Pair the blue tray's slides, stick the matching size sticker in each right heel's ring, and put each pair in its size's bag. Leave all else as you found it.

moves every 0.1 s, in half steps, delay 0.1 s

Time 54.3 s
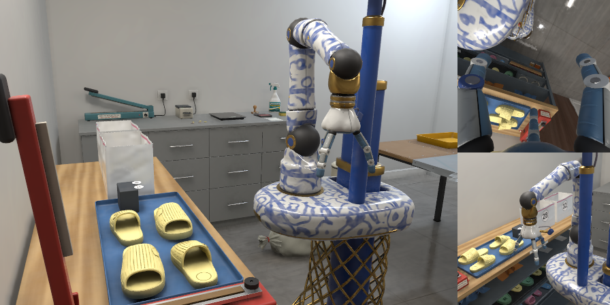C513 R569568487500600501527501404142t500418647i571541647m429541647e556483564

hold
R503500500t500506500i495497500m505497500
R506500497t500512500i490494500m510494500
R506500497t500511500i490494500m510494500
Rt500509499i491495499m509495499
Rt500506500i491495500m509495500
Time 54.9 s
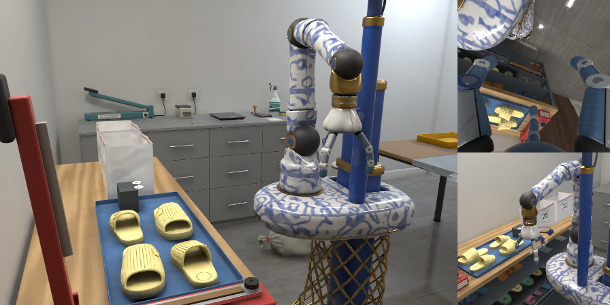C513 R570568486500600501527501404124t500430647i561535647m439535647e556483563

Rt500505500i490495500m510495500
Rt500506500i490494500m510494500
Rt500507500i490494500m510494500
Rt500508500i490494500m510494500
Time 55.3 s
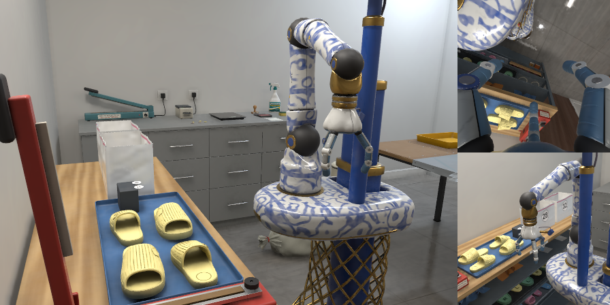C513 R570568486500600501527501404105t500436647i551530647m449530647e556483563

Rt500508500i490494500m510494500
Rt500508500i490494500m510494500
Rt500508500i490494500m510494500 B498501500
Rt500509500i489494500m511494500 B492506500
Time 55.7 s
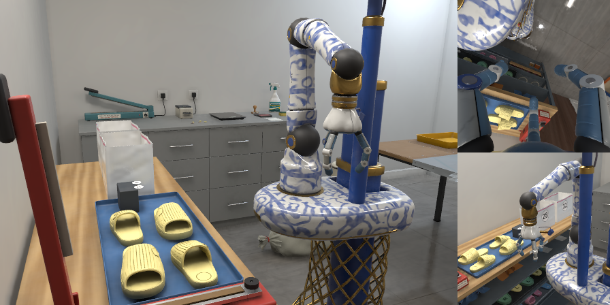C513 R570568486500600501527501404080t500446647i539523647m461523647e556483563

Rt500510500i489494500m511494500 B484512500
Rt500512500i489494500m511494500 B478517500
Rt500512500i495497500m505497500 B475519501
Rt500512500i495497500m505497500 B476519501
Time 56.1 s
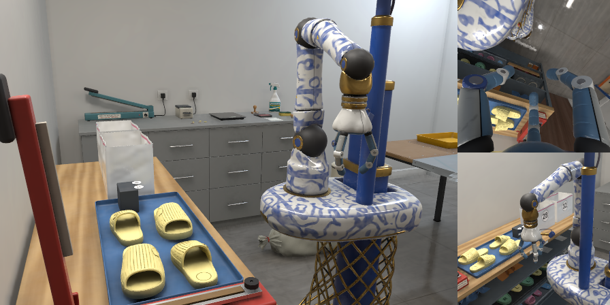C513 R579568483500600501527501404050t500460647i525515647m475515647e567483559

Rt500513500 B482515500
Rt500502499i495497498m505497498 B490508500
Rt500509497i486492494m514492494
R497498503t500501500i499499500m501499500
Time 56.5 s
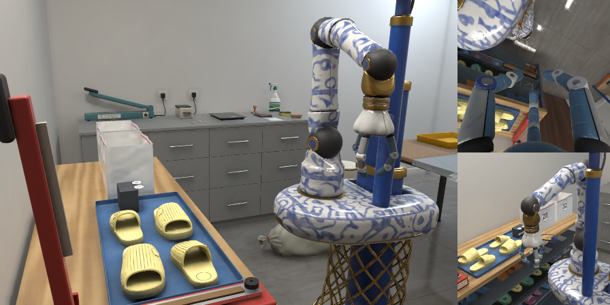C513 R587568479500600501527501404037t500472647i522513647m478513647e573483557

Rt500509498i493496497m507496497
Rt500498502i507504503m493504503
Rt500500501
hold
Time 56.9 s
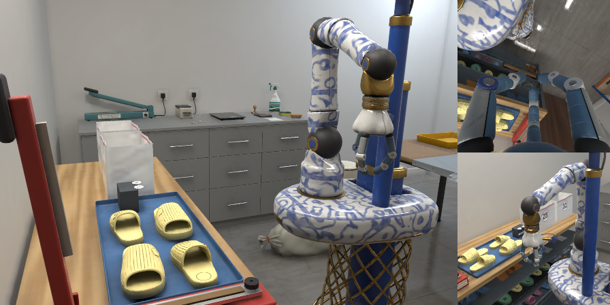C513 R587568480500600501527501404027t500476646i517510645m483510645e573483557

hold
R488502489496510502500
R472504474492520503500
R447506454486536503500
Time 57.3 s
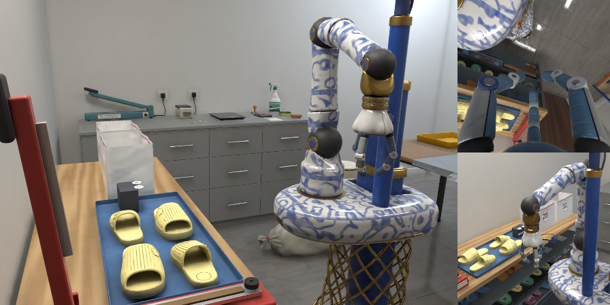C513 R586568479499600500525500403034t500475647i522512647m479512647e573483557

R426508439479550505500
R408510434473558505500
R399510436470560505500
R393510445470558505500
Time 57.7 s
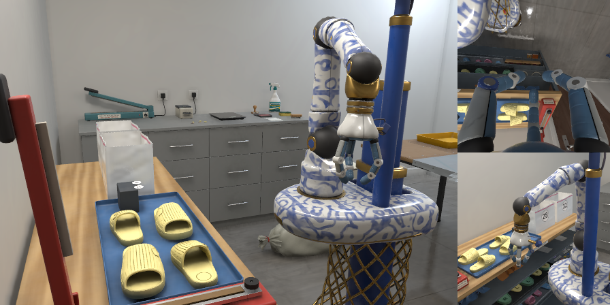C513 R568570465493599485486484402034t500475647i522513647m478513647e575483551

R391510450469556507500
R387510460469556507500
R381512469468556505500
R376512478466554504500
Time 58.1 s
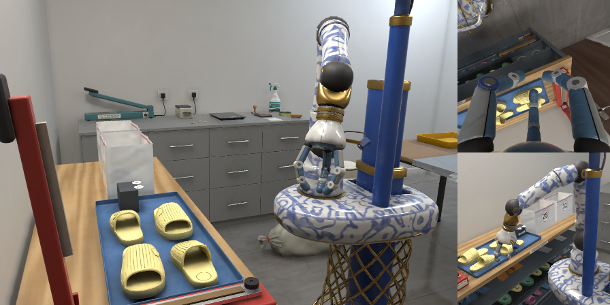C513 R544573454480593470449463422034t500475647i522513647m478513647e575483546

R375512485466552504500
R377512495466552504500
R374512503465550503500e499508463
R376512513463546501500
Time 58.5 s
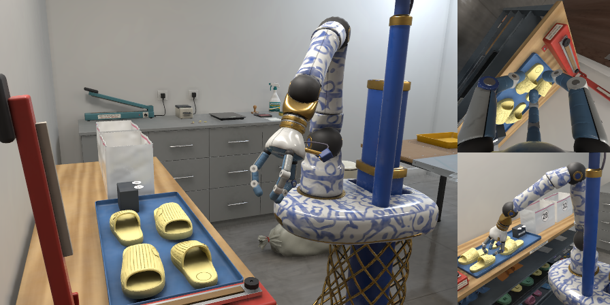C513 R517575451464584459425448458034t500475647i522513647m478513647e574485539

R378512523463546501500
R377512533463546501500
R383514538462542503500
R390514548462538503500
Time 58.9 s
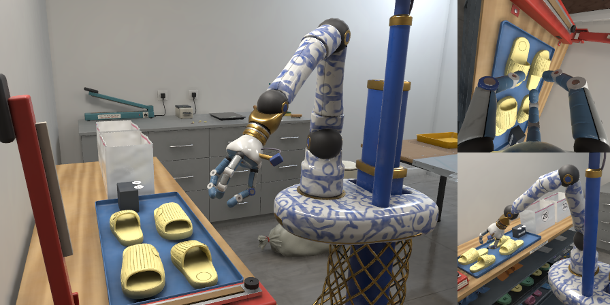C513 R490578455450572452418443500034t500475647i522513647m478513647e568487533

R399512553462536500500
R400512563460536499500e434510515
R402514573456536497500
R411514581453532497500
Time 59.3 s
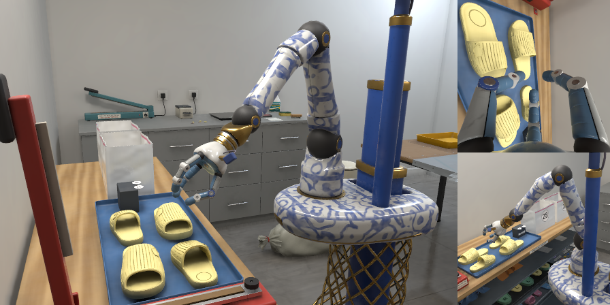C513 R470580465438560450422447534034t500475647i522513647m478513647e557488535

R416516591453530497500
R426516598452530496500
R435518606449528493500
R443518614447526492500
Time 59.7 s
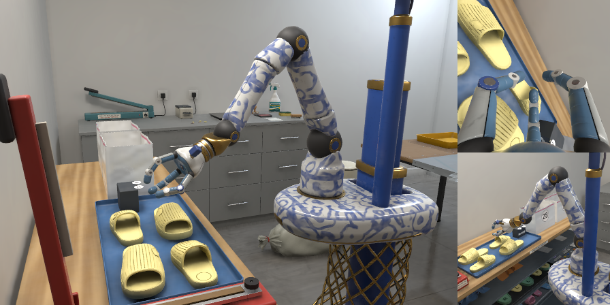C513 R450583486426542447434472569034t500475647i522513647m478513647e539493543

R454518621445524492500
R470518620445522492500
R482516620446518491500
R493518622445516492500
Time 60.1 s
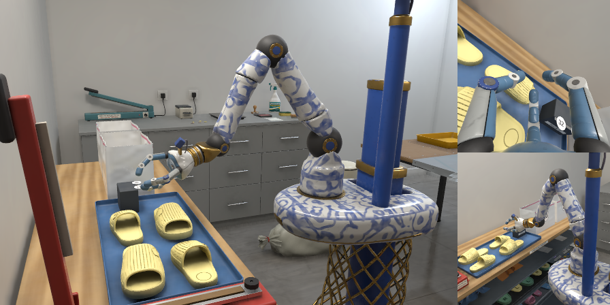C513 R441587512420526447447509584034t500475647i522513647m478513647e527499556

R504522619443514491500e456540568
R509526602450510492500e458542562
R508532573464506494500
R504532542479504497500
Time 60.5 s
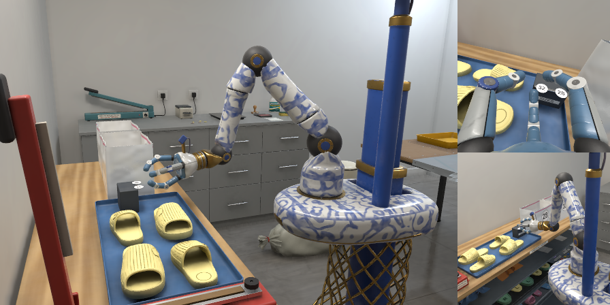C513 R441591535416511447456544579034t500475647i522513647m478513647e519507569

R501526517490502499500
R499514501
R499506499
hold
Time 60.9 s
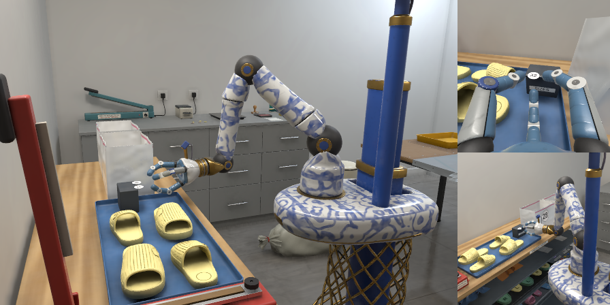C513 R442596539415508447458550576034t500475647i522513647m478513647e516511572

R500500500
Rt500501500i499499500m501499500
R496502499t500505500i496497500m504497500
R491506495
R484510491t500505500i495497500m505498500
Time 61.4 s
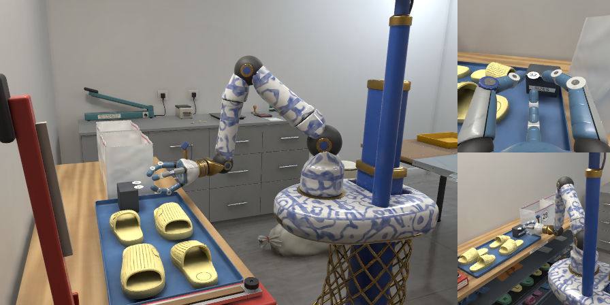C513 R441596539415509447458550576029t500478647i520511647m480511647e515512572

R478514488t500502499i496498499m504498499
R475512485t500501500i499500500m501500500
R478508485t500502499i497499499m502499499
R484504488t500505498i494497497m506496497
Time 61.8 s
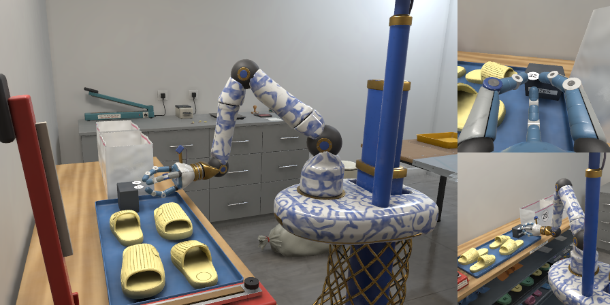C513 R437599536416509447458550576022t500481646i516509646m484509646e512515571

R490502493t500499500i500500501m499500500
R494500497t500501500i497498499m503498499
Rt500504499i495497498m505497498
Rt500507497i491495495m509495496
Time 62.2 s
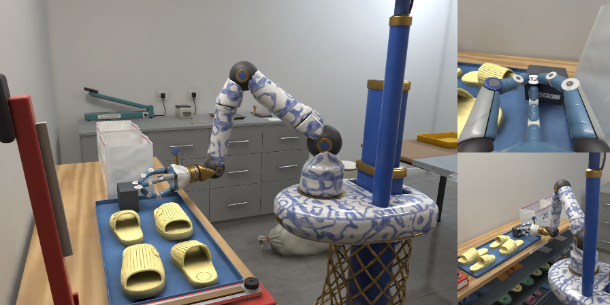C513 R434599534416509447458550576016t500483646i513508646m486508645e511516570

Rt500500502i500500502m499501502
Rt500500502i501501503m499501503
Ri506503503m499501503
Rt500504501i504502501m502499502
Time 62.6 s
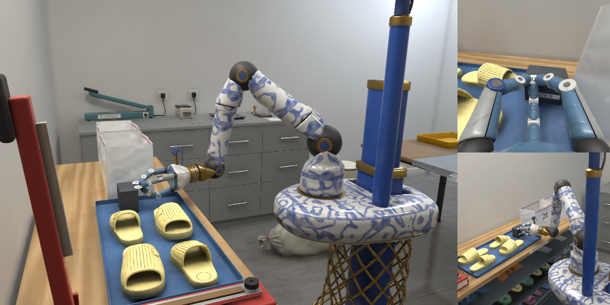C513 R434599534415509447458550576010t500486646i511506646m489506646e511516570

Rt500504500m504498500
Rt500505500m504497500
Rm505497500
Rt500501500i499500500m501499500
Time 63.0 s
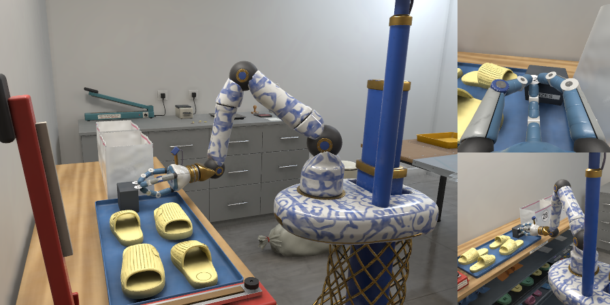C513 R434599534415509447458550576008t500489647i514508647m492505647e511516570

Rt500503498i495497498m505497497
Rt500506496i491495495m508495493
Rt500509495i489494494m511494492
Ri492496496m510494493
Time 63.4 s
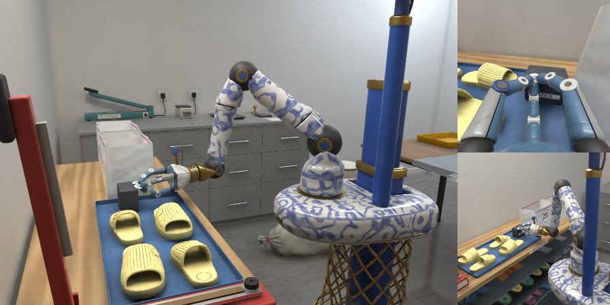C513 R434599534415509447458550576003t500491646i511506645m494504646e511516570

Rt500506497
Ri495497497m509493494
hold
hold
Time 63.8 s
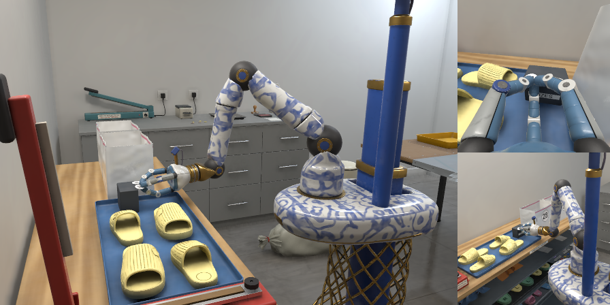C513 R434599534415509447458550576000t500492645i508504644m494504646e511516570

hold
R501498501
R504494504
R507490504
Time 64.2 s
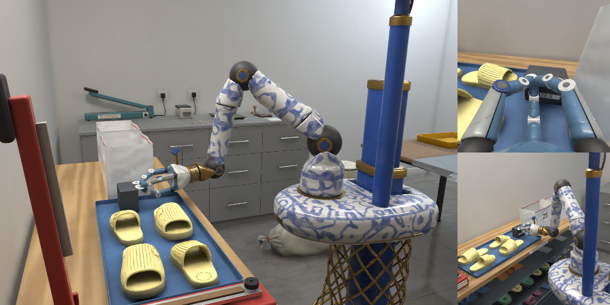C513 R434599534415509447458550576000t500492645i508504644m494504646e511516570

R509480505
R509470503501502496500t500504499i496498498m507495496
R505462494508506486500t500501500i499499500m502498499
R502460483516512471500t500499500i501500500m499500500
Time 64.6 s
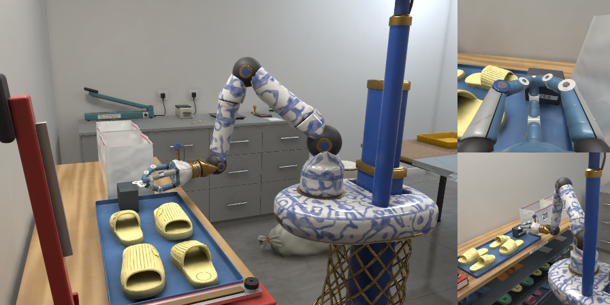C513 R436595535415510448459550576000t500492645i508504643m495504646e515511570

R497466468526520451500t500499499i501501500m498501500
R493476455533528438500t500498500i502502500m498501500
R498486449529532439500t500499500
R505496447522532444500t500499500i501500500
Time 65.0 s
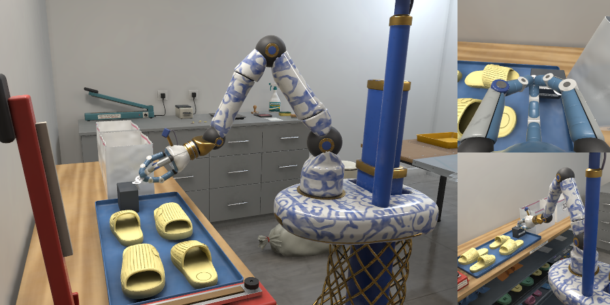C513 R435590530418545464485544589003t500491645i509505644m493505646e534495558

R511504447518530448500i499499500
R529512445511530453500i497498500
R548520449506532459500m499500499
R564524469504534469500
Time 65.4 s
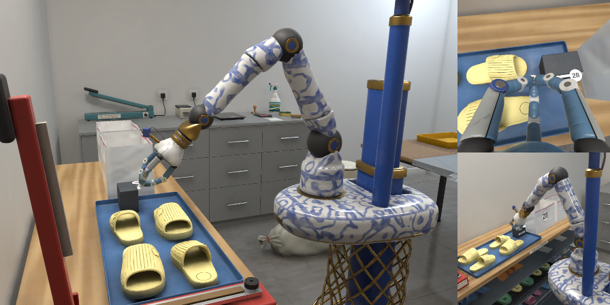C513 R441592518439579491524529592003t500490645i508504644m492505646e543493535

R579530497501530479500
R575530513498522487500
R554522518497514494500
R529514513
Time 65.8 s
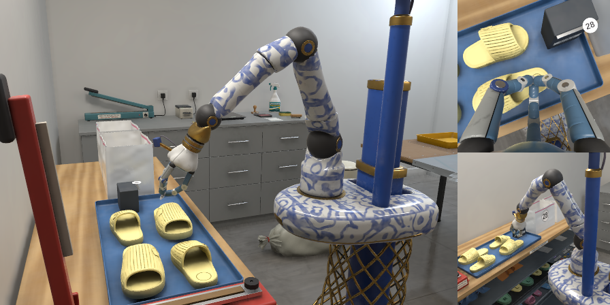C513 R457598518450587501545525586003t500490645i507504644m491505645e550492530

hold
R501502501
Rm501500501
hold
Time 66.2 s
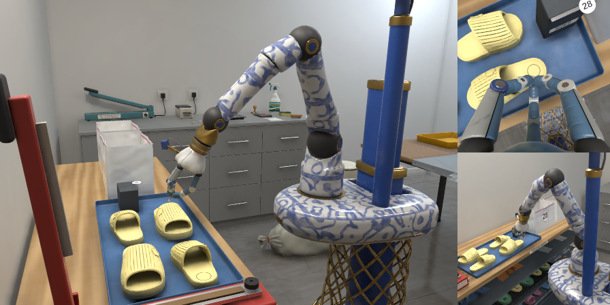C513 R459599519450587502547525585003t500490645i507504644m491505645e551491530

hold
hold
hold
R492502500t500497500i502501500m498501499
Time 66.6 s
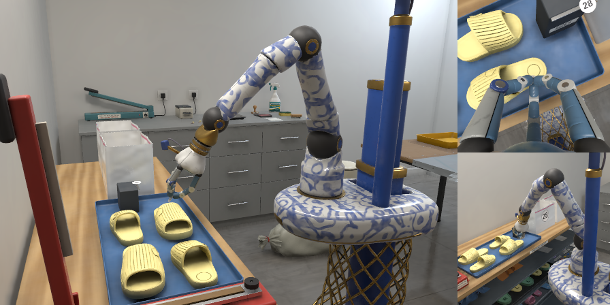C513 R459599519450587502547525585003t500490645i507504644m492505646e551492530

R485506502501502501500
R482510502m497502499
R484512499500500503500t500502500i499499500m501500500
R486512501m501499500
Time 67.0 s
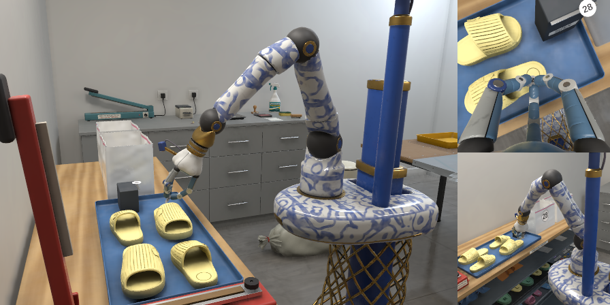C513 R457601519450587503547524585007t500487645i509505644m490506645e549493528

R489508500
R494504500m502499500
hold
hold
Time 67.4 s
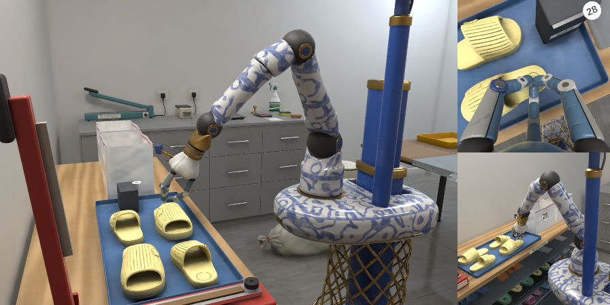C513 R454603519449586503547525585003t500490645i508504644m491505645e546494527

hold
hold
Rt500498500i501501500m499500500
Rt500493501i506504501m492504501
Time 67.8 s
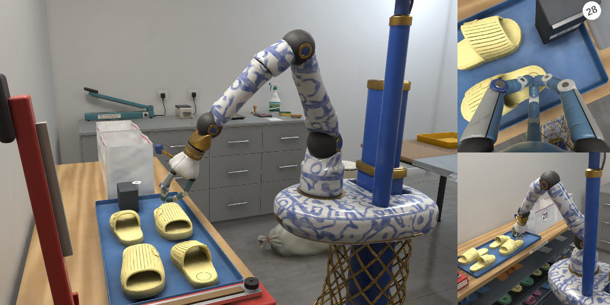C513 R454603519449586503547525585003t500490645i508503644m492505646e546494527

Rt500493501i507505502m490505501
Rt500494501i507505502m490505501
Rm492504501
Ri503502501
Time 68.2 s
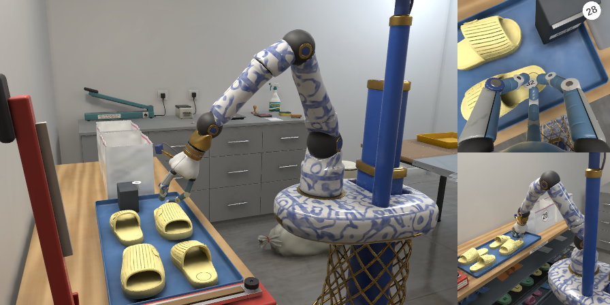C513 R454603519449586503547525585020t500482646i514508646m483510647e546494527

hold
Rm500501500
Rm501500500
Rm502499499
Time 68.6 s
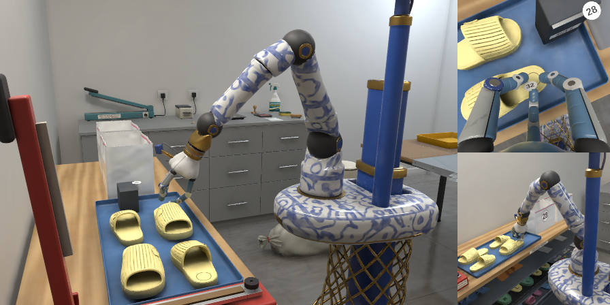C513 R454603519449586503547525585025t500481647i516509646m479512647e546494527

Rm502498499
Rm503498499
hold
Rm503499500
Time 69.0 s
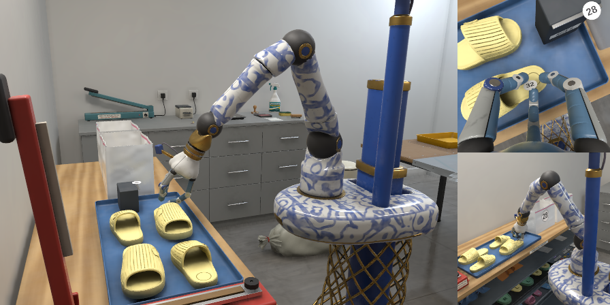C513 R454603519449586503547525585023t500481647i516509646m482510646e546494527

hold
hold
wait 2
R499502504500500503500t500503500i498499500
R496504507t500505500i497498500m499500500
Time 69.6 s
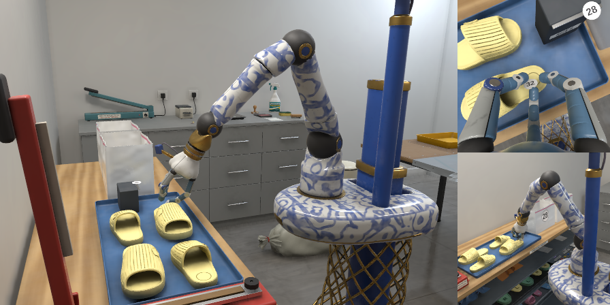C513 R454603520448586503547525585021t500482647i516509646m484509646e546494527

R495504506t500504500i496498500
R493504502t500501499i499499499m502499499
R497502500500498500500t500503498i496497497m507496497
Rt500506496i492496495m511494495
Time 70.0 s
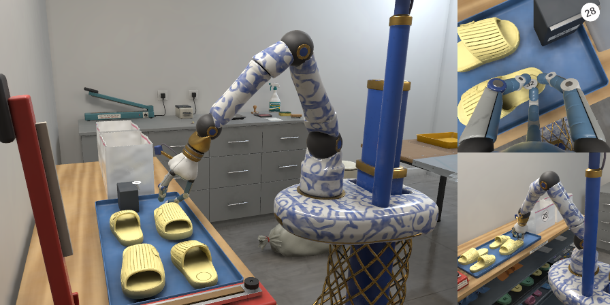C513 R453604520448585502546526585014t500486646i513507645m486508645e545495527

Ri492496496
Rt500505498i494497497m506496497
hold
Rt500499501i501501501m499500501
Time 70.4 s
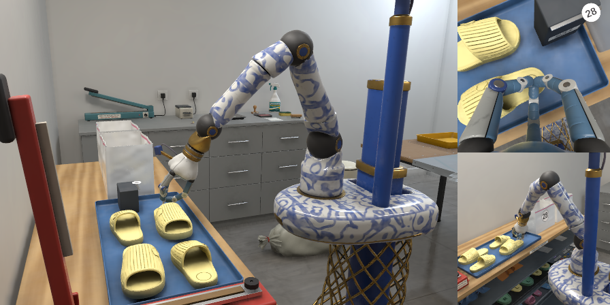C513 R453604521448585502546526585001t500491643i507504642m493504642e545495528

Ri502501502m499501502
Rt500498501
Ri502501502m498501502
Rt500499501
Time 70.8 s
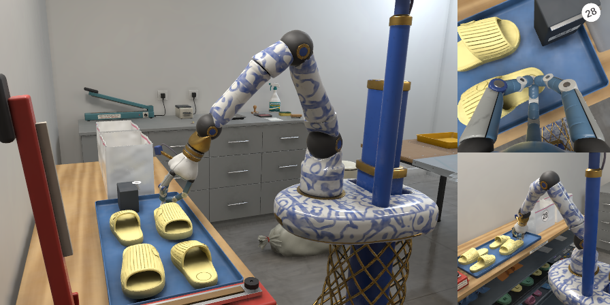C513 R453604521448585502546526585004t500490644i508505644m491505644e545495528

Rm499500500
Rt500497502i503502502m497502502
Rm497502502
Rm497503502
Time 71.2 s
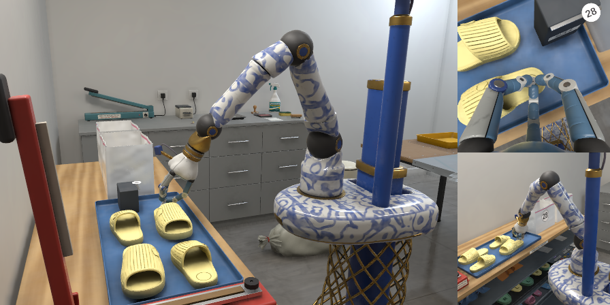C513 R453604521448585502546526585010t500487646i511507646m488506646e545495528

Rm498502502
Rm498501501
hold
hold
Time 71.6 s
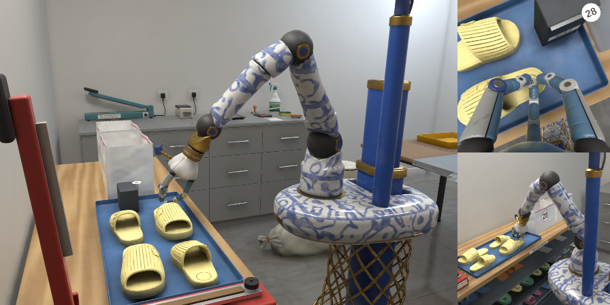C513 R453604521448585502546526585013t500486646i512507646m486508648e545495528

Rm501500499
R497502500
R490510502499500501500m501499499
R489514503
R500514503500502494500m501499500
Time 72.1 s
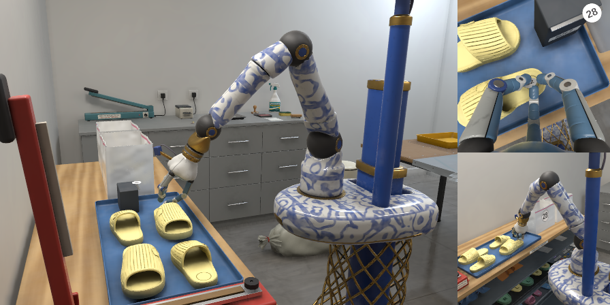C513 R452605521448585502546526585012t500486646i512507646m487508647e544495527

R508512500499500486500
R511512500499500480500
R510510501499500477500
R506506500497500470500
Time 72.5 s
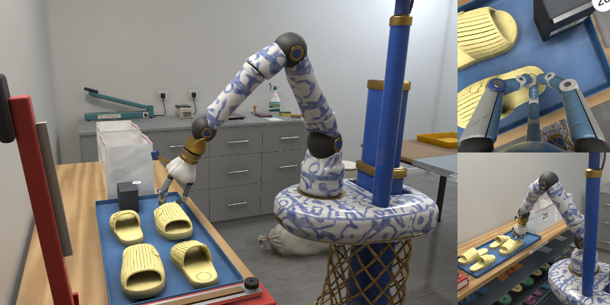C513 R454608521457590502549521585012t500486646i512507646m488507647e539496530

R500504500497500465500
R497504500497500462500
R497504500497500459500
R496504502497500459500
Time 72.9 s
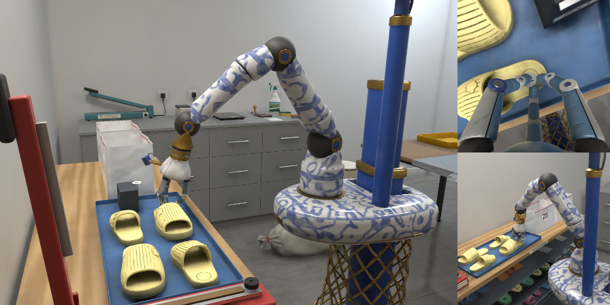C513 R455609521482598501553509584011t500486646i512507646m488507647e530501533

R496506502497500465500
R497508500499500472500m500500499
R499510501499500480500
R499510501500500489500
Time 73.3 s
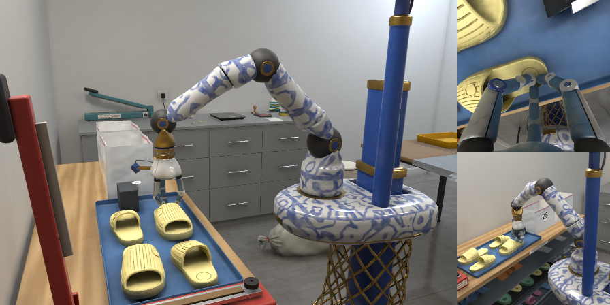C513 R455610521506600500554497584013t500487646i512507646m487508647e520509533

R500506500500500494500
Rt500499501
Rm500500501
Rt500498501
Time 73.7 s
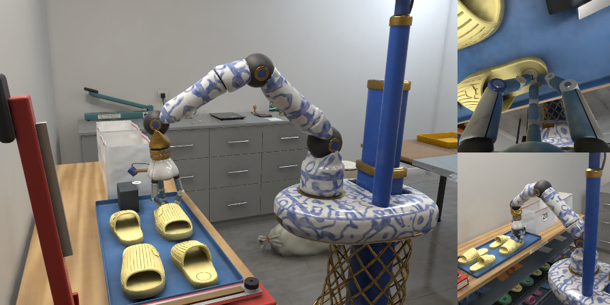C513 R454611521510599499553495584011t500487646i512508646m488507646e519510533

Ri501499501
R501502501
R500492500
R500480500499500504500t500493501i505502500m496502499
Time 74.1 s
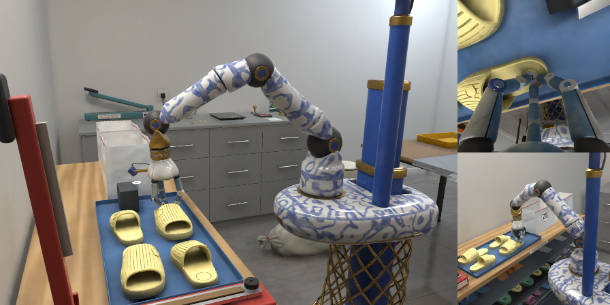C513 R455611521511599499553495584012t500486646i512507647m488507647e519510533

R497468500496500513500t500489501i509505500m491505500
R494464500490500529500t500490500i509506500m491505500
R486468501481500550500i506504500
R485474502477498560500t500498499
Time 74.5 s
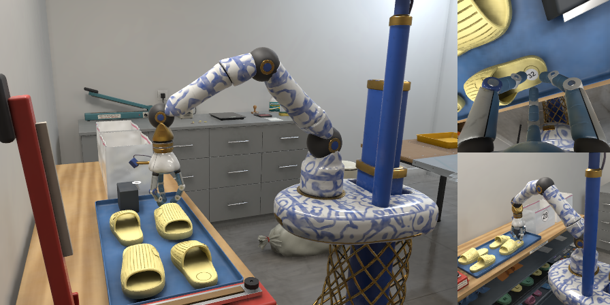C513 R453604520495600493553509584031t500476647i520511647m480511647e529500538

R486482503481498553500
R486488503486500544500
R487490502487500537500
R490490502489498536500
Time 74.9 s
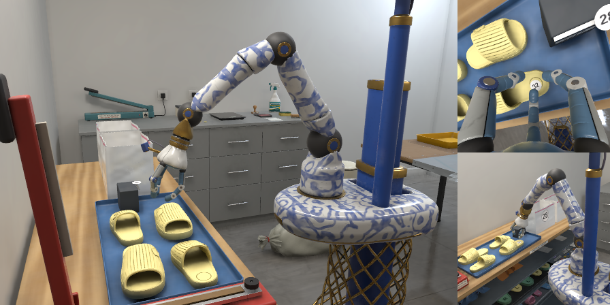C513 R448601520459589480544538581034t500475646i521512647m479512647e537493546

R489492506490498534500
R488492508493498534500
R485488508493498534500e479520617
R482482505491496536500e477528604
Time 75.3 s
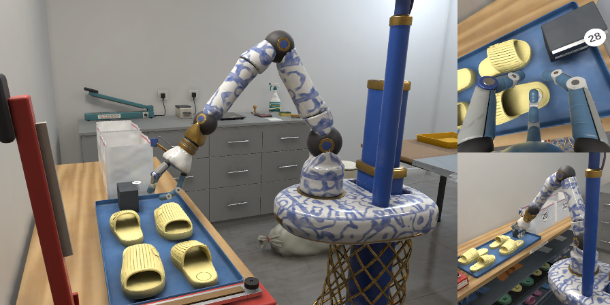C513 R445599522439575474531553579034t500475646i521512647m479512647e535494566

R480482501490494534500e476534590
R477482504490494537500e472544586
R465470520494492554500
R455452537497490574500
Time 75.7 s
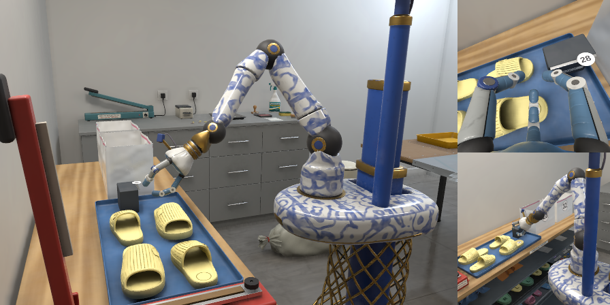C513 R441595522424557468515562577034t500475646i521512647m479512647e532500580

R467438559504490572500
R486438577512492558500
R509452585516494539500
R524476583515496525500
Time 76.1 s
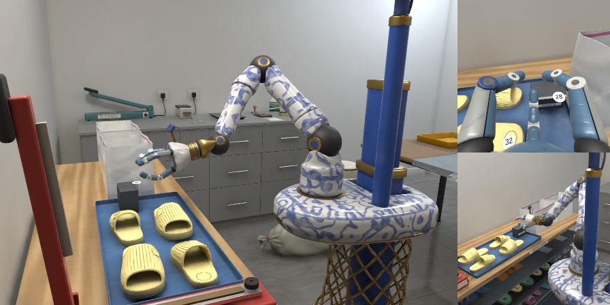C513 R434581534408518464481559578034t500475646i521512647m478512647e530511599

R522524559509496514500
R514568532505498507500
R501590514
R497586503
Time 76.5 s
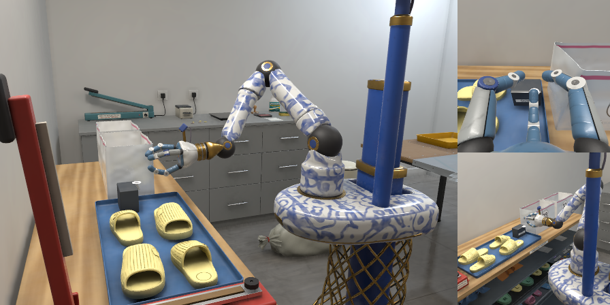C513 R438587547407508463472550582034t500475646i521512647m478512647e531521611

R497564497
R497536497
R499514499
hold
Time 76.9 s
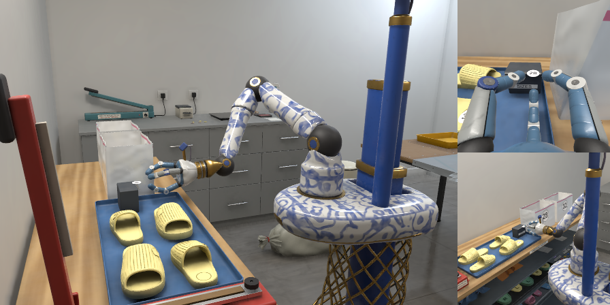C513 R437598547407508463472550582034t500475646i521512647m478512647e526530613

hold
hold
R490500496t500505500i495497500m505497500
R480500492501500499500
R474502490i495497500m505497500
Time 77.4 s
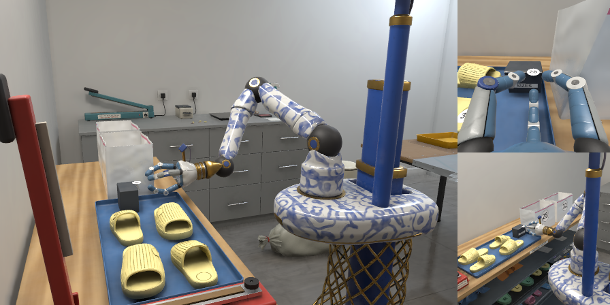C513 R437598547407508463472550582032t500476646i521512647m479512647e526530613

R474502490t500501500i498499499m502499499
R476502491t500504498i494497497m506497497
R484502494t500502500i499500500m501499500
R493500496t500501500i498499500m502499500
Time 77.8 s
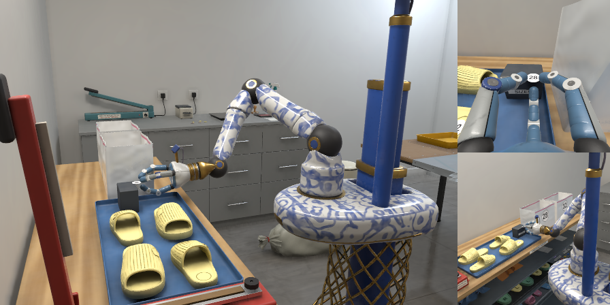C513 R431599544407509463472549582019t500481646i514508645m486509645e522532610

Rt500503499i496497498m504497498
Rt500501501i501500501m499501501
Rt500501499i498499499m502499499
Rt500499501i501501502m499501502
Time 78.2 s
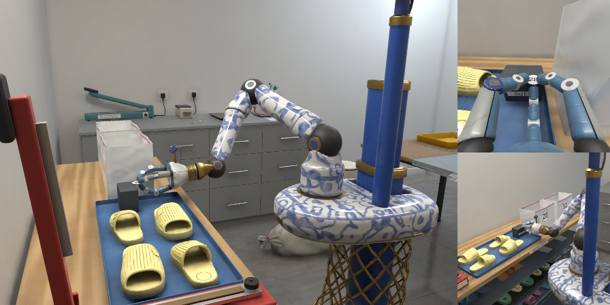C513 R430599544407509463472550582016t500483646i513507646m487508646e522532610

Rt500504501i497499501m502498501
Rt500503501m502499501
Rt500504500i496497500m504498500
Rt500505500i495497500m505498500
Rt500505500m504497500
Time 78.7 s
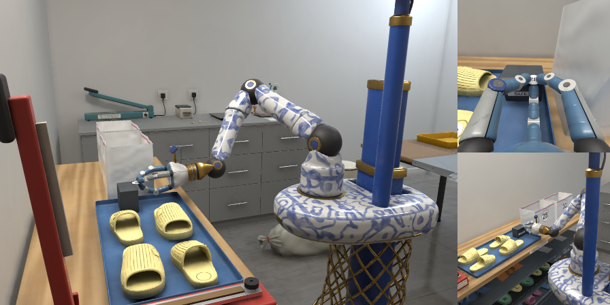C513 R430599544407509463472549582009t500486647i510506647m489506647e522532610

Rt500505500i495497500m504497500
Rt500506500i500500499m505497500
Rt500506499m501500499
Rt500503498i495498497m504498497
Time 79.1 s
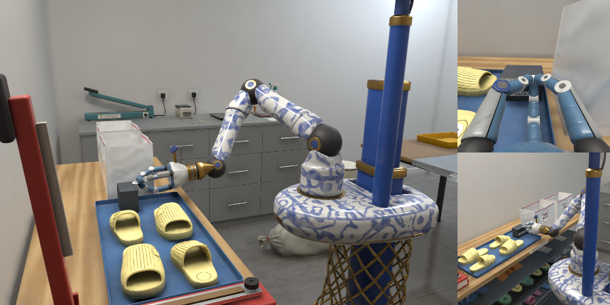C513 R430599544407509463472550582002t500491648i509504647m492505648e522532610

Rt500505496i490495496m508495495
Rt500508495i487493494m512492493
Rt500509495i487494493m512492493
Rt500508496i490495494m510494494
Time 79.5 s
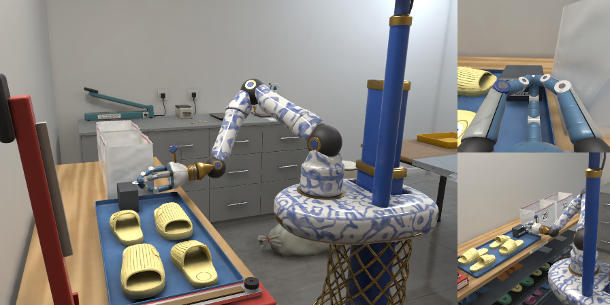C513 R430599544407509463472550582000t500491647i506502646m493504647e522532610

Rt500506497i492497496m508495495
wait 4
R501498501
R503496503
R506492503
R507486501
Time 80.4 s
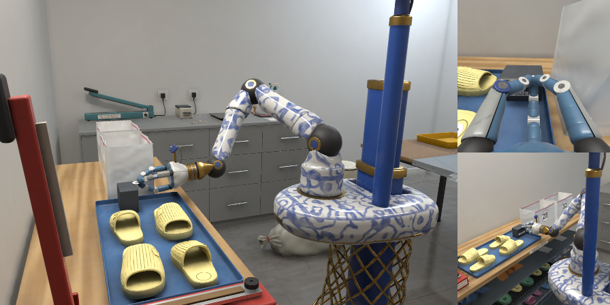C513 R431599544407509463472549582000t500491647i506502646m493504647e523531610

R509474503
R510458504
R510432504
R506410500499498499500e549420474
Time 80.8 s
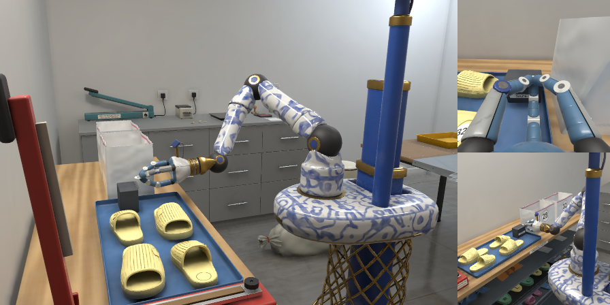C513 R432593545407509463472550582000t500492647i506502646m493504647e526526610

R504406487500496494500e554412460
R502412469505496488500e553414446
R503446435510494477500e537422425
R508482403514490467500e518434410
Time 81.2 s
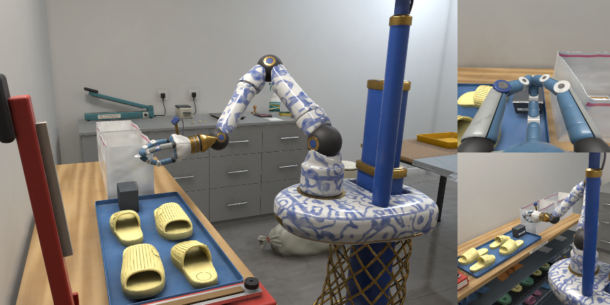C513 R433574542409514461473550582000t500492647i506502646m493504647e537508602

R514504385516488463500i491496495m509495495e506444399
R520514379515488460500t500505497i493497496m507496496
R525518376518486460500t500502499i498499499m503499499
R532518377518486463500t500499500i501500500m499500500
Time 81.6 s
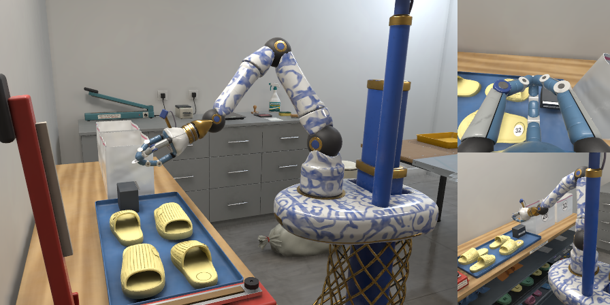C513 R437575519420542457479547586000t500492646i506502646m493504647e539496581

R538518380517486467500t500499500i501501500m499501500
R544516382516488471500t500498500i502501500m498501500
R551516383515486473500t500498500i502502500
R558518385515486475500t500496500i505503500m496502500
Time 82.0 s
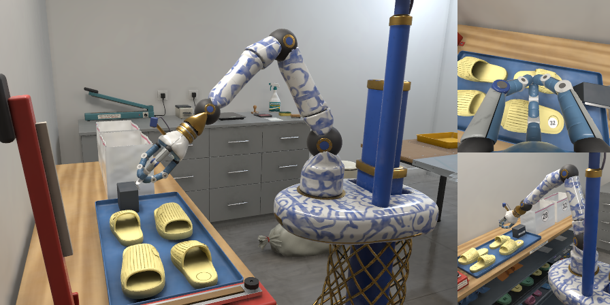C513 R447580490440568457480539590004t500489647i508503647m491505647e541491551

R564522390513486480500t500497500i504503500m496502499
R571522391514486483500i503503500m496502499e513510430
R578522395512486484500
R581522401512486487500m498501500
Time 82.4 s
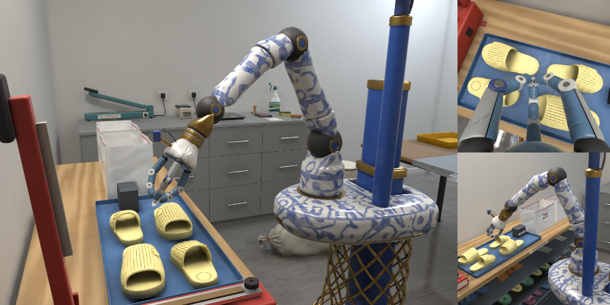C513 R462585466455580459476533591012t500486647i512506646m487507646e544493534

R588524405510484490500m499501500
R590526412510486493500m500501500
R586532422507486495500m501500500
R578542433507486498500
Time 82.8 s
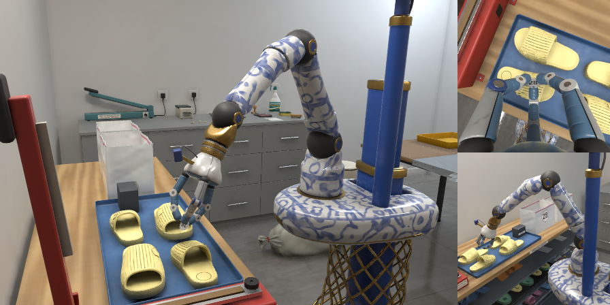C513 R481591447465586462469528591013t500486647i512507646m486508646e549495523

R555542455m501499500
R532534475501496499500m501499500
R514518491500496500500m501499500
R504508498
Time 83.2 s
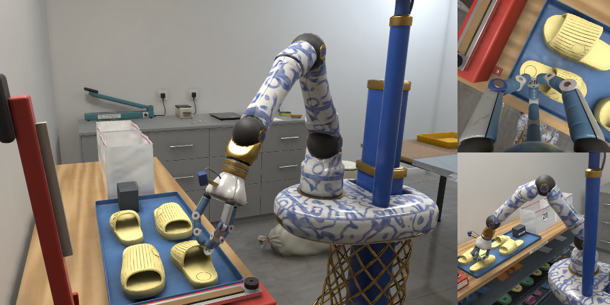C513 R492599438468587462464525590012t500486647i512507646m487507646e551498517

R500500500m501500500
hold
hold
hold
R495508490
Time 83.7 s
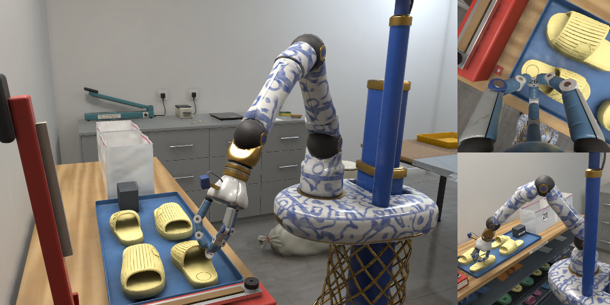C513 R492599438468587462463525589012t500486647i512507646m488507646e551498517

R491516481
R484522477499502501500
R481526477497502503500
R481524479496500504500m500499501
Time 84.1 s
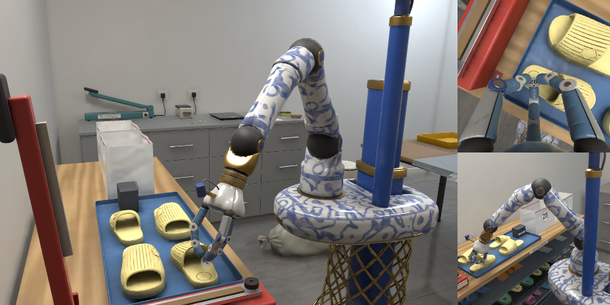C513 R489603434467586462464525590012t500486647i512507646m488507646e549500513

R487520485
R497514497501500499500
R506512505507500493500
R509510508512500490500
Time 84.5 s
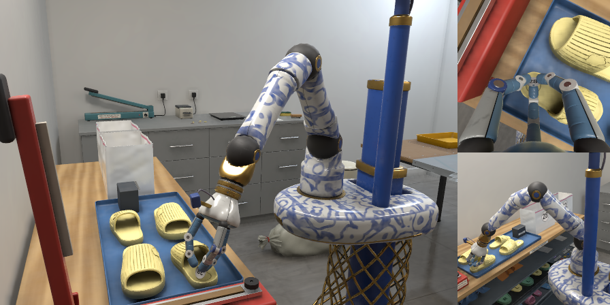C513 R487607432467586462463525590012t500486647i512507646m488506647e547504509

R506510508516500485500
R503508506522500479500m500500499
R501506501525500476500m500501499
R499504499527500476500
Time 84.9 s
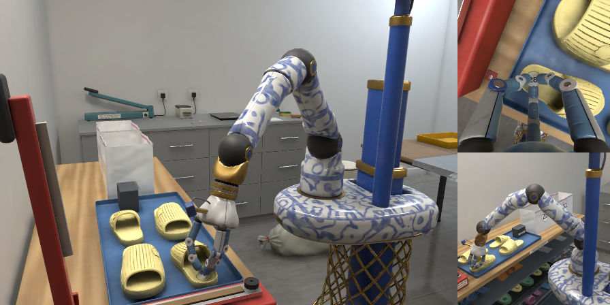C513 R489610434480595477466515593011t500486647i512507646m488506646e542509506

R499504499530500473500
R497506497530500473500
R497508497529500475500
R497508497522500479500m501499500
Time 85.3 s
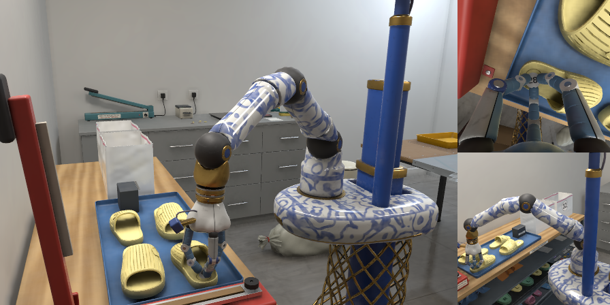C513 R489611434499600499468501595014t500486647i513507647m486508647e535523498

R499510499516500485500
R499510501511500491500i499500500
R501510501505500494500m505497498
R501506501503500497500
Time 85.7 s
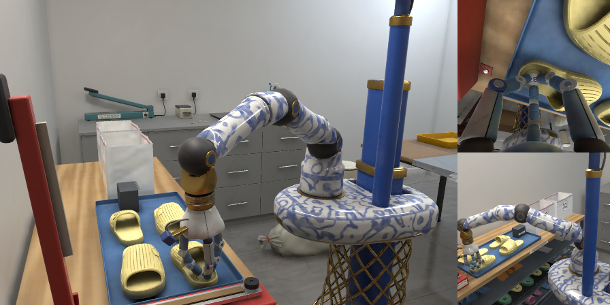C513 R489611434506600507468495594013t500486646i512507646m487508647e531532495

Rm501499499
R500506500
Rm501499499
R500504500
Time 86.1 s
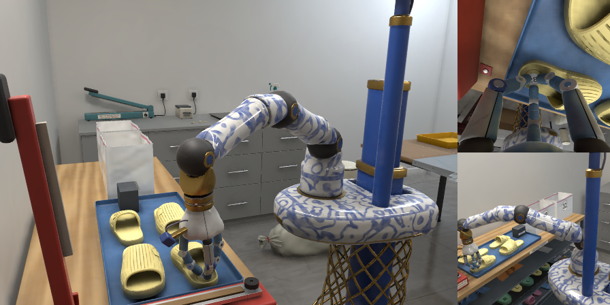C513 R489612434507599508468495594012t500486646i512507646m487507647e531533494

R500494500
R500482500t500496500i502502500m499500499
R500466503500498500500t500489500i508505500m493504499
R499454504499494501500t500485500i514509500m487508499
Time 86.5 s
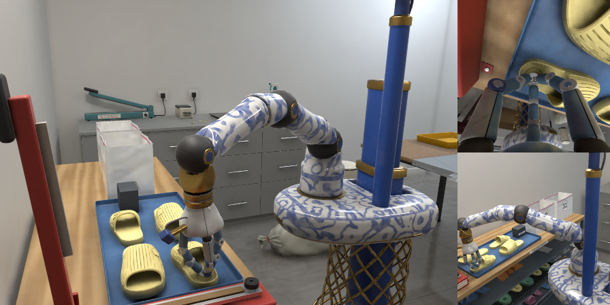C513 R489608434507599508467495594016t500483646i513508646m486508646e531532495

R499452507497486503500t500483500i516510500m484509500
R499456513496480502500t500484500i516509500m484510501
R496462519496474502500t500483500i516509500m484509501
R494470524496472502500t500482500i516509500m484510500
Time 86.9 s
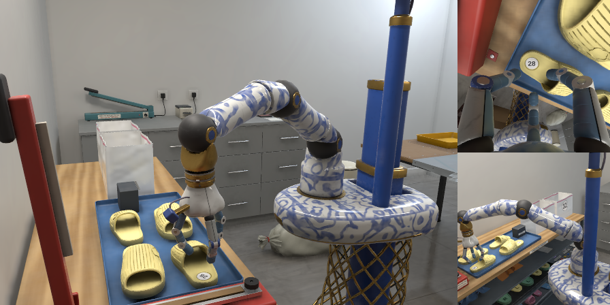C513 R488598437505600506454497589059t500462647i532519646m468519646e533525499

R493480529496472502500t500482500i517509500m483510500
R491488533496474502500t500482500i517509500m483510500
R490492534496474502500t500482500i517509500m483509500
R490494537497472503500i512507500m488507500e496466537
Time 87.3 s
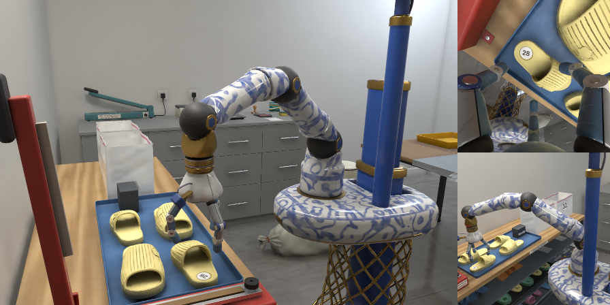C513 R486595443503600503437499578105t500439647i552530647m448530647e533517505

R490496537497472503500
R491496536497474503500
R492498526497482503500
R496498516499490501500
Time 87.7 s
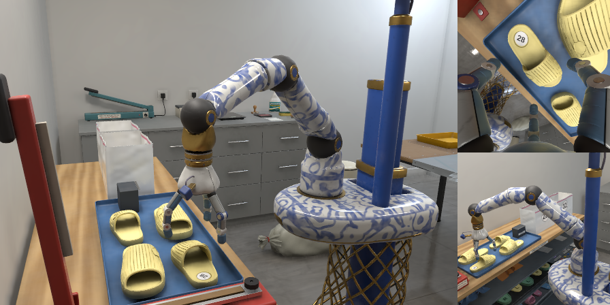C513 R484595450500600501424499565119t500433647i559534647m441534647e533510512

hold
R499498501500498500500
hold
hold
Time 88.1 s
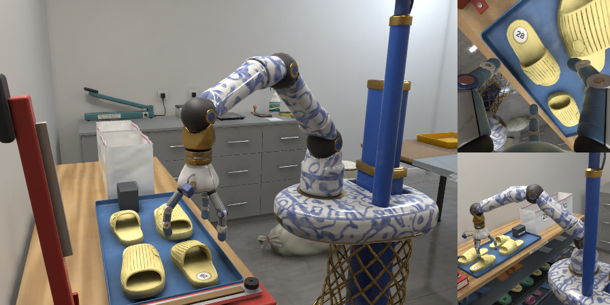C513 R484594451500600500422499563119t500432647i559534647m441534647e533510513

R499506499501512501500
R498512496503526503500
R495520493504540504500
R494526492506550503500
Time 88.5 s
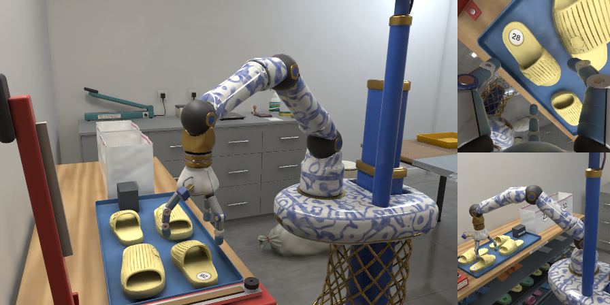C513 R483596450498600502431497572119t500432647i559534647m441534647e533511511

R494530492507552504500
R494532492506548505500
R497536494503532503500
R497538497501514501500
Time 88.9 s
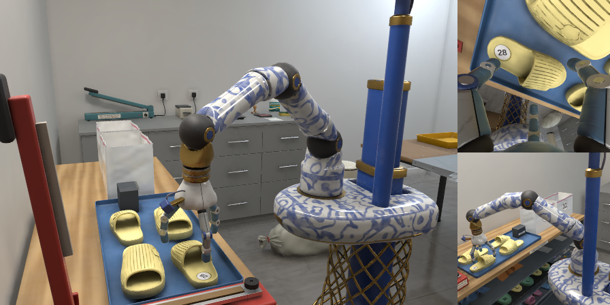C513 R482604449498600508463492593119t500432647i559534647m441534647e533517504

R499534499
R501526499
R500516500
R499510501
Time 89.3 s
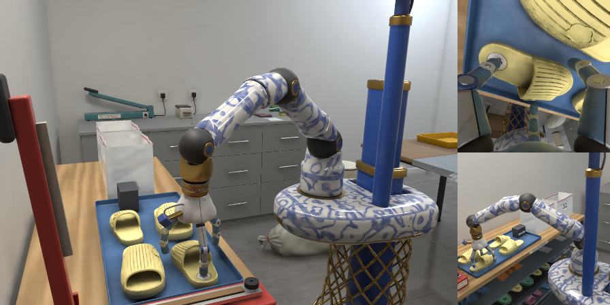C513 R482610448497600508465491593119t500432647i559534647m441534647e532520503

hold
R500506500
hold
hold
R501496501
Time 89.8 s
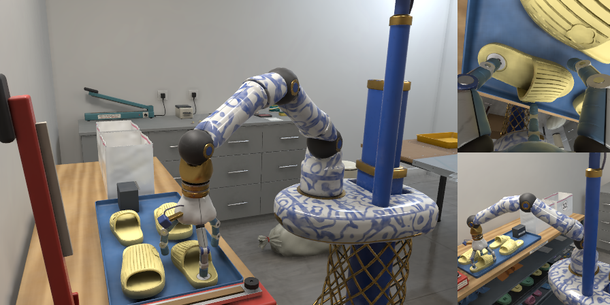C513 R482610449497600507464492593120t500432646i559534647m441534647e532519503

R501488501501498501500
R501482501500490500500
R503478506499480499500
R505478507497466497500
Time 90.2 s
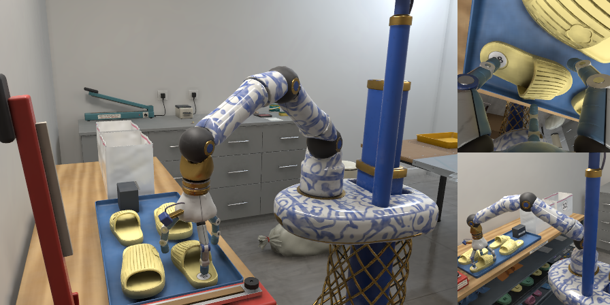C513 R482608449497600507461492592120t500432647i559534647m441534647e533518504

R506482508496454496500
R507490510494450497500
R506498508494454497500
R505512507496468496500
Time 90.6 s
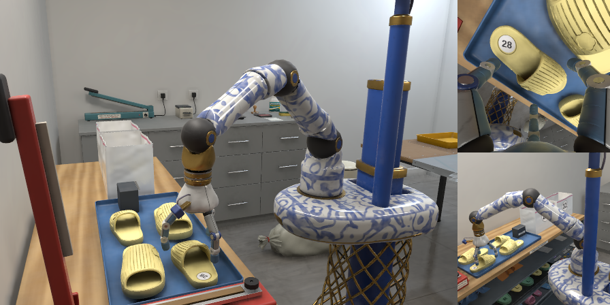C513 R484605450498600502432497573120t500432647i559534647m441534647e532513510

R503528503498482496500
R500536500499492499500
R500538500t500505500i498499500m502499500
R500530500t500510500i493496500m507496500
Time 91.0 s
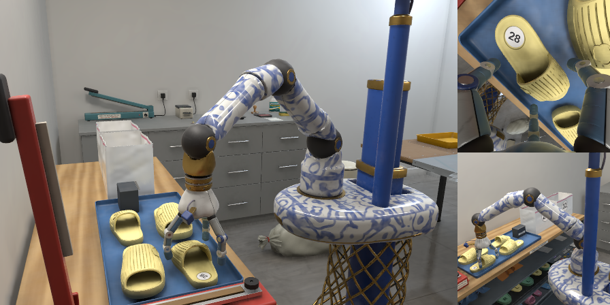C513 R484611451500600500423499564119t500432647i559534647m441534647e530515509

R500518500t500513500i490494500m510494500
R500508500t500509500i490494500m510494500
Ri490494500m510494500
Rt500492500i500501500m510494500
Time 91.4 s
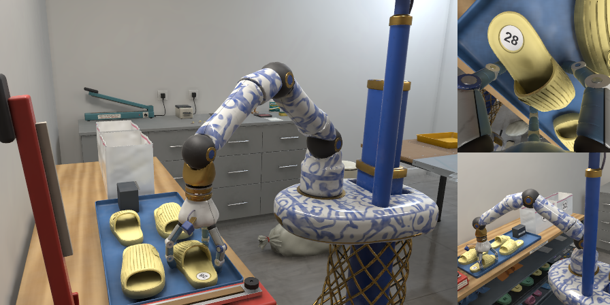C513 R484614451499600500423499564099t500444647i550529647m450529647e530516509

Rt500494500i498499500m502499500
Rt500500501i492496500m507497500
Rt500509500i485492499m511494499
Rt500511500i483491499m514493499
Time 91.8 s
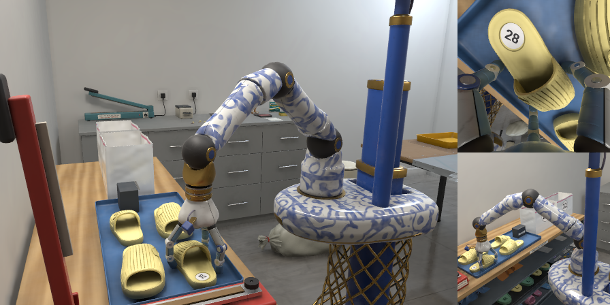C513 R484614451499600500423499564096t500440647i549527647m454525647e530516509

hold
Rt500505500
Ri485494499m513497499
hold
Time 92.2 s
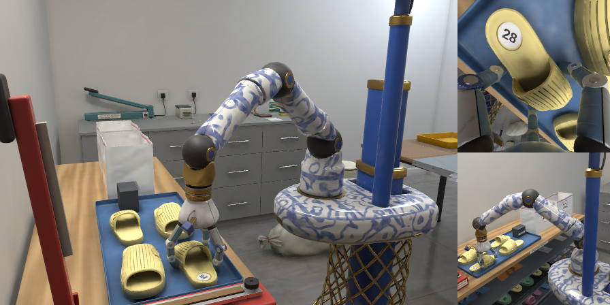C513 R484614451499600500423499564087t500446647i546524647m456522647e530516509

hold
Rm513498498
hold
R501498501i488496499
R501490501i487496499m511498499
R499480501
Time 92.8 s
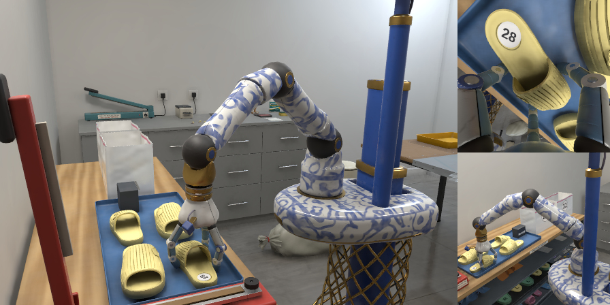C513 R484614451499600500423499564085t500447647i545523647m458522646e530515509

R499462504
R496448513i488497499
R489438536
R478438562
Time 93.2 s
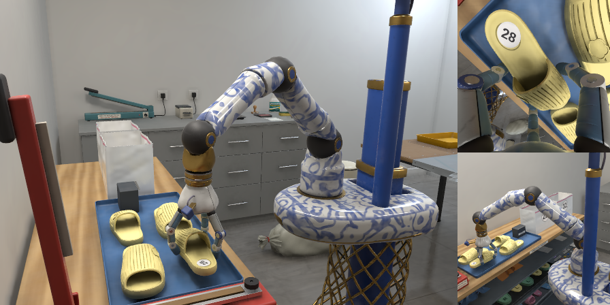C513 R483603454499600500423499564083t500447647i544523647m459522647e532510513

R469444586
R466452602
R464456606503500500500
R464456603
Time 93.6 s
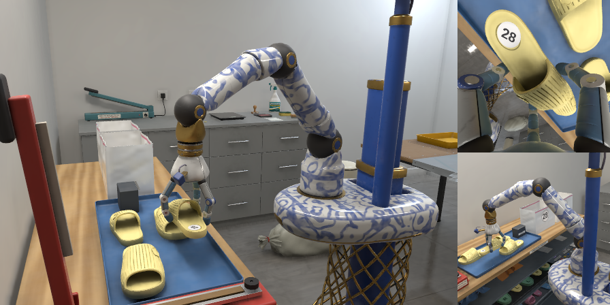C513 R475592475499600500423499564083t500448647i543523647m459522647e534501526

R464456603i489498499
R463456605t500502500
R464456606
R464456603
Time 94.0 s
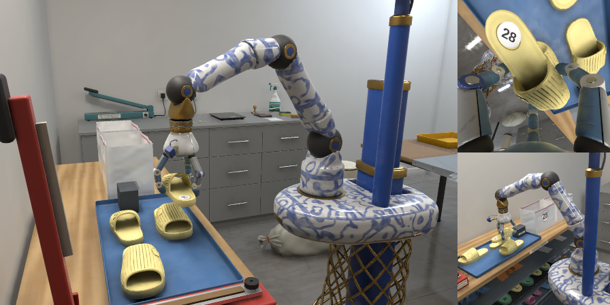C513 R468584495499600500423499564082t500448647i543523647m459522647e535497534

R464456603
R463454605m509497499e497494544
R463454608
R463454608
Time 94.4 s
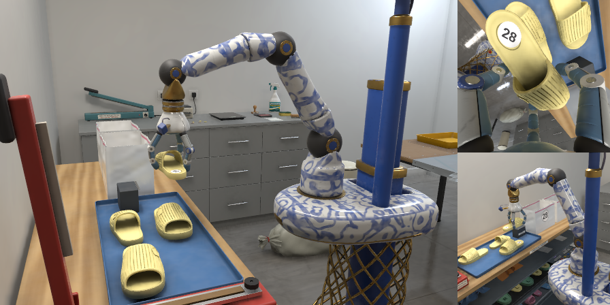C513 R459573520499600500423499564082t500448647i543523647m459522647e535495546

R464456603m510498499
R466458602
R464462606
R462468609
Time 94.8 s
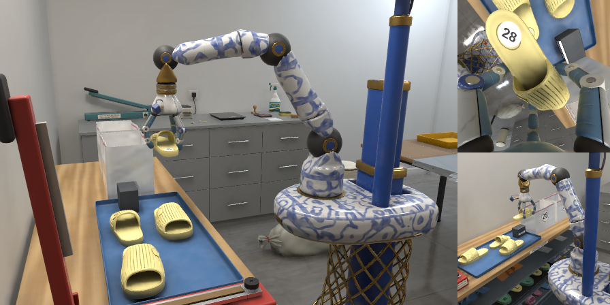C513 R451564543499600500423500564082t500449647i543523647m459522647e532496553

R460478613
R459486612
R461492606
R467496595
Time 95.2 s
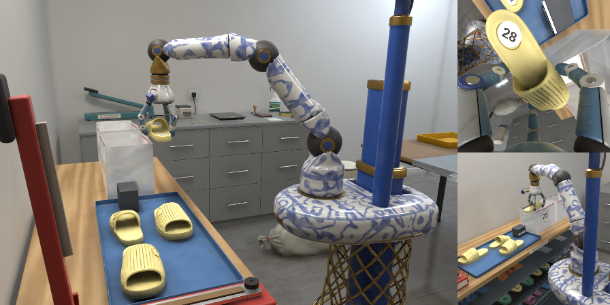C513 R443560564500600500423500564082t500449647i543523647m459522647e526500559

R477496572
R486498544
R494498519
hold
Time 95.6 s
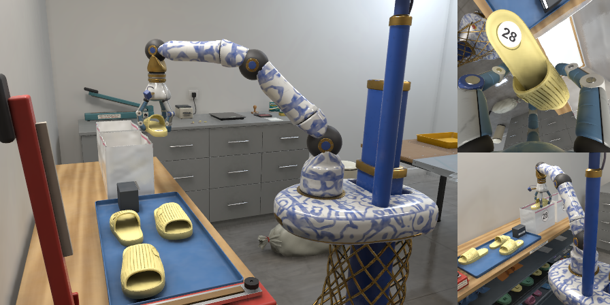C513 R438560577499600500423500564081t500449647i543523647m459522647e519507565

R500500500
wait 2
B505496500
Ri489498498 B514490500
B524483500
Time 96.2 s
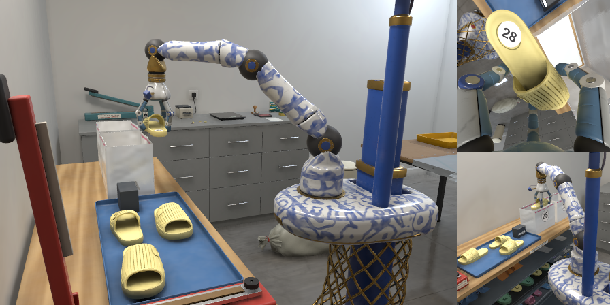C513 R438560578499600500423499564081t500449647i543523647m459522647e518507566

B531478500
Rm510499499 B535476500
B535476500
B532478499
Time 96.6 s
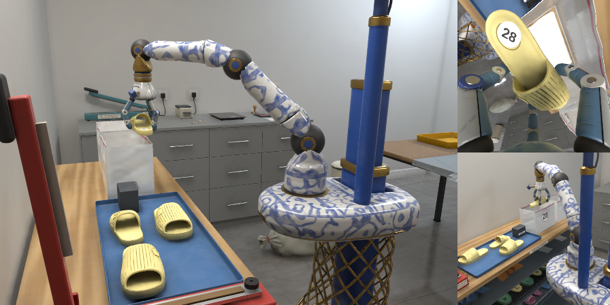C513 R423560583499600500423499564081t500449647i542523646m459522647e503507571

B526481499
B518487500
B508495500
hold
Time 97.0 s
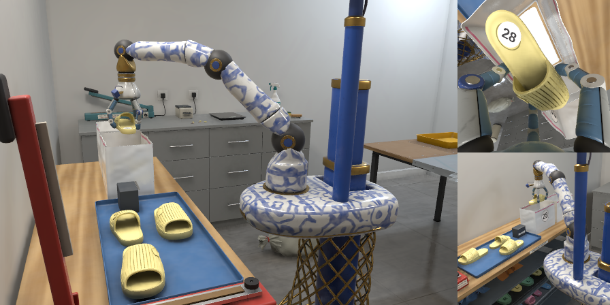C513 R409560588499600500423499564081t500449647i542523646m459522647e490507576

hold
hold
Rm509498499
hold
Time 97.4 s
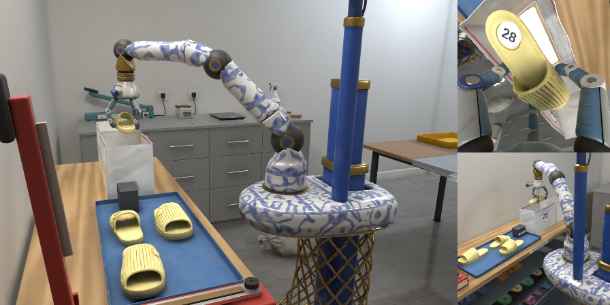C513 R409560588499600500423499564081t500449647i542523646m459522647e490507575

Ri490499499
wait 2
R501514499
R503532500i491498499
R504560498
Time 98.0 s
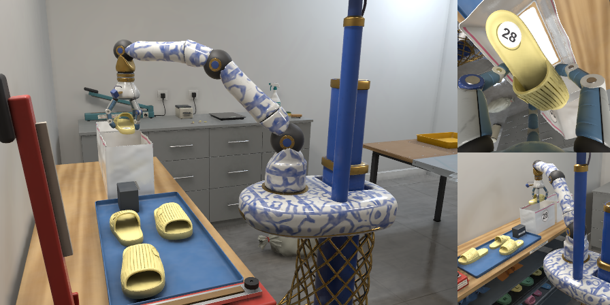C513 R409561588499600500423499564081t500449647i542523646m459522647e490507575

R503584497
R501600499
R500604500
R500604500
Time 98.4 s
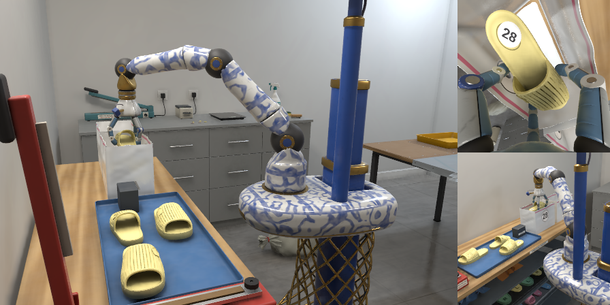C513 R410581587500600500423499564081t500449647i542523646m459522647e490507575

R500604500
R499602501
R499592501
R500572500
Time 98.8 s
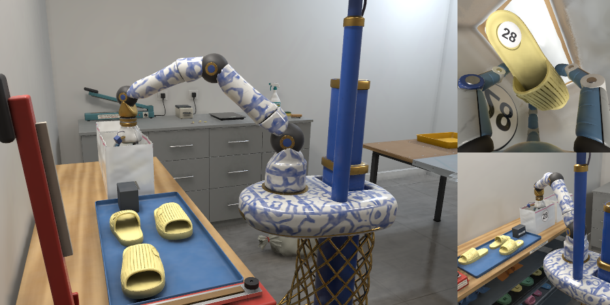C513 R410604587500600500423500564081t500449647i542523646m459522647e485512576

R501556499i493498499m507499499
R501536499i498499500m502500500
R500518500t500499500i501500500m499500500
R500506500t500498500i501501500m499501500
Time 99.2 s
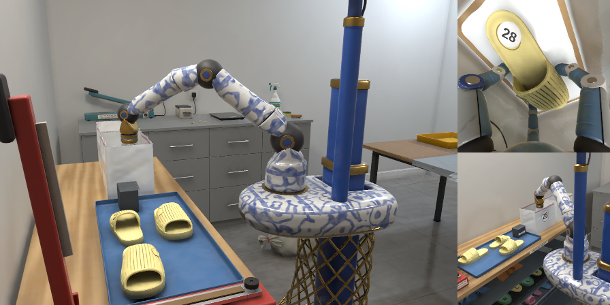C513 R410615587499600500423499564082t500449647i543523646m459522647e482515576

Rt500497500i501501500m498501500
Rt500497500i501502500m498502500
Rt500494500i505504500m494504500
Rt500493500i508506500m491507500
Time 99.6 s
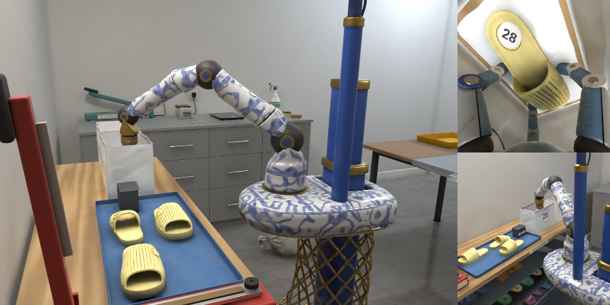C513 R410615587499600500423499564087t500446647i545524646m456523647e482515576

Rt500496500i506504500m493506500
R500500500
Ri501501500
hold
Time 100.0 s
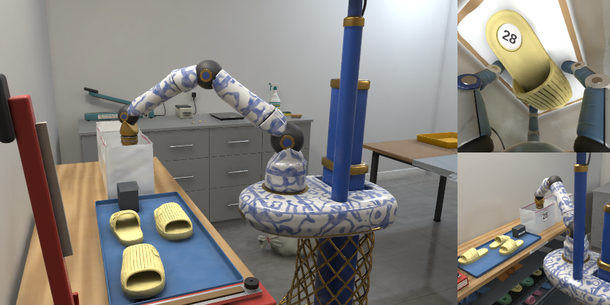C513 R410615587499600500423499564102t500441647i551529646m449529647e482515576

R500498500t500498499i502501500m499501500
R500492500t500497499i502502500m498501500
R500480500
R500460500t500499500i501501500
R500440500m499501500
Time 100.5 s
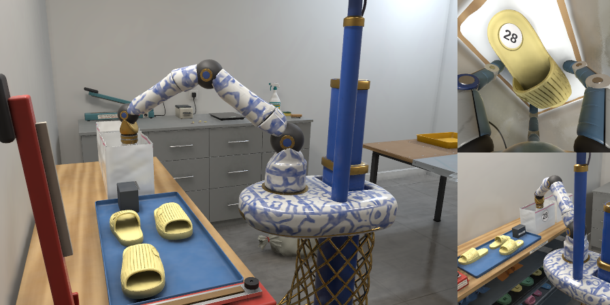C513 R410612587499600500423499564107t500438646i553531647m447530647e484513576

R501418501
R501400501
R500386500
R501380499
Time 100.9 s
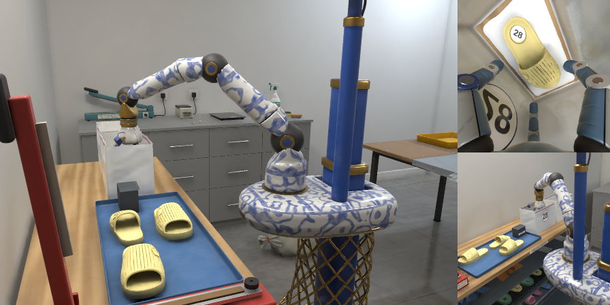C513 R410593587499600500423499564108t500438646i553531647m446531647e489508575

R501380499500500497500
R503388494t500497500i503501500m498501500
R506410473t500494500i506503500m495503500
R514436447499500499500
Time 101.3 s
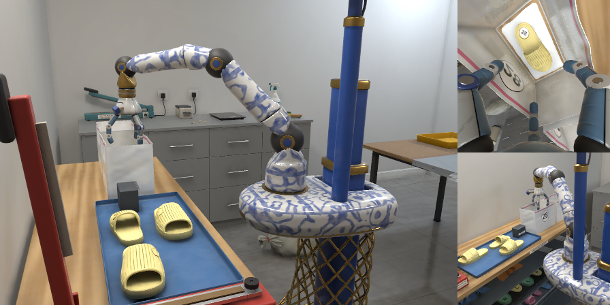C513 R410568586499600500423499564110t500437647i554531647m446531647e492505574

R521468416
R524492392
R528502379500502500500
R531504376
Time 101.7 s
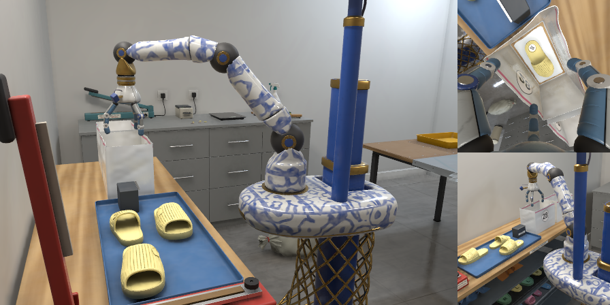C513 R414562570500600500423500564119t500432647i559534647m442534647e496501568

R531508379
R528514381499500499500
R526530387
R526548390499502499500
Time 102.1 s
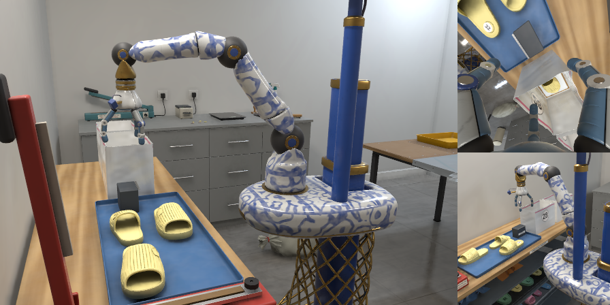C513 R422565541500600500424500565119t500432647i559534647m442534647e502497556

R524560394
R523566399
R523568401e489514468
R523570401
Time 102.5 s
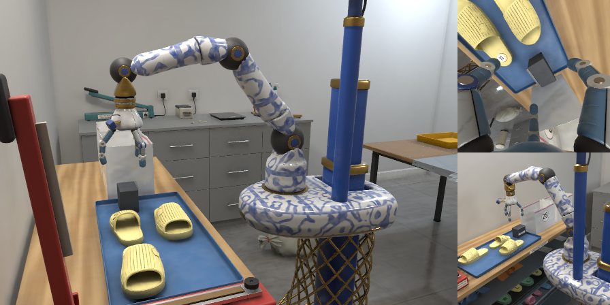C513 R427577521500600501425500566119t500432647i559534647m442534647e502499550

R522566409
R520558417499502501500
R515542440
R510526463
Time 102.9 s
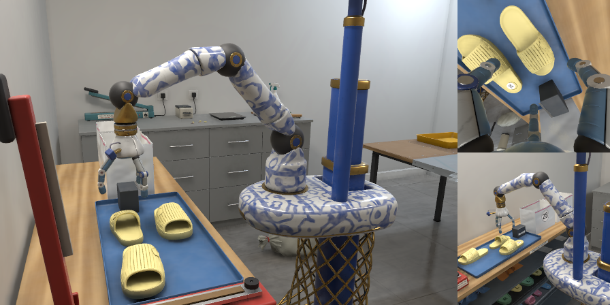C513 R432592499500600501425500566119t500432647i559534647m442534647e498505539

R505510483
hold
hold
R499500501
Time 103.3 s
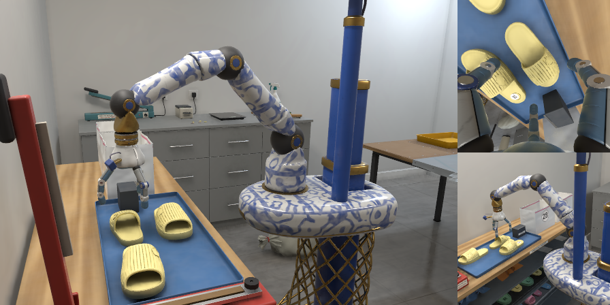C513 R433595495500600500425500566119t500432647i559534647m442534647e498505538

R500502500
R501508501
R501518501
R500532503
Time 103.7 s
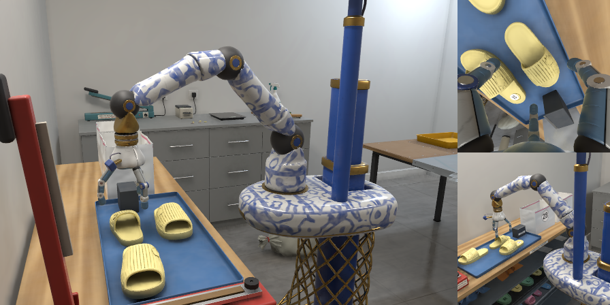C513 R433595496500600500425500566119t500432647i559534647m442534647e498505538

R501546501499498499500
R501552501
R500550500
R500546500
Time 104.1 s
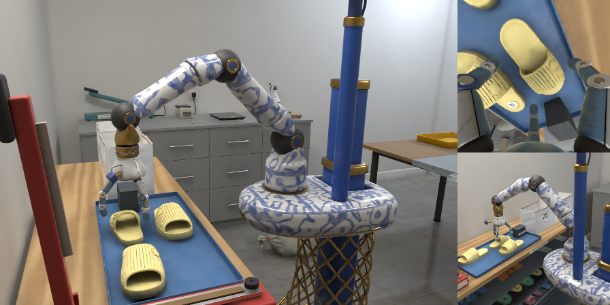C513 R434604496501600500425501566119t500432647i559534647m442534647e495508537

R500540500t500506500i498499500m502499500
R500530500t500511500i493496500m506496500
R500516500t500513500i490494500m510494500
R501508501i490494500m510494500
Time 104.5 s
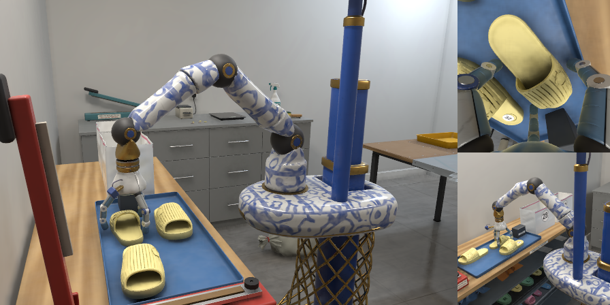C513 R434613496501600500425501566113t500438647i557533647m444533647e493511536

Ri490494500m510494500
Rt500491500i501500500m510494500
Rt500496500i495497500m504498500
Rt500502500i489494500m509496499
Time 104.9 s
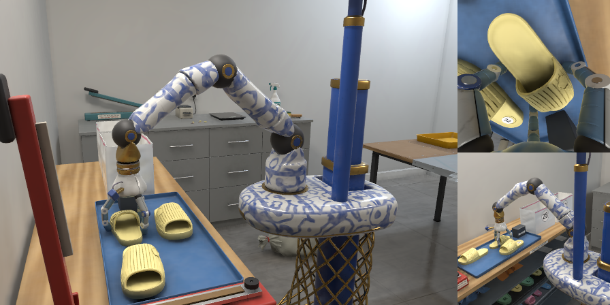C513 R434614496500600499425501566099t500440647i552529646m453526647e493511536

Rt500510501i482491500m513494499
hold
Rt500506500
Rm513496499
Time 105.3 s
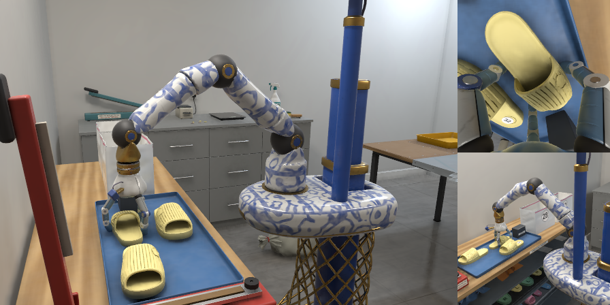C513 R434614496500600499425501566093t500444647i549526647m454524647e493511536

Rm513496499
hold
Rm512497499
Ri487495499
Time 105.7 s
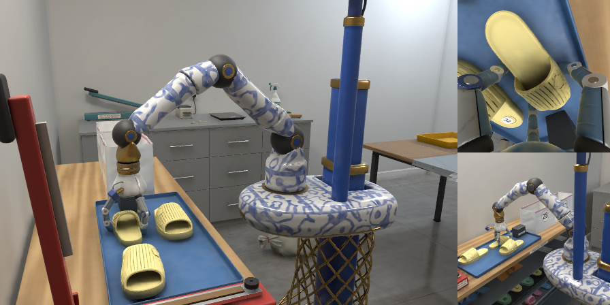C513 R434614496500600499425501566088t500447647i547525647m456522647e493511536

hold
R500498500
R500492500i488496499m511498499
R499480501
R499460504i489497499
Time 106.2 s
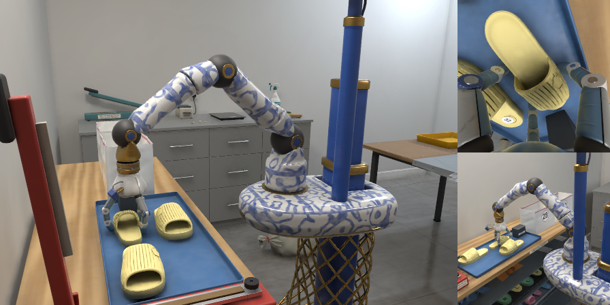C513 R434614496501600500425501566086t500447647i545524647m457522647e493511536

R499440510
R495418523
R491404536
R488404551
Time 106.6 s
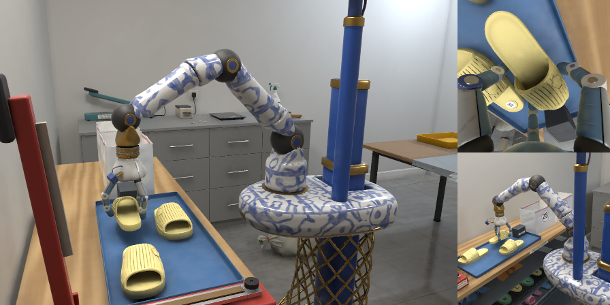C513 R433599499500600499424501566085t500447647i545524647m457522647e498504541

R484410567
R482414579
R479420584
R478422589
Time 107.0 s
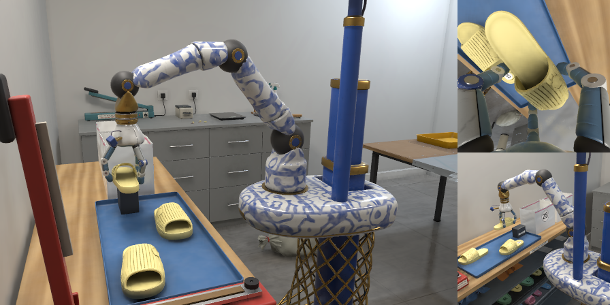C513 R430581512500600499425501566084t500448647i545523647m458522647e501500547

R478424594
R477432599
R475448600503502500500
R474468601i490498499
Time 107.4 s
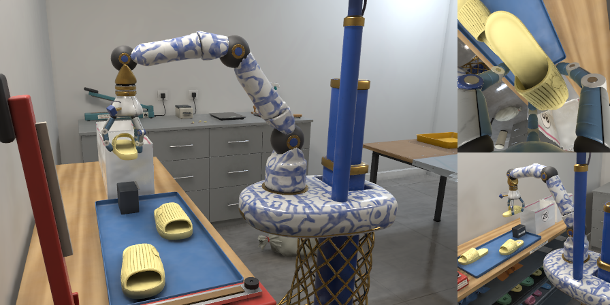C513 R423564535500600499425501566084t500448647i544523647m458522647e502497557

R474484604
R474492607
R473496609
R473498609
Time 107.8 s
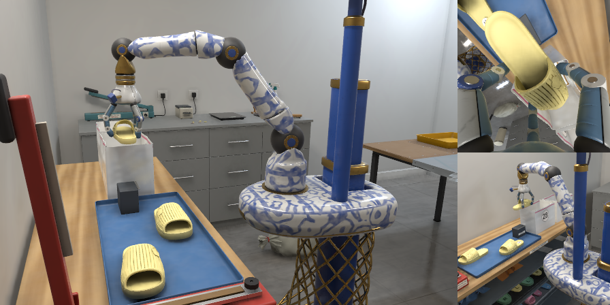C513 R418560558500600499425501566084t500448647i544523647m458522647e498499564

R473498609
R474498607
R477498596
R483498569
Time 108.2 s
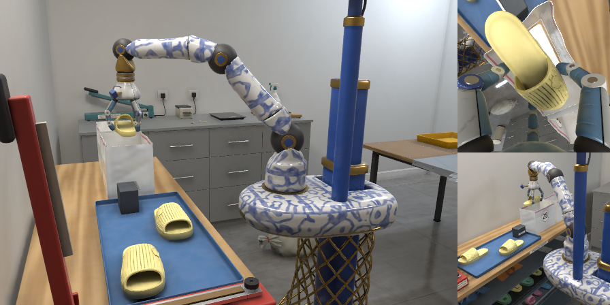C513 R411560581500600499425501566084t500448647i544523647m458522647e491505573

R489498541
R495498517
R500500506
Ri490499499
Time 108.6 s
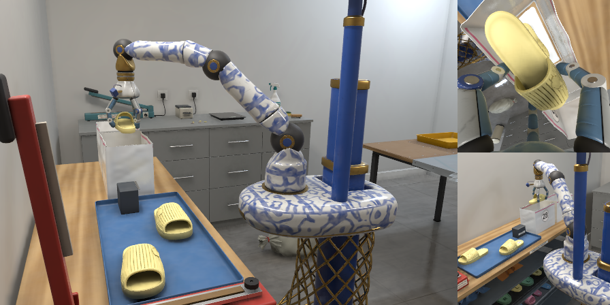C513 R409560589500600499425501566084t500448647i544523647m458522647e489508575

hold
R500502497
R500514497
R500530500496500499500m510497499
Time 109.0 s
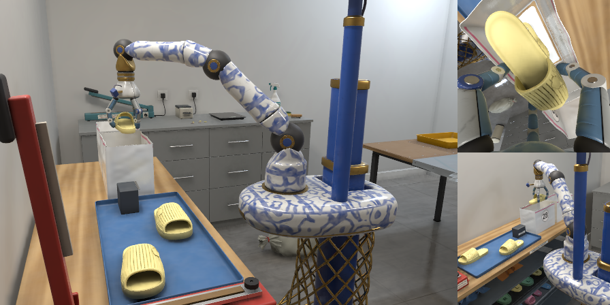C513 R409560588500600500425500566084t500448647i544524647m458522647e489507575

R499558501490500496500i491496499m509497499
R497582503484500494500
R496596504478500491500
R497602506476500491500
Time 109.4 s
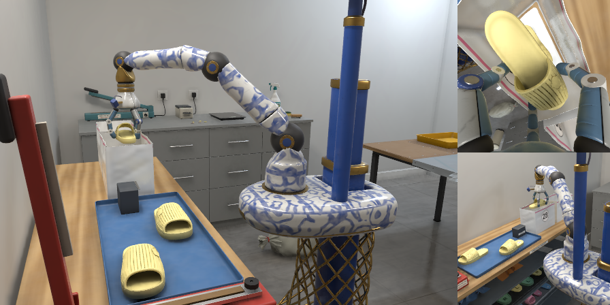C513 R409575589504600491425509566083t500448647i544523646m458522647e486512579

R497600509476500491500i490498499
R497590506477500492500
R499572504486500495500
R500554503493500499500i493498500m506499500e489524520
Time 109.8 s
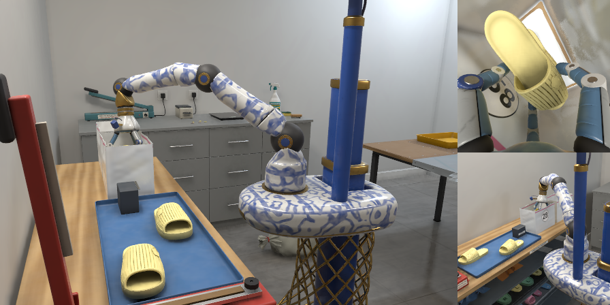C513 R409595589511596474427525563083t500448647i544523646m458521647e480522586

R500532500497500500500i498499500m502500500
R500518500t500499500i501500500m499500500
Rt500498500i501501500m499501500
Rt500497500i501501500m499501500
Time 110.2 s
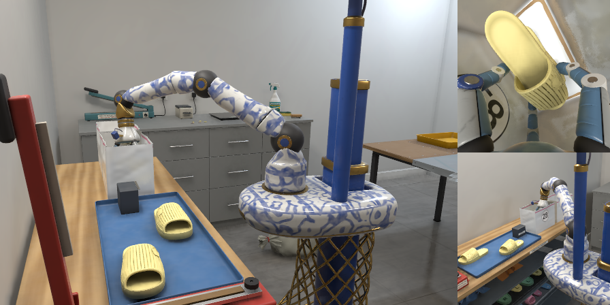C513 R409602589512595472427527562085t500447647i546523647m457522647e479524587

Rt500497500i501501500m498502500
Rt500494500i505504500m494505500
Rt500494500i507506500m490508500
Rt500497500i505505500m493507500
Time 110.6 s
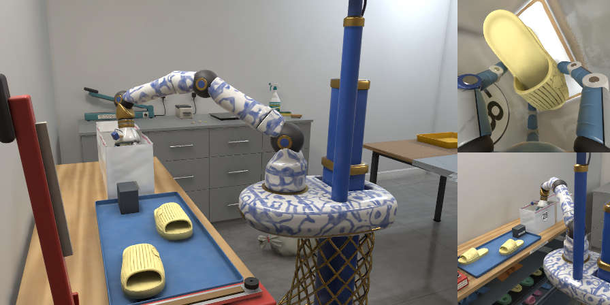C513 R409602589512595473427527562095t500442647i549525647m453524647e479523587

Ri502503500m497504500
hold
Rt500498500i501502500m499501500
R500490503i502502500
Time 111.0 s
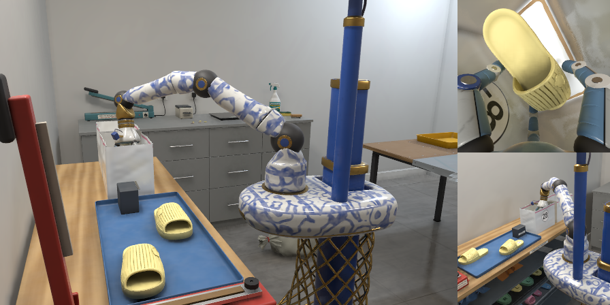C513 R409602589512595473427527562103t500441647i552529647m448530647e479523587

R499478504
R499456504503500500500m499501500
R499432504509500503500
R501410499516500506500
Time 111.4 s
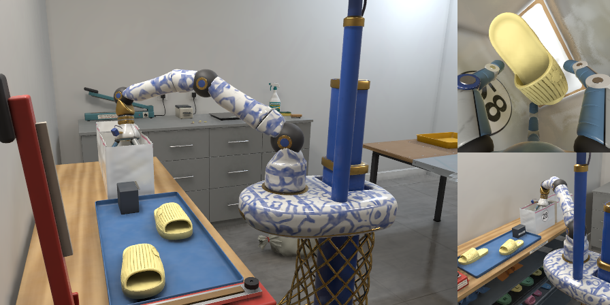C513 R409597590511596473427526563107t500439647i554531647m447530647e480522587

R503394494522500509500
R505384491526498510500
R508386483527492512500t500497500i502501500m498502500
R515414457522472509500t500491500i507504500m493504500
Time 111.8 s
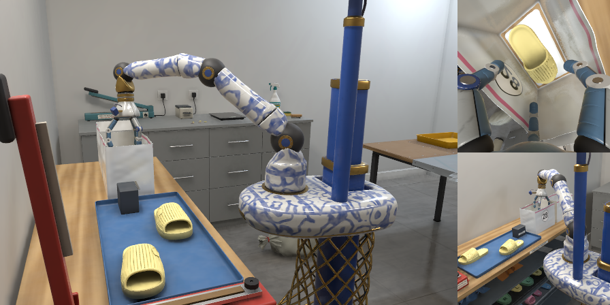C513 R409575590505599488425511565107t500439647i554531647m447531647e486512581

R523446428513448507500t500489500i510506500m490506500
R529476401506426503500t500491500
R535494385503410500500t500495500
R538504380501406499500
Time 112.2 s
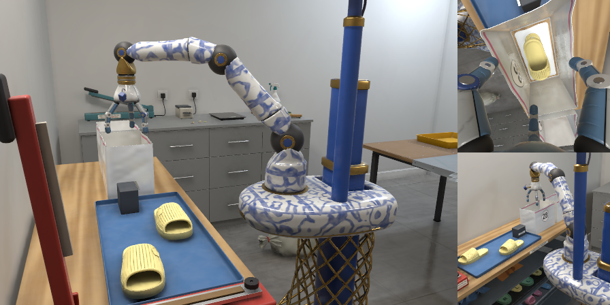C513 R413562576500600499406500535128t500428647i563536647m438536647e495502572

R537504381500406500500
R537506378500404500500
R537510378499404499500
R537520381500404497500
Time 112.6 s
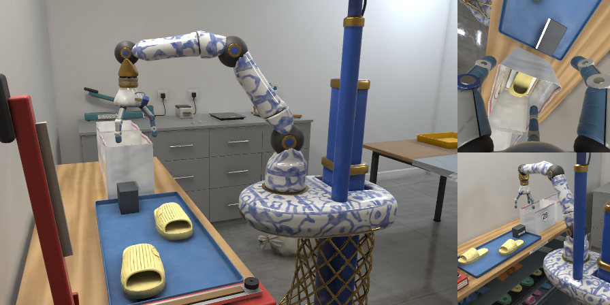C513 R423563546500600501410500456132t500426647i564537647m436537647e503496563

R537528384501404499500
R535532383500406500500
R535534383499406499500
R534534387499408499500
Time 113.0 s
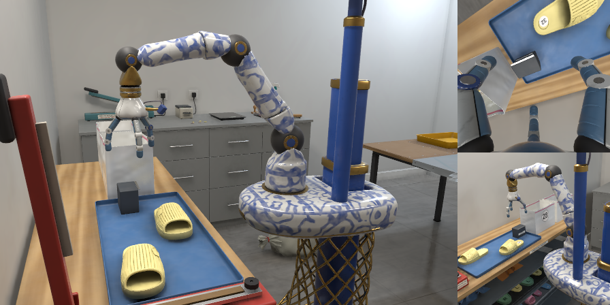C513 R431569521500600501462501407132t500426647i564537647m436537647e503497557

R535534388500410500500
R535534385500408500500e475522471
R535534385499406499500e469530466
R535534385499406499500e472534457
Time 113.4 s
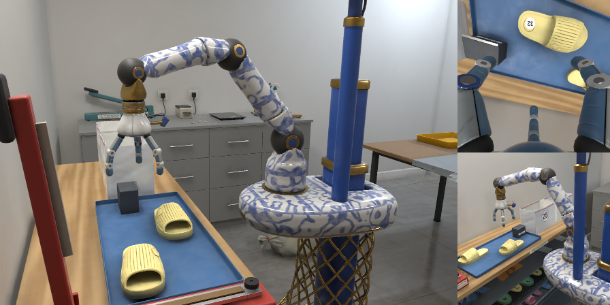C513 R439577496500600501531501405132t500426647i564537647m436537647e497502550

R537534384499406501500
R537532384499406501500
R534534384500404500500
R534534387500406500500
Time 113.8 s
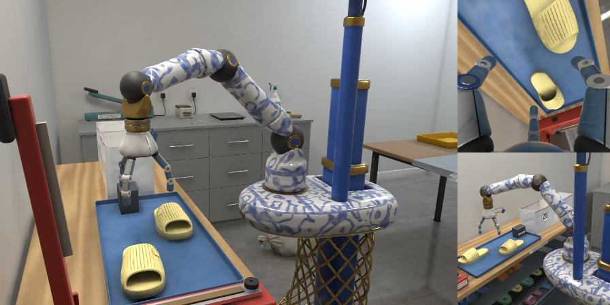C513 R448584471500600501586501448132t500426647i564537647m436537647e492512536

R535534388499410501500
R534532393497414500500
R530530397497416500500
R523524423499436501500
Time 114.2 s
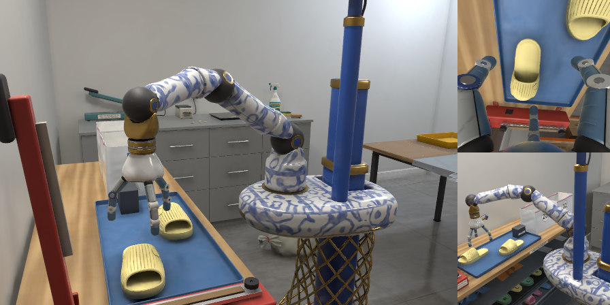C513 R455591450500600501600500506132t500426647i564537647m436537647e491523523

R514514453499462501500
R506504479499482501500
hold
hold
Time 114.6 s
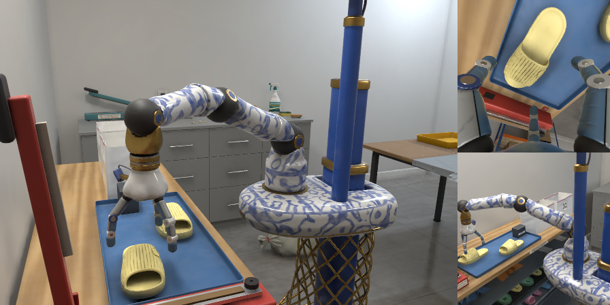C513 R458594438500600500592500538132t500426647i564537647m436537647e493533512

hold
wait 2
R499498501
hold
hold
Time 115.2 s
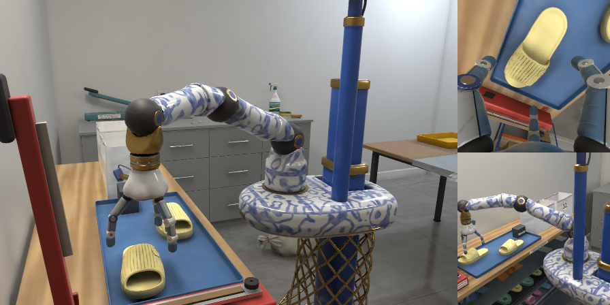C513 R458594439500600500592500539132t500426647i564537647m436537647e493532513

R500498500
hold
R500500500
R499510501
R499520501
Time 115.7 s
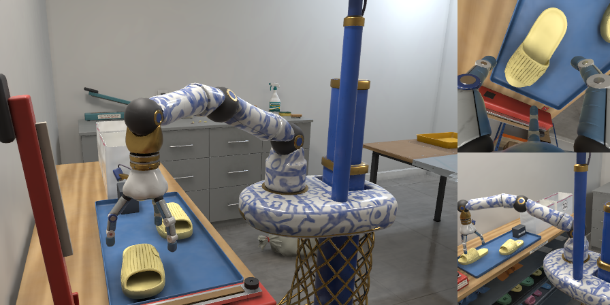C513 R458594438500600500592500538132t500426647i564537647m436537647e493533513

R499534504
R499546504
R499552504
R499552501
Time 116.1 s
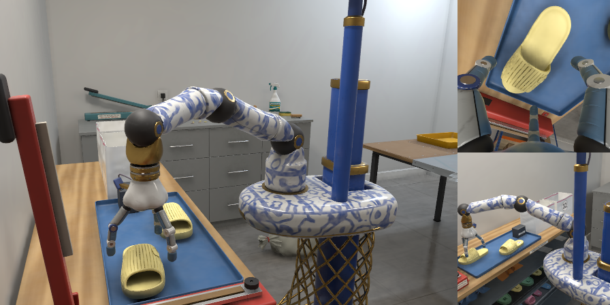C513 R458601439500600500592500539132t500426647i564537647m436537647e491533514

R499548501
R499542501t500503500i498499500m501499500
R500530500t500509500i493496500m506496500
R500518500t500512500i490494500m509495500
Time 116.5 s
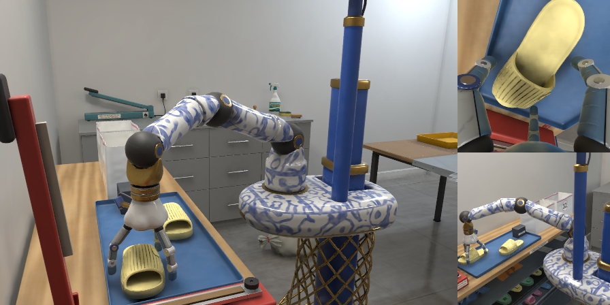C513 R457613440500600500592500538129t500428647i563536647m437536647e489537514

Ri490494499m509495499
Rt500506500i490494500m509495500
Rt500504500i490494500m509495500
Rt500492499i501500500m504498500
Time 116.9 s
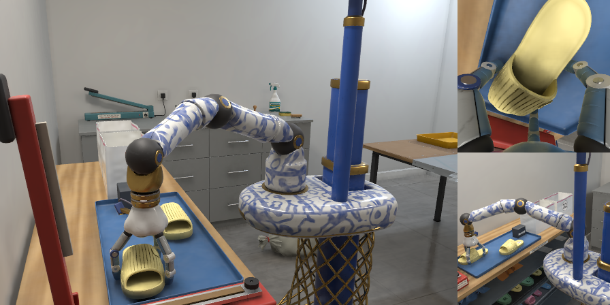C513 R457614440500600500592500538107t500438647i553531646m447531647e489537514

R500500500t500498500i496497500m504497500
Rt500505501i492495500m508494500
Rt500515501i481489499m517490499
Rt500514500
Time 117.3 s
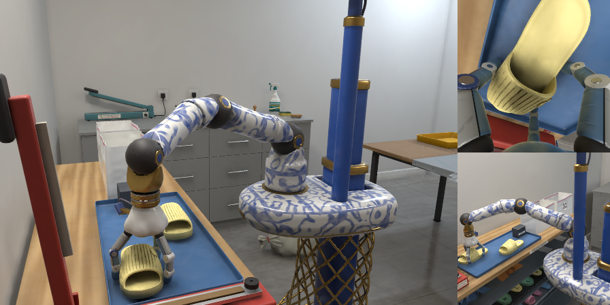C513 R457614439500600500592500538102t500435647i548528646m451528647e489537514

Rt500516499i485490498m516489498
Rt500516499i490492498
Ri490492498m512488498
R501498501t500513500
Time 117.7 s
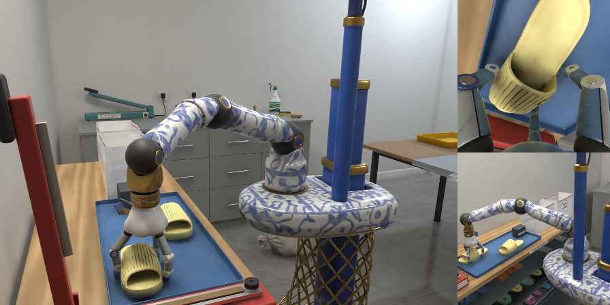C513 R457614439500600500592500538090t500440646i541525646m457527647e489537514

R501490501
R500478503
R497462509501504499500
R492450520501514499500
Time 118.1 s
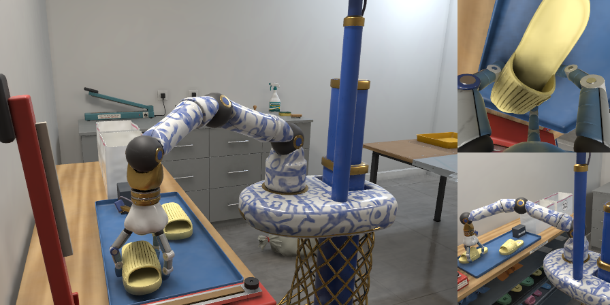C513 R458611440500600500592500538087t500441647i540523646m457525646e490535515

R482444549500532500500
R472446575500548500500
R467448592499558499500e489438577
R465452596499562499500i493494499m510491499e493442578
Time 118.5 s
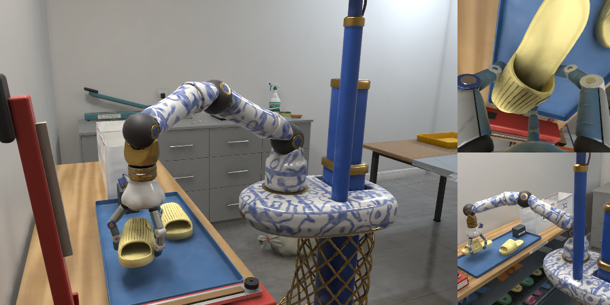C513 R453600452500600500599500512085t500442647i539523646m458524646e488523527

R463452599500564500500
R460452605501568499500
R461452606501568499500
R461452606501568499500
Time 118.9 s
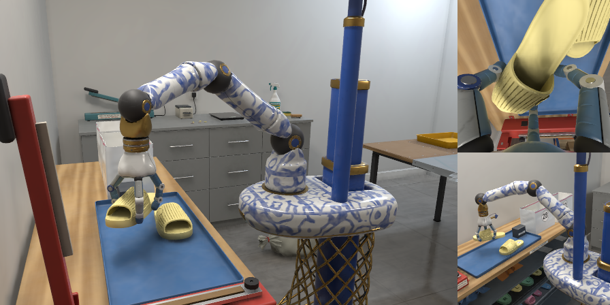C513 R446591470500600499595500469084t500443647i539522646m459523646e489514539

R461452603500568500500
R461452603500568500500
R461452603501566499500
R461452603501566499500
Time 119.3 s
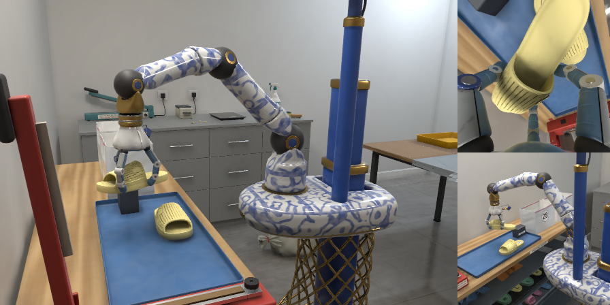C513 R436579496500600499563500422083t500443647i539522646m459522647e495503553

R461452603501568499500
R461452603500566500500
R463454602500566500500
R463454602500566500500
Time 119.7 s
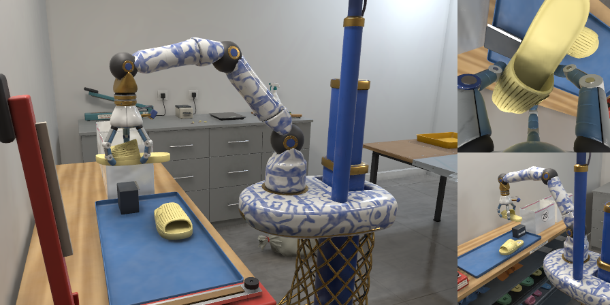C513 R428570515500600499523499403082t500443647i539521646m459522647e497500559

R460460605501568499500t499517499i490492498m513489497
R460468608501568499500
R460480608500566500500
R460488610501566501500
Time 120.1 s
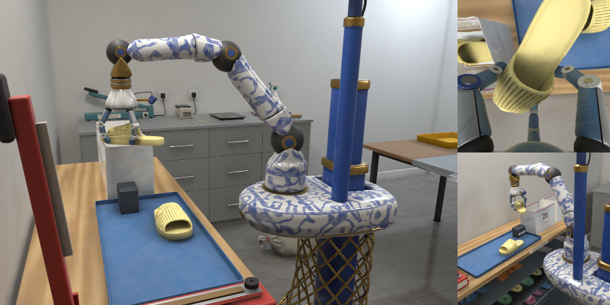C513 R418561541500600499466499406078t500444647i535520646m461522646e496501566

R456494615503570500500t499515499i493492499m512488497
R456498615501570499500
R458498613500568500500
R461498603501562501500
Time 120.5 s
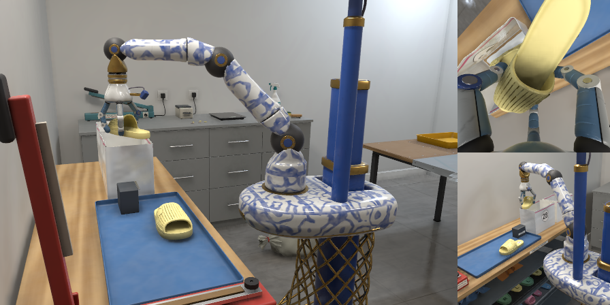C513 R408560565501600499424500435076t500445647i535520646m462521646e488509572

R472498577501546501500
R482500546501528501500
R492498520
R499498504500502500500
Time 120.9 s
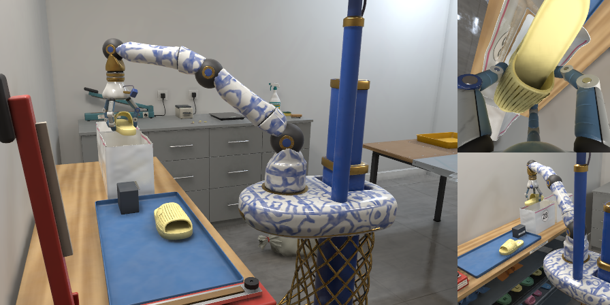C513 R403560580500600500408500461076t500446647i535519646m463521646e482516576

hold
Rt499514499i494494499m510488497
R500500500
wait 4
B500498500
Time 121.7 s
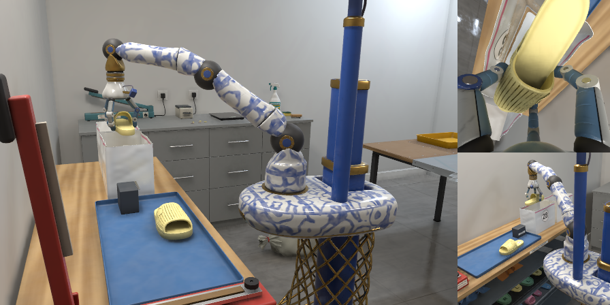C513 R403560580500600500408500461075t500446647i535519647m462521646e482516576

B501491500
R501500501 B502482500
B503472500
B504463500
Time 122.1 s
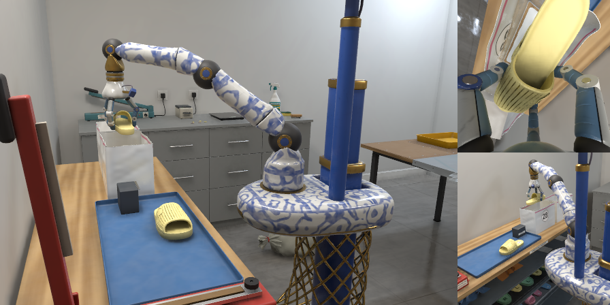C513 R401560585500600500408500461075t500446647i535519647m463521646e481515579

B505456501
B505451501
B506446501
B506443500
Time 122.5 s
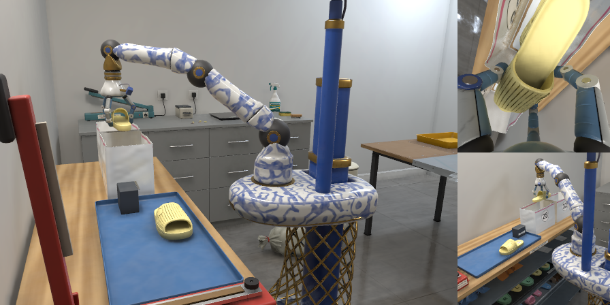C513 R392560606500600500408500461075t500446647i535519647m462521646e472515602

B506441500
B506441501
B506444501
B506449501
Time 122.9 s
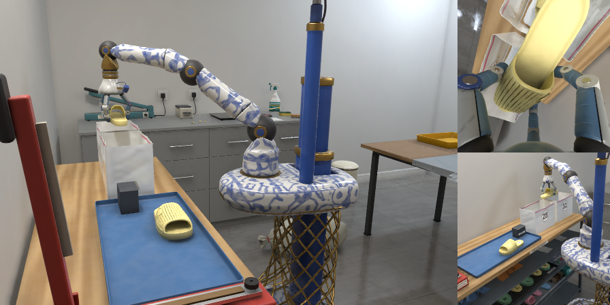C513 R383560629500600500408500461075t500446647i535519647m462521646e462515625

Rt499513499i495494498 B505454500
B504459500
B503467500
B502477500
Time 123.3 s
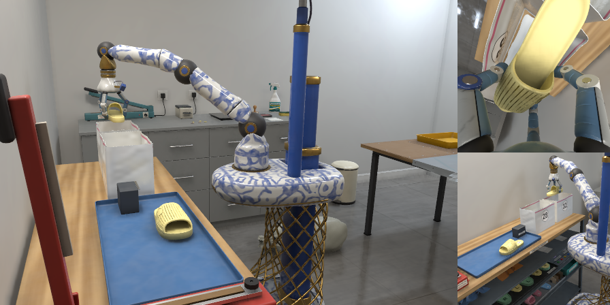C513 R376560646500600499408500460075t500446647i535519646m463520646e456515642

B502486500
hold
hold
hold
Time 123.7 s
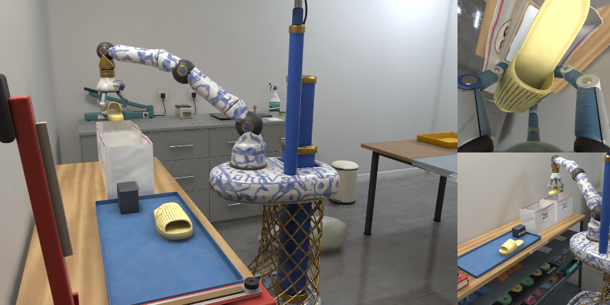C513 R375560649500600499408500460075t500446647i535519646m463520646e454515645

hold
R499500501
hold
hold
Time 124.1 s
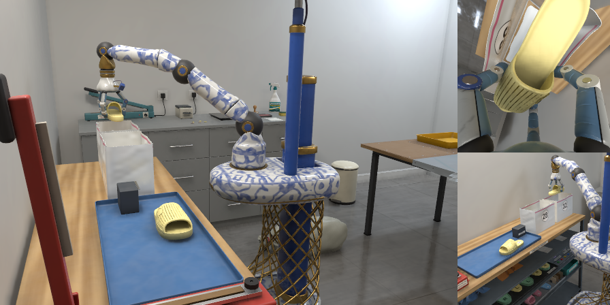C513 R375560649500600500408500460075t500446647i535519646m463520646e454516645

R503514500
R503532500500502500500
R503560500
R503584500
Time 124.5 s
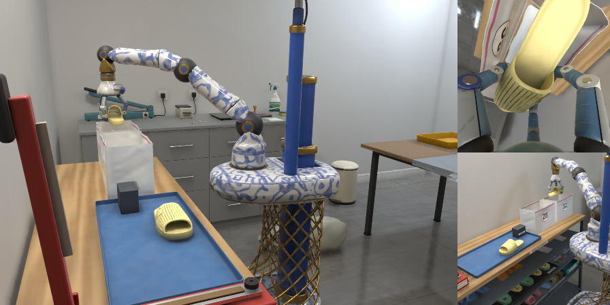C513 R375567649500600500408500461075t500446647i535519646m463520646e456513646

R503598500
R501602501
R501606501
R500604500
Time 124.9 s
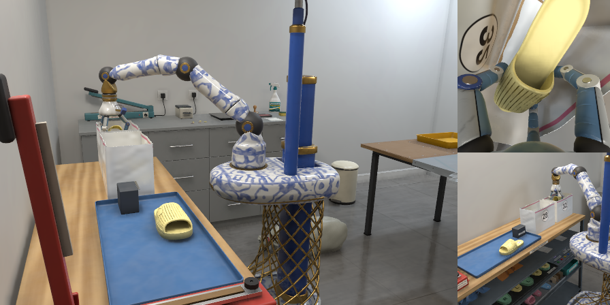C513 R376590649500600500408500461075t500446647i535519646m463520646e456513647

R500600500
R500590500
R500574500
R500554500t499510499i497495499m508492498
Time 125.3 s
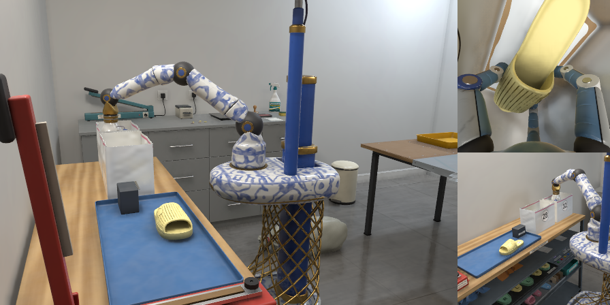C513 R376608649500600500408500461075t500446647i535519646m463520646e453517647

R500534500t500503500i499498500m503497500
R500520500t500499500i501500500m499500500
Rt500499500i501501500m499500500
Rt500499500i502501500m498500500
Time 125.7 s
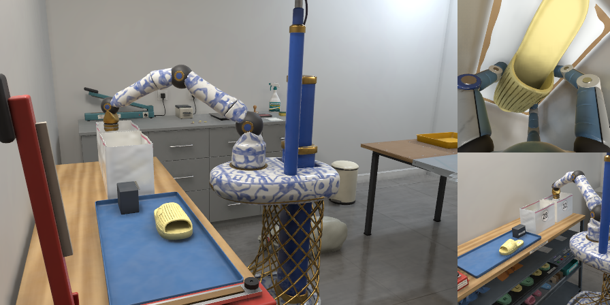C513 R376615649500600500408500461079t500443646i536520646m462522647e451520647

Rt500499500i502501500m498500500
Rt500496500i507504500m493503500
Rt500489500i518511499m484509499
Rt500485500i522513500m478513499
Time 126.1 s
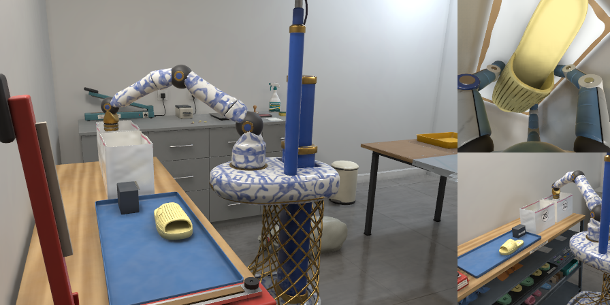C513 R376615649500600500408500461093t500438646i543524646m455525647e451520647

Rt500489500i514509500m487508500
Rt500498500m495503500
Rt500504500i500501500m501500500
Rt500503500i501501500m500501500
R501490501t500502500i502501500m499501500
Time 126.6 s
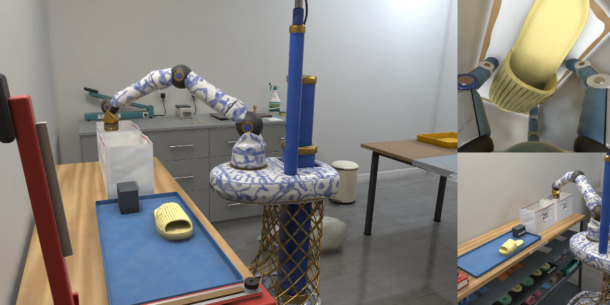C513 R376615649500600500408500461119t500430647i557533647m442533647e451520647

R501478501t500501500
R501458499
R500436500501500499500
R500408500
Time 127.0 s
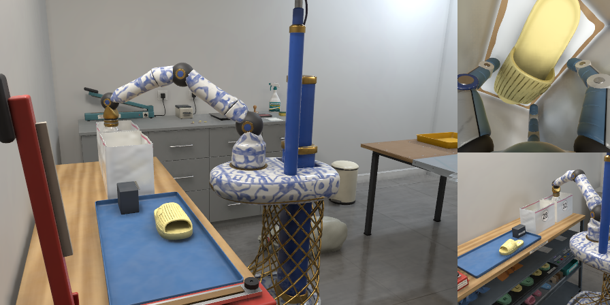C513 R376608649500600500408500461120t500432647i559534647m441534647e452518647

R500390500
R501378499
R501374499
R503380497
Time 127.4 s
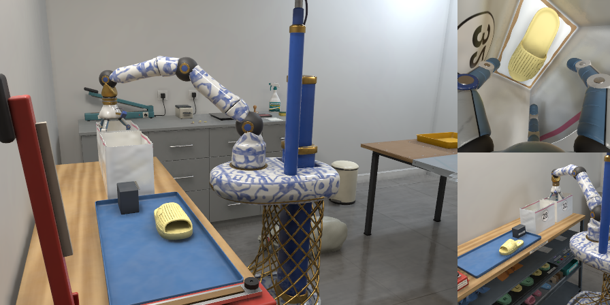C513 R376581649500600500408500461120t500432647i559534647m441534647e457512646

R508392488500496500500t500498500i502502500m498501500
R521420462500486500500t500494500i505503500m495503500
R534448434501476499500i505503500
R546476412501468499500
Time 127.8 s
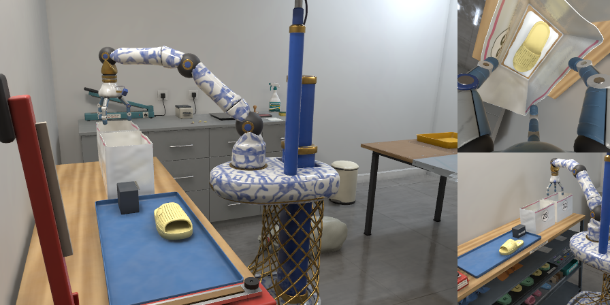C513 R380562641500600501412500453129t500427647i562536647m438536647e462507642

R554494398499462499500
R560500389499460499500
R561502385500458500500
R562502383501456499500
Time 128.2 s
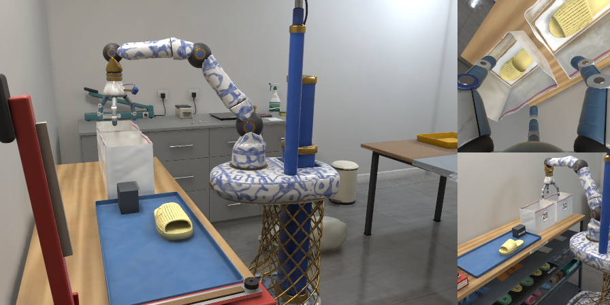C513 R393562618499600501430500429132t500426647i564537647m437537647e473498635

R561500385500458497500
R558500387499460499500
R560502389499460499500
R560502389499458499500
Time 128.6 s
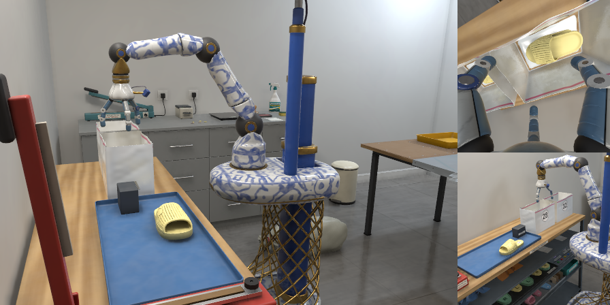C513 R404562596500600501452501412132t500426647i564537647m437537647e478494630

R559502386499458499500
R561500385499458499500e503502473
R561500385500458500500e497506470
R559502386500458500500
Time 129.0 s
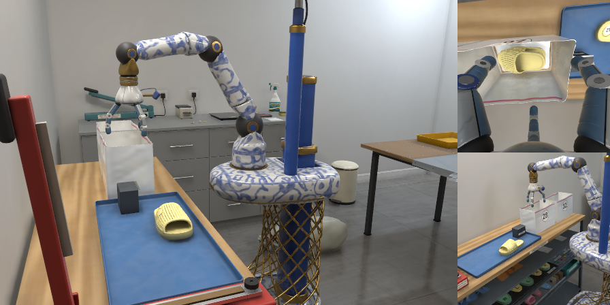C513 R418562571500600501482501402132t500426647i564537647m437537647e481494624

R560504389499458499500
R558510390499458499500
R557520392499458499500
R554536395497460500500
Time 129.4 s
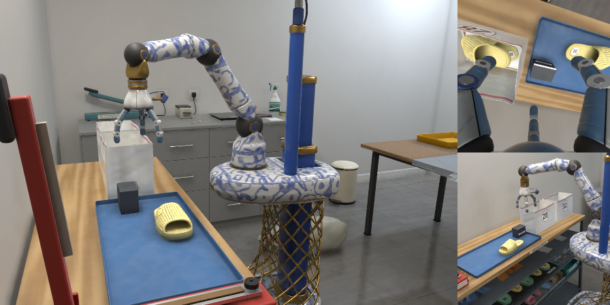C513 R431564547500600501514501401132t500426647i564537647m437537647e479497614

R552550403497460500500
R550558405500460500500
R549562403500460500500
R550566402497458500500
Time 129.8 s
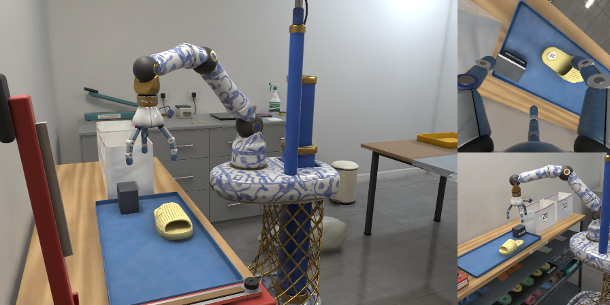C513 R444577523500600502547501412132t500426647i564537647m437537647e476507598

R549564406497460500500
R548562410499462501500
R544558418499466501500
R532542439499474501500
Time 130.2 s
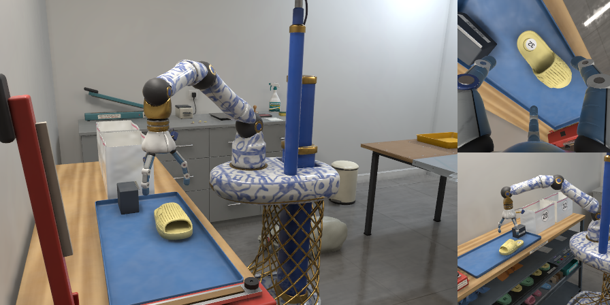C513 R454589506500600501568501426132t500426647i564537647m437537647e476516586

R518526463497484500500
R508512483497492500500
hold
R500498500
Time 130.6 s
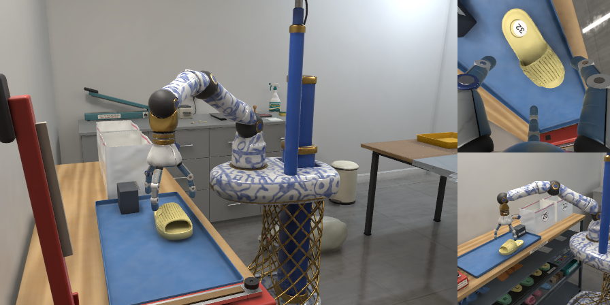C513 R458595499500600500575501434132t500426647i564537647m437537647e477524578

hold
hold
hold
R502504504499512499500
R505512507497524497500
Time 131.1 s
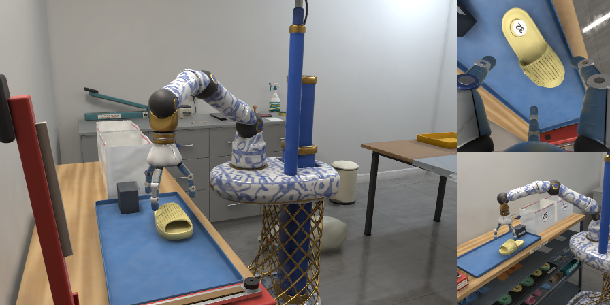C513 R458594499499600500575500434132t500426647i564537647m437537647e477524578

R508518512494538495500
R510524515493548493500
R512528517491550495500
R512530514493546496500
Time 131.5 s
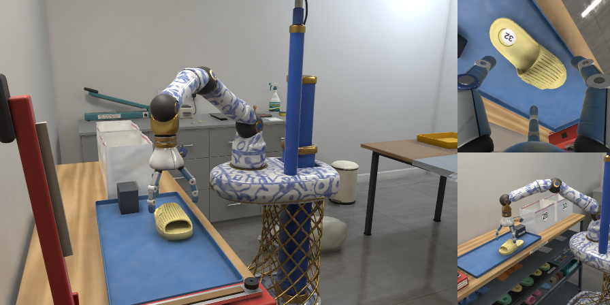C513 R460598501502600496555496417132t500426647i564537647m437537647e477520582

R507534510496530496500
R503538503497512497500
R500536500
R500526500500500500500
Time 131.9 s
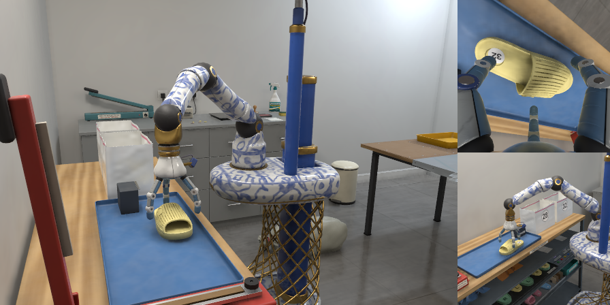C513 R461607503503600492534491406132t500426647i564537647m437537647e476518584

R500516503
R500510500
hold
R500504500
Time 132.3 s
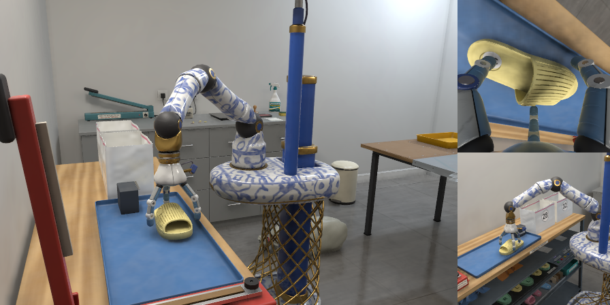C513 R461610503503600492534492406132t500425646i564537647m437537647e476519583

Rt500501500
hold
R500502500
R500496500t500501501
R497488500499498499500
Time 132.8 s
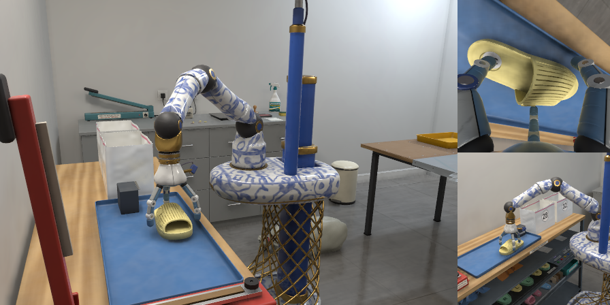C513 R461610503503600493534492406131t500426646i564537647m437537647e476519583

R496480499500490500500
R496478496501478501500
R494482492504464504500
R491486489506454505500
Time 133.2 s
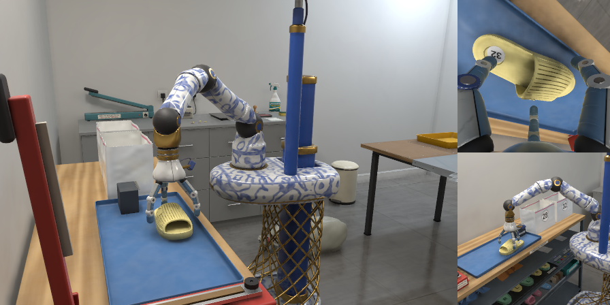C513 R461606502503600493542493409131t500427647i564537647m437537647e476519583

R490490488506452505500
R491500489506456503500
R494514492504468501500
R496530496503482503500
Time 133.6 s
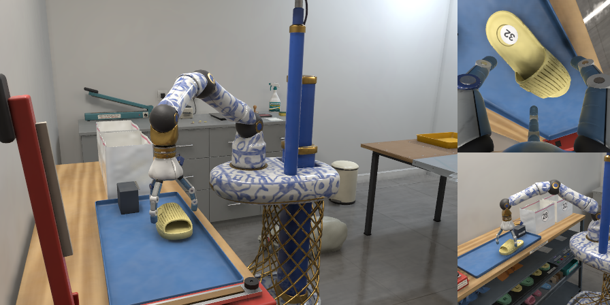C513 R459605500502600499572498431131t500427647i564537647m437537647e475525578

R499536499500492503500
R500536500t500502500i498499500m502499500
R500530500t500508500i493496500m507496500
R500520500t500511500i490494500m510494500
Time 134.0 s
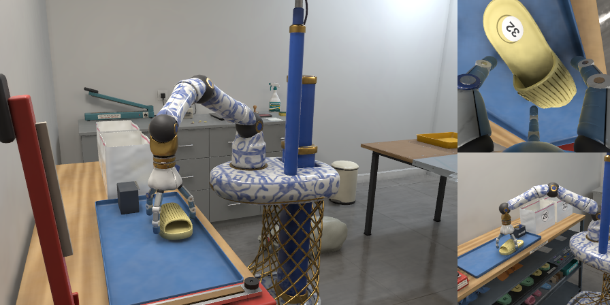C513 R458612500501600499576499435130t500427647i563537647m437537647e474528577

R500508500t500509499i490494500m510494500
Rt500506499i490494500m510494500
Rt500504500i501500500m510494500
Rt500495500i498499500m502499500
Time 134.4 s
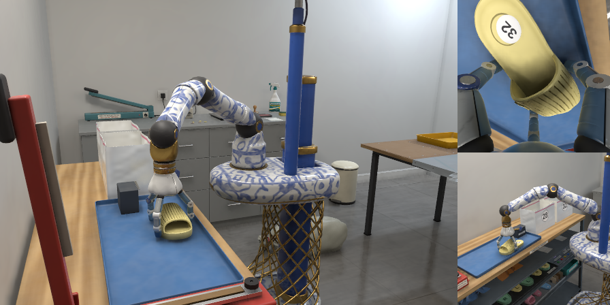C513 R458615500501600499576499435107t500438647i554531647m447530647e474529577

Rt500499501i491496500m506498500
Rt500504501i484492500m512494500
Rt500508501i483491500m515493500
hold
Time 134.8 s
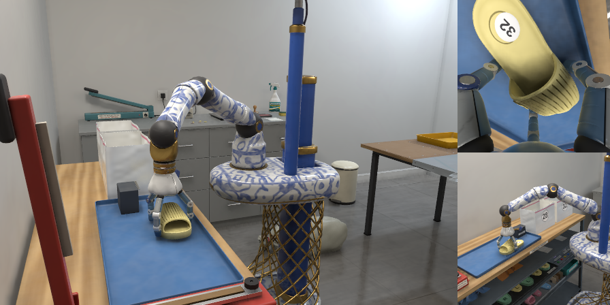C513 R458614500501600499576499435105t500437647i553529646m449528647e474529577

Ri484493500
Ri484494500
Rm513497499
hold
Ri486496499
Ri486496500
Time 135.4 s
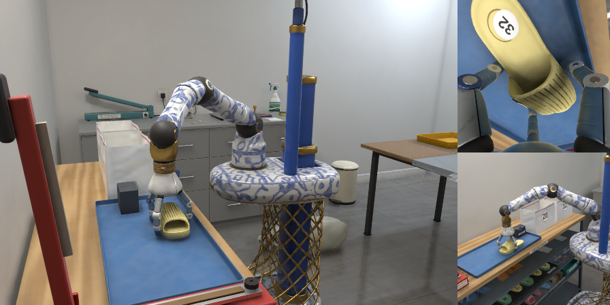C513 R458614500501600499576499435096t500441648i549526647m453525647e474529577

R501498501
R501490501i487497500
R500478503
R495458512500508500500e496482516
R490442523501516499500
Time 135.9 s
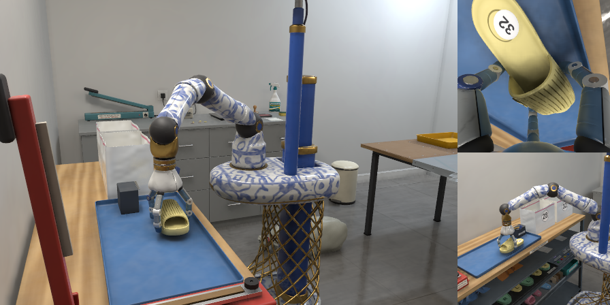C513 R458610500501600499574499433094t500442648i548526647m453525647e474526579

R476430546501532499500
R469426566500546500500t500502500m511498500
R463420581500554500500
R459418588501560499500
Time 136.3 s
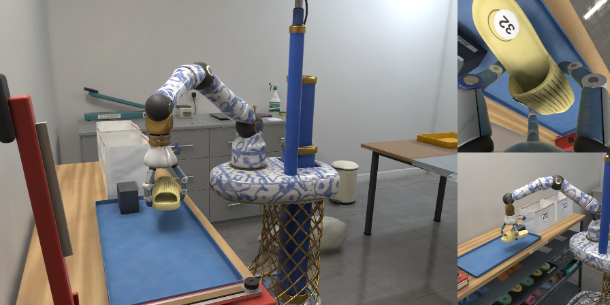C513 R451594513500600499550499414093t500443648i547525647m454524647e474513591

R457416591501562499500
R457416591501562499500
R458416592501562499500
R458416592501564499500
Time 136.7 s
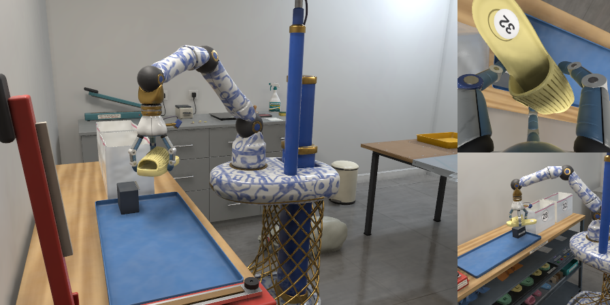C513 R442576532500600499507499400092t500443648i547525647m455524647e479501605

R455422592503564500500
R454434597503562500500i490496499m509497499
R451456602501560499500
R449476608501560499500
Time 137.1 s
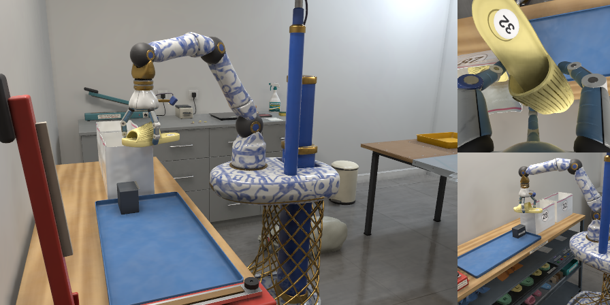C513 R432562553500600499460499408091t500443648i547524647m455524647e485494616

R445488612501560499500
R443496617501562499500i490498500m509498500
R444498620501564501500
R445498618501562501500
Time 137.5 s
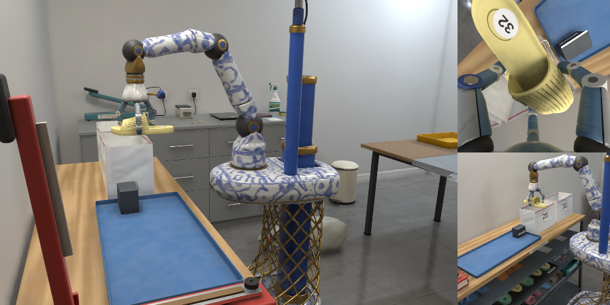C513 R419561578500600499423500436091t500443648i547524647m455524647e487491624

R445498618501562501500
R443498617503562500500
R443498617501562499500
R443500617500562500500
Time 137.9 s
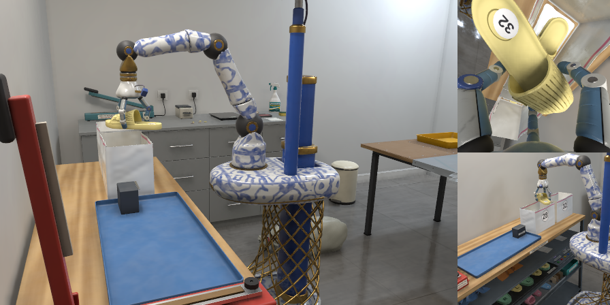C513 R407560603501600500402501478091t500443648i547524647m455524647e484491629

R445500618500562503500
R445498618501562501500
R445498615501562501500
R446498611501560501500
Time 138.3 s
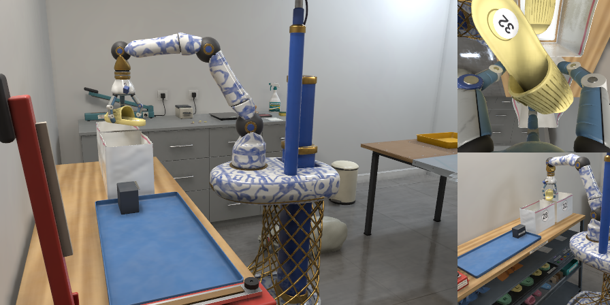C513 R396560625500600500402500519091t500443648i547524647m455524647e479494633

R447498610501558501500
R450498604501554501500
R463500578501540501500
R478500548501526501500
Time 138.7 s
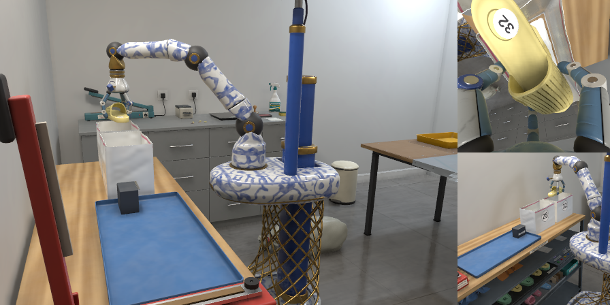C513 R384560650500600500420500560091t500443648i546524647m455524647e465504641

R491498522
hold
hold
hold
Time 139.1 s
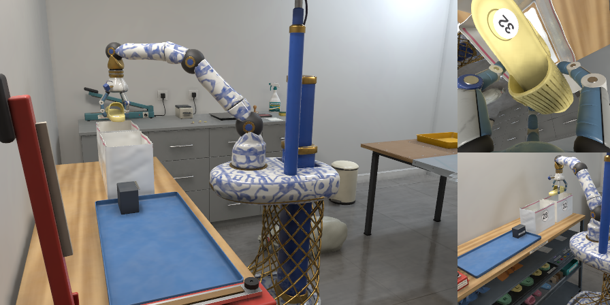C513 R383560653500600501423499564091t500443648i546524647m455524647e463505642

hold
hold
R499512499499500501500
R497530500497502500500
R499556501491502497500
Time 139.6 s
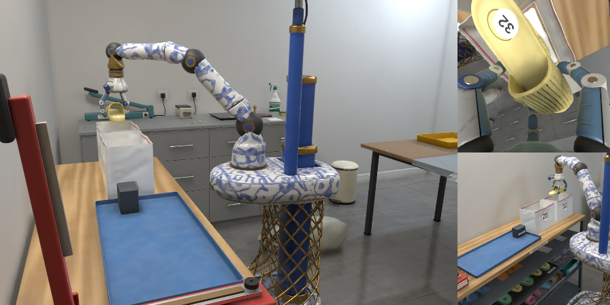C513 R382562652499600500423499564091t500443648i546524647m455523647e464505642

R497580503486500495500
R497596506478500491500
R496604507474500490500
R497596506476500491500e470542544
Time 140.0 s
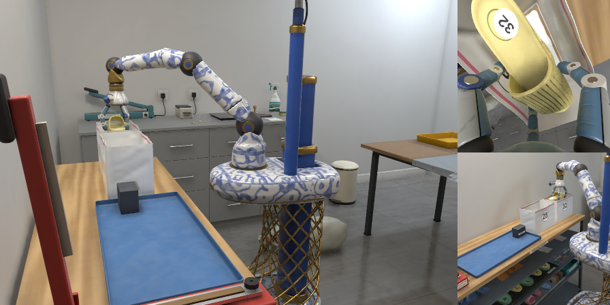C513 R382577653504599490424509564091t500443648i546524647m455523647e460509645

R499584504479500494500
R499564504487500496500
R499550501494500497500t500500501i493499500m507498500
R500532500497500500500t500501500i498500500m502499500
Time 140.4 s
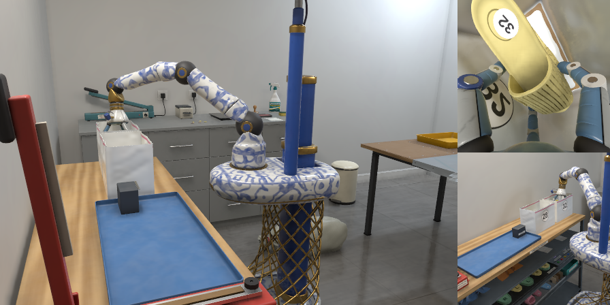C513 R382596653510596476425523561091t500443648i546524647m455524647e454517653

R500518500t500499500i501500500m499500500
Ri501501500m499501500
R500502500t500497500i501501500m499502500
Rt500497500i502501500m498502500
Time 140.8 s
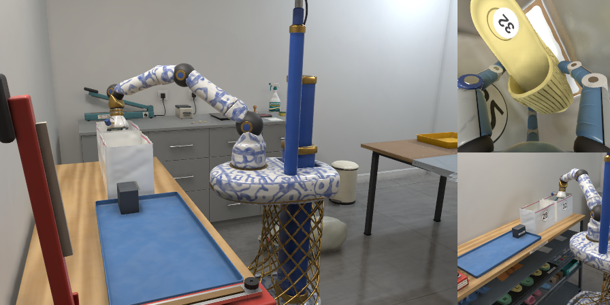C513 R382601653510596474425524561094t500442648i549525647m453524647e453519654

Rt500494500i506504500m494505500
Rt500492499i509507499m489509499
Rt500495499i506506499
Rt500498499m495505499
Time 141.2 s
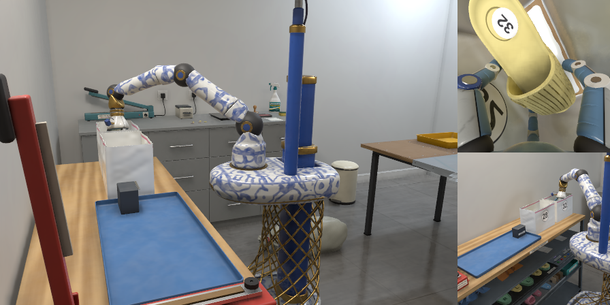C513 R382601653510596474425524561110t500435648i555530647m446530647e453519654

hold
R500498500m501500500
R500490500t500498500i502502500m499501500
R500480503
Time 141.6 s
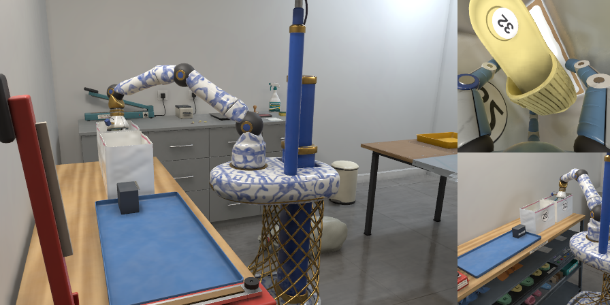C513 R382600653510596474425524561115t500434647i557532647m443533646e453519653

R499458504503500500500
R499436504507500501500i501501500
R501412499514500505500
R504396496520500508500
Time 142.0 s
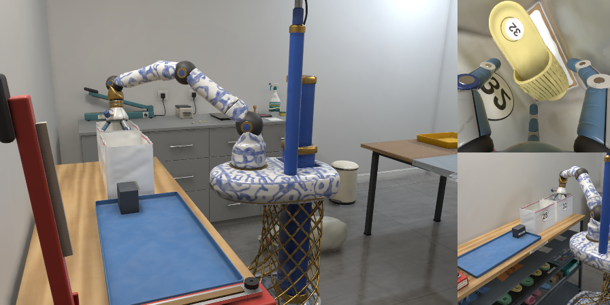C513 R382590654509597478424521562118t500433647i558534647m442533646e455517652

R505386494526500510500
R503390494527500509500
R503416494520500505500
R501446496513500504500
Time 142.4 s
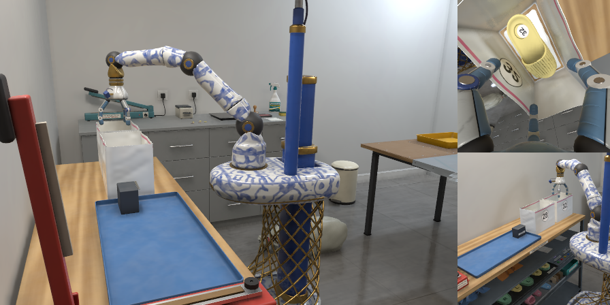C513 R382566653501600496423504564119t500433647i558534647m442533646e462507645

R500476500
R500494500
hold
R500500500
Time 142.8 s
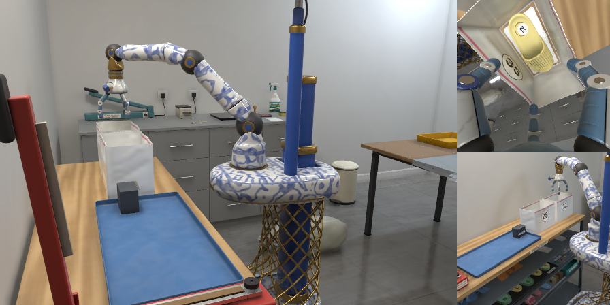C513 R382562653500600500423500564119t500433647i558534647m442533646e463506643

hold
hold
hold
hold
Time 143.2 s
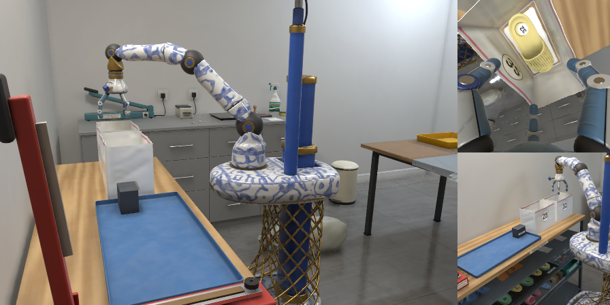C513 R382561653500600500423500564119t500433647i558534647m442533646e463506643

hold
hold
hold
hold
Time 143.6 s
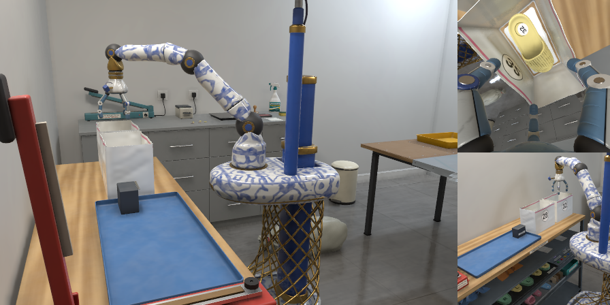C513 R382562653500600500423500564119t500433647i558534647m442533646e463506643

done
